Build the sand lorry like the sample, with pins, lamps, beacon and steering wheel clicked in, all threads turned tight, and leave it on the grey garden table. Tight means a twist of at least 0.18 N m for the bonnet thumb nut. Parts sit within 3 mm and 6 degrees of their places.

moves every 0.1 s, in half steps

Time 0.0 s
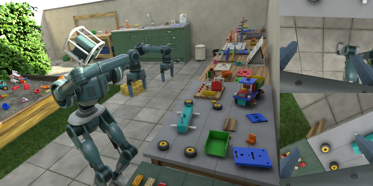C523 R481621537499600501562500578110e413576507 L533639629500600500437500422110e489589688

hold
R500494500 L500494500
R500482500e500482500 L500482500e500482500
R500466500e500464500 L500466500e500464500
R500452500e500454500 L500452500e500454500
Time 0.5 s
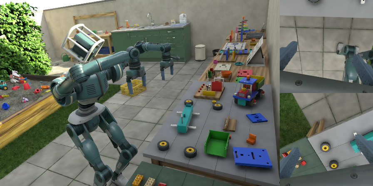C523 R481616537499600501563500578110e413573507 L533634629500600500437500422110e489585688

R500446500e500452502 L500446500e500452498
R500448500e500454502 L500448500e500452498
R500458500e500458500 L500456500e500456500
R500462500e500458500 L500460500e500460500
R500466500e500460498 L500466500e500462502
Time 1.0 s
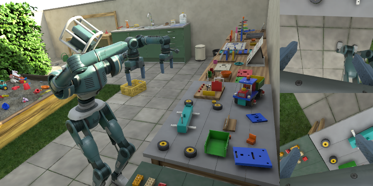C523 R481603537499600501562500578110e413560508 L533621629500600500437500422110e489573688

R500478500e499470496 L500480500e500470502
hold
hold
L500500500
hold
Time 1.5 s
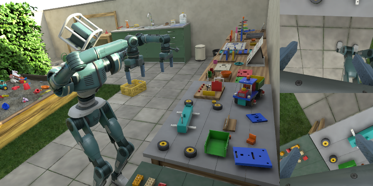C523 R481601537499600501563500578110e413557507 L533620629499600500437500422110e489569688

hold
R500498500 E491500
E468499
E437499
E412498
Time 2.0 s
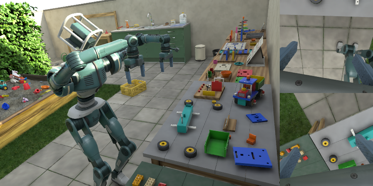C523 R481601537500600501563500578110e413557507 L533619629500600500437500422110e489569688

E405498
E420498
E450499
hold
hold
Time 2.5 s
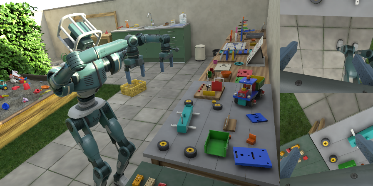C523 R481601537499600501562500578110e413557507 L533619629500600500437500422110e489569688

hold
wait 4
L500500503
L499500506500498500500
L499502511500496500500
L497504515500496500500e493506511
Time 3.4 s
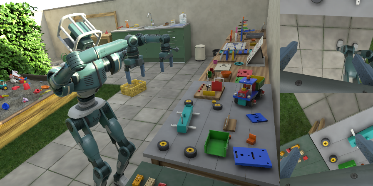C523 R481601537499600501562500578110e413557507 L533619630500600500438500421110e488571689

L498506520498496501500e490506513
L496506521498494501500e488510517
L493510523498492501500e489518519
L492512525498492501500e489520519
L490516523497492503500e489524519
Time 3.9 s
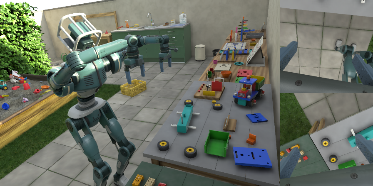C523 R481601537499600501562500578110e413557507 L531622635498600499443498418110e485574694

L488518520498494504500e489526519
L487522516497496505500e494532515
L486524508497496505500e494536515
L484526503495496504500e496542514
L481526495497498505500e501538507
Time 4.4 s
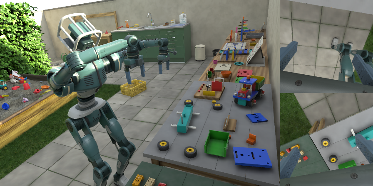C523 R481601537499600501562500578110e413557507 L528628639495600495447493416110e483584699

L482524487497502505500e505540503
L482524481497504505500e509540498
L483522473497506503500e513538494
L482520468497508503500e516538487
L483514463498510501500e522536485
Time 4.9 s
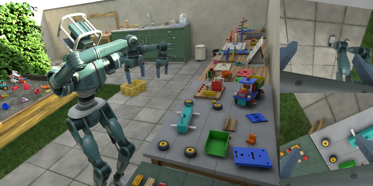C523 R481601537500600501563500578110e413557507 L523634633491599492444488418110e486594698

Re499494498 L484512461500512500500e522526480
Re497496500 L485508458502512499500e522518477
L486502460500512497500e524518476
L487500462502512496500e524512476
L487498464502512496500e521504478
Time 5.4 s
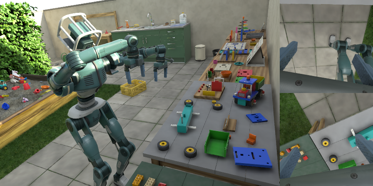C523 R481601537499600501563500578110e413556507 L519635622492600494435491425110e492599691

L489494468503512495500e521502475
L490494472503512495500e520498477
L491494473503510495500e518494478
L494494479503508495500e513494484
L495494484503508495500e512494486
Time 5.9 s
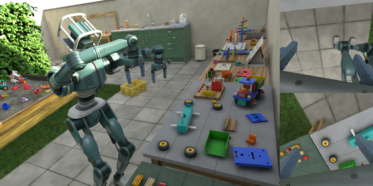C523 R481601537499600501563500578110e413556507 L517634615497600498427497432110e497599685

L497494487503506495500
L497496490502504496500
L498498494
L500498497
hold
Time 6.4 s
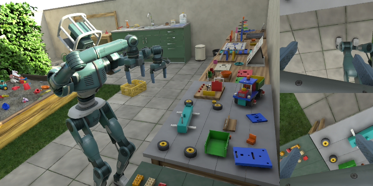C523 R481601537499600501562500578110e413556507 L516633613500600500425500434110e498598683

hold
R497502497
R478510482500498500500
R453520461
R427530438500496500500
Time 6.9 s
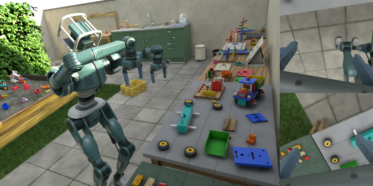C523 R476603533500600501562500579110e409557502 L516633613500600500425500434110e498598683

R411536425500494500500
R402540420500492500500
R401542418500494500500
R401542418500494503500e392530443
R400542417500494503500e388532454
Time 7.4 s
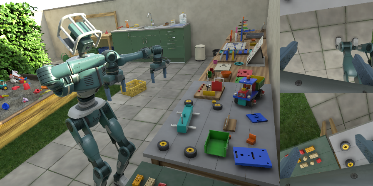C523 R451614512500600501557499582110e382564482 L516633613500600500425500434110e498598683

R400540417498492501500e385540462
R398542418500492500500e383546473
R398542418500494500500
R401540418498494501500
R402540420500494503500
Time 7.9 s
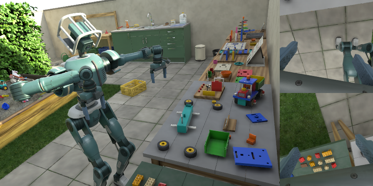C523 R424625490501600500551500586110e350577476 L516633613500600500425500434110e498598683

R407540423500494503500 L500500500
R424532438
R445522457500496500500
R471512477
hold
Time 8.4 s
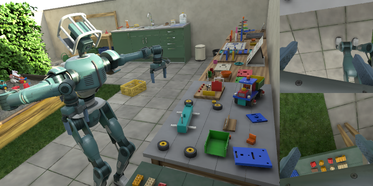C523 R406633476501600501548499588110e332587480 L516633613500600500425500434110e498598683

hold
hold
hold
hold
L515514477500514500500
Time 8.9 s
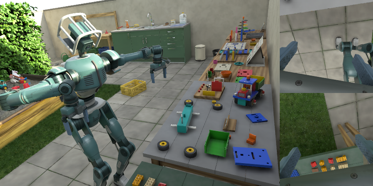C523 R406632476500600500548500588110e332587479 L516633612500600500424500435110e498598683

L532528451500530500495
L548542426500544500500
L558552410502554499491e541520408
L563556400502560499500
L568556396499562498492
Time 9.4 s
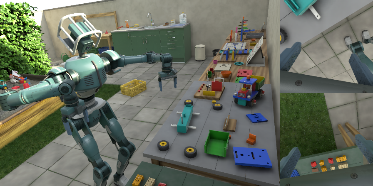C523 R406632476500600500548500588110e332587479 L531645590499600501403500475092e508603663

L568558396499562498500
L568558399499562498496
L565558402499560498500
L561558407499556498496
L546554430499542496500
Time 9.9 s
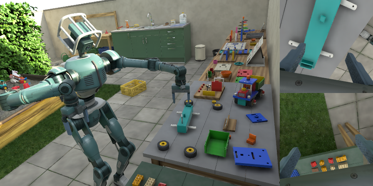C523 R406632476500600500548500588110e332587479 L547660564499600501404499528080e510609631

L529544456499526496500
L516526482499514498500
hold
L502500499
hold
L502504499
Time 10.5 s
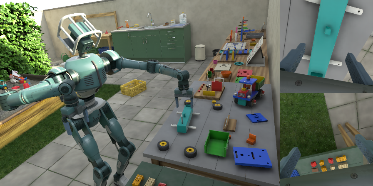C523 R406632476500600500548500588110e332587479 L550665560500600500407500537080e508610622

L502522493502500499500
L503540487502502499497
L501552492
L500554497499500498494
L500556500
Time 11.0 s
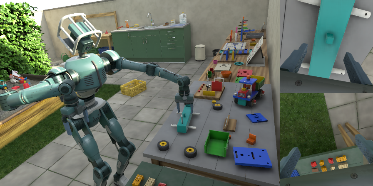C523 R406633476500600500548500588110e332587479 L551675558501600500407500538071e506614618

L500554500500500500495e490516488
L501552502
L501546502
L498530501
hold
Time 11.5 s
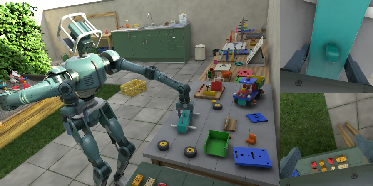C523 R406633476500600500548500588110e332587479 L551687558500600500407500538066e503619615

hold
L500498500500500500460
L500500500500500500460
L500500500500500500460
L500500500500500500460
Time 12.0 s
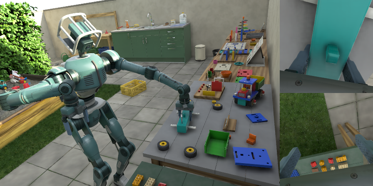C523 R406632476500600500548500588110e332587479 L551687558501600500407500538056e504619615

L500500500500500500490
L500500500500500500490
L500500500500500500490
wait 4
L500474500
L502446499
L503416497
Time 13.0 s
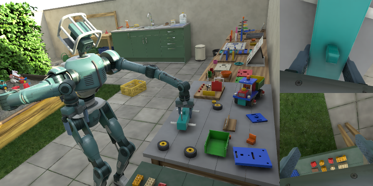C523 R406632476500600500548500588110e332587479 L551680558501600500407500538055e505617617

L500402497
L499412498
L500436500
L500468500
L500488500
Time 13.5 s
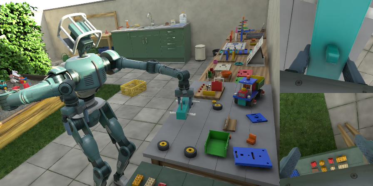C523 R406632476500600500548500588110e332587479 L551663558501600501407500538055e507609620

hold
hold
B501501503
B504505510
B508511522
B511517534
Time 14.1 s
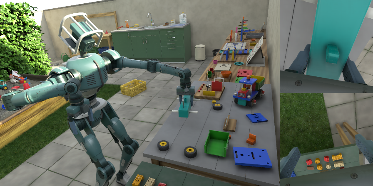C523 R415633478500600500544500590110e339587478 L556663566501600501406501534055e509609624

B515522545
B518527554
B520531562
B522534569
B523536573
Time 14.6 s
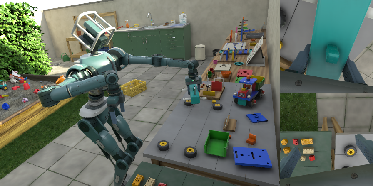C523 R460633494500600500523500597110e382587477 L578664611501600501401501512055e519609655

B524538576
B524538576
B524538576
B523536573
B522534568
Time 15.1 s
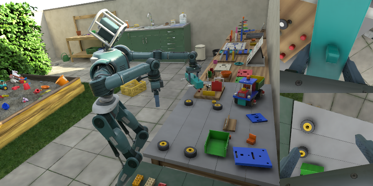C523 R510633528500600500495500600110e439587490 L590664673500600501401500484055e521609699

B520530561
B517526553
B514521544
B511516533
B507511522
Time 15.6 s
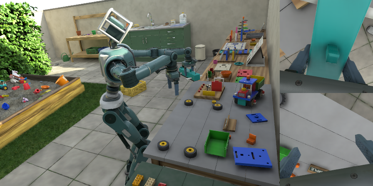C523 R534632554500600500479500598110e475587507 L589664711500600501405500467055e516609727

B503505510
hold
hold
R500500498
hold
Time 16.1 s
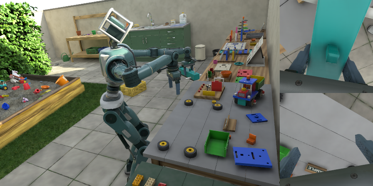C523 R535632555500600500478500597110e477587509 L589664712500600501406500467055e515609730

hold
hold
R511514521502500496500 L489488481500518500500
R522528543502498490500 L478478463500536500500
R533544566503498484500 L469470446500552500500
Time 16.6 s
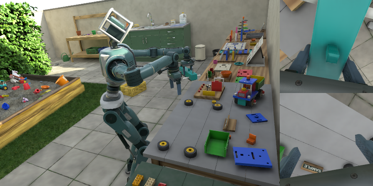C523 R538636561505600501477500597110e480587510 L585661707500600501401501484055e514609731

R542554582505498480494 L463464438498564500500
R548560592505496478500 L459460432498570502500
R549560595505496478490 L459460430500570502500
R549562597507496476500e568504541 L459460430500570500500
R549562597507496476487e572506552 L457460430498570500500
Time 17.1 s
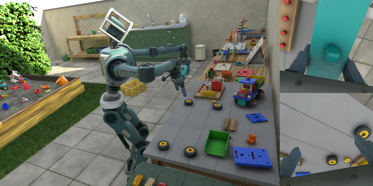C523 R551652586524597507474499597102e497587518 L574651689501600501412500547055e514607733

R549560597507496476500 L457460430498570502500e506480492
R551560597507496476497 L457460430498570502500
R551560597507496476500 L459460430498570500500
R549562595505496476500 L457462430498568500500
R546560592505496478500 L459462432500568500500
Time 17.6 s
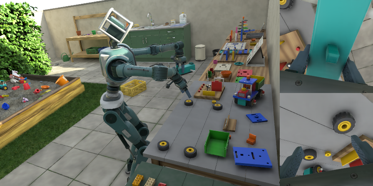C523 R564669612542590513471500596094e515594536 L563641671500600500459500591055e516603729

R542558584505498480496 L461462434500566500500
R531552562505498484500 L467468444498554500500e511474479
R520542537502498490500 L476476459498540500500e507464488
R509524516 L487486479500522500500
R504508504
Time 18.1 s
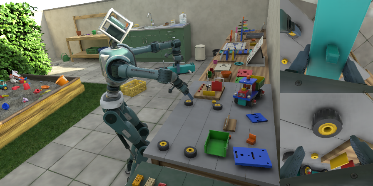C523 R569679624550585516469500595090e522604548 L556635660500600500496500600055e519597724

R500502500502500498500
hold
R500498500500500500500
hold
hold
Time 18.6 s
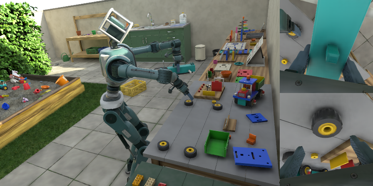C523 R570679624550585516469500595090e522604548 L556636660500600500495500600055e519597724

R498518506
R496534510502500502496
R494544508
R498542504500500500489
R498540502
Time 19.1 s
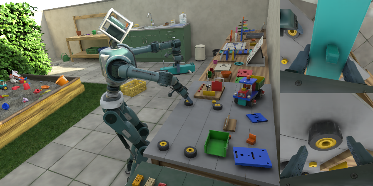C523 R569688625550585517469499595077e522609551 L556636660500600500495500600055e519597724

R500536500 L498498500
R498524500
hold
hold
R500498500500500500460
R500500500500500500460
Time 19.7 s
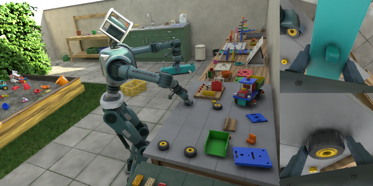C523 R569692625550585517470499595077e522612552 L556636660500600500495500600055e519597724

R500500500500500500460
R500500500500500500460
R500500500500500500490
R500500500500500500490
R500500500500500500490
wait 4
R500474500
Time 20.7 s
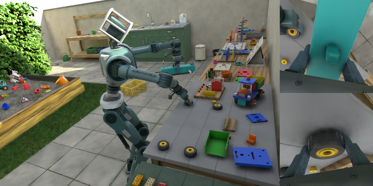C523 R569692625550585517470499595066e522612552 L556636660500600500495500600055e519597724

R500446500506502502500
R506432504524516509500
R510432506543530518500
R512436509553536521500
R511440511557538523500
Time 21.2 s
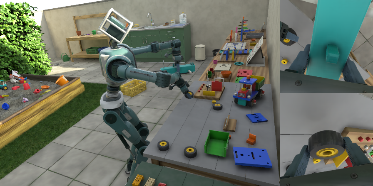C523 R571675627544583533493466594066e519607544 L556636660500600500495500600055e519597724

R511444511557536527500
R513442511555536529500
R514444509552534533500e483496475
R512442509552534537500
R514440509552532539500
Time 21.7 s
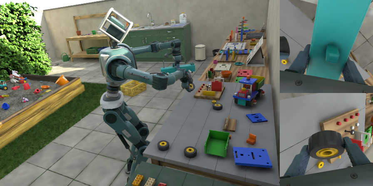C523 R574659629536572559536431562066e514607536 L556635660500600500495500600055e519597724

R512442509550530541500
R512442509548526544500
R510442508548524548500
R509440510546524548500
R509444514544522548500
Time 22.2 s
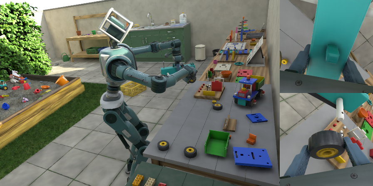C523 R577643631525555580576438519066e512610534 L556636660500600500495500600055e519597724

R507454522534516538500
R505470526523510527500
R501484518511504515500
R500494506
hold
R500500500500500498500
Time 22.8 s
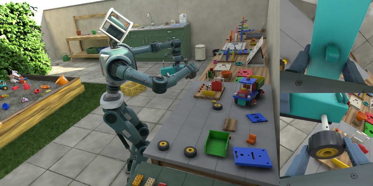C523 R578638635521547586587451505066e513612536 L556636660500600500495500600055e519597724

R500500500
R500500502
R502498510
R503496520502498500500
R503496522
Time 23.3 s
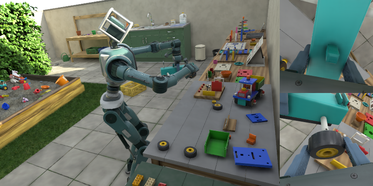C523 R579637638521546586586450505066e514612538 L556636660500600500495500600055e519597724

R501498518
R499498516
R497498514
R498500510
hold
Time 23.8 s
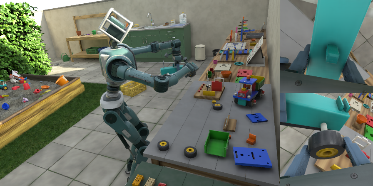C523 R579637642521546587586450505066e516612540 L556636661500600500495500600055e519597724

hold
hold
R499500520
R498500540
R498500550
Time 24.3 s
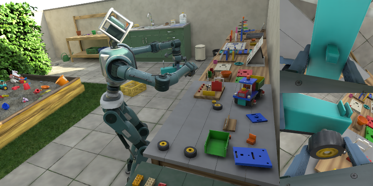C523 R578637647521546586587450506066e517612543 L556636661500600500495500600055e519597724

R498500544e519488527
R497498528
hold
hold
R500500500
R500500500500500500515
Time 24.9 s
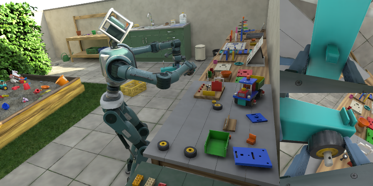C523 R578637652521546587586450505066e520610546 L556635660500600500495500600055e519597724

hold
hold
hold
hold
hold
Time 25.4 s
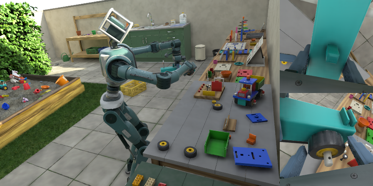C523 R578637652521546586586450505081e520610546 L556636660500600500495500600055e519597724

hold
R501500470
R505502438498498500500
R513512407490496498500
R524526389478494493503
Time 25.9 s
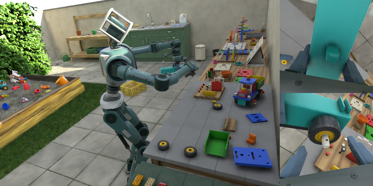C523 R579638640520548585586450508081e516611540 L556636660500600500495500600055e519597724

R537546396457488486500
R548560412439484479500
R556568429431482477500
R557568439429482476503
R559566443427482476500
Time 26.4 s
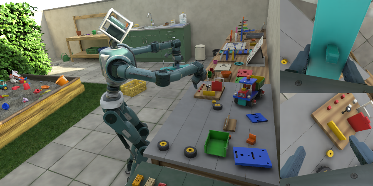C523 R592654618522581554573449547087e520604544 L556636661500600500495500600055e519597724

R559564443427484476500
R559562443429484476500
R561560445429482476500
R561560447429482474500
R559558449431482475503
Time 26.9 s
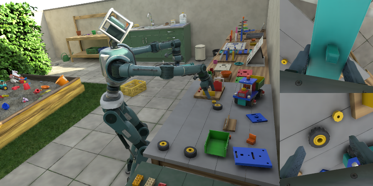C523 R608671602537593499554479582087e527602562 L556636660500600500495500600055e519597724

R546552460445486481500
R531544476463490486500
R517528489480496491500
hold
hold
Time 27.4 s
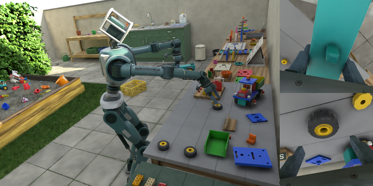C523 R615680596547585475546500589090e529607574 L556636660500600500495500600055e519597724

hold
hold
R498518500
R498536500502500502496
R498544500
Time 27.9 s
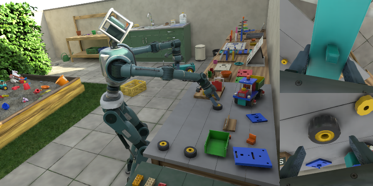C523 R615685596546585476546500589086e528610575 L556636660500600500495500600055e519597724

R500542502502498500490
R498540502
R498534500500500500500
R500520500
hold
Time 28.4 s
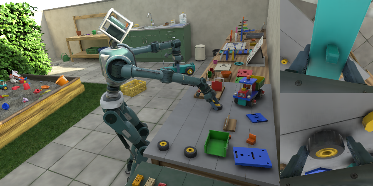C523 R615694596547585477546499589077e527616580 L556636661500600500495500600055e519597724

R500500500
R500500500500500500460
R500500500500500500460
R498500500500500500460
R498500500500500500490
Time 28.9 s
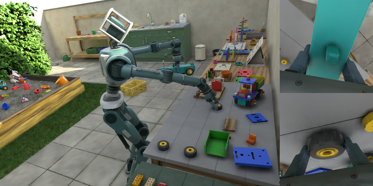C523 R615694596547585477546499589067e527616580 L556636661500600500495500600055e519597724

R500500500500500500490
R500500500500500500490
hold
hold
hold
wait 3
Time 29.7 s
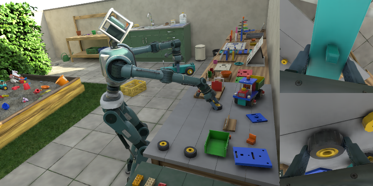C523 R615694596547585477546499589066e527616580 L556636661500600500495500600055e519597724

R500470500
R492440502504502502500
R461426514522510509500
R425432528539516518500e497432406
R400434537551522525500e481442395
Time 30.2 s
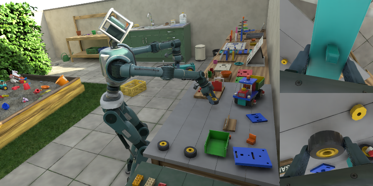C523 R607680599540591487551490585066e528604565 L556636660500600500495500600055e519597724

R384436546561524529500
R377436550565526531500
R377436550564526533500
R379434552564526533500
R379432554567526531500
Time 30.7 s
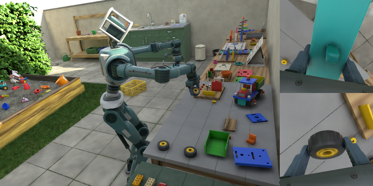C523 R575662612517593533575466557066e517599539 L556636661500600500495500600055e519596724

R379430552567526531500
R381428550567526531500e432514427
R385426550565526531500e431510435
R389426551563526531500
R414440548549520524500
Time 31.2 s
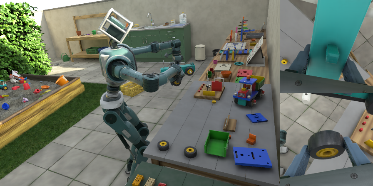C523 R544642625509563577593468516066e499603520 L556636660500600500495500600055e519597724

R442460543533512516500
R470480531520506509500
hold
R498498502
hold
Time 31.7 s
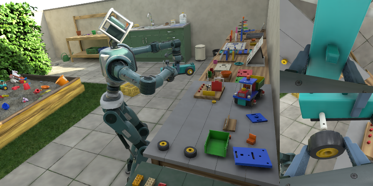C523 R536637631509551586596474505066e496604518 L556636660500600500495500600055e519597724

hold
R499498518
R498496532
R498496532498500500500
R499498524
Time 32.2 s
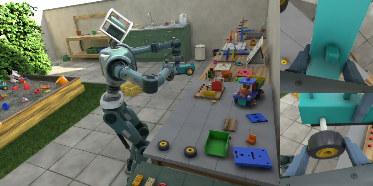C523 R536636636509551585596474506066e500604521 L556636661500600500495500600055e519597724

R499498518
R499500516
R500500510
hold
hold
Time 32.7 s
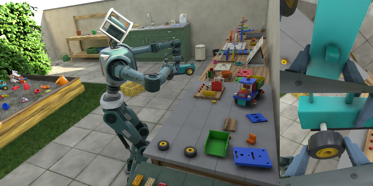C523 R536636639509552585596474506066e503604523 L556636661500600500495500600055e519597724

R499498520
R498500542
R498500550
R498500544e532488532
R497498526e519490519
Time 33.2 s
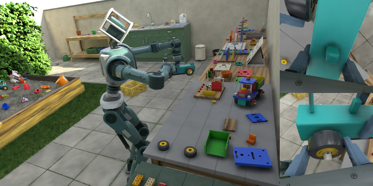C523 R536636648509552585596474505066e510602530 L556636661500600500495500600055e519597724

hold
R500500500
hold
R500500500500500500515
L500498500
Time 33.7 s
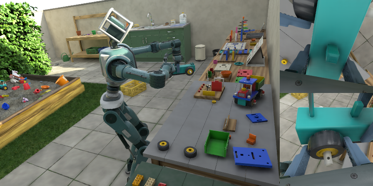C523 R535636650509552585596474506068e511602531 L556636660500600500495500600055e519597724

hold
hold
hold
hold
hold
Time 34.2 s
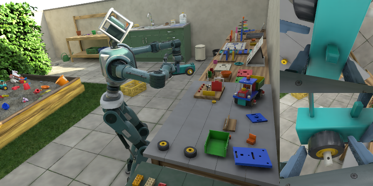C523 R535636650509552585596474505081e511602531 L556636660500600500495500600055e519597724

R501500472
R503502440
R501508408494502502500
R496514388486504503500 L500496498500496500500
R486528377474506505500 L500498500500480500500
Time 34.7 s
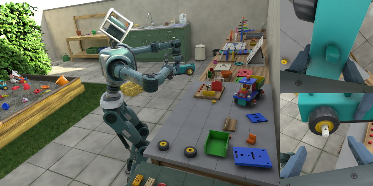C523 R536638632510556582597475505081e498602519 L556636660500600500494500600055e519597724

R476538373464510508503 L500498500500462500500
R472544372457512510500 L500498500500444500500
R472548370455512510500 L500496500500434500500
R472548368455512510500 L498498500500428502500
R470546368455512510500 L498498500500426502500e500494502
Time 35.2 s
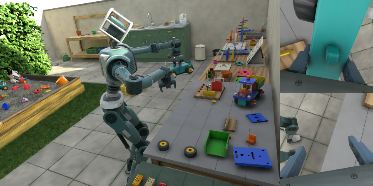C523 R529649598512582556599484503084e477598508 L556636660500600500445500584055e519598724

R470544370455512510500 L500498500500424500500
R470544368455512512503 L500496500500424500500
R470544368453512512500 L500498500500424502500
R471544366453512510500 L500498500500424502500
R471542366455512510500 L500498500500426500500
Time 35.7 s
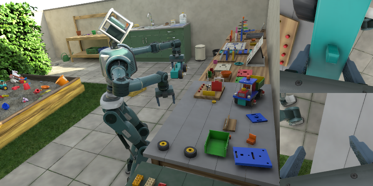C523 R521661563508598518600493497087e461597504 L556636660500600500404500528055e519598724

R469540366455512510500 L500496500502424500500
R468538368453512510500 L500498500502424502500
R470538368453512510503 L500498500500424500500e500496500
R471538366453512510500e480500499 L500498500500424500500e496494504
R468536368455512510500 L500498500500424500500
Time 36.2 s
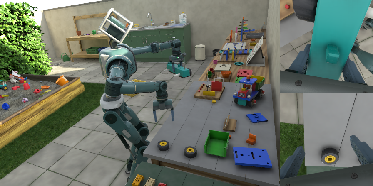C523 R513671528498597477599499487090e453595504 L556636660500600500409500458055e519597724

R468536372456512508500 L500498500500424502500
R472536382460510508500 L500496500500426502500
R480538413468508506500 L498498500500424500500
R489534445480504503500 L500498500502424500500
R495522474490502502500 L500498500502426502500
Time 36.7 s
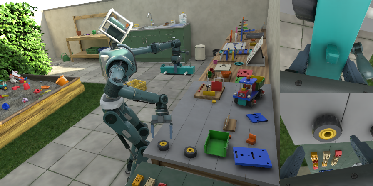C523 R506680502489586450598500479090e453596504 L556636660500600500458500409055e519598724

L500498500500430502500
L500498500500442500500e500496500
L500498500500456500500
L498498500500476500500
L498498500500492500500
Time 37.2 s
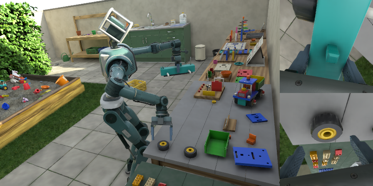C523 R506682501489585448598500479090e455595504 L556636660500600500504500400055e519599724

L500496500
hold
R500502500
R504520498
R508540498500500498486
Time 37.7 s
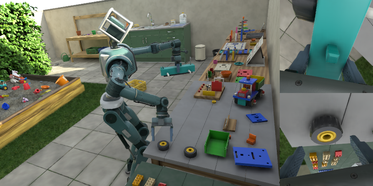C523 R507684501489585448598500479090e455596504 L556636660500600500504500400055e519599724

R506548500
R502544502
R500526500 L500498500500498500500
hold
R500502500
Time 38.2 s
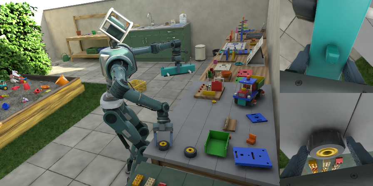C523 R507692501489585448598499479076e460599504 L556636660500600500505500400055e519599724

R498500502500500500460
R498500500500500500460
R500500500500500500460
R500500500500500500490
R500500500500500500490
R500500500500500500490
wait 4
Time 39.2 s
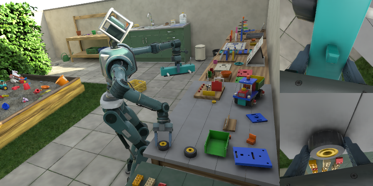C523 R507692501489585448598499479067e460599504 L556636660500600500505500400055e519599724

R500470502
R504438508504500500500
R518424537514500501500 L498496500
R535426572526500501500
R551440603536500502500
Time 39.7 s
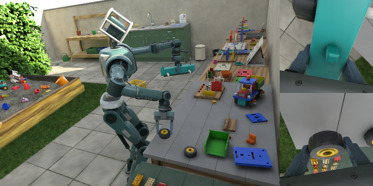C523 R513676512489591460598502479067e456596504 L556636660500600500505500400055e519599724

R558458619540500502500
R562466625542500502500
R562464625544500502500
R558462627546500502500
R552462631546500502500e563504515
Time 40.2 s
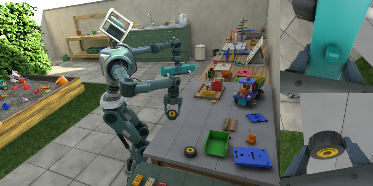C523 R528666545487599499598513483067e471599506 L556636660500600500505500400055e519599724

R545460634548500502500
R539456634548500502500
R531456636548500502500
R523456637550500500500
R513454639550502500500
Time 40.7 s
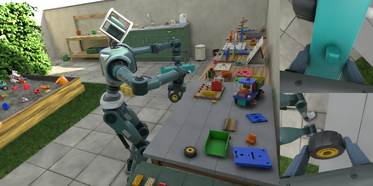C523 R537654582485590541597521491067e486601512 L556636660500600500505500400055e519599724

R505452638550502502500
R499450640552500503500e533514520
R495450638552500503500
R493452634548500502500
R492456624544500502500
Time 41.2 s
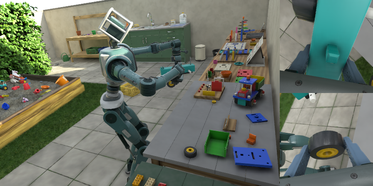C523 R536641618482562576597526501067e496606519 L556636660500600500505500400055e519598724

R493468602534502500500
R494480574522502499500
R496492538
hold
R500500500500500500500
hold
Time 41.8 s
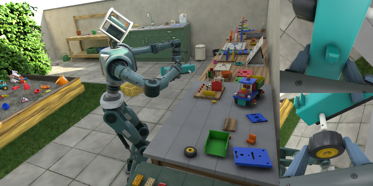C523 R535637631483551584597526504067e502611524 L556636660500600500505500400055e519598724

R500500502
R501496514500498500500
R503494526498498500500
R503494528
R501498522
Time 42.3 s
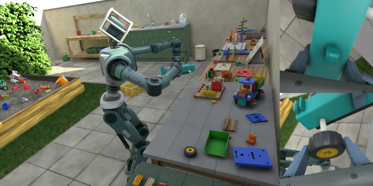C523 R536636635482552583596526505067e505611527 L556636660500600500505500400055e519598724

R499500516e511496511
R497500514e510494508
R498500510
hold
R500500500
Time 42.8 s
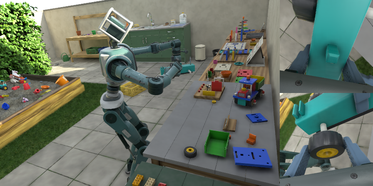C523 R536636639482552583597526505067e507610529 L556636660500600500505500400055e519598724

hold
R500500504
R499500520
R498500538
R496500548
R496500546
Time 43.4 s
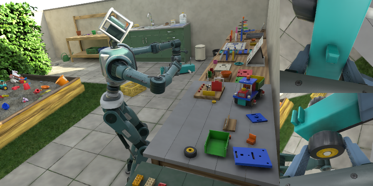C523 R535636645482552583596526505067e511611533 L556636660500600500505500400055e519598724

R499498528
hold
hold
hold
hold
R500500500500500500515
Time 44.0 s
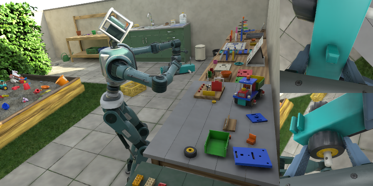C523 R535636649482552583596526505067e513611536 L556636660500600500505500400055e519598724

hold
hold
hold
hold
hold
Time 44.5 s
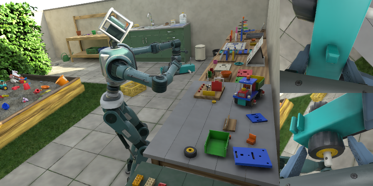C523 R535636649482552583596526505082e513611536 L556636660500600500505500400055e519598724

R501500472
R503500440
R505508404492500500500
R504518384484498499500
R504528374474498499500
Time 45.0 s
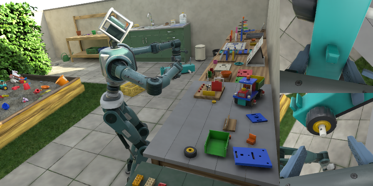C523 R536638631482557580597525504082e504609525 L556636660500600500505500400055e519598724

R504536370464500498503e452464454
R504540368460500498500
R503540366460500498500
R503542366460500498500
R505542366458500498500
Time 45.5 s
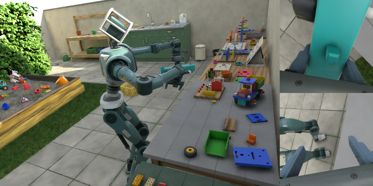C523 R537648596483580557597523495085e491603514 L556636660500600500505500400055e519599724

R505540364458500498500
R505538364460500498500
R505538364460500498500
R505538364458500500503
R505538364458500500500
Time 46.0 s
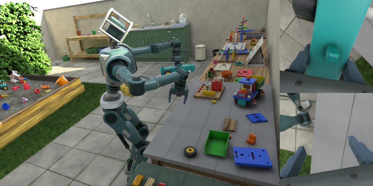C523 R538658560485596524597519487085e482600510 L556636660500600500505500400055e519599724

R505536364460500498500e480490491
R505536364460500498500
R505534364460500496504
R505534364458500498500
R505534364458500498500
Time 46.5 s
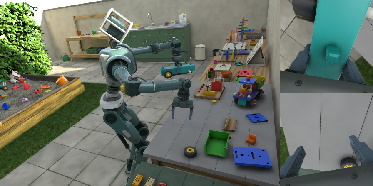C523 R539668524486598489598511482089e477600508 L556636660500600500505500400055e519599724

R505532364460500498500
R505532364460500496500
R504532368460500496500
R504534380462500498503
R504534410472500499500
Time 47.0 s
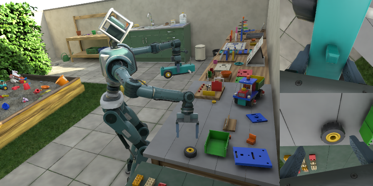C523 R540677489488589456598503479089e477602508 L556636660500600500505500400055e519599724

R505532442482498497500
R503520472490498498500
hold
hold
hold
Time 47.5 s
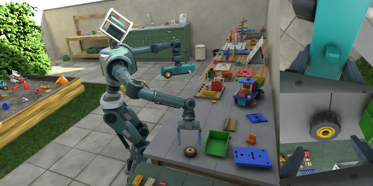C523 R541681481489585448598500479092e479604509 L556636660500600500505500400055e519599724

hold
hold
hold
hold
hold
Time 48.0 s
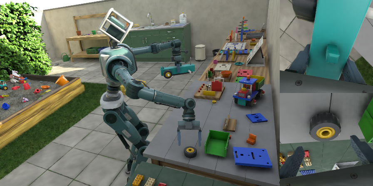C523 R541681481489585448598500479092e479604509 L556636660500600500505500400055e519599724

R502516500
R504530502502500500495
R504538502e520506509
R502536500500500498489
R500534500
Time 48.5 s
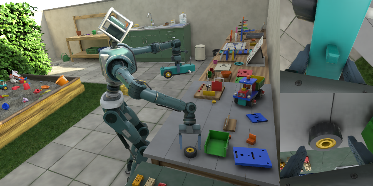C523 R542688482489585449598500479078e482605511 L556635660500600500505500400055e519598724

R498530500500500500500
R500518502
hold
hold
R500498500500500500460
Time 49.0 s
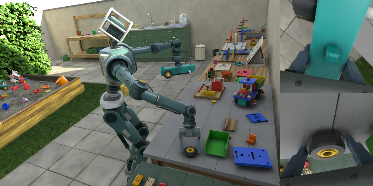C523 R542692482489585449598500479077e483607512 L556636660500600500505500400055e519598724

R500498500500500500460
R500500500500500500460
R500500500500500500460
R500500500500500500490
R500500500500500500490
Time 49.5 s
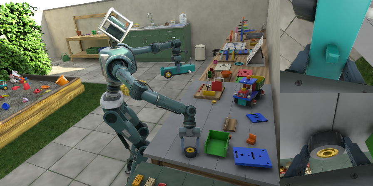C523 R542692482489585449598500479066e483607512 L556636660500600500505500400055e519598724

R500500500500500500490
hold
hold
hold
hold
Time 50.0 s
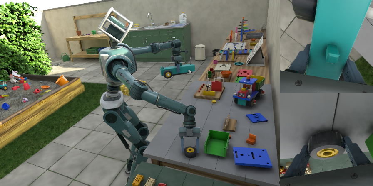C523 R542692482489585449598500479066e483607512 L556636660500600500505500400055e519598724

hold
R500472500
R500442504502500500500
R507418526508500498500
R513414557518498499500
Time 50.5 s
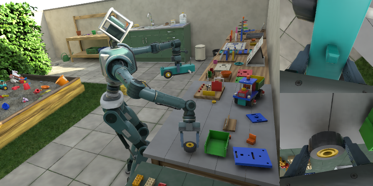C523 R542682484490587451598500479066e480603509 L556636660500600500505500400055e519598724

R524432591528496499500
R530456616536496498500
R534468630538496496500
R534470632540494496500
R533470634540494498500
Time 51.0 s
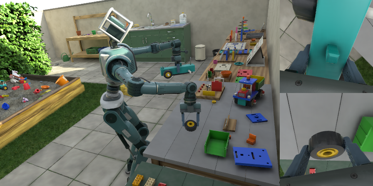C523 R550669514494598479599503484066e481601510 L556636660500600500505500400055e519598724

R534470632540496498500
R534468632540496496500e535498516
R534468630540494496500e531498516
R534466630540494496500e537502520
R532466630540494496500e539502522
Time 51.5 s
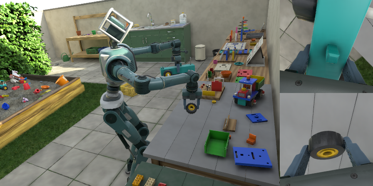C523 R559660549497599516599505491066e491601514 L556636660500600500505500400055e519599724

R532466630540496496500
R532466630540496496500
R532464628540494496500
R532462628540494496500
R532462630540494496500
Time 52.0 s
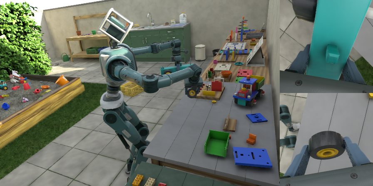C523 R567650584498586550600504497066e502604522 L556636660500600500505500400055e519599724

R532462630538496496500
R532462628538496496500
R530462626540494496500
R528464622538494496500
R526466615534496496500e537520558
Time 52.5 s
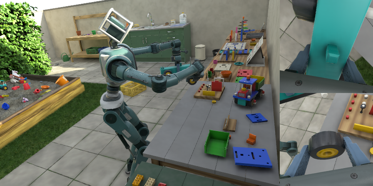C523 R575640618497563577600501504066e514611537 L556636660500600500505500400055e519599724

R517474593524498497500
R509484567514500499500
R504494534
R502498510502500500500
hold
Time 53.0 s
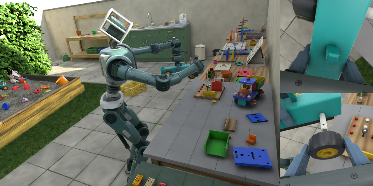C523 R578637633496553585600500504066e518613545 L556636660500600500505500400055e519599724

hold
hold
hold
R498500498
hold
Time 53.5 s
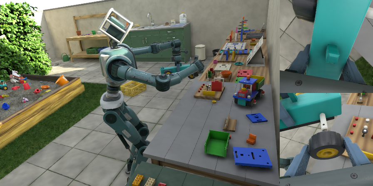C523 R578637633496553585600500505066e518613545 L556636660500600500505500400055e519599724

hold
hold
hold
hold
hold
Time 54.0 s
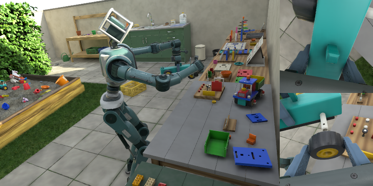C523 R578637633496553585600500505066e518613545 L556636660500600500505500400055e519599724

hold
hold
R501498518
R502498536502498498500
R500500538
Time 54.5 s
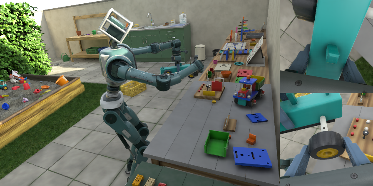C523 R578636636496553585600499505066e520613547 L556636660500600500505500400055e519599724

R499500528500498500500
R499500520
R499500516
R497502512
hold
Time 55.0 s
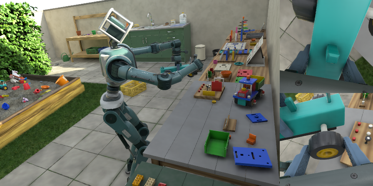C523 R578636642495552585600499506066e521613550 L556636660499600500505500400055e519599724

hold
hold
hold
R499500520
R498500542
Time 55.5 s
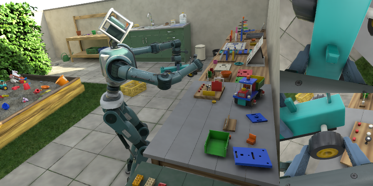C523 R578636643495552585600499506066e522613551 L556636660499600500505500400055e519599724

R495500552
R496502546
R499500526
R500500508
hold
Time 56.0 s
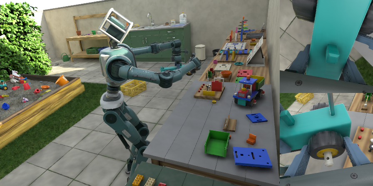C523 R578636652495553585600499506066e524613557 L556636660499600500506500400055e519599724

hold
R500500502500500500515
hold
hold
hold
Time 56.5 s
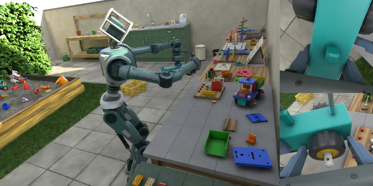C523 R578637652495553585600499506081e524613557 L556636660500600500505500400055e519599724

hold
hold
hold
hold
R502500468
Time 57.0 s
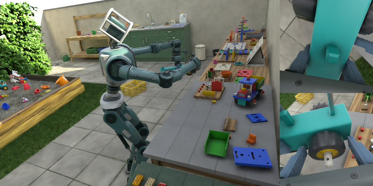C523 R578637652495553585600499506081e524613557 L556636660500600500505500400055e519599724

R501500434
R491498399492500500500
R476498379482500499500
R456496370468500498500
R438494371458500498500e450444411
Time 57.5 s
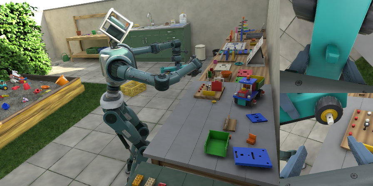C523 R573636626496563577600499506081e516609539 L556636660500600500505500400055e519599724

R430492372454500498500
R430492372454500500500
R430492372452500500500
R430490370452500498500
R430488370452498498500
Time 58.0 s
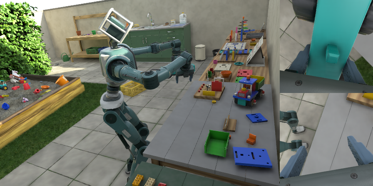C523 R555634592499590545600499506081e499597520 L556636660500600500505500400055e519599724

R430488370452498500500
R430488372454500500500
R434488379456500500500
R447490401464500500500
R461492428472500501500
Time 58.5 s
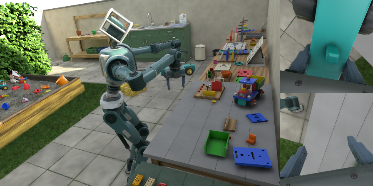C523 R537631560500600507600500506081e482593510 L556636660500600500505500400055e519599724

R480496461484500499500
hold
hold
hold
hold
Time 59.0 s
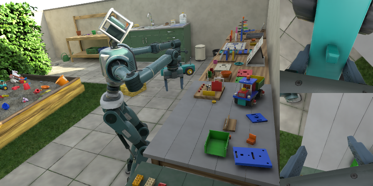C523 R535631555500600500600500506081e479593509 L556636660500600500505500400055e519599724

R513502525508500500500 L500496500500488500500e500486502
R527506553518500501500 L500496500500476500500e500474504
R542508584528500501500e549496522 L502498502500464500500
R551510603534500502500 L500498500500458500500
R557510613538500502500 L500498500500462502500
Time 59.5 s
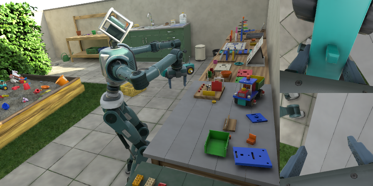C523 R543632571499598518600500506081e489593513 L556636660500600500530500404055e519596724

R558510617540500502500 L498498500500472502500
R558508619540500502500 L500496500500486500500
R558508619542500500500 L500496500
R560508619542500500500e556528549
R560508617540500500500e555528555
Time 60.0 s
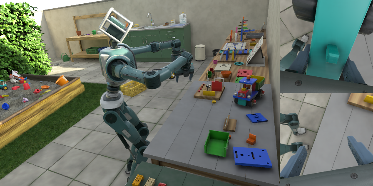C523 R559635603497585553600500506081e505599525 L556636660500600500542500409055e519596724

R560506619540500500500e553534561
R558506617542500500500e551542567
R557506613540500500500
R553504605536502502500
R544502584530502501500
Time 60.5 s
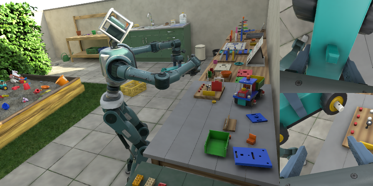C523 R574636633495561579600500507081e518609543 L556636660500600500541500409055e519596724

R531502560522502499500
R516502531512500499500
hold
hold
hold
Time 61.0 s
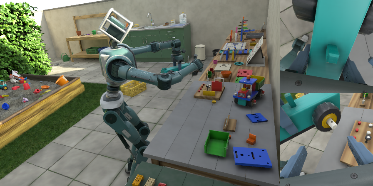C523 R578637641495553585600499506081e521613550 L556636660500600500541500409055e519596724

B500500499
B501500494
B504499484
B507499472
B509499461
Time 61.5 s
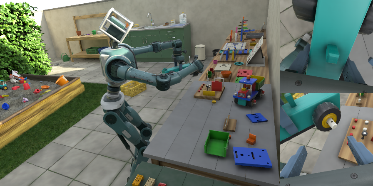C523 R580637634499553585600499502081e519613546 L559636655500600500537500407055e524596720

B511498450
B513497441
B515497434
B517497429
B518497424
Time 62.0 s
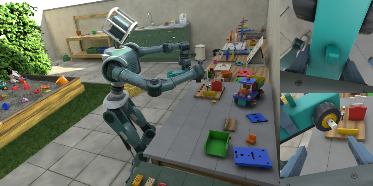C523 R583637601518553583598499479081e503613529 L567636626500600500516500401055e548596698

B518497421
B518496420
B518496423
B517497426
B516497430
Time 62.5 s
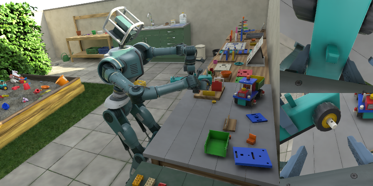C523 R575637559541553574588499452081e479613512 L567636587500600500487500401055e570596661

B514497436
L498496501 B513498444
B511499453
B508499463
B505499475
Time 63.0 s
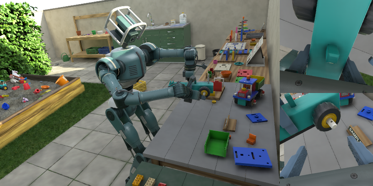C523 R564637532555553565577499436081e460613506 L561636561500600500467500405055e578596634

B503499487
hold
hold
hold
hold
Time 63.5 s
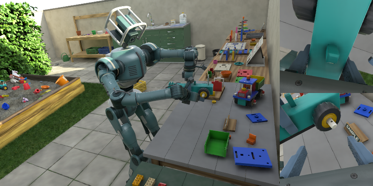C523 R562637529556553564575499434081e457613505 L560636559500600500465500406055e579596630

hold
hold
R474498492494500505500 L512516511500480500500
R443498481487500512495 L526534523500456500500
R414496470479500519500 L538552533501438501500
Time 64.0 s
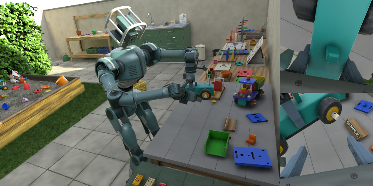C523 R556637527554558561575499434076e453611503 L563639561500600500480500402055e580598633

R394494466475500523492 L545560535501428501500
R382494461472500525500 L548566538500422500500
R378492460470500527492 L549566539501422499500e510528550
R375492459470500527500 L547566541501422499500e507526547
R373492458470500527494 L547568541501422501500e505528547
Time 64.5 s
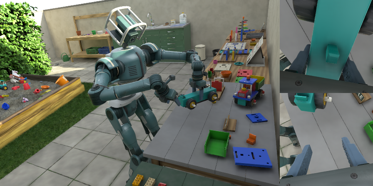C523 R525635517539582542575499434060e431600498 L575657571500600500549500413055e583607646

R375492459472498528500 L546572539500422500500e501534543
R376490458470498530494 L545576538500426500500e498534537
R375490457470500530500 L533578527500446500500e496532525
R373490458470500527495 L520576517500468500500e494530511
R378490460472500525500 L507556507501486499500e494522503
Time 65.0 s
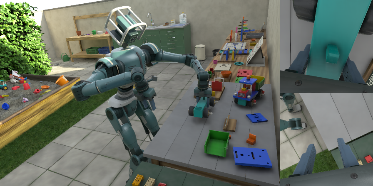C523 R492633506516597517575499434043e410594501 L585678578499600499588500453055e582616654

R385488461475500526497 L501534501
R407490468479500522500 L500520500
R433492477485498516500 L499516501
R465496488492498510500 L500510500
hold
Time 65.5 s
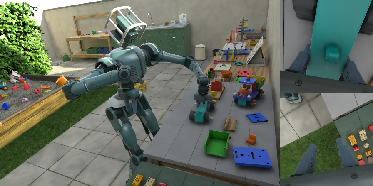C523 R471630499501600501576500435040e399593505 L585685579500600500589500454055e581619653

R499500499499500501500
hold
hold
L500500500
L499502501
hold
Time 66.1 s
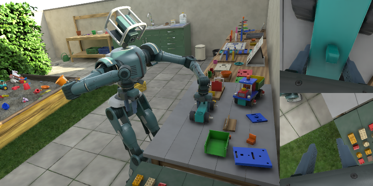C523 R471630499500600500576500435040e399593505 L585685579500600500589500454055e581619653

L499502499
hold
L500502500
hold
hold
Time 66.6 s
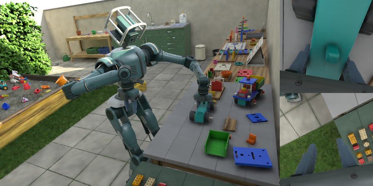C523 R471630499500600500576500435040e399593505 L585685579500600500589500454055e581619653

hold
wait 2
L500500500499500501504
hold
L500502500499498501518
hold
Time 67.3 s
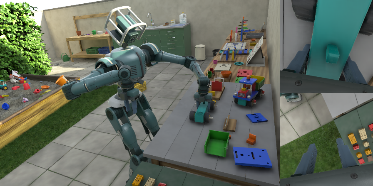C523 R471631499500600500576500435040e399593505 L585686579500600500589500455064e581619653

L500500500
hold
hold
hold
L500470500
L500436500
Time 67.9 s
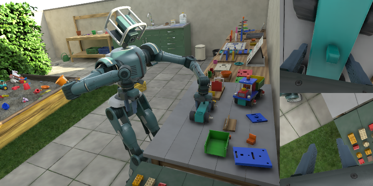C523 R471631499500600500576500435040e399593505 L585684579499600499589500455073e581618654

L501402499
L501386504500502500497e514446509
L504380523500506500500
L509390551500510500495
L514424587500516500500
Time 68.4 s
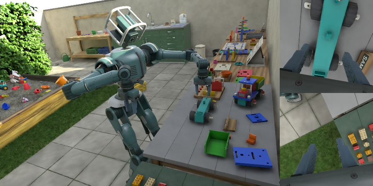C523 R471631499500600500576500435040e399593505 L586655584500600499587499451065e584606660

L519460614501522501491
L522486629503526500500
L521496631501526499492
L521500631501526499500
L520500630501526501493
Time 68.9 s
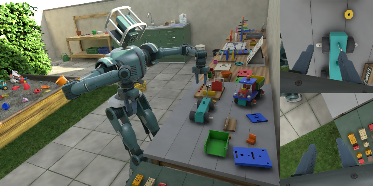C523 R471630499500600500576500435040e399593505 L591650617500600499574499433049e579602692

L521500631501526501500
L521502631501526499496
L520510630501526499500
L519522623501524499496
L516548596503518500500
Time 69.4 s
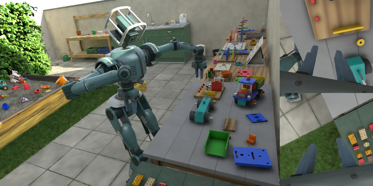C523 R471630499500600500576500435040e399593505 L597652651500600499557499418034e561594718

L511570566503514500500
L507588537
L502592517
L501582504
L500564500500502500497
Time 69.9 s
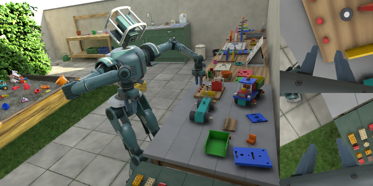C523 R471630499500600500576500435040e399593505 L598674661499600500551500414034e559594719

L500536500
hold
hold
hold
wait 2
L497520503
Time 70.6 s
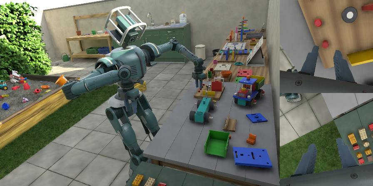C523 R471630499500600500576500435040e399593505 L598678661499600500551500414031e560595718

L494538505499500501491
L494546505
L497540503
L499526501
hold
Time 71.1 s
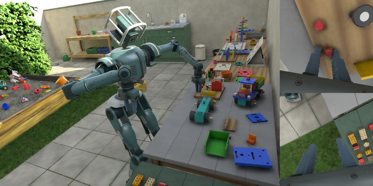C523 R471630499500600500576500435040e399593505 L597688661499600499551500414022e561597717

hold
L500500500500500500478
hold
hold
L499500501
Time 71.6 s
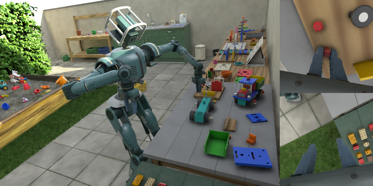C523 R471630499500600500576500435040e399593505 L598688661499600499551500414013e561597717

hold
hold
L499482501
L499462501
L500444500
L501438499
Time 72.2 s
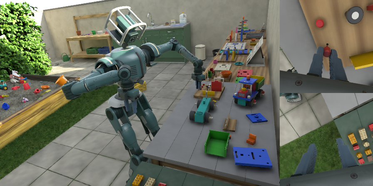C523 R471630499500600500576500435040e399593505 L597679661499600499551500414013e559595719

L501446499
L499460499
L499478499
hold
hold
hold
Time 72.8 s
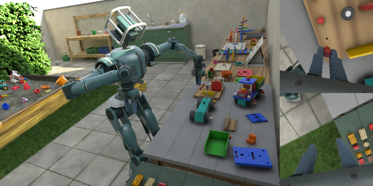C523 R471630499500600500576500435040e399593505 L597672661499600499551500414013e557593720

B496502497
B487507486
B474514470
B461521457
B453526448
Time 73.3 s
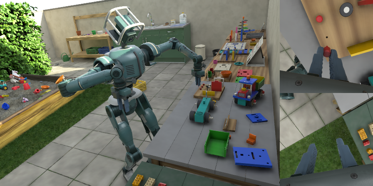C523 R458631509500600500570500429040e386593521 L596672661499600500544500410013e561593723

B450528445
B452527446
B459523454
B469518465
B482510480
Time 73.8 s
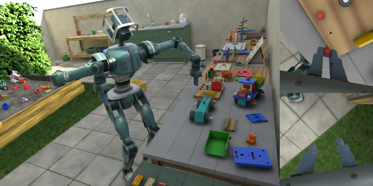C523 R429630538500600500556500417040e360593562 L592672662499600500527500404013e569593729

hold
hold
hold
hold
hold
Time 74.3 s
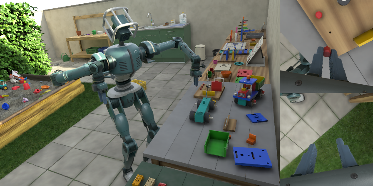C523 R427630539500600500556500417040e359593564 L592672662499600500526500403013e569593729

hold
hold
L493500477500508500500
L487502449500518500500
L481502422500530500500
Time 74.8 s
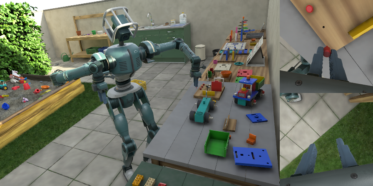C523 R427630539500600500555500417040e359593564 L590672655499600500517500402013e572595726

L477502402500536500500
L475502391498540499500
L472502387498542499500
L472502387500544500500
L472504387500542500500
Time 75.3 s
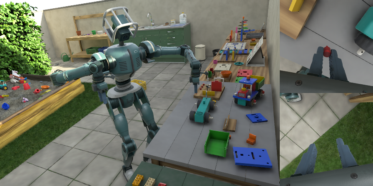C523 R427630539500600500555500417040e359593564 L583672626499600500479500402013e580607703

L475506391498540499500e511526398
L475510401498538499500
L483516427498528499500
L489522455500518500500
L494514480500508500500
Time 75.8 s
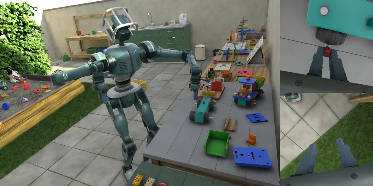C523 R427630539500600500556500417040e359593564 L579676606500600500454500411013e581613681

hold
L500500500
hold
L502502501
L500510500
L499518502502500501500
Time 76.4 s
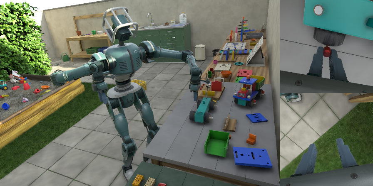C523 R427630539500600500555500417040e359593564 L579678606500600500454500411013e581613681

L499522502
L500518500
L500510500
hold
hold
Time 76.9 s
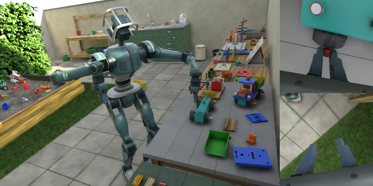C523 R427630539500600500555500417040e359593564 L578680606499600501454500411013e580615680

L502516501
L502526501
L501532503
L501532503
L501532503502500501500
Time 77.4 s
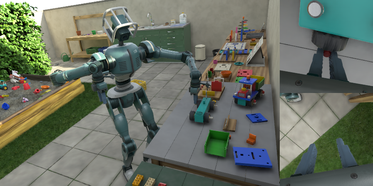C523 R427630539500600500555500417040e359593564 L578683605500600500454500411013e580616680

L501526506
L501510506
L501498503
L501496503
hold
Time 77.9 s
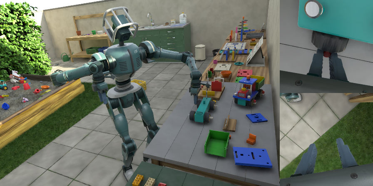C523 R427631539500600500556500417040e359593564 L579683606499600501454500411013e580616680

hold
hold
hold
L500500500500500500511
hold
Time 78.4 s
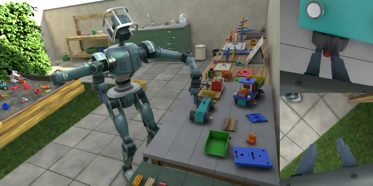C523 R427630539500600500555500417040e359593564 L579683606499600501454500411023e580616680

L500502500
hold
hold
hold
L501472503
L504444509500496500500
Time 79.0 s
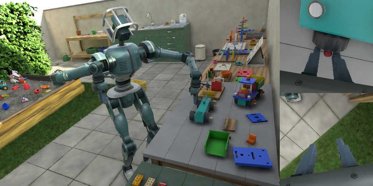C523 R427630539500600500555500417040e359593564 L579681606499600501454500411024e580615680

L519440545500484500500
L532456587500472500503
L542476612500464500500
L544492621501462498503
L546498622501462498500
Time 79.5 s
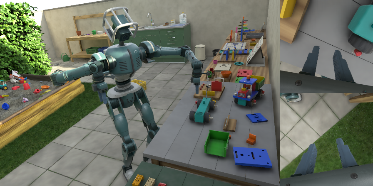C523 R427630539500600500556500417040e359593564 L587671628499600500477500403029e580607702

L547498623500462500500
L548500626500460500500
L546500625501460498500
L545506619501462498500
L540514609501466498503
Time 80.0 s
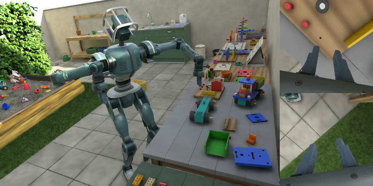C523 R427630539500600500555500417040e359593564 L599672661500600500514500401029e571594727

L529528580501476498500
L518536547500486500500
L509526520500494500500
hold
L500500500
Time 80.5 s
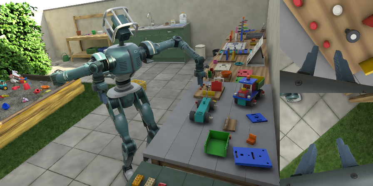C523 R427630539500600500555500417040e359593564 L603678673500600500526500404032e568591731

hold
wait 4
L499500497
hold
hold
hold
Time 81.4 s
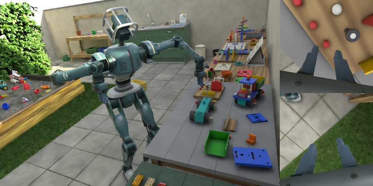C523 R427630539500600500555500417040e359593564 L603678672500600500526500404032e568591731

L501520503499500502500
L500540504498500503490
L500548504
L499542502
L499526502
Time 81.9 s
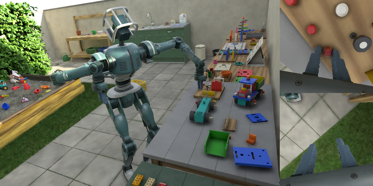C523 R427630539500600500556500417040e359593564 L603688673498600499526499404022e570593728

hold
hold
L500500500500500500478
hold
hold
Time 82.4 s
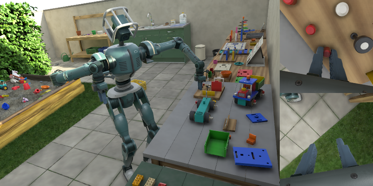C523 R427630539500600500555500417040e359593564 L603688673499600499526499404013e570594728

hold
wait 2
L500472500
L498444496502502501500
L491418477500504500500e489490517
L481412455500508500500e496502507
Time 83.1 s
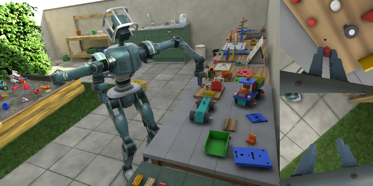C523 R427631539500600500555500417040e359593564 L602675670499600499524499403013e569592731

L467436422500516500500
L454470397500520500500
L450492385500522500500
L450498382499524502500
L450500382499524502500
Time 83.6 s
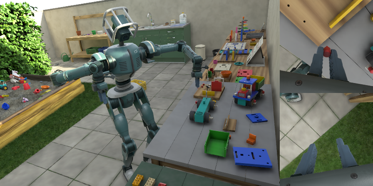C523 R427630539500600500555500417040e359593564 L590668642499600500505500400013e576600718

L448502384500524500500e532536402
L448502384498522499500e524534399
L448502384498522499500e516534397
L447504386499524502500e509532389
L450500385500524500500
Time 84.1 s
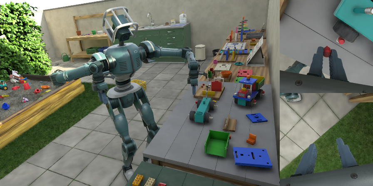C523 R427631539500600500556500417040e359593564 L576669611499600500483500402013e582609690

L449500387498522499500
L447502386498522499500
L450502385498524499500
L449504387500524500500
L452512393500522500500
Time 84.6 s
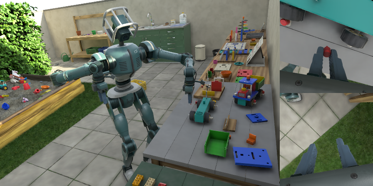C523 R427630539500600500555500417040e359593564 L563669581500600501462500407013e576614658

L457522404498520499500e452506408
L471534434497514501500e463506439
L484540466
L496528488498502499500
L499512497
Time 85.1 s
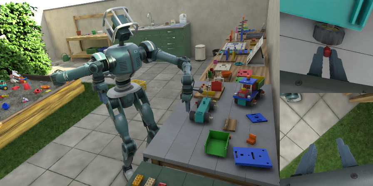C523 R427630539500600500556500417040e359593564 L557676568500600500454500411013e567617643

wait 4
L502500501
hold
hold
hold
L503510514
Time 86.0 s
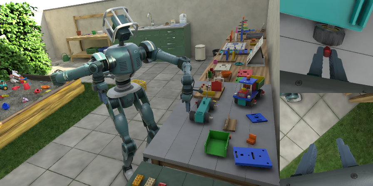C523 R427630539500600500555500417040e359593564 L557677569500600500454500411013e567617644

L508520524
L509528520
L506528506
L508518495
L512506493
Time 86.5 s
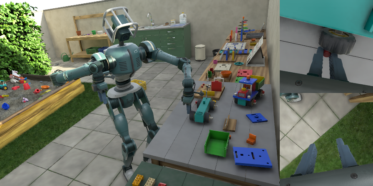C523 R427630539500600500555500417040e359593564 L560682571500600500454500411013e568619646

L514500493
L513496494
L504482498
L494468498
L488466490
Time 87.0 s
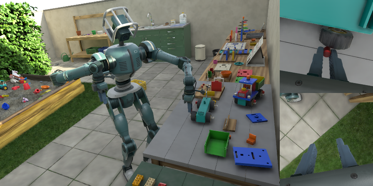C523 R427630539500600500555500417040e359593564 L561678570500600499454499411013e568618646

L487476482
L491488485
hold
hold
hold
L508508495
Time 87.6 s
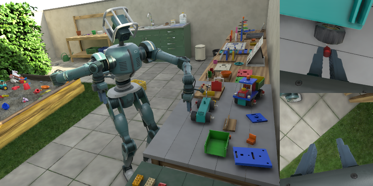C523 R427630539500600500555500417040e359593564 L559675568500600500454500411013e567617643

L514516493502500501500
L510518495
L506516499
L503514499
L500512500
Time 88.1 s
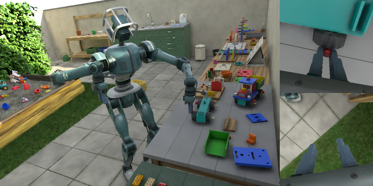C523 R427630539500600500556500417040e359593564 L561679567500600500454500411013e565618642

L502514501501500498500
hold
hold
hold
L500514500
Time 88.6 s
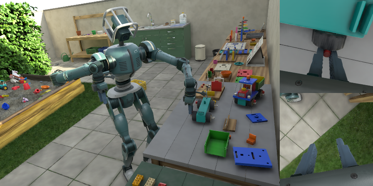C523 R427631539500600500555500417040e359593564 L561680567500600500454500411013e565618641

L500524500
L501528503
L501530503
L501528503
L502520504
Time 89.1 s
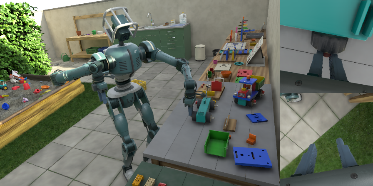C523 R427630539500600500556500417040e359593564 L561683566501600500454500411013e564620641

L502510504
L502498504
L501496503
hold
hold
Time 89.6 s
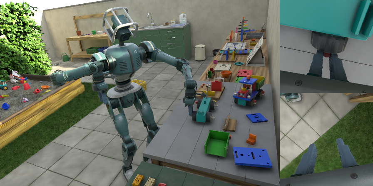C523 R427630539500600500555500417040e359593564 L561683567500600501454501411013e565620641

hold
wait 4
L500498500
hold
hold
hold
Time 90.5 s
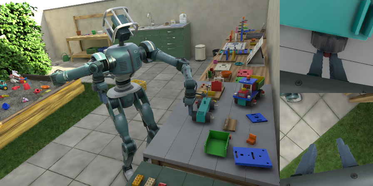C523 R427630539500600500556500417040e359593564 L561682567500600501454501411013e565620641

L500500500500500500511
hold
L500502500
hold
hold
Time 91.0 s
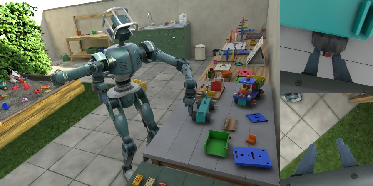C523 R427630539500600500556500417040e359593564 L561683567500600500454500411024e564620641

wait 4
L500502500
hold
hold
hold
L500476500e507482500
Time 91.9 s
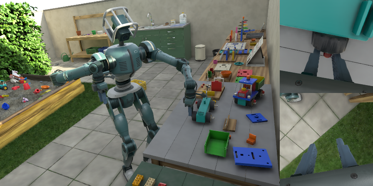C523 R427630539500600500555500417040e359593564 L561683567500600501454501411024e564620641

L500450500
L500424500
L498416499
L501424498
L500444500
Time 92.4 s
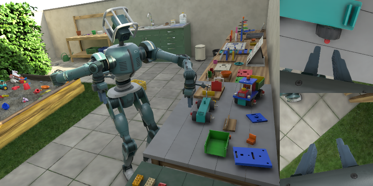C523 R427630539500600500555500417040e359593564 L561665567500600500454500411024e567612642

L500470500
hold
hold
hold
B504501505
B512505518
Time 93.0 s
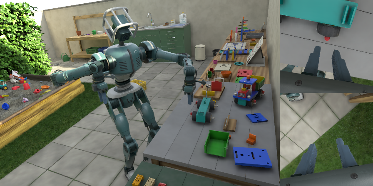C523 R428630539500600500556500417040e360593563 L562661567500600501455501411024e568610642

B523510536
B533515552
B539518561
B539518561
B533516553
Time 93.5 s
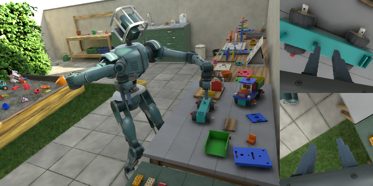C523 R468631527500600500570500429040e396593539 L594662580500600501472501404024e586610654

B524511538
B512506519
hold
hold
hold
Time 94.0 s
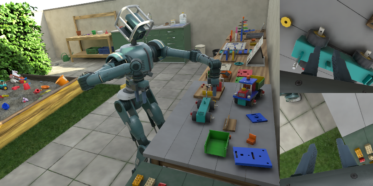C523 R484630525500600500575500434040e412593532 L606661586500600501479501402024e593610660

hold
hold
hold
L500474506500502500500
L502448517500508500500
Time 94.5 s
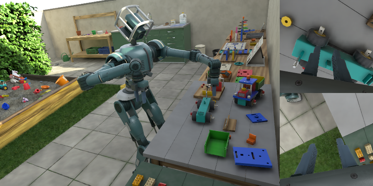C523 R484631525500600500575500434040e411593532 L606660587500600501478501402024e593609661

L503440551500526500500
L505450588500542500500
L508470615499552501500
L506488625499558501503
L506498628500562500500
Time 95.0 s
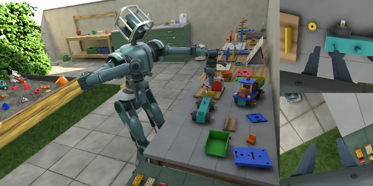C523 R484630525500600500575500434040e411593532 L607649610501600500444500417024e598606684

L506500628500562500504e493486626
L504502629503560500500
L504500629503560500505
L506500628501560501500
L508498628500560500500
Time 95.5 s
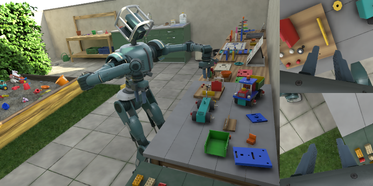C523 R484630525500600500575500434040e411593532 L608649644500600500408500460029e592602717

L508500628500560500500
L506502628503560500500
L506512622503558500500
L505528612500554500503
L505552588500542500500
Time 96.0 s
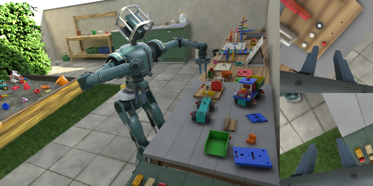C523 R484630525500600500575500434040e411593532 L610652677500600500401500512032e575594743

L502572558501528499500
L503586530501516499500
L501588513
L500578503
L500560500
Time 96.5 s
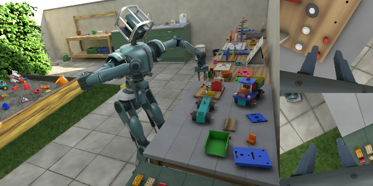C523 R484630525500600500575500434040e411593532 L610673685500600500403500526032e573594745

L500534500
hold
hold
hold
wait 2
L500498500
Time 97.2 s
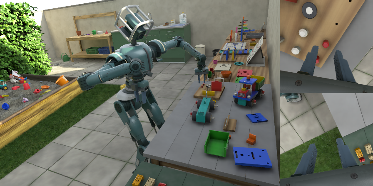C523 R484630525500600500575500434040e411593532 L610678685500600500403500525032e574594744

hold
hold
hold
L503520497501502501500
L504542496501502501490
L503550497
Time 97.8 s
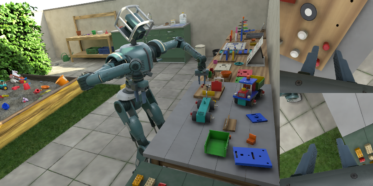C523 R484630525500600500575500434040e411593532 L611682684499600500403499526026e575596743

L500544500
L499526501
L500510500
hold
L500500500500500500478
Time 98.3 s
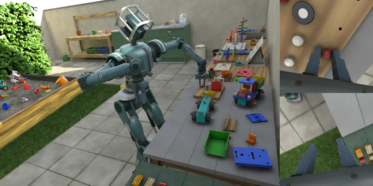C523 R484630525500600500575500434040e411593532 L611688684500600500403500526022e577598741

hold
hold
hold
hold
hold
L500470500
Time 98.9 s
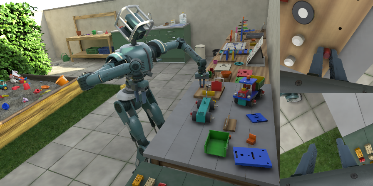C523 R484630525500600500575500434040e411593532 L611687684499600500403499526013e577598741

L502436496
L504404483500506500500
L506394465500514500500
L516412429500528500500
L523442395500544503500
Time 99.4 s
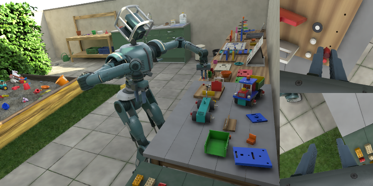C523 R484630525500600500575500434040e411593532 L613664673500600500409500541013e577596741

L528474374500552503500e573536408
L528494368500556500500
L527500367499558499500
L522504366500560500500
L516504366499562499500
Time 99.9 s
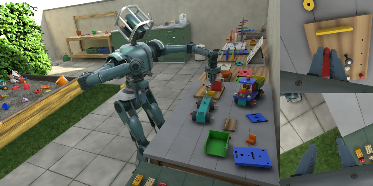C523 R484630525500600500575500434040e411593532 L620662638499600501443499582013e594605712

L507502366499566499500
L497502370499572499500
L487502373497576500500e508500381
L476504381497576500500
L467510390499576499500
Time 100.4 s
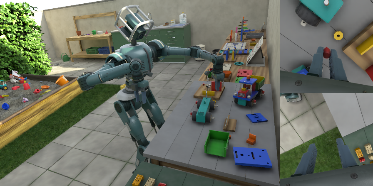C523 R484631525500600500575500434040e411593532 L617662605500600501507499600013e598607680

L465530402499568499500
L471550418499558499500
L482562451500536500500
L491558478499516501500
L499536496497506500500
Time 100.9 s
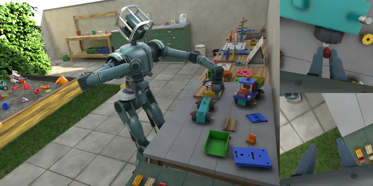C523 R484630525500600500575500434040e411593532 L612675590499600500542500591013e593613662

hold
hold
hold
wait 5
L496512501501500499500
L494522503
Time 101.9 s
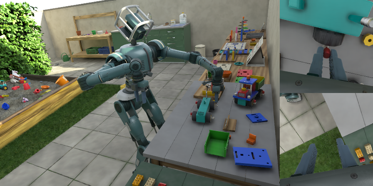C523 R484630525500600500575500434040e411593532 L611677590500600500542499591013e593614663

L496524501501500499500
L500518500
L500512500
L500506500
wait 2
L500514500
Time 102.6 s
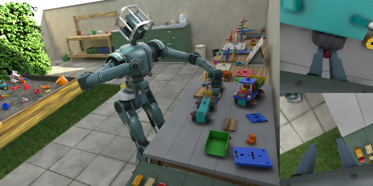C523 R484630525500600500575500434040e411593532 L611680590501600501542499591013e592616662

L500524500
L500528500
L499528501
L499528501
hold
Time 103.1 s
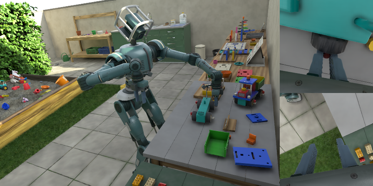C523 R483630525500600500575500434040e411593532 L611683590501600500542499591013e592617662

L499508501
L499496501
L500494500
L500494500
hold
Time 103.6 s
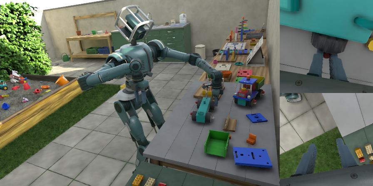C523 R484630525500600500575500434040e411593532 L611682590501600501542499591013e592617662

hold
hold
hold
hold
hold
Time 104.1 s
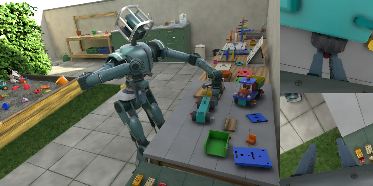C523 R484630525500600500575500434040e411593532 L611682590501600501542499591013e592617662

hold
L500500500
L500502500500500500511
hold
hold
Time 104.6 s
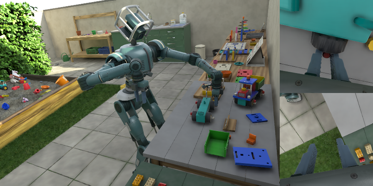C523 R484630525500600500575500434040e411593532 L611682590501600500542499591022e592617662

hold
hold
hold
L499472501e507480505
L501440507500498500500
L504418534499490499500
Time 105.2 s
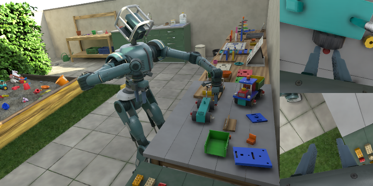C523 R484630525500600500575500434040e411593532 L611676591501600501542499591024e593613663

L506420565500482497500
L508444598500474494500
L507476621500468494503
L508494633502466493500
L510498635502464493500
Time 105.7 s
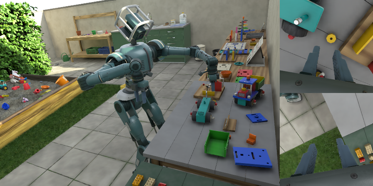C523 R484630525500600500575500434040e411593532 L613664617507600501519498598027e598608691

L510500635502464493500e485478622
L508500633502464493500
L508500633502466493500
L510500635502466493503
L510500635500466492500
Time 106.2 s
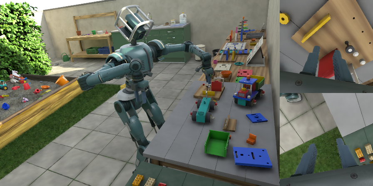C523 R484630525500600500575500434040e411593532 L615665653513599505486497599029e590603723

L508498633500466492500
L508500633502466493500
L508506631502466493500
L506524616500470494500
L506542595500476494500
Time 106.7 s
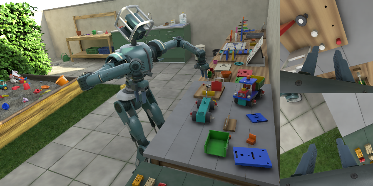C523 R484630525500600500575500434040e411593532 L617667687517598509457500590030e572594746

L503554560502484496500
L500554527
L501534507
L501512501
hold
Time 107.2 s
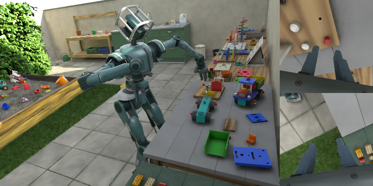C523 R484630525500600500575500434040e411593532 L618677695518598511450500587030e570593747

hold
hold
hold
L500500497
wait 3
L500520500
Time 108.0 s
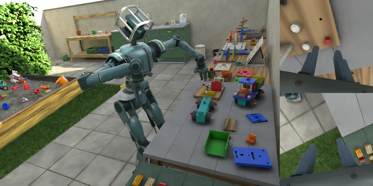C523 R484630525500600500575500434040e411593532 L618677695518598511450500587030e571593747

L500542500500500500492
L499550501
L500544503
L500526500
hold
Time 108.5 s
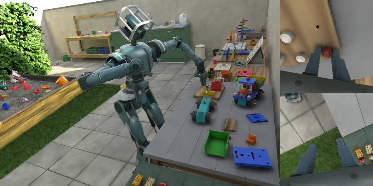C523 R484630525500600500575500434040e411593532 L618687695518598511450500587022e574596744

hold
L500498500500500500478
hold
L500500500
hold
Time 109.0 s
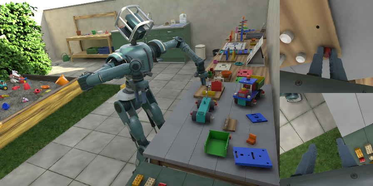C523 R484630525500600500575500434040e411593532 L618687695518598511450500587013e574596744

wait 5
L499502501
hold
hold
L500474500
L500444500
L500410500
L500392500
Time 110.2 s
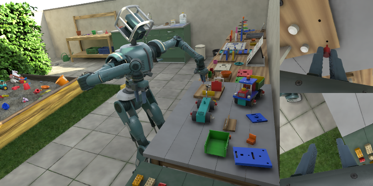C523 R484630525500600500575500434040e411593532 L617676695518598511450500587013e570593747

L501382499499498501500e471490524
L501386499
L501408499
L499438499
L500468500
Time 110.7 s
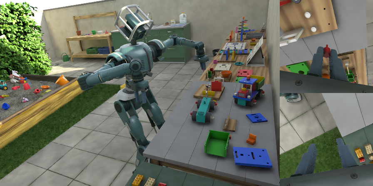C523 R484631525500600500575500434040e411593532 L617650695518598510450500586013e565591751

L500490500
hold
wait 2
B500500499
B504498492
B511496479
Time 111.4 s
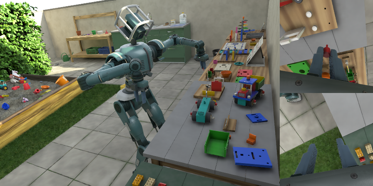C523 R483630525500600500574500433040e411593532 L618649693518598510450500587013e566591750

B519493464
B526490450
B531487439
B534485431
B536484427
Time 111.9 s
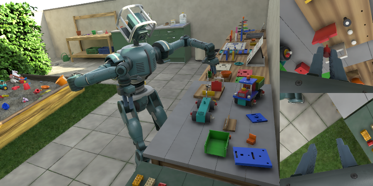C523 R464630511500600500560500420040e394592532 L629649651519598506468500595013e589591716

B537484427
B536484430
B533486436
B527489446
B521491458
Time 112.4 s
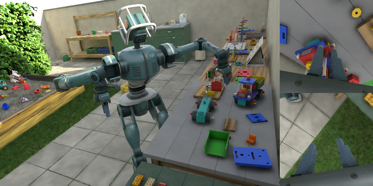C523 R436631499500600500539500408040e374593537 L630649594520598502492500600013e608591667

B514494472
B507497487
hold
hold
hold
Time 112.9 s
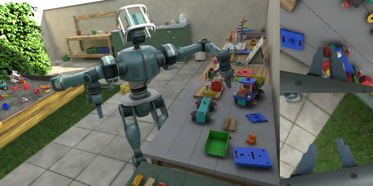C523 R430630498500600500534500406040e370593539 L629649583520598501497500600013e610591657

hold
L481512481500508500500
L460526463500516500500
L437542443500524500500
L422552427500528500500
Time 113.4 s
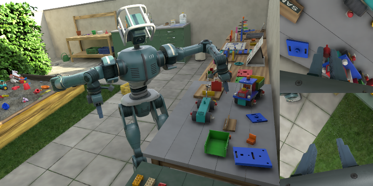C523 R430630498500600500534500406040e370593539 L621654576521598498508500600013e613592651

L413556422500532500500
L411556421500534500500
L413558422500532500500
L421560429500530500500
L440554446500522500500
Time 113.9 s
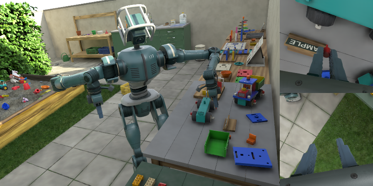C523 R430630498500600500534500406040e370592539 L599669555520598493536499593013e618603627

L463542466498514499500
L482524485e499508478
L495508496e501494492
Le500498500
hold
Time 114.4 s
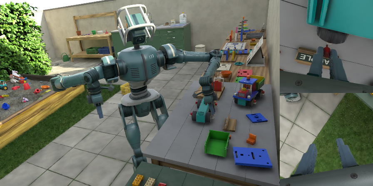C523 R430630498500600500534500406040e370592539 L593675550520598491542500591013e618606620

hold
L502510507502502501500
L500520513
L499524510
L499520504
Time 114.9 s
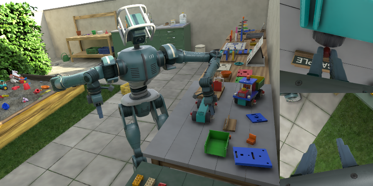C523 R430630498500600500534500406040e370592539 L593679552519598492543499590013e617607621

L500512500
hold
L501504503
hold
hold
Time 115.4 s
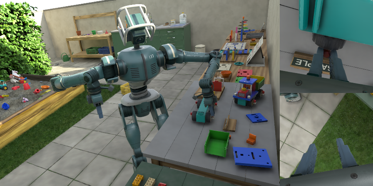C523 R430630498500600500534500406040e370592539 L593680552519598491543499590013e617607621

L499514502
L499524502
L501530503503500499500
L501530503
L501530504
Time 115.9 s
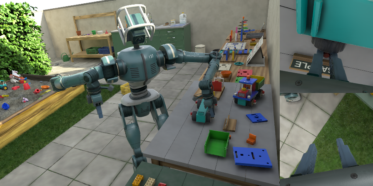C523 R430630498500600500534500406040e370592539 L593682552520598491543499591013e617609620

L501522504
L501510504
L501498504
L501496504
hold
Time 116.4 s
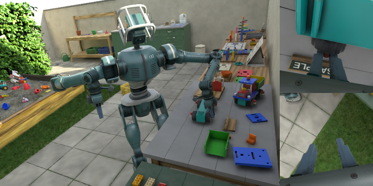C523 R430631498500600500534500406040e370593539 L594683552520598492543498590013e617609620

hold
hold
L500500500
L500500500500500500511
hold
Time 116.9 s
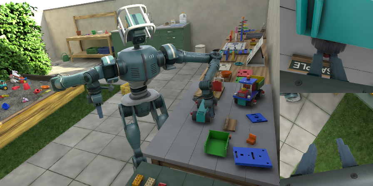C523 R430630498500600500534500406040e370592539 L594683552520598492543498590015e617609620

hold
hold
L500502500
hold
hold
hold
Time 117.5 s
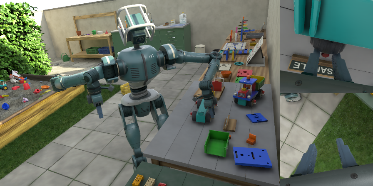C523 R430630498500600500534500406040e370592539 L594683552520598492543498590024e617609620

L499472497499496502500
L501446492496490505500
L505444472485468512500
L505460453478446520500
L509480442475434523500
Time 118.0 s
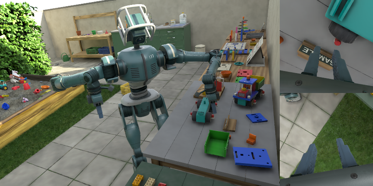C523 R430630498500600500534500406040e370592539 L594672545512598486515512598024e618606621

L509494442475434523500
L509502442475434525500e499502489
L509502442474434527500
L509502442476434528500
L509502442477434530500
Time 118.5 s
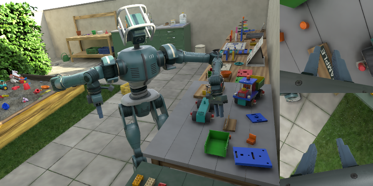C523 R430630498500600500534500406040e370592539 L597672529503595468451529582024e617608618

L509502442478434533500
L511500443481436536500
L511500444483438538500
L509500442483438538500
L509502444483440543500
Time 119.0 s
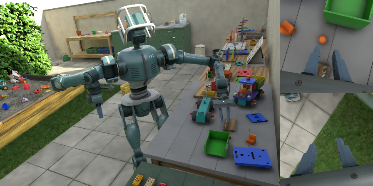C523 R430630498500600500534500406040e370592539 L599672514494588452407513535024e616612614

L509500442484442545503
L511500443486442546500e493518478
L511500444488444549500e493516478
L511500444489446551500e491518476
L511500444490448554504
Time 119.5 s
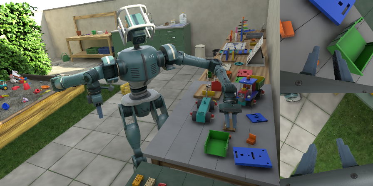C523 R430631498500600500534500406040e370593539 L602672498485577437406469485031e614617608

L509500444492450554500
L509500444493450557500
L511500444494452559500
L510504446494454559505
L510506446493456559500
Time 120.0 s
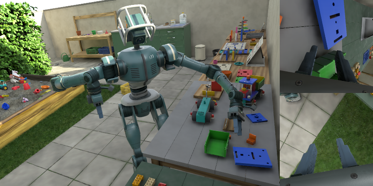C523 R430630498500600500534500406040e370593539 L604672483477562425450427454036e609625599

L511510449494458555504
L510520459495466545500
L507528473498476531500
L505522487499488515500
hold
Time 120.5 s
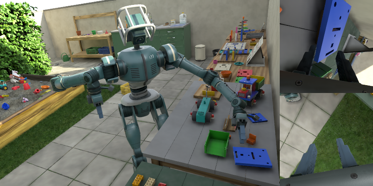C523 R430630498500600500534500406040e370593539 L606676475477553419486415449040e602632592

hold
hold
hold
L489512496499502502500
L477524492497504501500
L477528486
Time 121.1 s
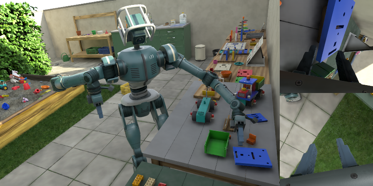C523 R430630498500600500534500406040e370593539 L603680474475552418485415450040e600634591

L486522480500502500500
L489516477
L491516476
L494518475
L493516478
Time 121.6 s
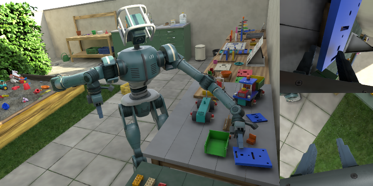C523 R430630498500600500534500406040e370593539 L600684467474552419485415450040e594637583

L494510487
hold
hold
L502500501500500500485
hold
hold
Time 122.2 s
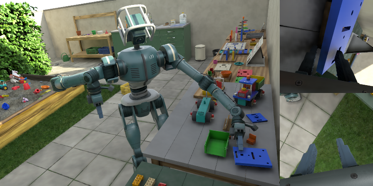C523 R430630498500600500534500406040e370593539 L600685466474552419485415450031e592637580

hold
L500502500
L500498500495500502500
L500494500488500504490
L500490500485498506500
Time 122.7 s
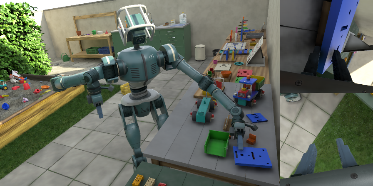C523 R430630498500600500534500406040e370593539 L600683466474547416486412455023e591638582

L501496503486498504490
L500494500486500504490
L500498500488500504490
L500496500488500504491
L499498502490500505492
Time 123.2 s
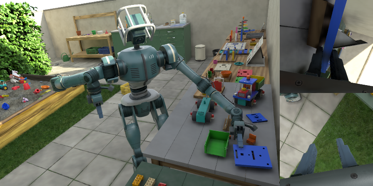C523 R430630498500600500534500406040e370593539 L600679466472532409491405470015e589643584

L499502502495500502492
L499508502502500501493
L500508500504500499493
L500508500504500499493
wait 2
L501478498e521484512
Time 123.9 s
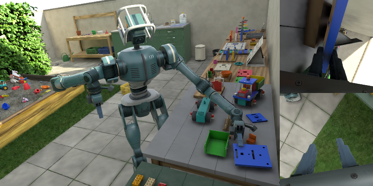C523 R430630498500600500534500406040e370593539 L600678466472528408492404473013e588644584

L503442497
L504396495500500500500
L501374498
L499362497
L499362497497500501500e550428515
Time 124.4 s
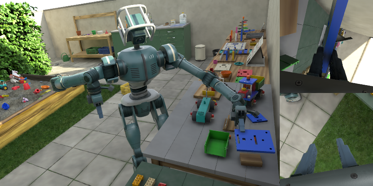C523 R430630498500600500534500406040e370593539 L600653466472530409492405471013e601633590

L499362497
L501364498
L499366497
L499372497
L499398497497500501500
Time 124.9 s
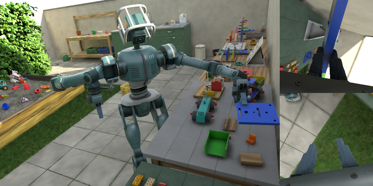C523 R430630498500600500534500406040e370593539 L600618466472530409492405471013e609614590

L501426498e506466496
L503462499
L502486501
hold
hold
hold
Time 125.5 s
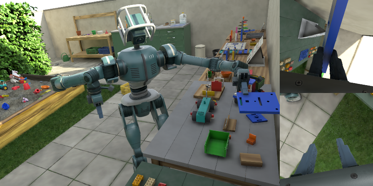C523 R430630498500600500534500406040e370592539 L600608466472529409492404472013e610610590

B500499504
B500498510
B499496517
B499495523
B500493530
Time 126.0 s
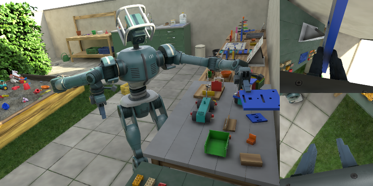C523 R435630495500600500539500408040e372592533 L607608473477529407494404471013e609610595

B500492537
B500491543
B500489549
B500488554
B500487560
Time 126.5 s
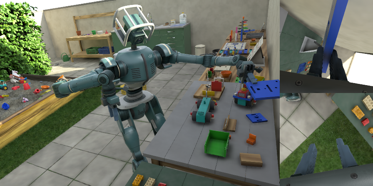C523 R452631486500600500555500417040e382592514 L625608495494529405499404471013e606610615

B500486564
B500485569
B501484573
L513502500 B501483577
B501482579
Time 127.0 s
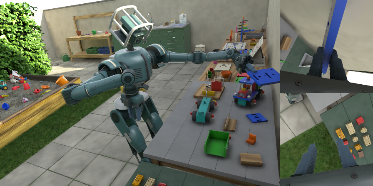C523 R480631479500600500575500434040e405592488 L644608534519530406507404471013e594610643

B500482582
B500482584
B500481585
B501481585
B501481585
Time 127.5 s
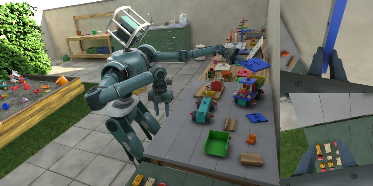C523 R513630481500600500592500461040e439592466 L652608584548529417516404475013e571610673

B500481585
B500482584
B501482582
B501482580
B500483578
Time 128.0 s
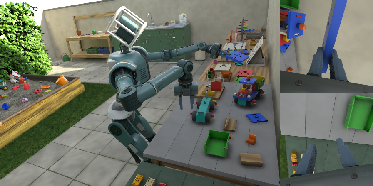C523 R544631492500600500600500491040e478592456 L645609633571529436522404481013e540610693

B500484575
B500484570
B500485566
B500486562
B500488557
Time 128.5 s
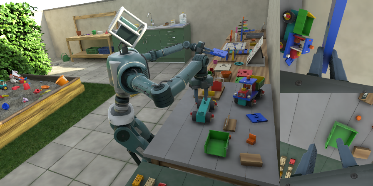C523 R565630508500600500599500516040e511592456 L628608670585529456526404487013e511610702

B500489551
B500490545
B500491539
B500493533
B500494527
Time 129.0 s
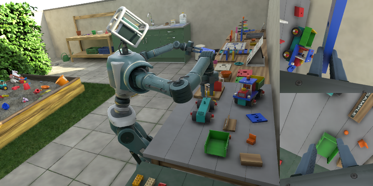C523 R576630520500600500595500531040e532592461 L613608689590529469528404491013e491610703

B500496520
B500497513
hold
hold
hold
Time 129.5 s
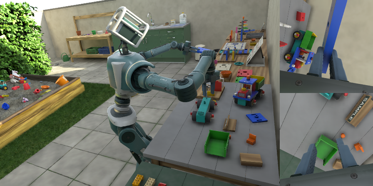C523 R578630523500600500594500534040e537592463 L610608693591529472528404492013e487610703

hold
hold
Le499488504
Le496476507
L500498500e493470508
Le496470507
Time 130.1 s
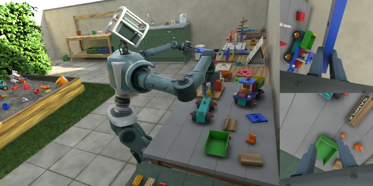C523 R578631523500600500594500534040e537592463 L610608693591529472528404492013e486606704

Le494468506
L500498500e496468505
Le499470504
hold
hold
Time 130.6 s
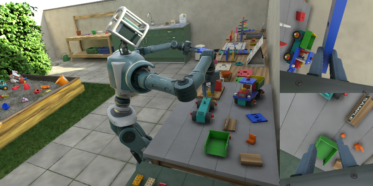C523 R578631523500600500594500534040e537593463 L610608693591529472528404492013e485598705

hold
L491510476501500498500
L484520446499502496500
L479528419499504491500
L474534407499504491500
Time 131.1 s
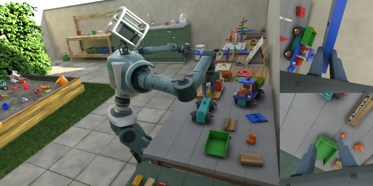C523 R578630523500600500594500534040e537593463 L607613683592527471526404493013e482599707

L479526425498504493500
L489514450
Re500502500 L495510465499502497500e513434492
L494508468499502497500e518420485
L492506474499502497500e516434484
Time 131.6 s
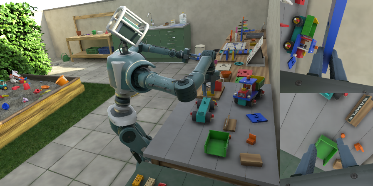C523 R578630523500600500594500534040e537593463 L604617670592523469522403494013e483585706

Re499498502 L491512478
L492512478501500498500
L494510475
L489516458499500497500e516492491
L479528425498502493500e520506492
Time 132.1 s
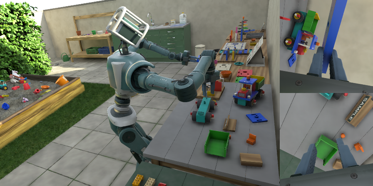C523 R578630523500600500594500534040e537593463 L601621662593521468520402494013e487577702

L471544399499504491500e531522489
L468546390499504491500e539530486
L468546388496504492500e544542483
L468546388496504492500e553544474
L467546385497504491500e558552467
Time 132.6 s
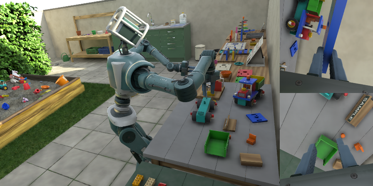C523 R578630523500600500594500534040e537592463 L593633634593513465513401496013e498585698

L467544385497504491500e555570464
L468544388497502490500e555572455
L468544390497502491500e560564442
L468546388497504491500
L469548392499504491500
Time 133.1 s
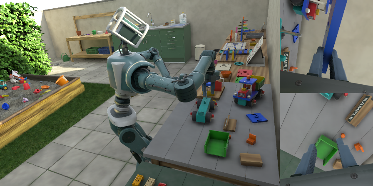C523 R578631523500600500594500534040e537593463 L584645603592504462504400499013e513603684

L472546408498504493500
L478542434e513566454
L488534462499502497500e500552475
L494518485e495532490
Le499508497
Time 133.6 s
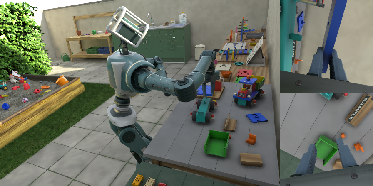C523 R578631523500600500594500534040e537593463 L580655588592500460500400500013e517618674

hold
hold
L504512501
L509524503
L508528503502500501500
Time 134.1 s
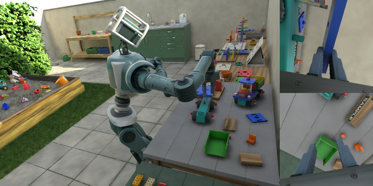C523 R578630523500600500594500534040e537593463 L581657588592500460500400500013e517620673

L502522501
hold
hold
L500500500
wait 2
L500506500
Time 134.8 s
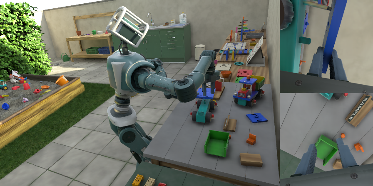C523 R578630523500600500594500534040e537593463 L581660588592501460501400499013e516621673

L500514500
L500518500
L499516502
L499510502
hold
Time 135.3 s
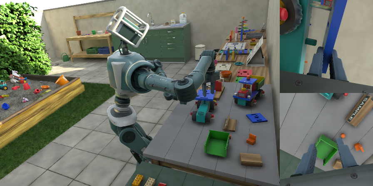C523 R578630523500600500594500534040e537593463 L581664589592501460500400499013e516624672

L500500500
hold
L500502500
L500512500
L500524500e501512490
L498528499e502512488
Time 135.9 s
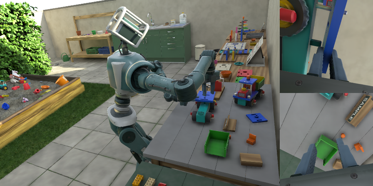C523 R578631523500600500594500534040e537593463 L581668589592501460500400499013e516625671

L498522499
L500512500
hold
L500500500
hold
hold
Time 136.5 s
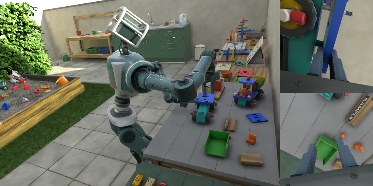C523 R578630523500600500594500534040e537593463 L581670589592501460501400499013e516627670

L500512500
L500524500
L500524500
L500516500
L500508500
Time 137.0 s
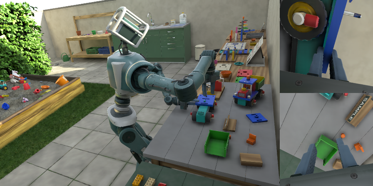C523 R578630523500600500594500534040e537593463 L581674589592501460500400499013e515630669

L498504499
hold
hold
L500502500499500502510
hold
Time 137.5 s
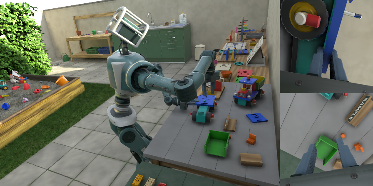C523 R578630523500600500594500534040e537593463 L581675588592501461501400500018e515630668

hold
hold
hold
hold
L478498509
L460490518e471510535
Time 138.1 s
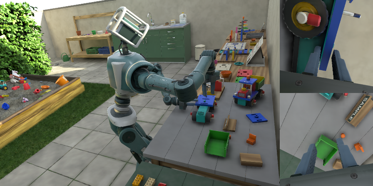C523 R578631523500600500594500534040e537593463 L578674590592501460501400500023e514630670

L460462518
L475432513
L490430505
L497446501e506470515
L500470500
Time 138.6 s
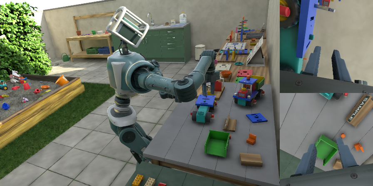C523 R578631523500600500594500534040e537593463 L573660592592501460501400500023e511625679

hold
hold
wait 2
L502500501503502499500
L504496501504504499500
L506494502506508500500
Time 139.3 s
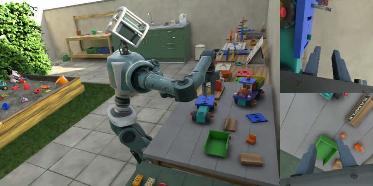C523 R578630523500600500594500534040e537593463 L573659592591501459500400498023e511623679

L506492500506510500500
L508490503508514501500e494480519
L509488505513518500500e490476524
L510488508515520501500e489470526
L507488511516522501500e488462528
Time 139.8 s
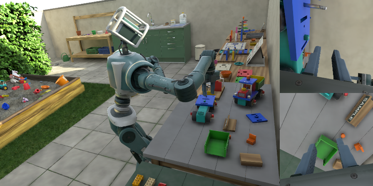C523 R578630523500600500594500534040e537593463 L575657593585506447500401489023e510617684

L506486515520524503500e486458529
L502486520523526501500e483454532
L500486525527526503500e478454533
L496486530528526505500e474452533
L494486538529526508500e469448534
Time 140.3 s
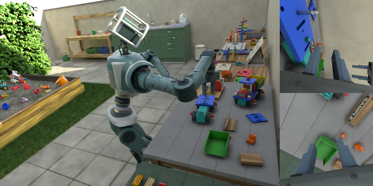C523 R578630523500600500594500534040e537593463 L575653599570521432497406467023e504605693

L488488549533526509500e466446533
L483488557537524510500e462448531
L478486566537522510500e455448527
L473486573538520513500e452454528
L468484582539518515500e452454524
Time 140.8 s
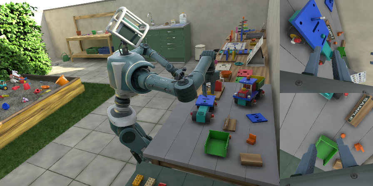C523 R578631523500600500594500534040e537593463 L570649615552550430495421440023e493591701

L465484592541516516500
L457482595540514518500
L453478600540510520500
L450474604537508521500e442472516
L446472604537506521500e442486516
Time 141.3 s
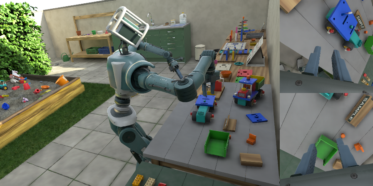C523 R578631523500600500594500534040e537593463 L559644641535579449498447415023e478581707

L442470603537502521500
L439468600535500520500
L438466595531498521500
L436466588529496520500
L439466581527494520500
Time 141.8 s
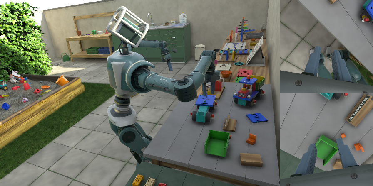C523 R578630523500600500594500534040e537592463 L543635667519595476505474403023e463578710

L440468572523494518500
L442468565520494517500
L447472556518494515500
L452476547516494514500
L460480537513494513500
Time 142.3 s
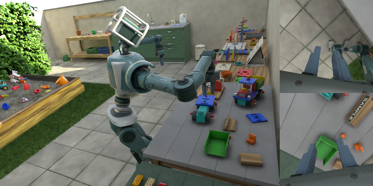C523 R578630523500600500594500534040e537592463 L528626684506600494512493401023e453579710

L467482529509496510500
L474486521508496507500
L482492515504498506500
L491496508
hold
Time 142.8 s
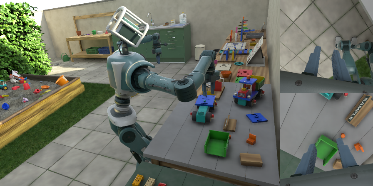C523 R578630523500600500594500534040e537592463 L521623689500600499515499401023e450580710

hold
R522520486494496498500 L503516499502500501500
R546540469489492494503 L502530501
R570562454486488491500 L502536501
R584574444482484490503 L500532500500498500500
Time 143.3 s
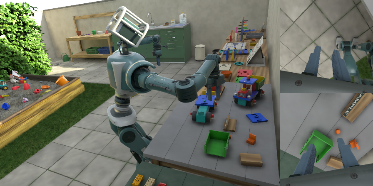C523 R587638518504600494592499539043e538594464 L522628689500600500515500401023e450581711

R593582438479482489500 L500520500
R595582437477482488504
R595582437479484487500
R595582437479484487500
R594582439479482487500
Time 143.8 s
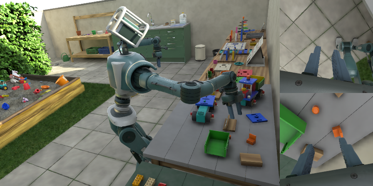C523 R611660501515596477585499553050e544600469 L522631689500600500516500401023e450582711

R588580445481482487504
R567568459484488490500
R542552474490492492500
R521530488e511502512
Re503496503
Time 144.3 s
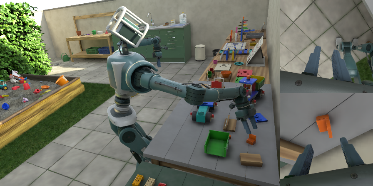C523 R626676492524592468579500561054e550605476 L522631689500600500516500401023e450582711

hold
hold
hold
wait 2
R501500503
hold
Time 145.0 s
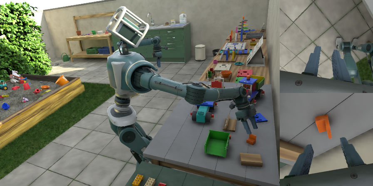C523 R627676492525591468579500561054e550604476 L522630689500600500516500401023e450582711

hold
hold
R498520499500504500500
R496542501500506500495
R496554501
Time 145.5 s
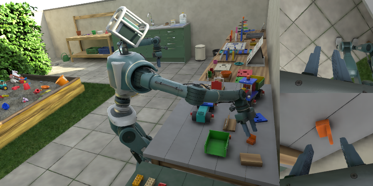C523 R626682492524591467581500559049e550606477 L522631689500600500516500401023e450582711

R498554499500502500486
R498552499
R500546500
R500528500
hold
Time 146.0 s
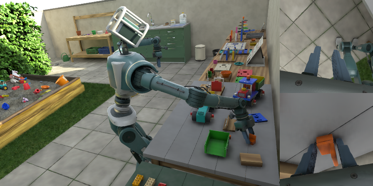C523 R626693492524591467581500558040e552611480 L522630689500600500516500401023e450582711

hold
R500498500500498500460
hold
R502500501
hold
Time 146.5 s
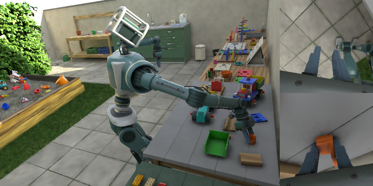C523 R626693492524591467581500559029e552611480 L522630689500600500516500401023e450582711

hold
hold
R499470502
R496436505503504499500
R487410525507522498500
R479408550513542500500
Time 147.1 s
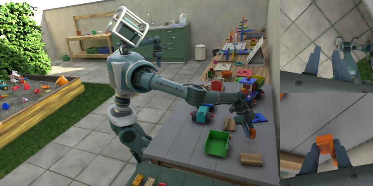C523 R625681494523592468584498554029e551607477 L522630689500600500516500401023e450582711

R470430576519558500500
R462462593523570499500
R460480598523576499500
R462486601521576501500
R460490600518578502500e522502535
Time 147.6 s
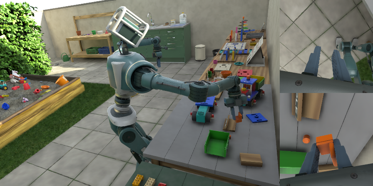C523 R616670518506597478599493493029e555606483 L522630689500600500516500401023e450582711

R460490598518578504500
R460488598515578505500
R460488600512580508500
R462488601508580509500
R462488599505578510500
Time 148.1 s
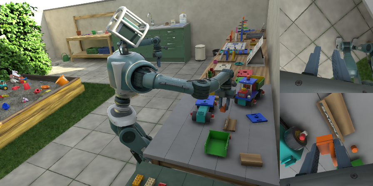C523 R605667544489599492569502428029e561608494 L522630689500600500516500401023e450582711

R460486598504578514500
R460486598502578518500
R460486598498578518500
R460486598495578520500
R462488599495576521500
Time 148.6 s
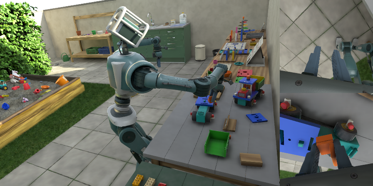C523 R594663571472596505504507400029e565611508 L522630689500600500516500401023e450582711

R464492595495574521500
R470504576495560520500
R480514554497544514500
R490512528497524508500
R497504509499508502500
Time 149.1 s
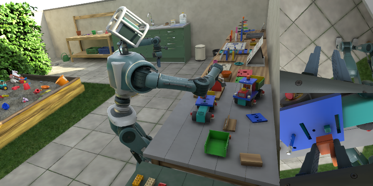C523 R588664589463591517457500410029e566614517 L522630689500600500516500401023e450582711

hold
hold
hold
R506512487501496503500
R511522479501494503500
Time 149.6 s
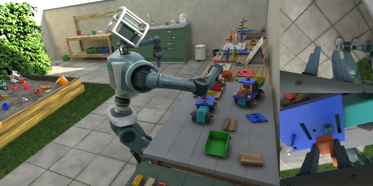C523 R588664588463591518458500409029e566614517 L522630689500600500516500401023e450582711

R508524482
R503522491500498500500
R501520498
R500518500
hold
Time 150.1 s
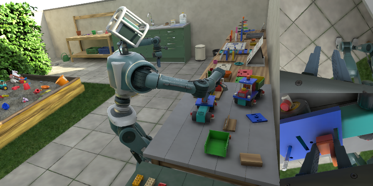C523 R589670585462591517460500408029e565617517 L522631689500600500516500401023e450582711

hold
R502500501
hold
hold
R500500500
R500502500500500500510
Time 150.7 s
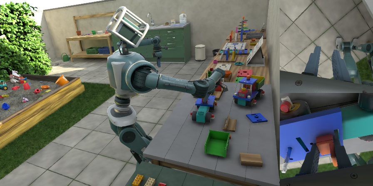C523 R589671585462591517460500408029e565617517 L522630689500600500516500401023e450582711

hold
R500502500
hold
hold
hold
R500476500
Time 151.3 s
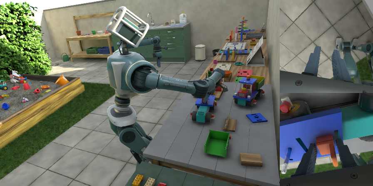C523 R589671585462591517460500408039e565617517 L522631689500600500516500401023e450582711

R500452500
R500426500
R498416499
R500426500
R500446500
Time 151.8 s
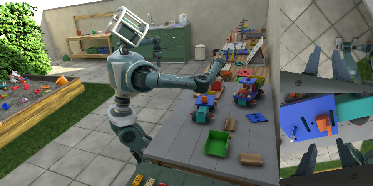C523 R589652585462591517460500408039e567610516 L522630689500600500516500401023e450582711

R500472500
R499490502
hold
R500500500
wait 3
R500502500
hold
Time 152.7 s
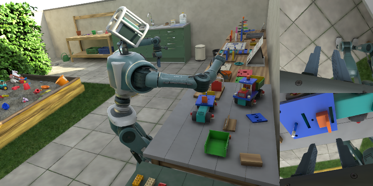C523 R589650585462591517460500408039e567608516 L522630689500600500516500401023e450582711

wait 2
B500501499
B501503494
B503507488
R500500500 B504511482
B506514476
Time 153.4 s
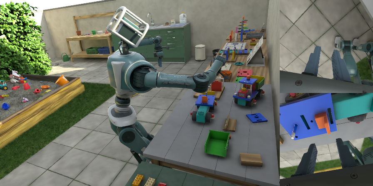C523 R590650584462591518457500410039e565608515 L525630690500600500512500401023e455582714

B507517470
B509521464
B510524459
B511527454
B512529450
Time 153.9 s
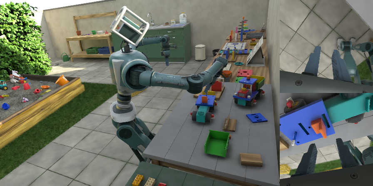C523 R591650579465591523445500417039e557608514 L542630692500600500498500400023e475582726

B513531446
B514533442
B515535439
B516536437
B517537435
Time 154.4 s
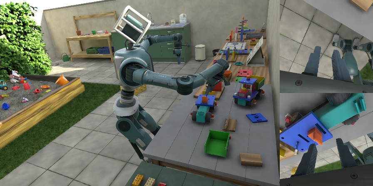C523 R591650570471591530428500431039e544608514 L568630691500600500477500403023e510582738

B517538434
B517539433
B517538433
B517538434
L499500498 B516537435
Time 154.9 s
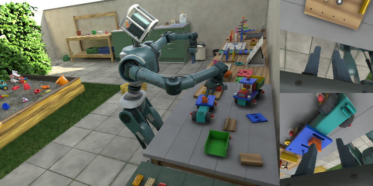C523 R589650560480591537413500451039e529608517 L597630683500600500453500412023e552582743

B516536437
B515535439
B514533442
B513531445
B513529449
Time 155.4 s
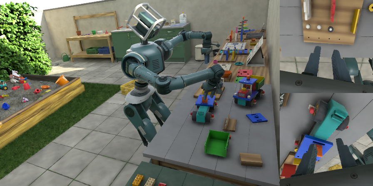C523 R585650552488591540404500471039e517608524 L620631670500600500435500424023e590582739

B512527454
B510524459
B508521464
B507518469
B506515474
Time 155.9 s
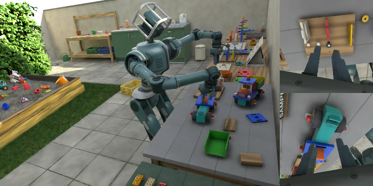C523 R581650547494591542401500486039e510608529 L633630659500600500424500435023e614582731

B504511481
B503507487
B501503494
hold
hold
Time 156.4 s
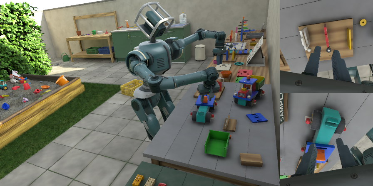C523 R580650545496591542401500490039e508608531 L637631655500600500422500438023e621582728

hold
hold
L527512503499494499500
L555524507497486497509
L586536512496478493500
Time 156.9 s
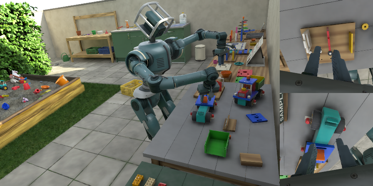C523 R580650546496591542401500490039e508608531 L642633656501600499425500434024e621583728

L607544514495474491524
L618548515495470491500
L621550515493470490522
L621550515495470488500e517500468
L622550517495470488515e521494457
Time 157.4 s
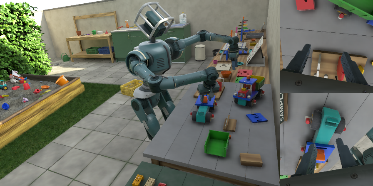C523 R580650546496591542401500490039e508608531 L673645659509599495445501417063e624585723

L621550515495470488500e524504449
L615554515493470490506e527514441
L601566514495474491500
L583576512495480491505
L556586506497486494500
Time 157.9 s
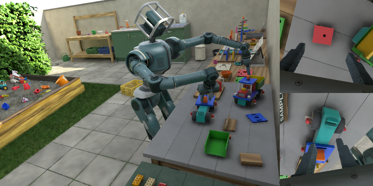C523 R580650546496591542401500490039e508608531 L701662663518598494467500406082e631589707

L534586502499490496500
L516578499
L506562500
L501536501
hold
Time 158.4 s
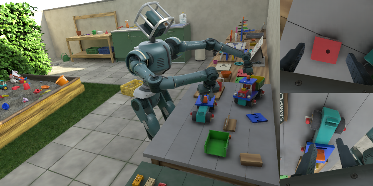C523 R580650546496591542401500490039e508608531 L706680663519598494471500404082e633599699

hold
hold
L497520500
L494542500499502501487
L494552500
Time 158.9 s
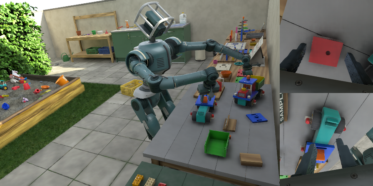C523 R580650546496591542401500490039e508608531 L705685663519598493470499405073e633602698

L497544503e501518483
L499526501e501510489
hold
hold
L501500501500500500460
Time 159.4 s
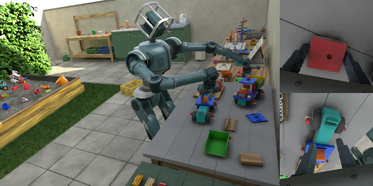C523 R580650546496591542401500490039e508608531 L705690663519598493470499405069e633605696

L500500500500500500460
L500500500500500500460
hold
hold
L499500501500500500460
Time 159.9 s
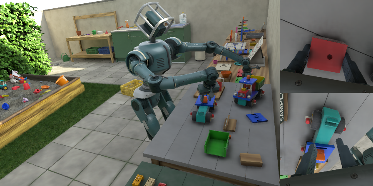C523 R580650546496591542401500490039e508608531 L705690663519598493470499405059e633605696

L500500500500500500490
L500500500500500500490
L500500500500500500490
hold
L500500500
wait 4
L500474500
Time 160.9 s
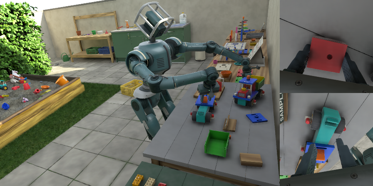C523 R580650546496591542401500490039e508608531 L705690663519598493470499405058e633605696

L501442499
L501408499
Re500500500 L500390497e497442530
L500382497e494442527
L499388499e495452521
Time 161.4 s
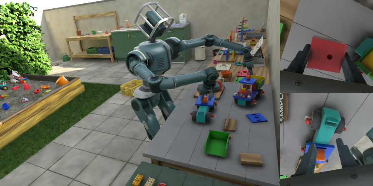C523 R580650545496591542401500490039e508608531 L705663663520598493470499405058e632592704

L500410500e492462515
L500436500
L500466500
hold
hold
hold
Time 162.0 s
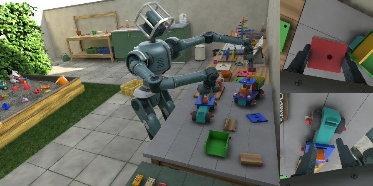C523 R580650546496591542401500490039e508608531 L705651663519598493470500405058e631586706

hold
hold
B498497502
B496492506
B493486510
B491481514
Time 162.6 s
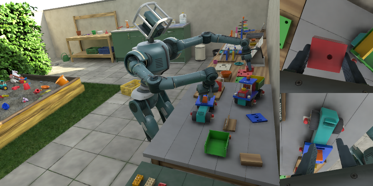C523 R578650545495591542401500488039e507608530 L700651666519598494472499404058e627586707

B488476517
B486472520
B484468523
B483466525
B482464526
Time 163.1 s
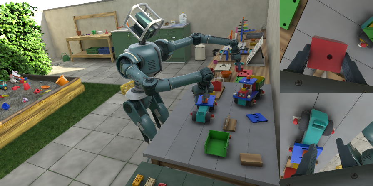C523 R570650544492591541402500480039e501608523 L682651674520598495480499402058e606586709

B482463526
B482463526
B483464526
B484466525
B485469523
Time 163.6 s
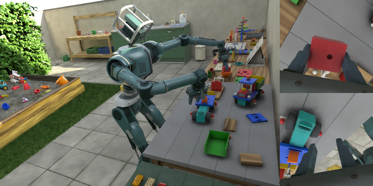C523 R560650542488591540405500470039e494608514 L659651682520598497489499401058e581586710

B486472520
B488476517
B490481513
B493487510
B496492506
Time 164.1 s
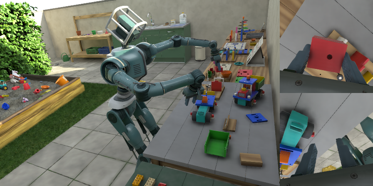C523 R555650540486591539406500465039e489608509 L646651686520598498495500400058e565586709

hold
hold
hold
hold
hold
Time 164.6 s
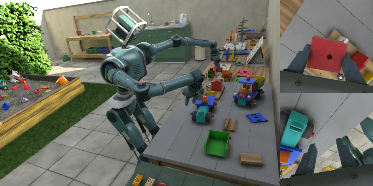C523 R555650540486591539406500465039e489608508 L646651686520598498495500400058e564586709

L486498473500504500500
L470498446500506500500
L454494416500510500500
L444494396500514500500e497482499
L438494384498514501500e502480490
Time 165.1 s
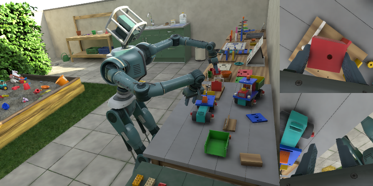C523 R555650540486591539406500465039e489608508 L635651667521598497486500401058e563584710

L435494383498514501500e505482484
L435494383498516501500e511484474
L435496383500516500500e516486462
L435496383498514501500e518482452
L435494383498514501500
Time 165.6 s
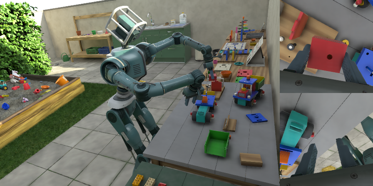C523 R555650540486591539406500465039e489608508 L618649636520598494474500404058e566579701

L435492383498516501500
L435494383500516500500
L437498386500514500500e516484422
L440502393498514501500
L453510418498510501500
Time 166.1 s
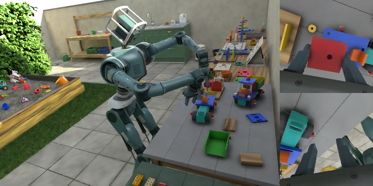C523 R555650540486591539406500465039e489608508 L601649606519598492461500408058e571576682

L468518447498506501500
L484514474
L495506491500502500500
hold
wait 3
L501498502
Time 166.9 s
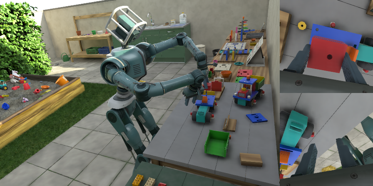C523 R555650540486591539406500465039e489608508 L598651601519598491459500409058e572577676

hold
L501500502
hold
hold
hold
L500512509503500501500
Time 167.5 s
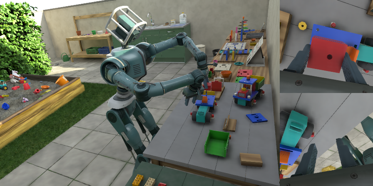C523 R555650540486591539406500465039e489608508 L598651602519598491459500409058e572577677

L498522519504500503500
L498524519
L498520510
L499516503502500499500
L500514500
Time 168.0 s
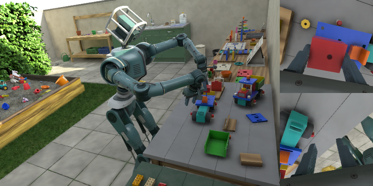C523 R555650540486591539406500465039e489608508 L598657605518598493459501409058e572579678

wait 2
L500500500
hold
L500502500
L500508500e500498496
L500514500e501500493
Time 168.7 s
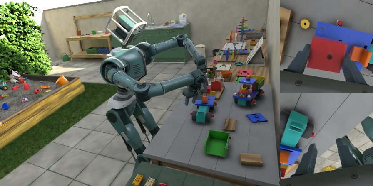C523 R555650540486591539406500465039e489608508 L598659605518598494459502409058e572580677

L500518500
L500518500
hold
L500502500
hold
hold
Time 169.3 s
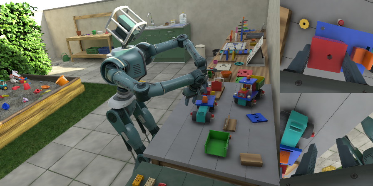C523 R555650540486591539406500465039e489608508 L598662605518598493459501409058e573581676

L500518500
L500536500
L500536500
L500526500
hold
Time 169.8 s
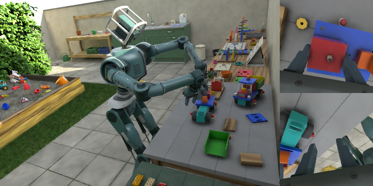C523 R555650540486591539406500465039e489608508 L598668605518598493459501409059e573584675

L500504500
hold
hold
L500502500501500502510
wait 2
L500500500
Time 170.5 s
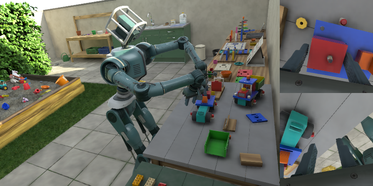C523 R555650540486591539406500465039e489608508 L598669605517598493459501409068e573585675

hold
hold
L500470500500498500500
L503442501500492500500e494468510
L513438507497470504500e494468510
L522456516497444506495e496478505
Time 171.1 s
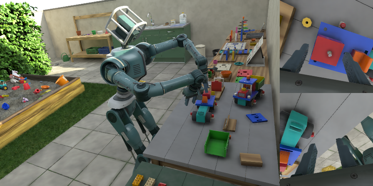C523 R555650540486591539406500465039e489608508 L600658606517598495473500404068e572580677

L528482519496428509500e499492498
L528504519497426511492e502508495
L528514519497424511500e503512492
L528518519496424509500e503512492
L526520520496424509500e503516494
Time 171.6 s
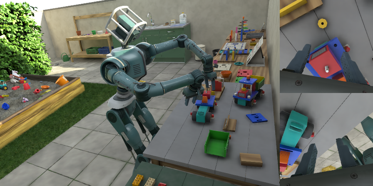C523 R555650540486591539406500465039e489608508 L607660611509600501542497409060e573581675

L525526518496424509496e503516492
L527538518496424509500
L527550518496428509497
L522570516497438508500
L515584512498454505500
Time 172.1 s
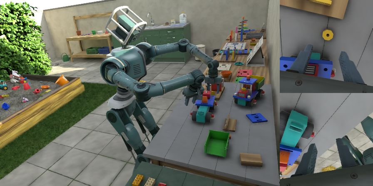C523 R555650540486591539406500465039e489608508 L614674615501600501588500453053e574589672

L508580507499474503500e502544481
L504564503498490501500e500530482
L500536500e500518491
L500512500
hold
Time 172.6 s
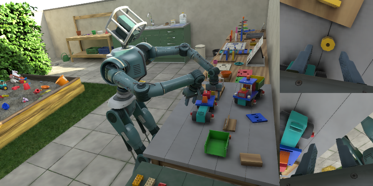C523 R555650540486591539406500465039e489608508 L615685616500600500592500460053e574597669

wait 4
L499500498
hold
hold
hold
L502514508
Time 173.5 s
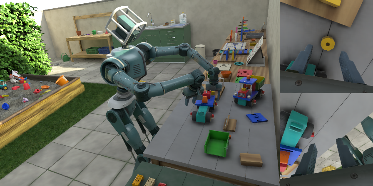C523 R555650540486591539406500465039e489608508 L615685615500600500591500460053e574597669

L504530516502500499485
L503538514
L501534506
L500520500
hold
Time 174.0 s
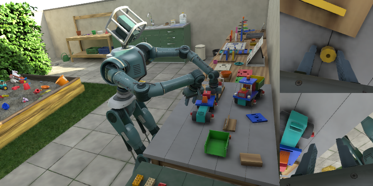C523 R555650540486591539406500465039e489608508 L615692618500600501591500460038e574602669

L500500500
L501500502500500500461
L501500502
hold
hold
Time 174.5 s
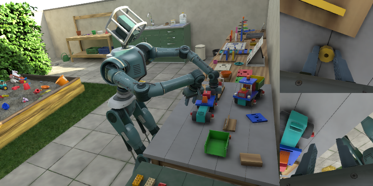C523 R555650540486591539406500465039e489608508 L615692618500600501591500460028e574602669

hold
hold
R519514519495506496500 L500476500
R542528541489512492487 L500448500
R563544564484520490500 L502418499
R578552577480524488478 L501400497e500440518
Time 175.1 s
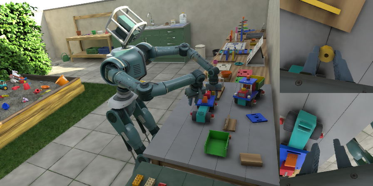C523 R563655548493594534404502473026e494610512 L615683618500600501592500460027e574596672

R582560581478526484500 L498386496e497432520
R578560577478524484483 L493386495501496502500e493434517
R558560556485518488500 L476394483498490501500
R535556534491512491500 L456410467498482501500
R515544512 L436448450500474500500
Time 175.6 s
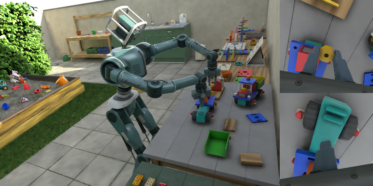C523 R579671565508598519401510490000e506614527 L610654614500600500594500466027e572580676

R506528503 L426486444501470502500
R502522499 L439516457501476502500
R500518500 L464528474498484501500e500500482
R500510500 L485522488
L496508497500498500500
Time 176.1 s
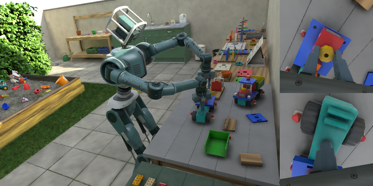C523 R580676566509598519401511491000e506617529 L597656605500600500599500484027e572577671

hold
hold
hold
hold
R500506500 L502510495
R500510500 L502518490501500502500
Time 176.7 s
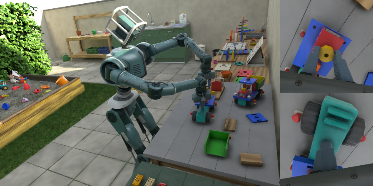C523 R580676566509598519401511491000e506617529 L597657605500600501599500484027e572578671

L500522491
L501518497
L502512499
hold
L500502500
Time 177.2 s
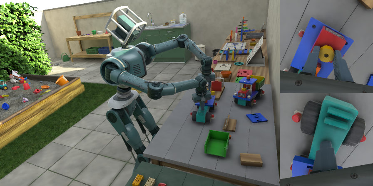C523 R580677566509598519401511491000e506617529 L597661604500600501599500484027e572580669

hold
hold
L502504499
L502506499
L500506500
hold
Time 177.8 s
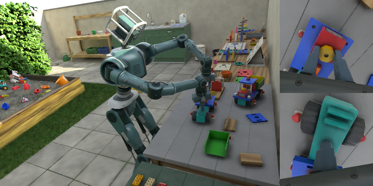C523 R580677566509598519401511491000e506617529 L597661604500600501599500484027e573580669

hold
L500504500502544499500
L500504500502588499500e502506499
L500504500500606500500
L500504500500608500500
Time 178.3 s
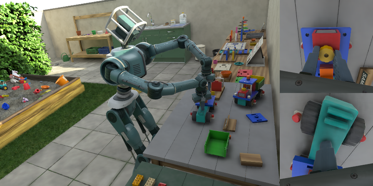C523 R580677566509598519401511491000e506616529 L597661604500600501572500431027e573582669

L500504500502608499500
L500504500500608500500e502510504
L500504500500608500500
L500504500499608498500e501506506
L500506500499608498500
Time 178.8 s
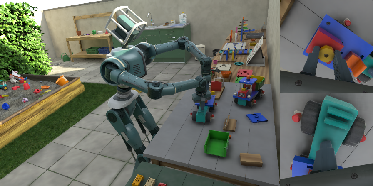C523 R580677566509598519401511491000e506617529 L597661604501600500482501402027e573584671

L500506500500608500500
L500506500500608500500e501510506
L500506500500608500500
L500506500499608498500
L500506500499608498500e500504504
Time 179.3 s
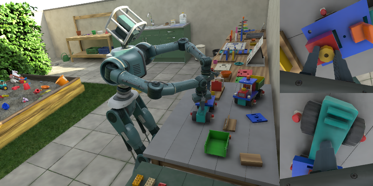C523 R580677566509598519401511491000e506616529 L597661603501600499408500461027e574587672

L501506502501608497500
L501506502501608497500
L501506502501608497500
L501506502501608497500e501508502
L501506502499608498500
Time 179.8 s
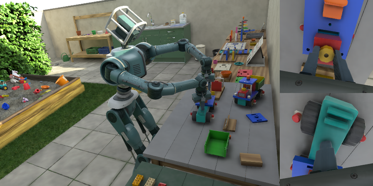C523 R580677566509598519401511491000e506617529 L597661603500600499417500556027e574589673

L501506502499608498500e501506502
L501506502499608498500
L501506502499608498500
L501506502499608498500e500502500
L501506502499608498500
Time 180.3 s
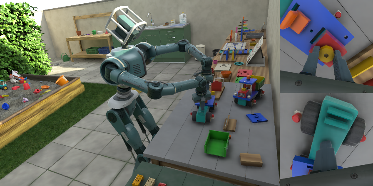C523 R580677566509598519401511491000e506616529 L597661604499600500501500600027e574590673

L501506502499608498500
L501506502499608498500
L501506502499608498500e501506502
L501506502500600500500
L501506502500562500500
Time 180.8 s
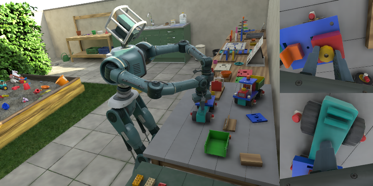C523 R580677566509598519401511491000e506616529 L597661604499600501581500559027e574592673

L501506502500524500500
hold
hold
L501506502500500500510
L501506502500500500507
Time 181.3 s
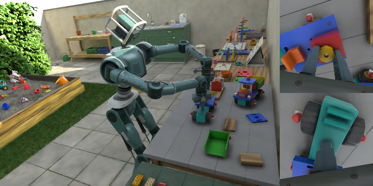C523 R580677566509598519401511491000e506616529 L597662604499600501584500554033e574592673

hold
L502500499
L502500499500492500500
L502500499500452500500e499490498
L501500497498412501500
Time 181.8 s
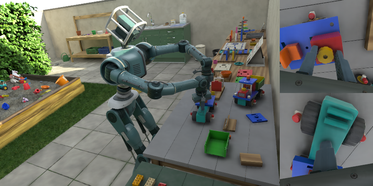C523 R580677566509598519401511491000e506616529 L597662604499600500569500573034e574591673

L501498497499392503500
L502500499501388502500e500496500
L502502499501388502500
L500502500500388500500e500492500
L500502500500388500500
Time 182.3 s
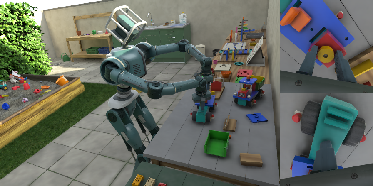C523 R580677566509598519401511491000e506616529 L597662604500600499474501596034e574590673

L502500499501386502500e498490501
L502500499499386503500
L502500499500388500500
L502500499500388500500e499490498
L502500499501388502500
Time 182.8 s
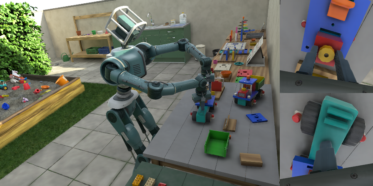C523 R580677566509598519401511491000e506617529 L597662604501600499403501526034e574588673

L500502500499388503500
L500502500499386503500e500492496
L500502500501388502500
L502500499501388502500
L502500499500388500500e499490494
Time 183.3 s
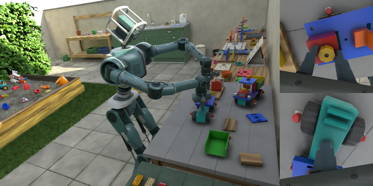C523 R580677566509598519401511491000e506617529 L597662604501600500429501430034e574587672

L502500499500388500500
L502500499500388500500e498486492
L500502500499386503500
L500502500499386503500
L502502499501388502500e498490492
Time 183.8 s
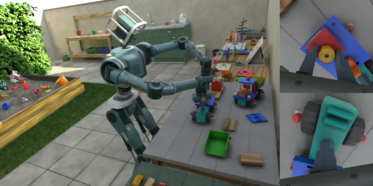C523 R580677566509598519401511491000e506617529 L597662604501600501525501403034e573584671

L502500499501388502500
L502500499500394500500
L500502500500434500500
L500502500500476500500
hold
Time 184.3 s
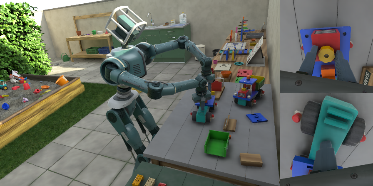C523 R580677566509598519401511491000e506616529 L597662604500600501576501435034e573583670

L502500499500500500465
hold
hold
hold
L500502500500508500500
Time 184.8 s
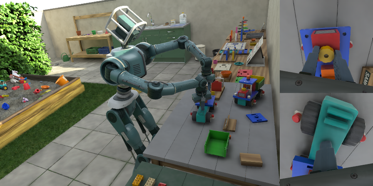C523 R580677566509598519401511491000e506616529 L597662604500600501575501434028e573583670

L500502500500544500500e500498500
L500502500500582500500
L500502500500600500500
L500502500500604500500e500508509
L500502500499606498500
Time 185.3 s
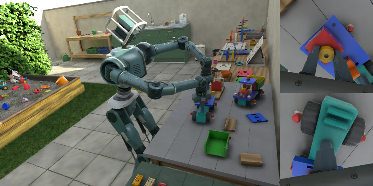C523 R580677566509598519401511491000e506616529 L597662604501600501507501400028e573584670

L502502499499604498500
L502502499499604498500e500506509
L502502499499604498500
L503502501500604500500
L503502501500604500500e500504504
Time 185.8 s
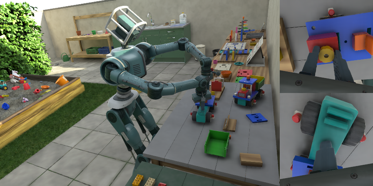C523 R580677566509598519401511491000e506617529 L597662604501600500422500437028e574587672

L503502501499606498500
L502502499499606498500
L502502499499604498500
L503502501499604498500e501504502
L503502501499604498500
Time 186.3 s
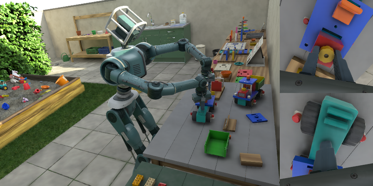C523 R580676566509598519401511491000e506617529 L597662604500600499404500529028e574588673

L503502501499604498500
L503502501499606498500e501506502
L503502501499606498500
L502502499498604496500
L502502499498604496500e499500503
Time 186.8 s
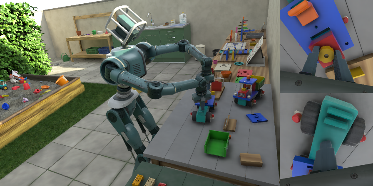C523 R580676566509598519401511491000e506616529 L597662604499600500469500595028e574590673

L502502499499604498500
L502502499497606499500
L502502499497606499500
L503502501497604499500e501504502
L502502499497604499500
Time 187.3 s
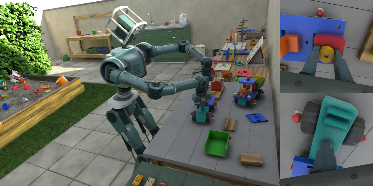C523 R580676566509598519401511491000e506617529 L597662604499600501560500580028e574592673

L502502499497598499500
L502502499497562499500
hold
L502502499500504500500
hold
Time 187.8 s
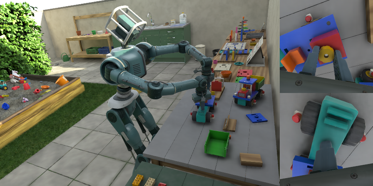C523 R580676566509598519401511491000e506616529 L597662604499600501586500552028e574593673

hold
L502502499500500500510
L502502499500500500507
L500502500
hold
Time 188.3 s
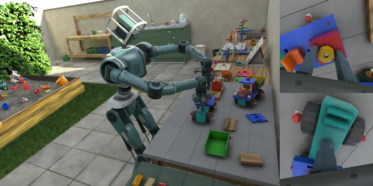C523 R580677566509598519401511491000e506616529 L597662604499600501586500552035e574593673

L500500500500492500500e500494500
L502500499500456500500e499490498
L502500499499418503500
L500500500499400503500
L502500499500396500500e500490500
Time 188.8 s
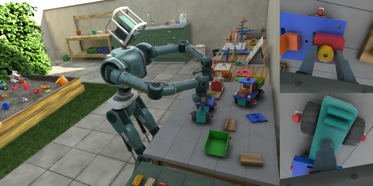C523 R580677566509598519401511491000e506617528 L597662604499600500542501591035e574592673

L499502498500396500500
L501500497501396502500
L502502499501396502500e499494498
L502502499500396500500
L500500500500396500500
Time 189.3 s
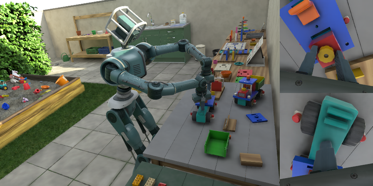C523 R580677566509598519401511491000e506617529 L597662604500600499449501586035e574590673

L503500501499394503500e500494500
L502502499499396503500
L502500499500396500500
L500502500501396502500e499492498
L500500500501394502500
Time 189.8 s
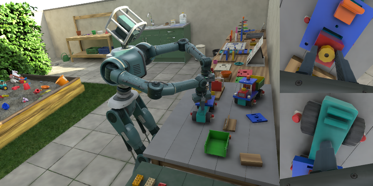C523 R580677566509598519401511491000e506617529 L597662604501600499400501507035e574588673

L502500499501396502500
L500502500500396500500e500492496
L500502500500396500500
L500500500499396503500
L502500499499396503500e499490494
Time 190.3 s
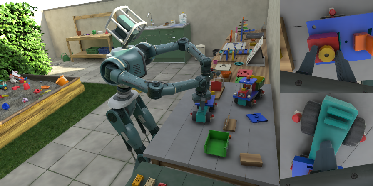C523 R580677566509598519401511491000e506616529 L597662604501600500437500422035e574587672

L502502499500394500500
L502500499500396500500
L500502500501396502500e499494494
L502500499501394502500
L502500499500396500500e498488492
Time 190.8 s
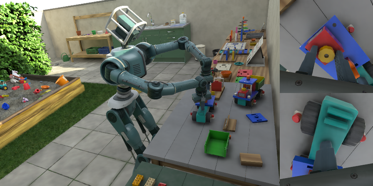C523 R580677566509598519401511491000e506616529 L597662604501600501529501404035e573584670

L502500499498396501500
L500502500498402501500
L500502500501438502500
hold
L502500499500496500500
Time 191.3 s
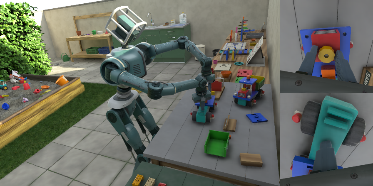C523 R580677566509598519401511491000e506617529 L597662604500600502575501434035e573583670

L502500499500500500465
hold
hold
hold
L499502498500508500500
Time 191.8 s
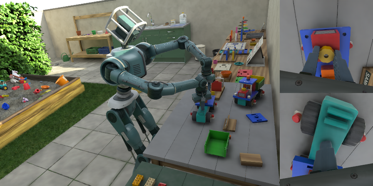C523 R580677566509598519401511491000e506617529 L597662604500600502575501434027e573583670

L499502498500544500500e500500500
L500502500500582500500
L500502500499600498500e501504506
L500502500499604498500
L502502499499604498500
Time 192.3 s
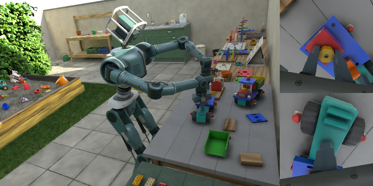C523 R580677566509598519401511491000e506617529 L597662604501600501507501400027e573584670

L502502499500604500500e500504504
L502502499500604500500
L500502500499606498500
L501502502499604498500
L501502502500604500500e501508506
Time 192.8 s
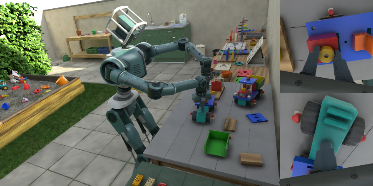C523 R580676566509598519401511491000e506617529 L597662604501600500422501437027e574587672

L503502501500604500500
L502502499499606498500e500504504
L503502501499604498500
L503502501499604498500
L503502501499604498500e501504502
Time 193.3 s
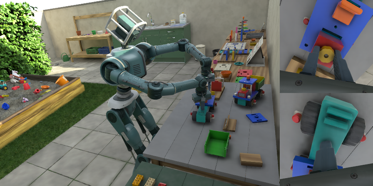C523 R580676566509598519401511491000e506617529 L597662604500600499404500528027e574589673

L503502501499604498500
L503502501499606498500
L504502500499606498500e500504500
L504504500499604498500
L504504500498604496500
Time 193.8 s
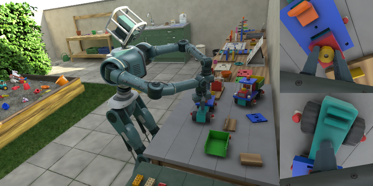C523 R580676566509598519401511491000e506617529 L597662604498600500469500595027e574590673

L503504501498604496500e500502504
L502502499499604498500
L502504499497606499500
L502504499497604499500
L503504501501592502500e501504493
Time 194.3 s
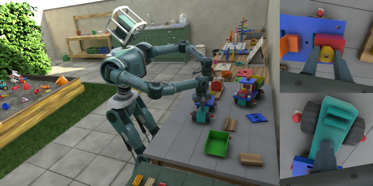C523 R580676566509598519401511491000e506617529 L597662604499600501559500580027e574592673

L500504500503574505500
L500504500503542505500
L500504500502516504500
hold
hold
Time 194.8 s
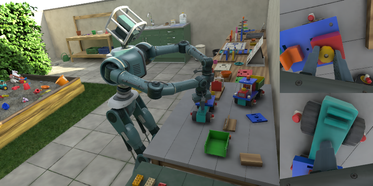C523 R580676566509598519401511491000e506617529 L597662604497600503579500562027e574592671

L500504500501498502510
L500504500501498502507
hold
hold
L499500498501492502500
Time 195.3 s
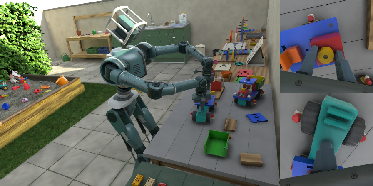C523 R580677566509598519401511491000e506617529 L597662604496600503578501563034e574592671

L500500500502454499500
L502500499504414498500e499490498
L502500499504394498500
L501500497503390496500
L500502500503390496500e499490503
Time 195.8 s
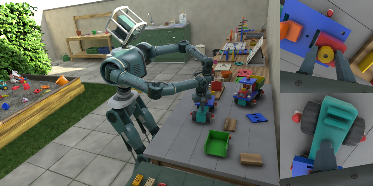C523 R580677566509598519401511491000e506617529 L597662604497600503507498600034e574591671

L500502500504388498500
L502500499504388498500
L502500499504388498500
L502500499503390496500e500492500
L500500500503390496500
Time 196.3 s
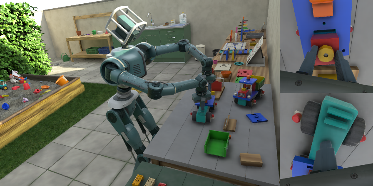C523 R580677566509598519401511491000e506617529 L597662604498600502418497558034e574590671

L500500500504390498500e498484496
L502504499504388498500
L504500498504388498500
L502500499503388496500e499492498
L500500500503390496500
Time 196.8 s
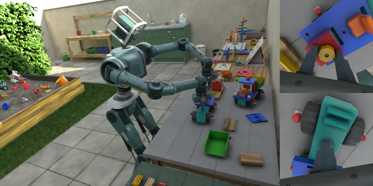C523 R580677566509598519401511491000e506617529 L597662604499600503408500460034e574587670

L500502500504390498500e499490494
L502502499502388499500
L502500499501388497500e499488494
L500500500504388498500
L500500500504390498500
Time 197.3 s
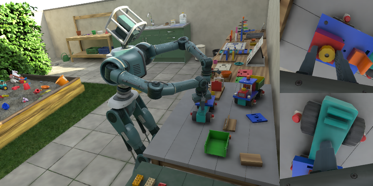C523 R580677566509598519401511491000e506617529 L597662604498600504487504401034e573584669

L502502499504390498500e498490492
L500502500503390496500
L502500499503388496500e498488492
L500500500504396498500
L502500499502436499500
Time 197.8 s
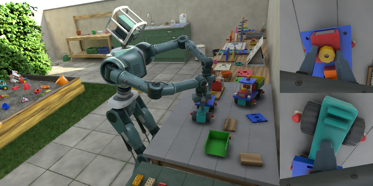C523 R580677566509598519401511491000e506617529 L597662604498600505574505433034e573582667

L500502500500476500500
hold
L500502500500500500465
hold
L502500499
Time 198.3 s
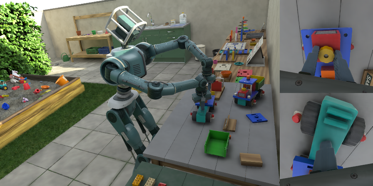C523 R580677566509598519401511491000e506617529 L597662604498600505577505436029e573582667

hold
L502500499500508500500
L502500499498544501500e500498500
L502500499499582503500
L500500500497600504500
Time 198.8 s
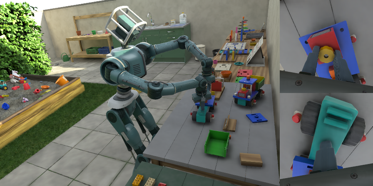C523 R580677566509598519401511491000e506616529 L597662604499600504546505411028e573582667

L500500500497604504500e502510508
L500500500497604504500
L500500500497604504500
L500500500497604504500e500506509
L500500500497604504500
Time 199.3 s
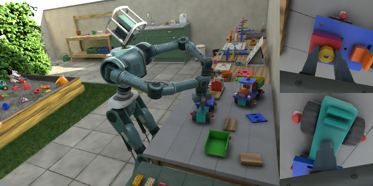C523 R580677566509598519401511491000e506616529 L597662604499600503453503412028e573585669

L500500500497604504500
L501502502497604504500e501508506
L501502502497604504500
L501502502497606504500
L501502502496606505500e501506506
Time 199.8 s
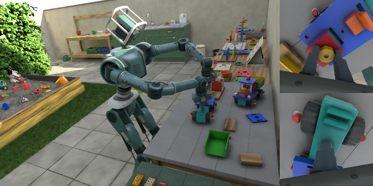C523 R580676566509598519401511491000e506617529 L597662604499600503401500489028e574587670

L501502502496604505500
L501502502498604505500
L500502500498604505500
L500502500498604505500e500506500
L500502500498604505500
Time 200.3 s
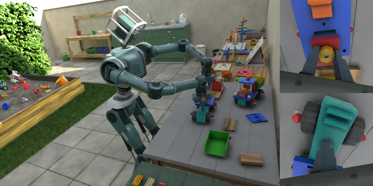C523 R580676566509598519401511491000e506617529 L597662604498600502434497575028e574589671

L501502502498604505500
L503502501498606505500e500504496
L503502501499606503500
L502502499498604501500
L502502499497604504500
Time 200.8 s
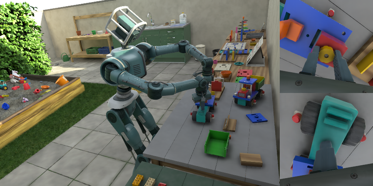C523 R580676566509598519401511491000e506617529 L597662604497600503523498597028e574591671

L503502501497606504500e499504503
L501502502496606502500
L500502500496598502500
L500502500497562504500
hold
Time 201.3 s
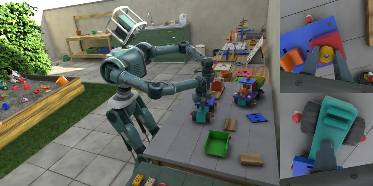C523 R580676566509598519401511491000e506617529 L597662604497600505584500554028e574593671

hold
hold
L500502500499500503510
L500502500499500503507
hold
L502500499498500501500
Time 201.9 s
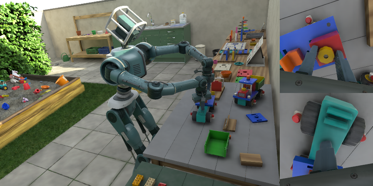C523 R580677566509598519401511491000e506617529 L597662604497600504584501554035e574593671

L502500499500476500500e500494500
L502500499502432499500
L501502497504400498500e498494501
L500502500503390496500
L501500497503388496500e499492503
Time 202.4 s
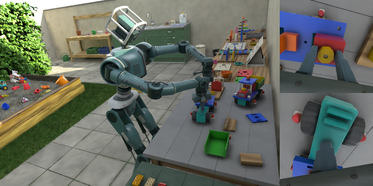C523 R580677566509598519401511491000e506617529 L597663604496600503536498593035e574592671

L502498499503388496500
L500500500504390498500e499488498
L500502500504388498500
L501502497504388498500
L502500499503388496500e500494500
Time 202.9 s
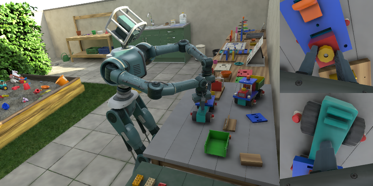C523 R580677566509598519401511491000e506617529 L597662604497600502438496579035e574590671

L502500499503390496500
L500500500504388498500e499490498
L500502500504388498500
L502500499503388496500e499490498
L502500499503388496500e498486496
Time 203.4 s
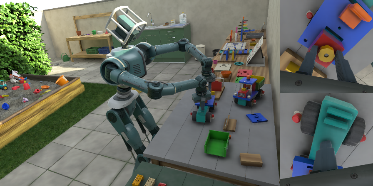C523 R580677566509598519401511491000e506616529 L597662604499600503401499488035e574588671

L502500499502388499500
L502502499502390499500e498490496
L503502501504390498500
L500500500504388498500
L500502500504388498500e498488492
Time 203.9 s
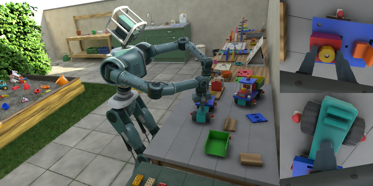C523 R580677566509598519401511491000e506617529 L597662604499600503459503409035e573586669

L500502500503390496500
L501500497503390496500
L502500499504388498500e497490495
L502500499504388498500
L499500498503388496500e498488492
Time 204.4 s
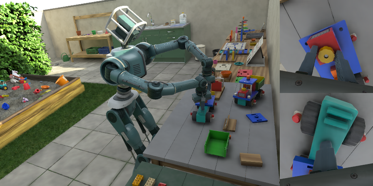C523 R580677566509598519401511491000e506617529 L597662604498600505557505418035e573583667

L500502500503388496500
L500502500502414499500e497488495
L502502499500458500500
L502500499500488500500
hold
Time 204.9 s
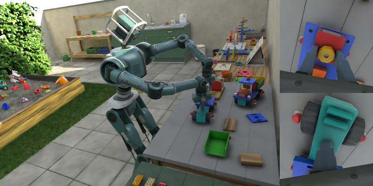C523 R580677566509598519401511491000e506616529 L597662604497600504594504465035e572580666

L502500499500500500465
hold
hold
hold
L500500500500524500500
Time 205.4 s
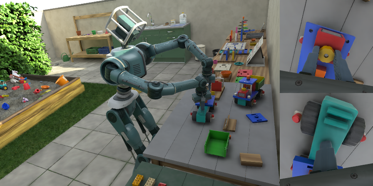C523 R580677566509598519401511491000e506616529 L597662604497600504594504465028e572580666

L500502500498564501500
L500502500497594504500
L500502500497604504500e502512508
L500502500497604504500
L500502500499604503500e500504504
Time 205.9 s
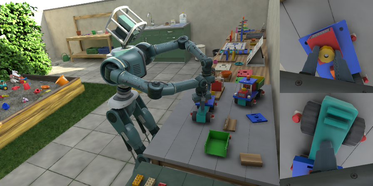C523 R580677566509598519401511491000e506617529 L597662604499600504541504409028e573583668

L500502500497604504500
L500502500497606504500
L501502502497606504500e503512505
L501502502497604504500
L500502500497604504500
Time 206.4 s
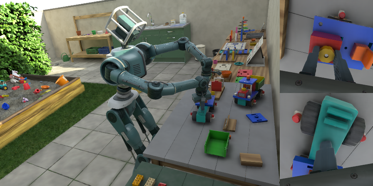C523 R580677566509598519401511491000e506617529 L597662604499600503449502414028e573586669

L500502500497604504500e500504504
L500502500497604504500
L500500500497604504500
L501500502497604504500
L501500502497606506500e500504504
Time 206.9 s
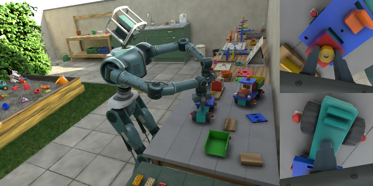C523 R580677566509598519401511491000e506617529 L597663604500600503400500493028e574588671

L501502502498606505500
L500502500498604505500
L500502500498604505500
L501502502498604505500e500504500
L501502502498604505500
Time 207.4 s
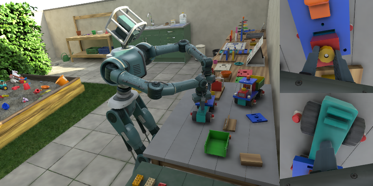C523 R580676566509598519401511491000e506617529 L597663604497600501438497578028e574590671

L501502502499606503500
L500502500499604503500
L500502500497604504500e500500496
L500502500497606504500
L501502502496606502500
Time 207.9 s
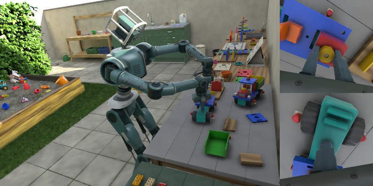C523 R580676566509598519401511491000e506617529 L597663604496600503529498596028e574591671

L501502502496582502500
L501502502499542503500
hold
L502502499500504500500
hold
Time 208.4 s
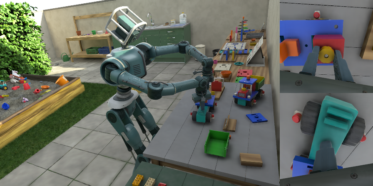C523 R580676566509598519401511491000e506617529 L597663604496600504561500579028e574593671

L502502499500514500500
L500502500498536501500
L500502500498540501500e501496497
L500502500498524501500
L502502499
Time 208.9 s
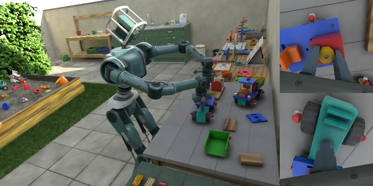C523 R580677566509598519401511491000e506616529 L597663604497600504576500565028e574592671

hold
hold
L502502499500500500512
hold
hold
L500500500
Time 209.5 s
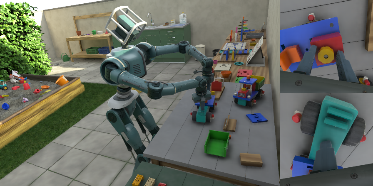C523 R580677566509598519401511491000e506617529 L597663604497600504577500564039e574592671

hold
hold
hold
L504470503
L507444514500494500500
L515448555500478500500
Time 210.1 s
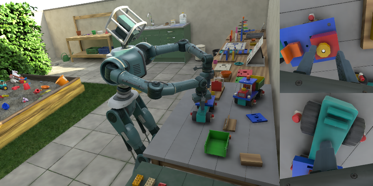C523 R580677566509598519401511491000e506616529 L598655606497600503574500567039e574589673

L521470602502460499500
L526490628502450499500e482488608
L527502635502448499497e473490609
L527508635502450499500
L528508636504450498500
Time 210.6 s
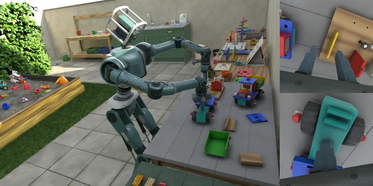C523 R580677566509598519401511491000e506617529 L605654641497600503537499593036e568587700

L526508637504448498500
L525510636504448498500
L524524629504452498500e456510568
L521542615504458498500e465512550
L517564586502468499500e479518529
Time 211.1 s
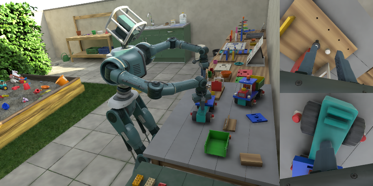C523 R580677566509598519401511491000e506617529 L611661674497600503494497600036e557591720

L508582554502480499497e489522514
L503580528502490499497e500520500
L501566511e507514492
L500538500
hold
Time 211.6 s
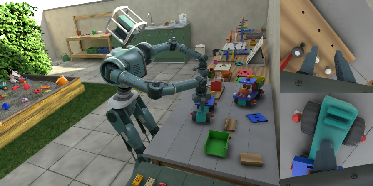C523 R580677566509598519401511491000e506617529 L611676679497600503487496599033e557595720

hold
hold
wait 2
L521502498
L543504496
L554510495
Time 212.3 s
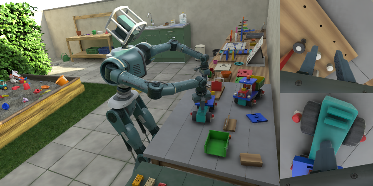C523 R580677566509598519401511491000e506617529 L615677679497600503488496599033e559596717

L549516495500500500497
L530528498
L512538501500500500494
L501542502
L500538500
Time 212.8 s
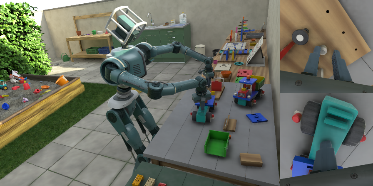C523 R580677566509598519401511491000e506617529 L622684678497600503487497599025e564600710

L499526503
L498520505503502501475
hold
hold
L500500504500498500500
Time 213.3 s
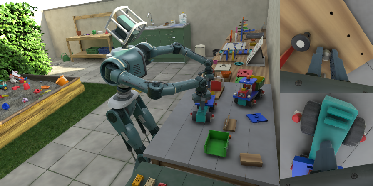C523 R580677566509598519401511491000e506617529 L622687678497600503488497599016e564601709

hold
hold
hold
hold
hold
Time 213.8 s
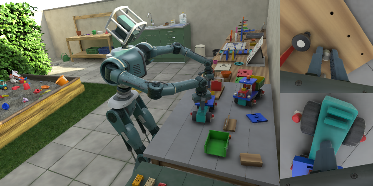C523 R580677566509598519401511491000e506617529 L622687678497600502488497599016e564601709

hold
hold
hold
hold
hold
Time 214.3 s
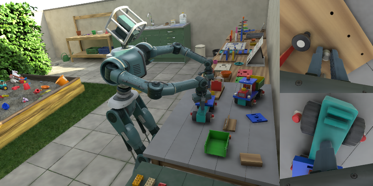C523 R580677566509598519401511491000e506617529 L622687678497600502488497599016e564601709

hold
hold
L501474502
L503444501
L505410497e493462517
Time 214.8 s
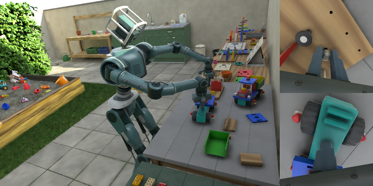C523 R580677566509598519401511491000e506617529 L622682678497600503488497599016e563599711

L503390492e490456516
L498380483e491458514
L492386471501504502500e491464509
L475410443501508502500e502468495
L459438416501510502500
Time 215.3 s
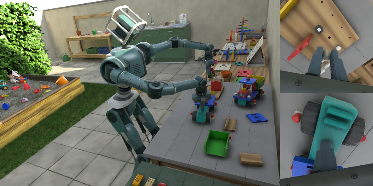C523 R580677566509598519401511491000e506616529 L620653672498600503490496599016e561588714

L447470397501512502500
L443490390499514503500
L440502389500516504500e523492457
L440504389499516503500e526488446
L439504390501514502500e525486440
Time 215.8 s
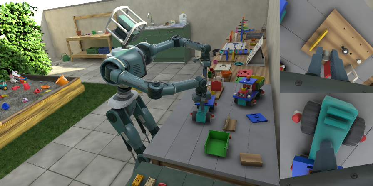C523 R580677566509598519401511491000e506616529 L604649644497600505504495600016e566585704

L439504390501514502500
L441512391499514503500
L442524397499514503500
L453544418501510502500e517514433
L467562445500506500500e512518444
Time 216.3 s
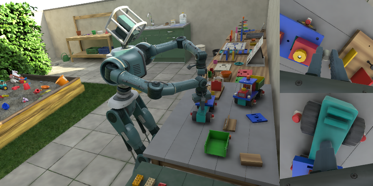C523 R580677566509598519401511491000e506616529 L589654617496600507516493599016e572586685

L484566472498504501500
L493558490
L499534498
L500512500
hold
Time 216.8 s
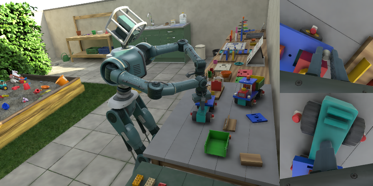C523 R580677566509598519401511491000e506617529 L586665613496600506517494598016e573591680

hold
R499508498 L510510502497500499500
R499506498 L515520503495500498500
L513522504495500498500
L507518501
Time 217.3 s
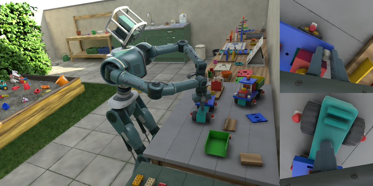C523 R580677566509598519401511491000e506617529 L588669614497600503517497598016e573592682

L503516501
L500514500
L500512500
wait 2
L500500500
L500488500
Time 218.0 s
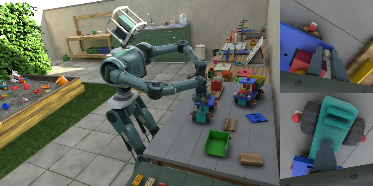C523 R580676566509598519401511491000e506617529 L588670614497600503518497598016e573593682

L500486500
hold
hold
hold
L501506497498500501500
L503512496496500502500
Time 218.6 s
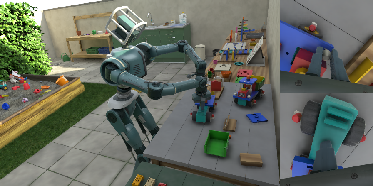C523 R580676566509598519401511491000e506617529 L588668614497600503517498598016e573593682

L503516496
L502516499
hold
L500504500
hold
hold
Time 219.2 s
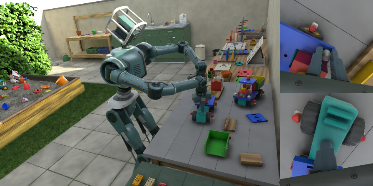C523 R580676566509598519401511491000e506617529 L589671613496600501517499598016e573594682

L500510500
L500518500e501502497
L500524500e501504493
L500530500
hold
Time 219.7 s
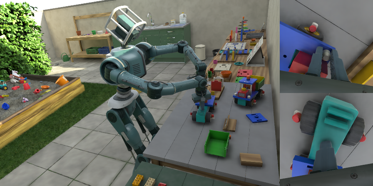C523 R580676566509598519401511491000e506616529 L589672613497600501517499599016e573594681

hold
R502506499 L500520500
L500510500
L500502500
L500496500
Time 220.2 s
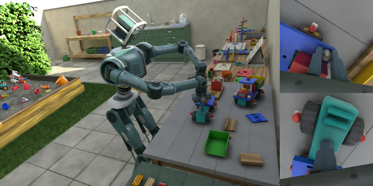C523 R580676566509598519401511491000e506616529 L589672613497600502517499598016e573594682

L500494500
hold
hold
hold
hold
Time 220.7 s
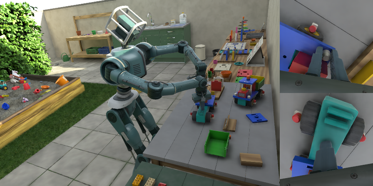C523 R580676566509598519401511491000e506616529 L589672613497600502517499598016e573594682

hold
L500500500
L500502500498500501511
hold
L500502500
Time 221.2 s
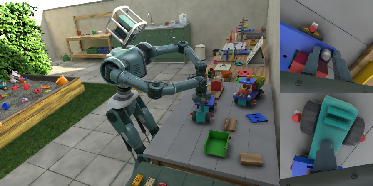C523 R580676566509598519401511491000e506616529 L589672613497600501517500598027e573594682

hold
hold
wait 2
L500470500
L504438503
L515410521500498500500e492454529
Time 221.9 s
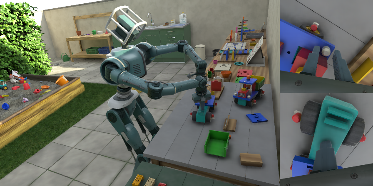C523 R580676566509598519401511491000e506616529 L589666614496600501517500598027e573592683

L526404545
L542426577500494500500
L555460602502492499503
L562486616501492497500
L566496619501492497500e471504571
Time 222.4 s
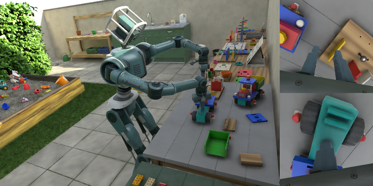C523 R580676566509598519401511491000e506617529 L600650635497600501512500599030e568586701

L566502619502492499500e472502559
L564502620502492499500e474502550
L564502620501492497500
L563502618501492497504
L562510616501492497500
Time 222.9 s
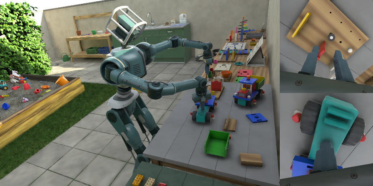C523 R580676566509598519401511491000e506616529 L618650667499600500505500600032e561588714

L560522611501492497500
L546546589
L532570562502496499500
L519588533e509524486
L509594513e511522486
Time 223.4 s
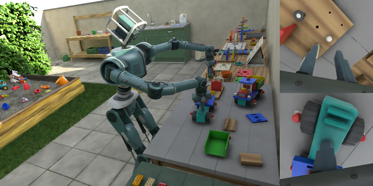C523 R580676566509598519401511491000e506616529 L629664687499600500500500600034e561594715

L502584504
L501568502502500499500
L501538497
hold
hold
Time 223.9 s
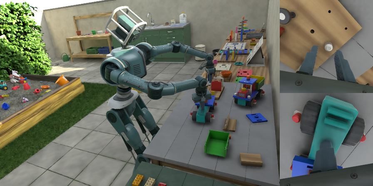C523 R580676566509598519401511491000e506617529 L629678687500600501500499600034e563598712

hold
L498516505
L498534510500500500491
L499542507
L499536503
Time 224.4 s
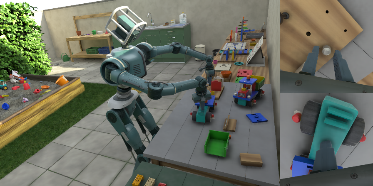C523 R580676566509598519401511491000e506617529 L629684689500600500500500600025e563601711

L500522500
hold
hold
L500500500500500500475
hold
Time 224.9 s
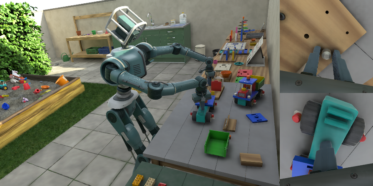C523 R580676566509598519401511491000e506617529 L629686689500600500500500600022e563602710

hold
hold
hold
hold
L502472499
L502442499
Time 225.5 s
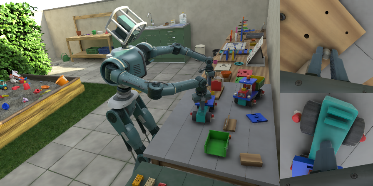C523 R580677566509598519401511491000e506617529 L629684689500600500500500600016e563601711

L502410499e489460522
L500390496498500501500e488458524
L499380485e488456515
L494386471501504502500
L488408437501508502500
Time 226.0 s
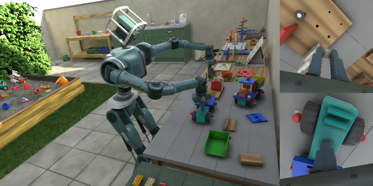C523 R580677566509598519401511491000e506617529 L628656686500600500501500600016e560591716

L483438405500512500500
L479470385500516500500
L475490378501518502500e527486452
L473502374501518502500e528488445
L475504373498518501500e529490438
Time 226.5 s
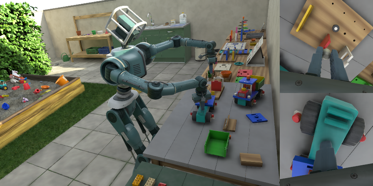C523 R580676566509598519401511491000e506616529 L622647657500600501516499599016e566586706

L475504373498518501500
L473502374500518500500
L473502374500518500500
L474502376500518500500e519496411
L474512380498518501500e516502409
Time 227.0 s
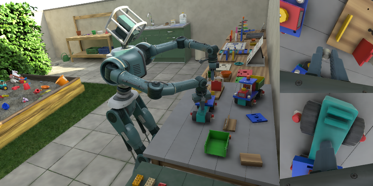C523 R580676566509598519401511491000e506617529 L614648624500600502532498595016e572586684

L476528389500516500500e509512412
L483552414500512500500e504522428
L488568443499508498500
L494570471
L499558489
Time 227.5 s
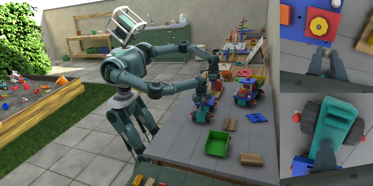C523 R580676566509598519401511491000e506617529 L610661604500600502541498591016e574592667

L499534498
L500512500
hold
hold
L497508504
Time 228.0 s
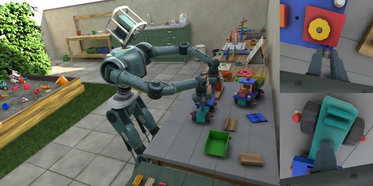C523 R580676566509598519401511491000e506617529 L610666603501600501541499591016e574594666

L492518506497500499500
L494522505
L499520503
hold
L500506500
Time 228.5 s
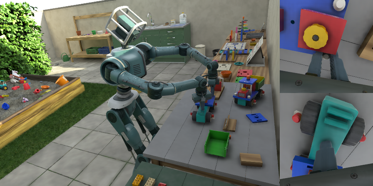C523 R580676566509598519401511491000e506617529 L609670604501600500541500591016e574596668

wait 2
L500510500
L500518500
L500524500
L501530502
L501532502
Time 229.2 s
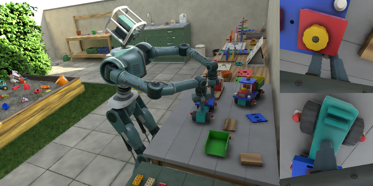C523 R580676566509598519401511491000e506617529 L609671604502600499541500591016e574597668

L499528503
L499520503
L499512503
L499504503
L499496503
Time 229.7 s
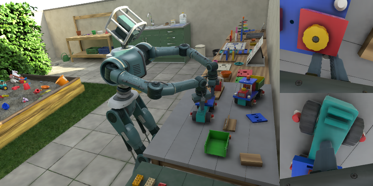C523 R580676566509598519401511491000e506617529 L609671604502600500541500591016e574598668

Le500490500
hold
L502496499
hold
hold
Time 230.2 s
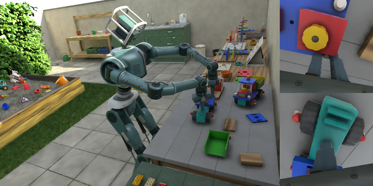C523 R580676566509598519401511491000e506617529 L609671604501600500541499591016e574596668

L500500500
L500502500500500500511
hold
hold
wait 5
L500504500
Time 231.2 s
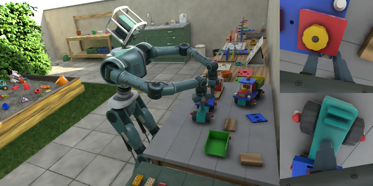C523 R580676566509598519401511491000e506617529 L609671604501600500541499591027e574596668

hold
hold
L502500499
hold
R499500498 L502496499
R499476498 L501472502
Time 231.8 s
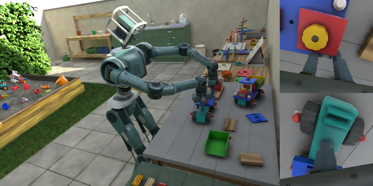C523 R580676566508598519401510491000e506617528 L609670604501600500541499591027e574597668

R495444494 L501442506500498500500
R470422477498500501500 L503418528499492503500
R441420456495500503500 L508410554499484507503e497454551
R418432437495500503500 L511432587501472511500
R404446428495500503500 L512462611502464512505
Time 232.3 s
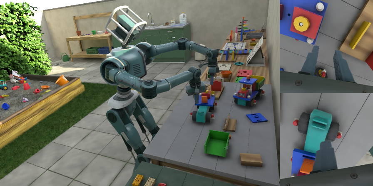C523 R567658555508598516401510491000e498609516 L611652619496600500526501596034e573587679

R396458421494500505500 L513488626502460512500
R396458421494500505500 L515496629502460512503e478500588
R396458421494500505500 L512500629502460512500e477498577
R395458419494500505500 L513502626502460512500
R395456419494500505500 L512520620502464512500
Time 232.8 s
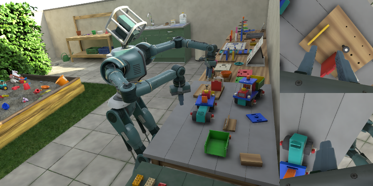C523 R539646534505599509401506490000e473603498 L614651652485599497489501599037e568588702

R396456421494500505500 L512542606501468511503
R396458421493498504500 L510564576502476508500
R395458419493498504500 L505578545503486505500
R398458420494500505500 L501576520501494502500e504524495
R405460425494500505500 L500562509e503516494
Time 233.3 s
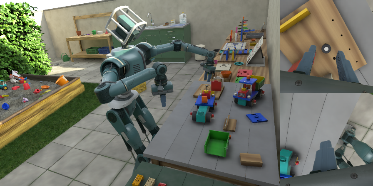C523 R512635513502600503401502490000e444597492 L616669667479598495474500597040e565595707

R422468441494500505500 L501534502
R442476458
R469488475
R488496490498500501500 L500500500
hold
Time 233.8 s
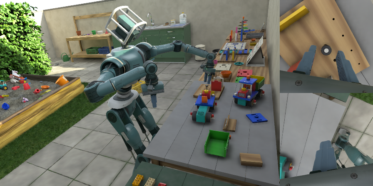C523 R502630505500600500401500490000e431595493 L616671667480598495474500597040e565596707

hold
hold
hold
R503500501
hold
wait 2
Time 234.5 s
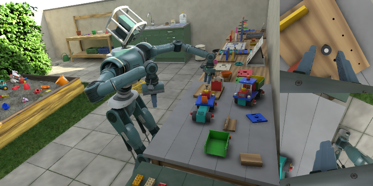C523 R502630506500600500401500490000e431595493 L616671667480598495474500597040e565596707

L497516499
L496532500500500500490
L498538501
L500534500
L500520500
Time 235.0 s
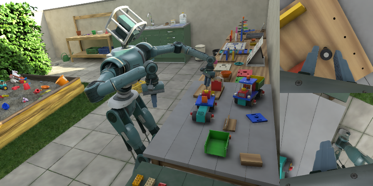C523 R502630506500600500401500490000e431595493 L616678667480598495474500597030e566599706

hold
hold
L500500500500500500469
hold
hold
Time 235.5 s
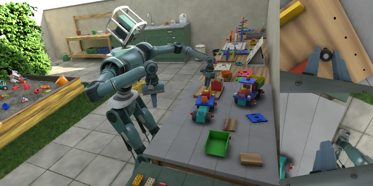C523 R502630506500600500401500490000e431595493 L616679667480598495474500597023e566600705

hold
hold
hold
L500470500
L500434500
Re499500498 L502400499e492458515
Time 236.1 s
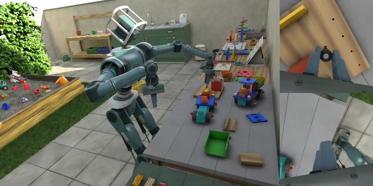C523 R502630506500600500401500490000e431595493 L616670667480598495474500597022e565597707

L501380497
L499368494
L495368487501498502500
L489382461501490502500e503456487
L478402428499484503500
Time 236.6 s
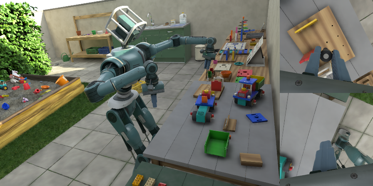C523 R502630506500600500401500490000e431595493 L614637661480598494469499595022e564585709

L468438395498476501500
L462474378500472500500
L459496368500470500500e520482447
L458502366498468501500
L458500366498468501500
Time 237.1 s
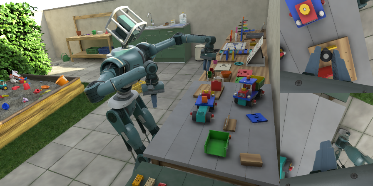C523 R502630506500600500401500490000e431595493 L603631628483598490446499584022e568580697

L459500368498468501500
L460506370498468501500e515486420
L460514374498470501500
L467536393500474500500
L474564419500480500500
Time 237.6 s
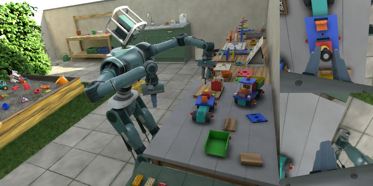C523 R502630506500600500401500490000e431595493 L593637597486598486426499567022e572579676

L485586454500488500500
L493592479499494498500e506538481
L499584494e504534491
L500568500e503528496
L501538502e502518499
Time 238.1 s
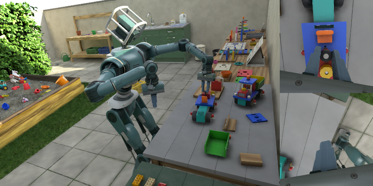C523 R502630506500600500401500490000e431595493 L592658592487598485423499564022e574588669

Le500504500
hold
hold
L500510500
L497520499
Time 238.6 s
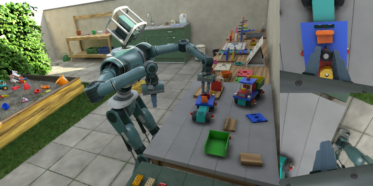C523 R502630506500600500401500490000e431595493 L592660592487598485423500564022e574589669

L497522499
L500518500
L500510500
L500504500
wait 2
L500510500
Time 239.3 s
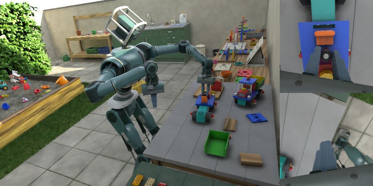C523 R502630506500600500401500490000e431595493 L592663592487598485423500564022e574591669

L500520500
L500524500
L498532501
hold
hold
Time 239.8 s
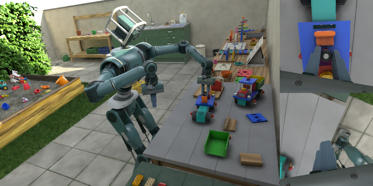C523 R501630506500600500401500490000e431595493 L592664592488598484423501564022e574592669

L499522503
L499514503
L499506503
L499498503e499488498
Le500490496
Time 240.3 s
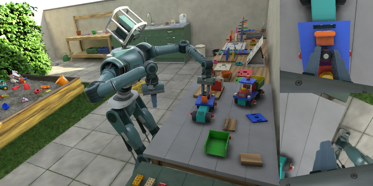C523 R502631506500600500401500490000e431595493 L592664592487598484423500564022e574591669

hold
L500498500
hold
hold
L500500500
L500502500500498500511
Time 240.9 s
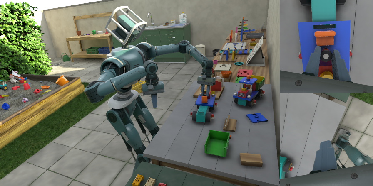C523 R502630506500600500401500490000e431595493 L592664592487598484423500564023e574591669

hold
hold
hold
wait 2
L501472502
L507446510502492499500
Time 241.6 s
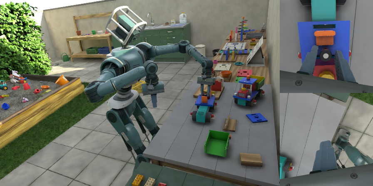C523 R502630506500600500401500490000e431595493 L592662592487598484423500563033e574590669

R500500500 L527444540504470500500
L547462573508446503497e494468557
L559480593508432503500
L561492597510426502497
L560500599511426503500
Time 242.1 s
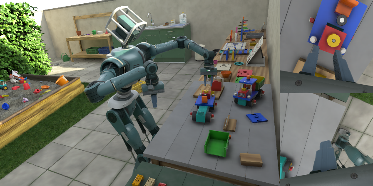C523 R502630506500600500401500490000e431595493 L603653610494599486402497520029e572584683

L563500600511426503500e489492548
L563500600510426502500e490492541
L562500598512426501500e491494531
L561502601513426503500e491500527
L560502599510426502497e493500522
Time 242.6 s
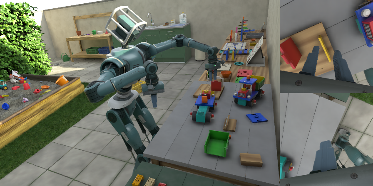C523 R502630506500600500401500490000e431595493 L620653637499600493412496452029e570583694

L558508599510426502500e496502513
L552514592510432502500
L540528569507450501500
L524536542504470500500
L511524517504486500500
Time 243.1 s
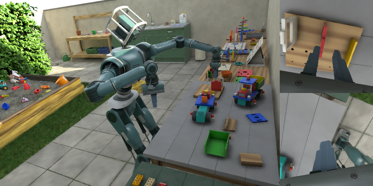C523 R502630506500600500401500490000e431595493 L632658657500600500448499414026e570586695

L503508505
L500500500
hold
L500502500
L501516502
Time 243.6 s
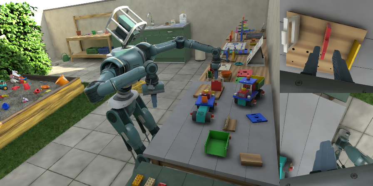C523 R502630506500600500401500490000e431595493 L633660658500600501450501413026e570587694

L502532504501500502496
L502540504
L501540502500500500489
L500538500
L500534500
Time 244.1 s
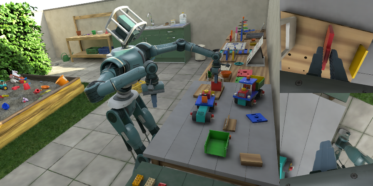C523 R502630506500600500401500490000e431595493 L633670658499600501450501413014e571592693

L500520500
hold
hold
L500500500500500500485
hold
hold
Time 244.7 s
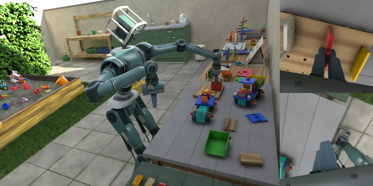C523 R502630506500600500401500490000e431595493 L633672658499600501450501413008e571593692

hold
hold
hold
L500472500e497480504
L500440500e496466509
L500404500e493452513
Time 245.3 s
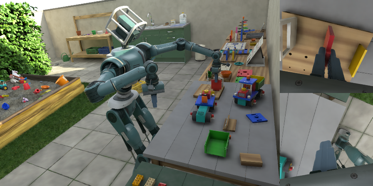C523 R502631506500600500401500490000e431595493 L633666658499600501450501413007e571590693

L499386498
L501374497
L499374494499504503500
L489382479498522501500e492450493
L477398460500542500500
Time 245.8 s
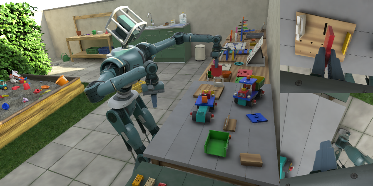C523 R502630506500600500401500490000e431595493 L632634657499600501445500417007e568577695

L468428442500560500500
L463462433500570500500
L461486430498574501500
L460496431498574501500e502492483
L461502433498574501500e503492480
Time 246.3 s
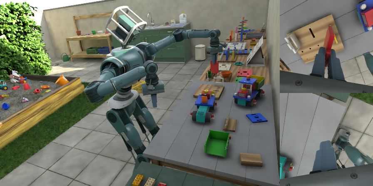C523 R502630506500600500401500490000e431595493 L622623640499600501406500465007e568572691

L461502433500574500500e505496475
L460502431498576501500e506500472
L460500431498576501500e505498470
L460500431498574501500
L460500431497574499500
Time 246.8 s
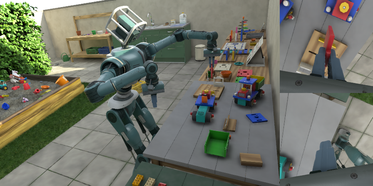C523 R502630506500600500401500490000e431595493 L611624622499600501406499534007e569571683

L461500433497574499500
L461500433499574498500e504498460
L458500432500574500500e503496453
L458500432500574500500e502500452
L461500433498574501500e500504453
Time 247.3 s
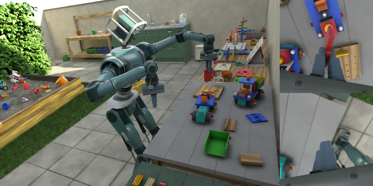C523 R502631506500600500401500490000e431595493 L600624604500600501449499586007e570571672

L461500433497574499500e499504451
L461502433497576499500e498504449
L461508433499574498500e497508447
L462526434499572498500e497516447
L464546440499566498500e498526452
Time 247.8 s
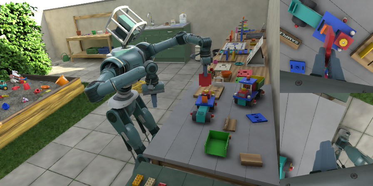C523 R502630506500600500401500490000e431595493 L590626586500600500516500599007e570573658

L473568456498550501500e502538465
L484582472498532501500e504538478
L493578490e505534493
L496562497499504498500
L498534501
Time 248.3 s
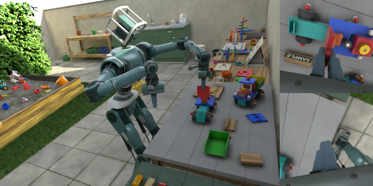C523 R502630506500600500401500490000e431595493 L586645579500600499542501591007e571582652

hold
hold
hold
L505520506502500499500
L510538511
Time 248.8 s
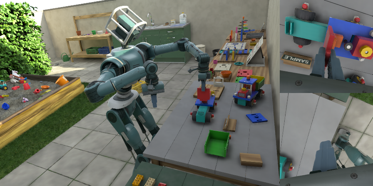C523 R502630506500600500401500490000e431595493 L586649580500600500542500591007e571584653

L510540511502500499500
L505526506
L501520502
L500518500
L500512500
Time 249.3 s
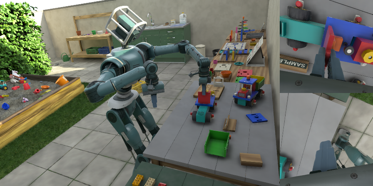C523 R502630506500600500401500490000e431595493 L587656581501600500542499591007e571588653

hold
hold
L500502500
L500504500500500500510
hold
hold
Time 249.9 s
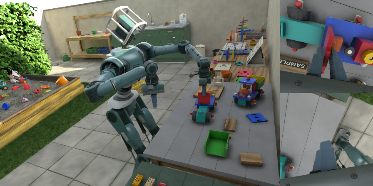C523 R502630506500600500401500490000e431595493 L587656581501600500542499591017e571588653

hold
hold
hold
hold
hold
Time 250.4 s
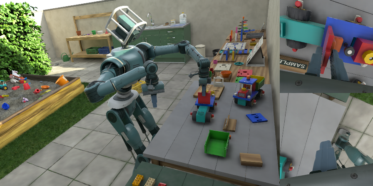C523 R502630506500600500401500490000e431595493 L587656581501600500542499591017e571588653

L500472500
L501440502500496500500e497466504
L511416517500484500500e498452517
L522412538501466502500e500452534
L535440559501448502500
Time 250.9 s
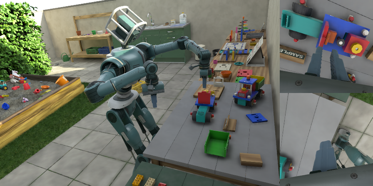C523 R502630505500600500401500490000e431595493 L589641585501600501530499595017e571580657

L546478575500434500500
L549506583500426500500
L550514584500424500500e504500563
L548518583500426500500e500500561
L548518583500426500500e498502557
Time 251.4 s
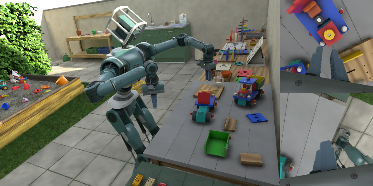C523 R502631506500600500401500490000e431595493 L602640606501600500465500594017e572579674

L549520585500424500500
L549518585502426499500
L548518583503426501500
L548518583500426500500e494506541
L549518585500424500500e494504537
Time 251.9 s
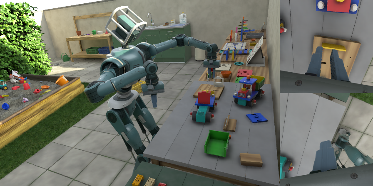C523 R502630506500600500401500490000e431595493 L615645628500600501413500549017e571581688

L549516585500426500500
L548518583500426500500
L548518583502426499503
L548518583502426499500
L549516585500426500504e497508513
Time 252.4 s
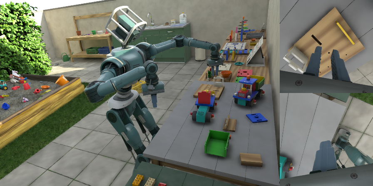C523 R502630506500600500401500490000e431595493 L628650650500600501402500482020e569584696

L548518583500426500500
L547518582501426497500
L548522583502426499500
L546522580500430500503
L535528563500444500500
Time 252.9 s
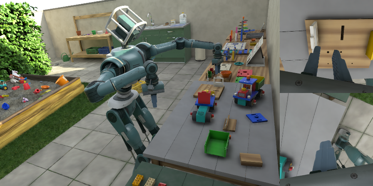C523 R502630506500600500401500490000e431595493 L641655672499600500435500424025e570590695

L523530544501462497500
L512520523501480497500
hold
hold
hold
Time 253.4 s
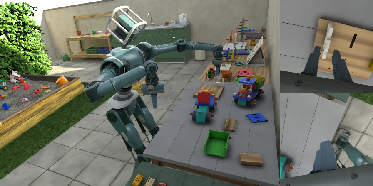C523 R502630506500600500401500490000e431595493 L644659678500600500451500413025e571593693

L502514499501500502500
L503530496501500502497
L502538495
L501536497500502500491
L500534500
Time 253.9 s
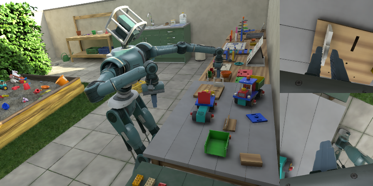C523 R502630506500600500401500490000e431595493 L644666677499600501450500413015e572598689

L500530500
L500518500
hold
L500500500
L500500500500500500485
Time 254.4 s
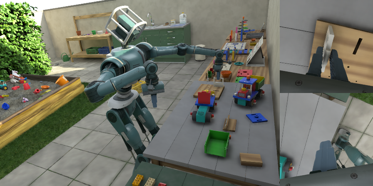C523 R502630506500600500401500490000e431595493 L644670677499600501450500413015e572600688

hold
hold
hold
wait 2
L500470500
L500438500
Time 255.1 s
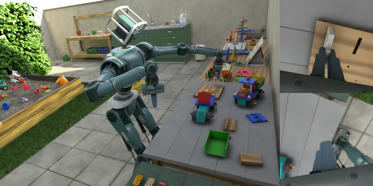C523 R502631506500600500401500490000e431595493 L644668677499600501450500413007e572599689

Re499500498 L502402499e497442513
L501382497e497436506
L500368496e496436500
L496370493498506501500e495446496
L484382474498528501500e493442499
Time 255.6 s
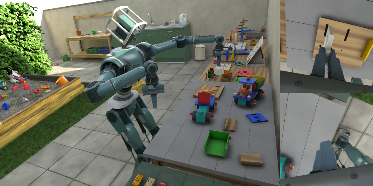C523 R502630506500600500401500490000e431595493 L644637677500600500448500414007e571583691

L472402454501548502500
L463436438500564500500
L460468431498574501500
L457490430498578501500
L456498428498578501500
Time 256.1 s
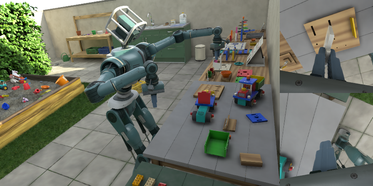C523 R502630506500600500401500490000e431595493 L634622661499600501409500458007e568575694

L456500428498576501500e496490502
L455500426498576501500
L455500426500576500500
L456500428500578500500
L457500430498578501500e502496483
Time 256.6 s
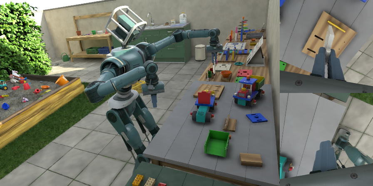C523 R502630506500600500401500490000e431595493 L622622642500600501404500528007e568573693

L456502428498576501500e504494478
L456500428497576499500e505494475
L456500428497578499500
L456500428500578500500
L454500429500576500500
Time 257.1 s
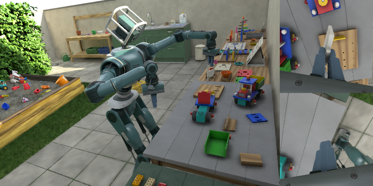C523 R502630506500600500401500490000e431596493 L610622623500600500447500585007e569572686

L456500428497576499500e507496461
L457502430497576499500e504494460
L455506431500576500500
L455516431500576500500
L461540437499568498500
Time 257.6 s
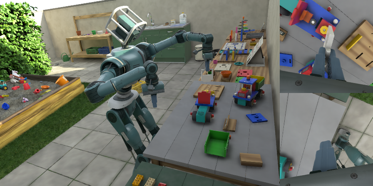C523 R502631506500600500401500490000e431596493 L598624605500600500515500599007e571573674

L467562449497556499500
L480568470498534501500e507526478
L494560488500514500500
L498536496
hold
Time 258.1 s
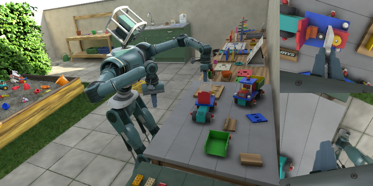C523 R502630506500600500401500490000e431595493 L594639597500600500542500591007e572579669

L500500500
hold
L501504502
L501522502
L500542500
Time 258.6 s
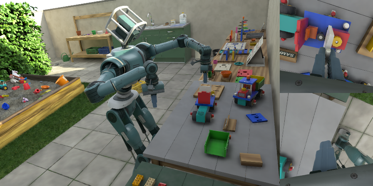C523 R502630506500600500401500490000e431595493 L594642597500600500541500591007e573580669

L500554500501500497500
L500552500
L500540500
L500526500
L500522500e501506497
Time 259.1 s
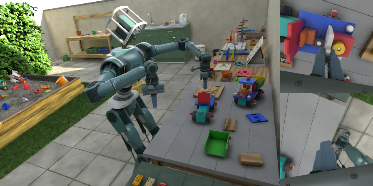C523 R502630506500600500401500490000e431595493 L594653597501600500542499591007e573586668

L500518500e500500496
L500512500
hold
hold
hold
L500502500
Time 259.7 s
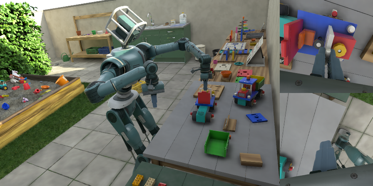C523 R502630506500600500401500490000e431596493 L594655597501600500541499591007e573586668

L500504500500500500510
hold
hold
hold
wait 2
L500482500
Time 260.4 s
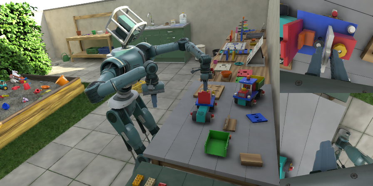C523 R502630506500600500401500490000e431596493 L594655597501600500542499591017e573586668

L500460500
L500442500
L500436500
L500442500
L500458500
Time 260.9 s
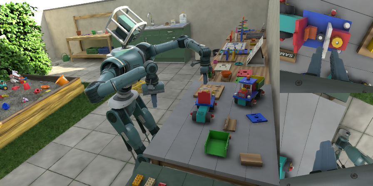C523 R502630506500600500401500490000e431596493 L594642597501600500541499591017e573581669

L502478499
hold
hold
hold
B501499497
B504496487
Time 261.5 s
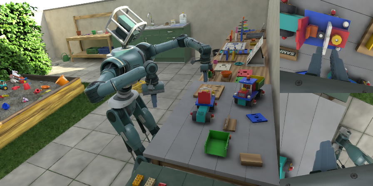C523 R502630505500600500400500490000e431596493 L594639597501600500542499591017e573580668

B509491472
B513485457
B516481445
B519478436
B521475430
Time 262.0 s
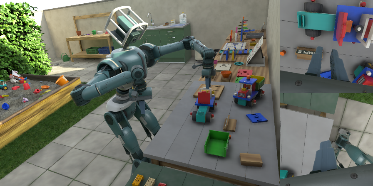C523 R483630490500600500400500507000e412596489 L590639564501600500556499583017e580580639

L500500500 B522474426
B521474427
B520476430
B518478437
B515482447
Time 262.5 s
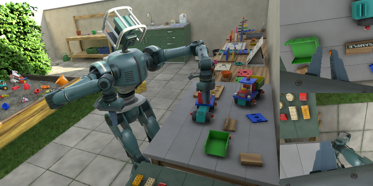C523 R449631471500600500405500532000e380596489 L571639515501600500576499565017e582580589

B512486459
B508491472
B504496487
hold
hold
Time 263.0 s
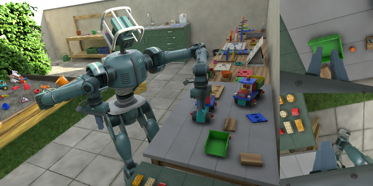C523 R437631467500600500409500541000e369596491 L562639500501600500581499558017e579580573

L518508509498480499500 B500500499
L537514517497458498500
L555522526495440497500
L565524532493430496500e524506544
L570528535492424495500e521500545
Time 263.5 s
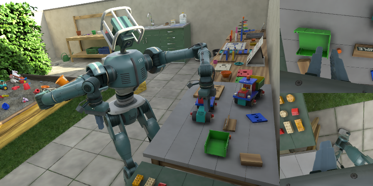C523 R437630467500600500409500541000e369596491 L573643505504600497552500585017e584581580

L571526534492422495500
L573526535491422496500
L573526535491422496500
L572528536491422496500
L570528535491422496500e511506535
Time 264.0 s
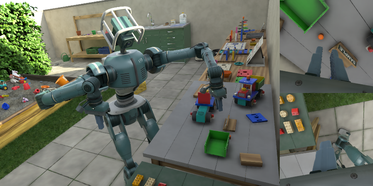C523 R437630467500600500409500541000e369596491 L592650514512599493483509598017e588584591

L572528536488422497500e510506533
L573526535485422498500e510512533
L573528537485422498500e509514534
L572526536485422498500e507514526
L570526535482422498500e507514523
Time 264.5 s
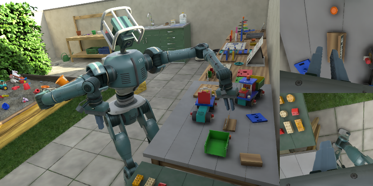C523 R437630467500600500409500541000e369596491 L611657523520598492423520560017e591587600

L572526536482422498504
L572526536479424499500
L570526535479424499508
L572528536479424499500
L573526535477424499500e502516511
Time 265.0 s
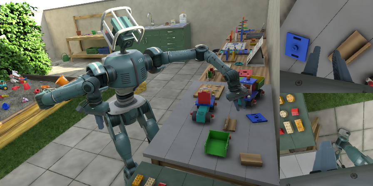C523 R437630467500600500409500541000e369596491 L630665533527596491404526491025e592592606

L572526536474424500500e501512513
L570526535474426500505
L570526535472426499500
L572526536472426499504
L571528538472426499500
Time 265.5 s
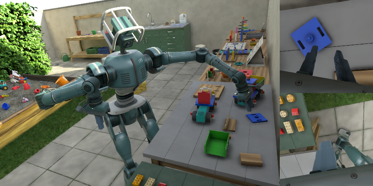C523 R437630467500600500409500541000e369596491 L649672542534593489434515426034e592597608

L568532534474430500505
L555534528478444500500
L538534519484460499500e496518481
L520522510492478497500
hold
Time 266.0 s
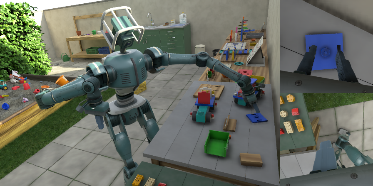C523 R437630467500600500409500541000e369595491 L662680548539591489474500403039e591602604

hold
hold
L499500502500500500500
hold
L498510499
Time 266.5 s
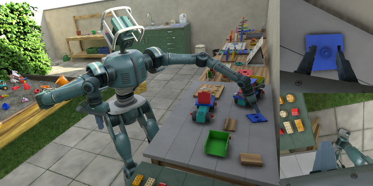C523 R437630467500600500409500541000e369595491 L662680548539591490474500403039e591602604

L494528498499502502500
L491544499498502503490
L496546500499500502500
L500534500
L500516500
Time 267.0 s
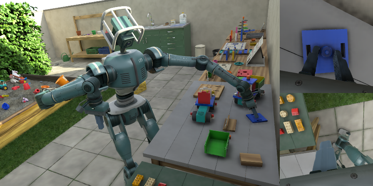C523 R437630467500600500409500541000e369595491 L661689548538592489474499403029e590608601

hold
hold
L500500500500500500471
hold
hold
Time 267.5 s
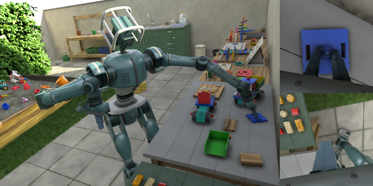C523 R437630467500600500409500541000e369595491 L661690548538592489474499403021e590608601

hold
hold
hold
L500474500
L501442498
L501410498
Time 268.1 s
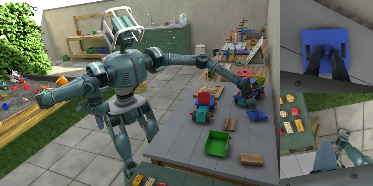C523 R437630467500600500409500541000e369595491 L661682548538592489474499403020e591605604

L498390499e510444533
L500382500e507444530
L500386500e501450524
L501408498
L500436500
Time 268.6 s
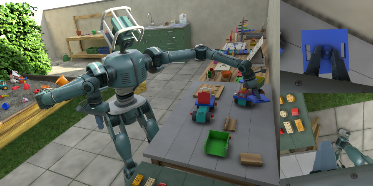C523 R437630467500600500409500541000e369595491 L661654548538592489474499403020e592592611

L500468500
L500490500
hold
L501500498
hold
B500499501
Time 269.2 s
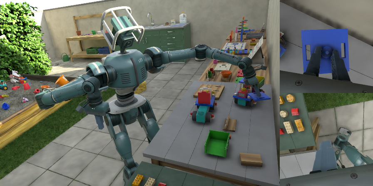C523 R437630467500600500409500541000e369596491 L661651548538592489474499403020e592590611

B500496504
B499490510
B499483518
B498477525
B498472530
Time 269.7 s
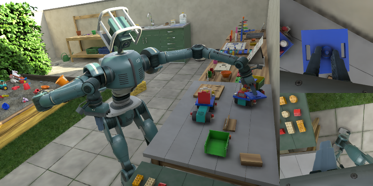C523 R437630463500600500407500536000e368596484 L657651555539592491479499402020e585590615

B498468534
B498466536
B498466536
B498467535
B498470532
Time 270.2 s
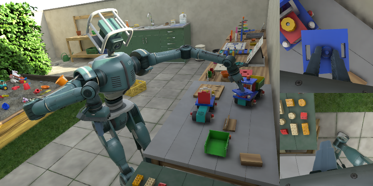C523 R439630451500600500403500524000e368596463 L645651572540592496492499400020e566590622

B499474528
B499479522
B499485516
B499493508
hold
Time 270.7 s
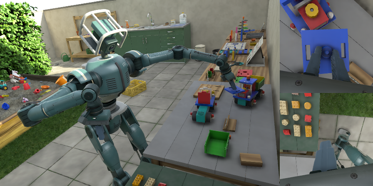C523 R441631445500600500401500517000e369596452 L637651580540592499499499400020e555590625

hold
hold
hold
hold
hold
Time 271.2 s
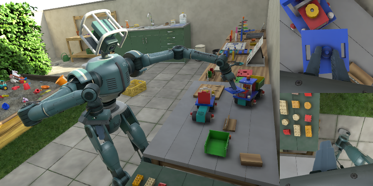C523 R441630446500600500401500517000e369596452 L638651581540592499499499400020e555590625

L493472501500504500500
L476446503500510500500
L442440511500524500500
L407454518500538500500
L385472523500548500500
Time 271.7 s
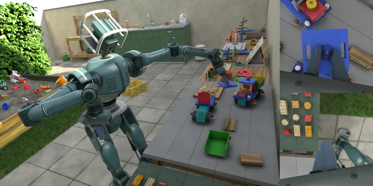C523 R441630445500600500401500517000e369596452 L623640583540591491478500402020e550588639

L373488522500552500500
L370498522500552500500
L375502524500550503500
L400510519500540503500
L432520512501528501500
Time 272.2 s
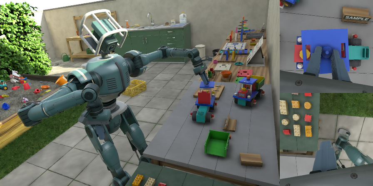C523 R441630446500600500401500517000e369596452 L593640589533591475440500420020e533596663

L464518506500516500500
hold
L497502500
hold
hold
L502510496500500503500
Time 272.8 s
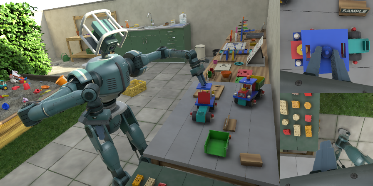C523 R441630445500600500401500517000e369596452 L590642589531591474436500423020e530597666

L502520490
L500522492
L500516497
L500514500
L500514500
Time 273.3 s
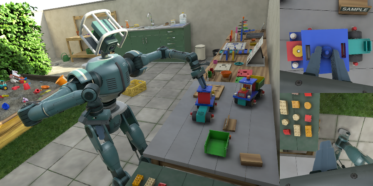C523 R441630446500600500401500517000e369596452 L590647588530592473436499423020e531597665

L500510500
hold
hold
L500502500
L500502500500500500511
L500502500
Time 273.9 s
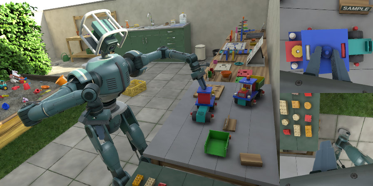C523 R441630445500600500401500517000e369596452 L590648588530592474436499423024e531597665

hold
hold
hold
hold
L500470500
L502438493
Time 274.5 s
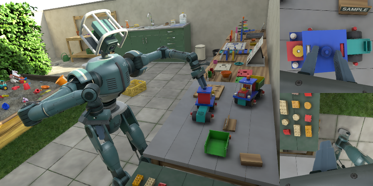C523 R441630446500600500401500517000e369596452 L590644588530592474436499423031e531597665

L504414466500504500500
L510410434500508500500
L514438400500510500500e561460430
L516472376500512500503e566454412
L519492365500514500500e563454398
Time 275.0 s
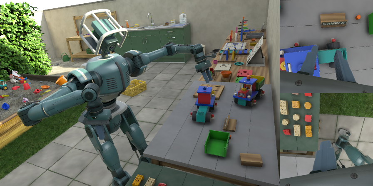C523 R441631446500600500401500517000e369595452 L593629565528592471430499429034e544589651

L521500364499514499503e554460393
L519502362499514499500
L518502363499516499500
L518502363499516499500
L518506366499514499500
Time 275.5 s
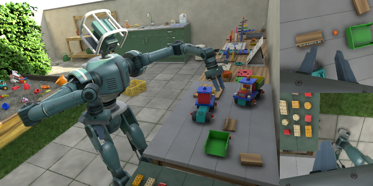C523 R441630445500600500401500517000e369595452 L598628528524592468421500439035e555581619

L516520370499514499500e508502370
L517538383500512500503e498514377
L513564414499508499500e496530408
L509586448499506499500
L508598479
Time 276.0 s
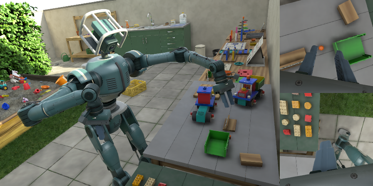C523 R441630445500600500401500517000e369595452 L601643505521592466416500446038e555587591

L503602494
L500602500
L500602503e497544491
L500602503e495542486
L500598503501500499500
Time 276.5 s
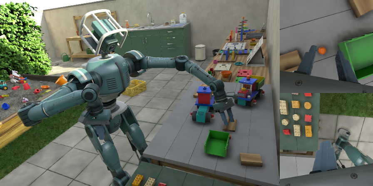C523 R441630446500600500401500517000e369595452 L601670504521591465416499446038e555599588

L500586503
L501568501
L500538500
hold
hold
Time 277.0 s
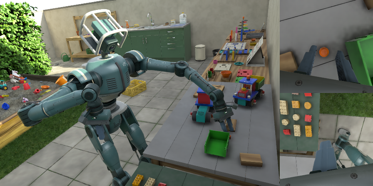C523 R441630445500600500401500517000e369595452 L601682504522591466416500446038e553608584

hold
hold
L501518501
L501536504500500500490
L501544504
L501538501
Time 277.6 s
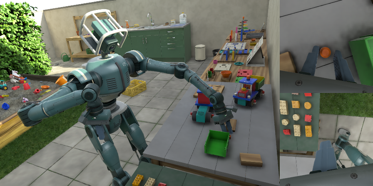C523 R441630445500600500401500517000e369595452 L602688505522591466416500446028e552611583

L499524501
hold
hold
L501500501500500500471
hold
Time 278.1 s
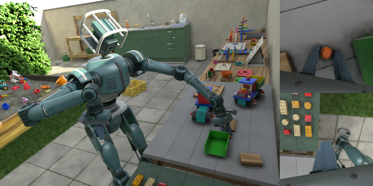C523 R441630446500600500401500517000e369595452 L602691505522591466416500446023e551613582

L500500500
hold
hold
hold
L501472499
L500442497
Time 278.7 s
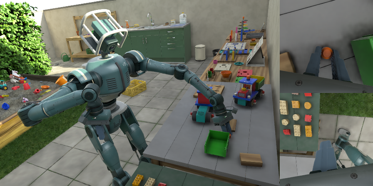C523 R441631445500600500401500517000e369595452 L602687505522591466416500446020e552612583

L501408499e519442521
L500388500e519432523
L500376506501504501500e514430530
L497380517501510501500e513438540
L495392545500524500500e513452570
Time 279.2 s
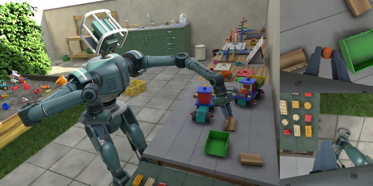C523 R441630445500600500401500517000e369595452 L601657508520592465413500451020e556596591

L490412575500540500500e511464597
L486438600499554501500e507480608
L483460614499562501500
L483474622500566500500
L483478625500568500500
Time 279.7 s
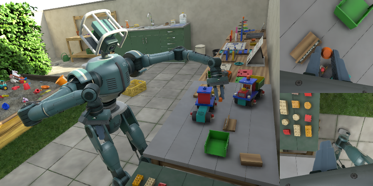C523 R441630446500600500401500517000e369596452 L597644536500591459400501501020e556591619

L481480627501568501500
L481480627501568501500
L481480627501568501500
L482480628500568500500e478494553
L483482625500566500500
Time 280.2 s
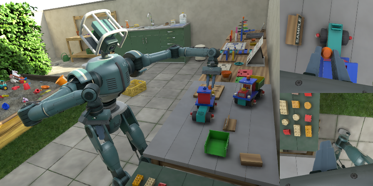C523 R441630445500600500401500517000e369596452 L592638570476591466419501559020e551592638

L484486618501562501500
L488500593501548501500
L492512565501532501500
L495512532503516500500
L498506510501506499500
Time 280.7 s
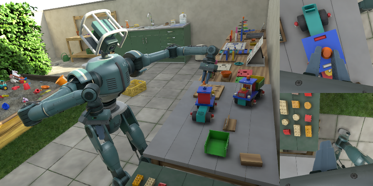C523 R441630446500600500401500517000e369596452 L589638588467591476442500581020e547593645

hold
hold
L504514502
L506526503
L504528502
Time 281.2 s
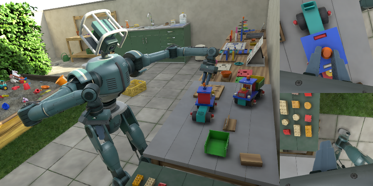C523 R441630445500600500401500517000e369596452 L590642588467591477442500582020e547593645

L500522500
L500512500
hold
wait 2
L500508500
L500516500
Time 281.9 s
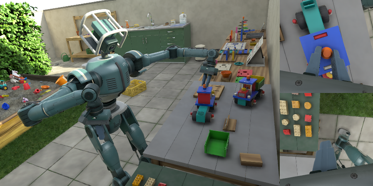C523 R441630445500600500401500517000e369596452 L590644588467591476442500582020e547594645

L501522501500500500500
L501528501
L501528501
L500526503
L500518503
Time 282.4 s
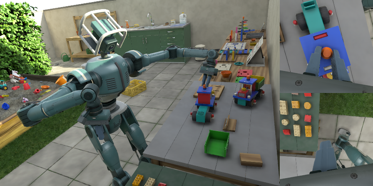C523 R440631445500600500401500517000e369595452 L590644588466591475442501582020e548594645

L501510504
L501502501
L501494501
L500494500
hold
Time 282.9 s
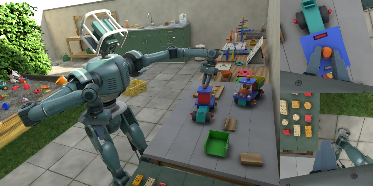C523 R441630445500600500401500517000e369596452 L590644588467591476442500582020e547594645

L500498500
hold
hold
L500502500
L500504500500500500510
hold
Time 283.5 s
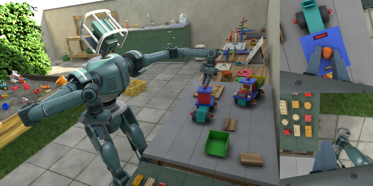C523 R441630445500600500401500517000e369596452 L590644588467591476442500582025e547594645

hold
hold
hold
hold
L499470499
L497438491
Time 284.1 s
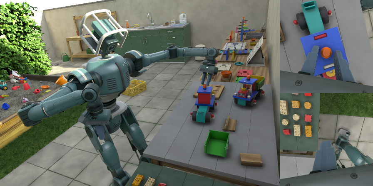C523 R441630446500600500401500517000e369596452 L590640588467591476442500582030e547594645

L492420461503494497500
L484422427506490495500e514470468
L477450396510486493500
L472480376513482491496
L470500367513482491500
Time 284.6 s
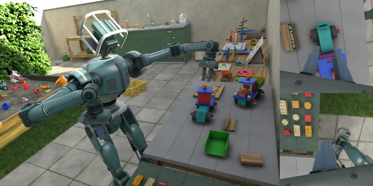C523 R441630445500600500401500517000e370596452 L585627564476595481433498574026e552588635

L470502367512482489500
L470502367512480489500
L470502367512480489497
L471502369512482489500e506474386
L470502370512482489500
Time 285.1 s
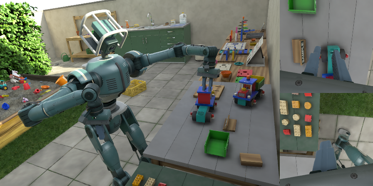C523 R441630445500600500401500517000e370596452 L577627529489599489421497561023e556583607

L470502370512480489500
L469508373512482489500
L472524381512484489500
L474544396510484490497
L483570429507488493500e462526415
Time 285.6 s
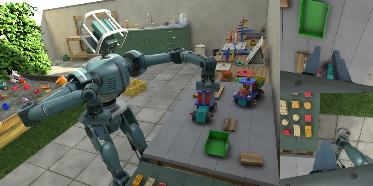C523 R441631445500600500401500517000e369596452 L569633497499600499412499547020e548582572

L492588459
L499600484501498499500
L500602497
L501604501
L500600503
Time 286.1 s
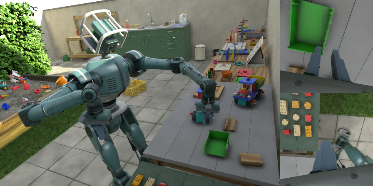C523 R441630445500600500401500517000e369596452 L569660494500600501411499546020e545595565

L500586503e494538497
L500568500
L500538500499500499500
hold
hold
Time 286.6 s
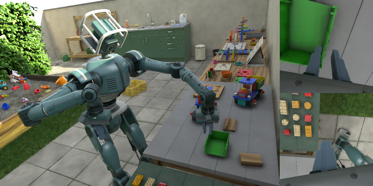C523 R441630445500600500401500517000e369595452 L569672494500600500411500546020e544602564

hold
L501516499503500500500
L503534500503502500497
L501544501
L501542501501500499493
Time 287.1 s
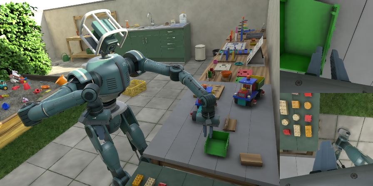C523 R441630445500600500401500517000e369595452 L569679494500600501411499546013e542606561

L501540501
L501534501
L500520500
hold
L500500500
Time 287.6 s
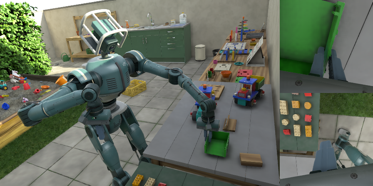C523 R441630445500600500401500517000e369595452 L569685494501600502411500546010e539610559

L500500500500500500489
hold
hold
hold
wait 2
L500474500
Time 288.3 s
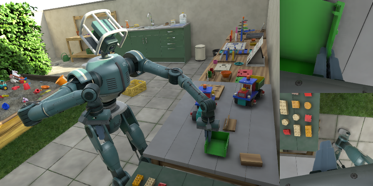C523 R441630446500600500401500517000e369595452 L569685494501600502411500546003e539610559

L500444503
L501414518e539442543
L500404541499500501500e551430567
L500420576499498501500
L498444603
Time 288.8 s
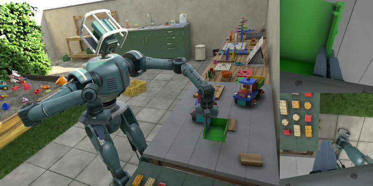C523 R441630445500600500401500517000e369595452 L569665503501600501411500546003e550596574

L498466619500498500500
L500476623500498500500
L497482626e518482628
L498480627501498501500e505480629
L498482627501496501500e494486629
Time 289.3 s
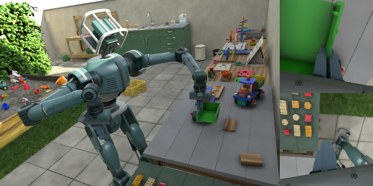C523 R441630445500600500401500517000e369595452 L568659536501600501410501544003e557590609

L498482624e484496627
L498484622500498500500e474498622
L500488615500498500500
L499502591
L498512559
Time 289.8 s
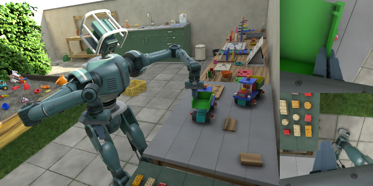C523 R441630446500600500401500517000e369596452 L568656566500600500409500542003e551590638

L499512528
L500504508
hold
hold
L503516503500498500500
L504534507501498499500
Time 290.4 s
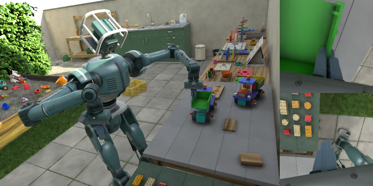C523 R441630445500600500401500517000e369596452 L568659569500600501409500542003e549592641

L504536507
L503526503
L501520501
L501516501
L500508500
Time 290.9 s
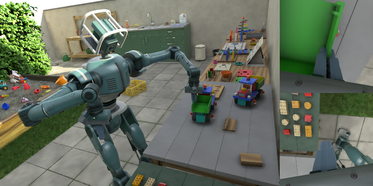C523 R441630445500600500401500517000e369596452 L568666570500600501409500542003e550593641

L500502500
hold
hold
L500504500
L500510500
hold
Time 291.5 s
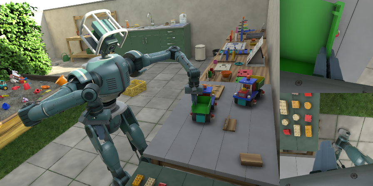C523 R441630445500600500401500517000e369596452 L568667570500600501409500542003e550594640

hold
hold
L500500500500500500510
hold
hold
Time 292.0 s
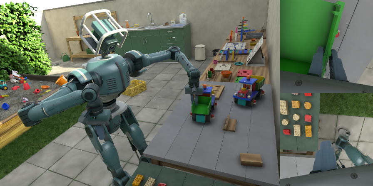C523 R441630445500600500401500517000e369596452 L568668570500600501409500542013e550594640

hold
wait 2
L500470500
L500436500
L500402500
L503382500500498500500e494472508
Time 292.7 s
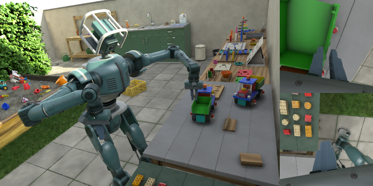C523 R441630446500600500401500517000e369596452 L568656570501600501409500542013e549592642

L514374509500490500500e493466510
L530382521500480500500
L562414543501462501500
L588446563501446501500
L602476577500436500500
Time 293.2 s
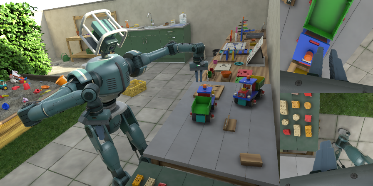C523 R441631445500600500401500517000e369596452 L581629579500600501401500516013e547586645

L603494587500432500500
L591504598500430500500
L578504610501432499504
L562502620500434497500
L549502626500436497506
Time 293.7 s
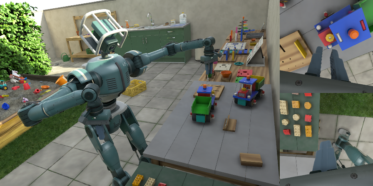C523 R441630445500600500401500517000e369596452 L603628605499600500410499456017e544589649

L538504632501438499500
L528508630501440499500
L522526618501446499500
L517550601501456499503
L512574568503472500500
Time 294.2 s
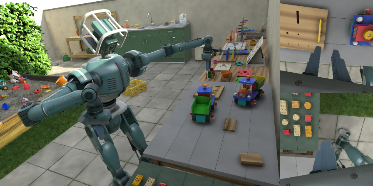C523 R441630446500600500401500517000e369596452 L611634637500600499444499417022e539592657

L507588540501484499500
L504594516
L500596506
L500598500
L500596500500500500500
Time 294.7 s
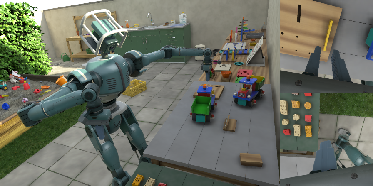C523 R441630446500600500401500517000e369596452 L612659642500600500450500413022e539595658

L500582500
Re499500499 L500564500e513500485
L500536500
hold
hold
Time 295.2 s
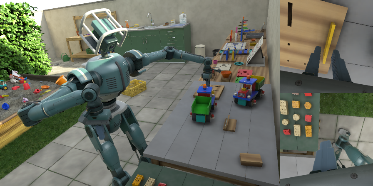C523 R441630445500600500401500517000e369595452 L612673642500600500450500413022e541596654

hold
hold
hold
L503522494
L503542492500500503491
L502552493
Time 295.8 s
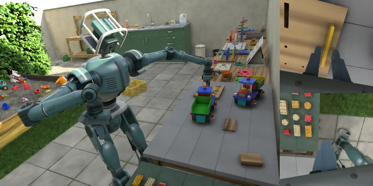C523 R441630445500600500401500517000e369596452 L612678641499600499450499413017e543597652

L500546497
L500528500
hold
hold
L500498500500500500487
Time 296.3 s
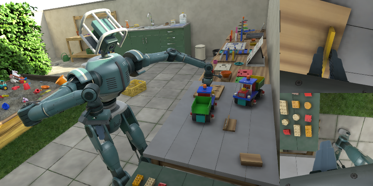C523 R441630445500600500401500517000e369596452 L612684641498600499450499413013e545599649

L500500500
hold
hold
hold
hold
L500472500
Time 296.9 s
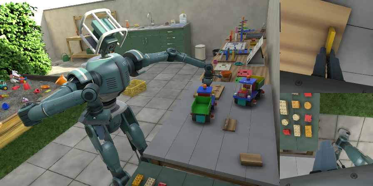C523 R441630445500600500401500517000e369596452 L612684641498600499450499413004e545599649

L501438499
L500404497
L502386490497504500500
L507386466499516501500
L512400437500532500500
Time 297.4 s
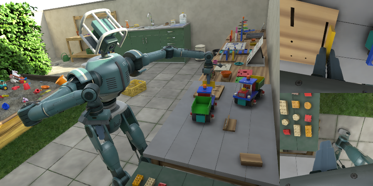C523 R441630446500600500401500517000e369596452 L613659638499600499446498416004e541594655

L522432403500550500500
L526464383500562500500e542482434
L528486371500568500500
L526490369499570499500
L519496373500572500500
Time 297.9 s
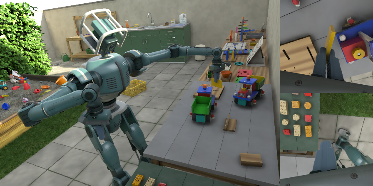C523 R441630445500600500401500517000e369596452 L619649608499600499410499457004e551591638

L515496377499574499500
L504496384499574499500
L496494389499574499500
L485494399500576500500e509494442
L478492406500576500500e505490452
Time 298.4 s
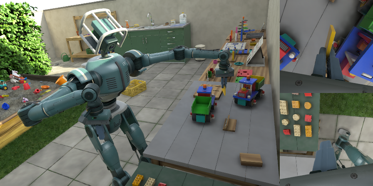C523 R441630445500600500401500517000e369595452 L619647577499600500403499525004e557590618

L469492417499576499500e503490470
L459492423499576499500
L449492433499576499500
L440492441500576500500
L433492451500576500500
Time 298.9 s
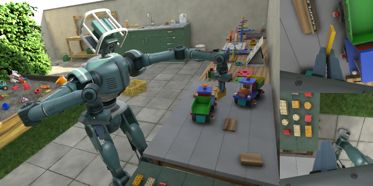C523 R441630445500600500401500517000e369595452 L607645558500600500443500582004e557589614

L422492457499576501500e498490515
L412492467499576501500
L405492474500576500500
L402494479500574500500
L405498479500572500500
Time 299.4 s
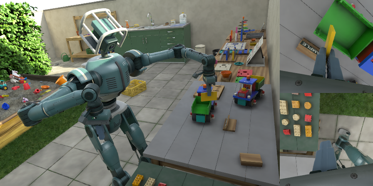C523 R441630445500600500401500517000e369595452 L583643550501600500511500599004e556587620

L423508484500558500500
L444516489499540501500
L470514495500520503500e500500500
Le500496497
L500500500500500500500
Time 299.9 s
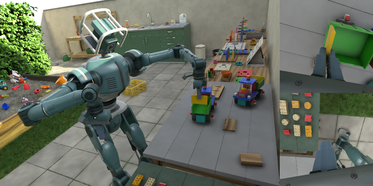C523 R441630445500600500401500517000e369595452 L571646547500600500542500591004e556588621

hold
hold
L506512500
L507524502500498497500
L506526503
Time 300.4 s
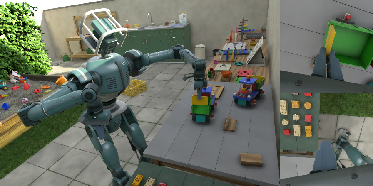C523 R441630445500600500401500517000e369595452 L572648547501600500541500591004e556589621

L503518503
L501514501
L500514500
hold
hold
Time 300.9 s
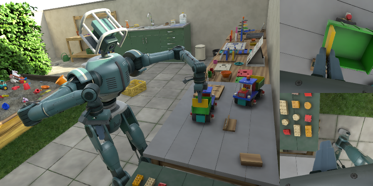C523 R441630445500600500401500517000e369595452 L572652548501600500541500591004e556590621

hold
L500516500
L500532500
L500540500
L500536500
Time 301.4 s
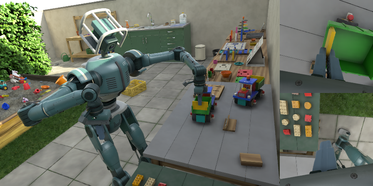C523 R441630445500600500401500517000e369595452 L572657548501600500541500591004e556592621

L500530500
L500520500
L500510500
hold
hold
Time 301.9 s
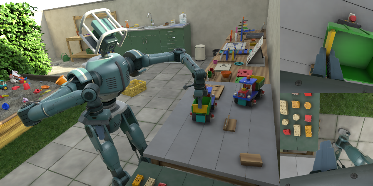C523 R441630445500600500401500517000e369595452 L572662548501600500541500591004e556594620

L501502501500500500510
hold
L500502500
hold
hold
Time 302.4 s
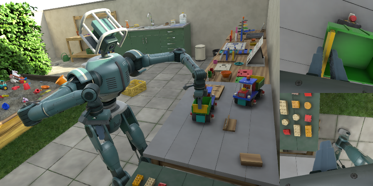C523 R441630445500600500401500517000e369595452 L572662548501600500541500591014e556594620

hold
hold
L500474500e499484501
L500448503500500500506
L494430517
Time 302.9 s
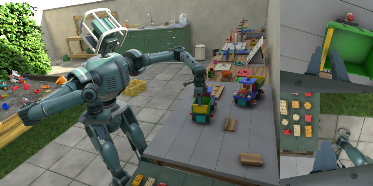C523 R441630445500600500401500517000e369595452 L572655548501600500541500591020e556591621

L483426535500500500524
L477434546
L475446550501500501539
L475454553
L477454554500500503540
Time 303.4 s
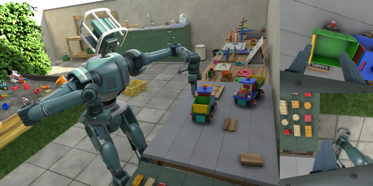C523 R441630445500600500401500517000e369595452 L566639561501600500541500591061e552588634

L474454554
L475454553501500501535
L477460546
L483468538
L489482521
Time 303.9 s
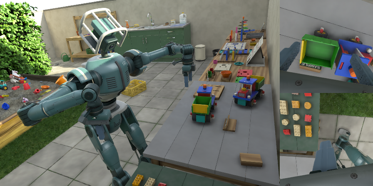C523 R441630446500600500401500517000e369595452 L560629573501600500541500591100e547588646

hold
L500500500
hold
R500500500500500500540
R500500500500500500540
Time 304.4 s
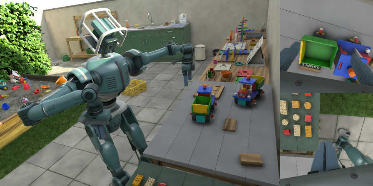C523 R441630445500600500401500517006e369595452 L560629574500600500541500591100e546588646

R500500500500500500540
R500500500500500500540
R500500500500500500540
R500500500500500500540
R500500500500500500540
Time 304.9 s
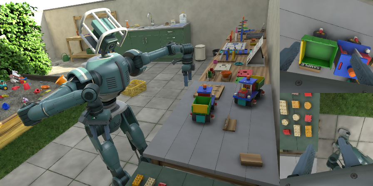C523 R441630445500600500401500517051e369595452 L560629574500600500541500591100e546588646

R500500500500500500540
R500500500500500500540
R500500500500500500535
hold
hold
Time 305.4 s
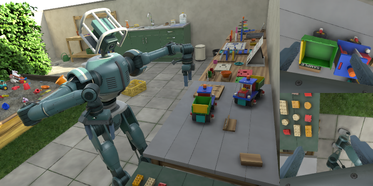C523 R441630445500600500401500517096e369595452 L560629574500600500541500591100e546588646

hold
hold
hold
hold
hold
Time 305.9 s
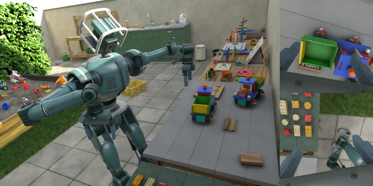C523 R441630445500600500401500517100e369595452 L560629574500600500541500591100e546588646

hold
hold
hold
hold
hold
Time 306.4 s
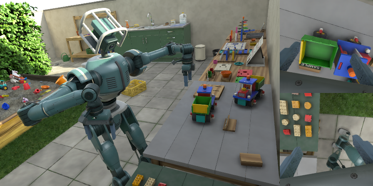C523 R441630445500600500401500517100e369595452 L560629574500600500541500591100e546588646

done
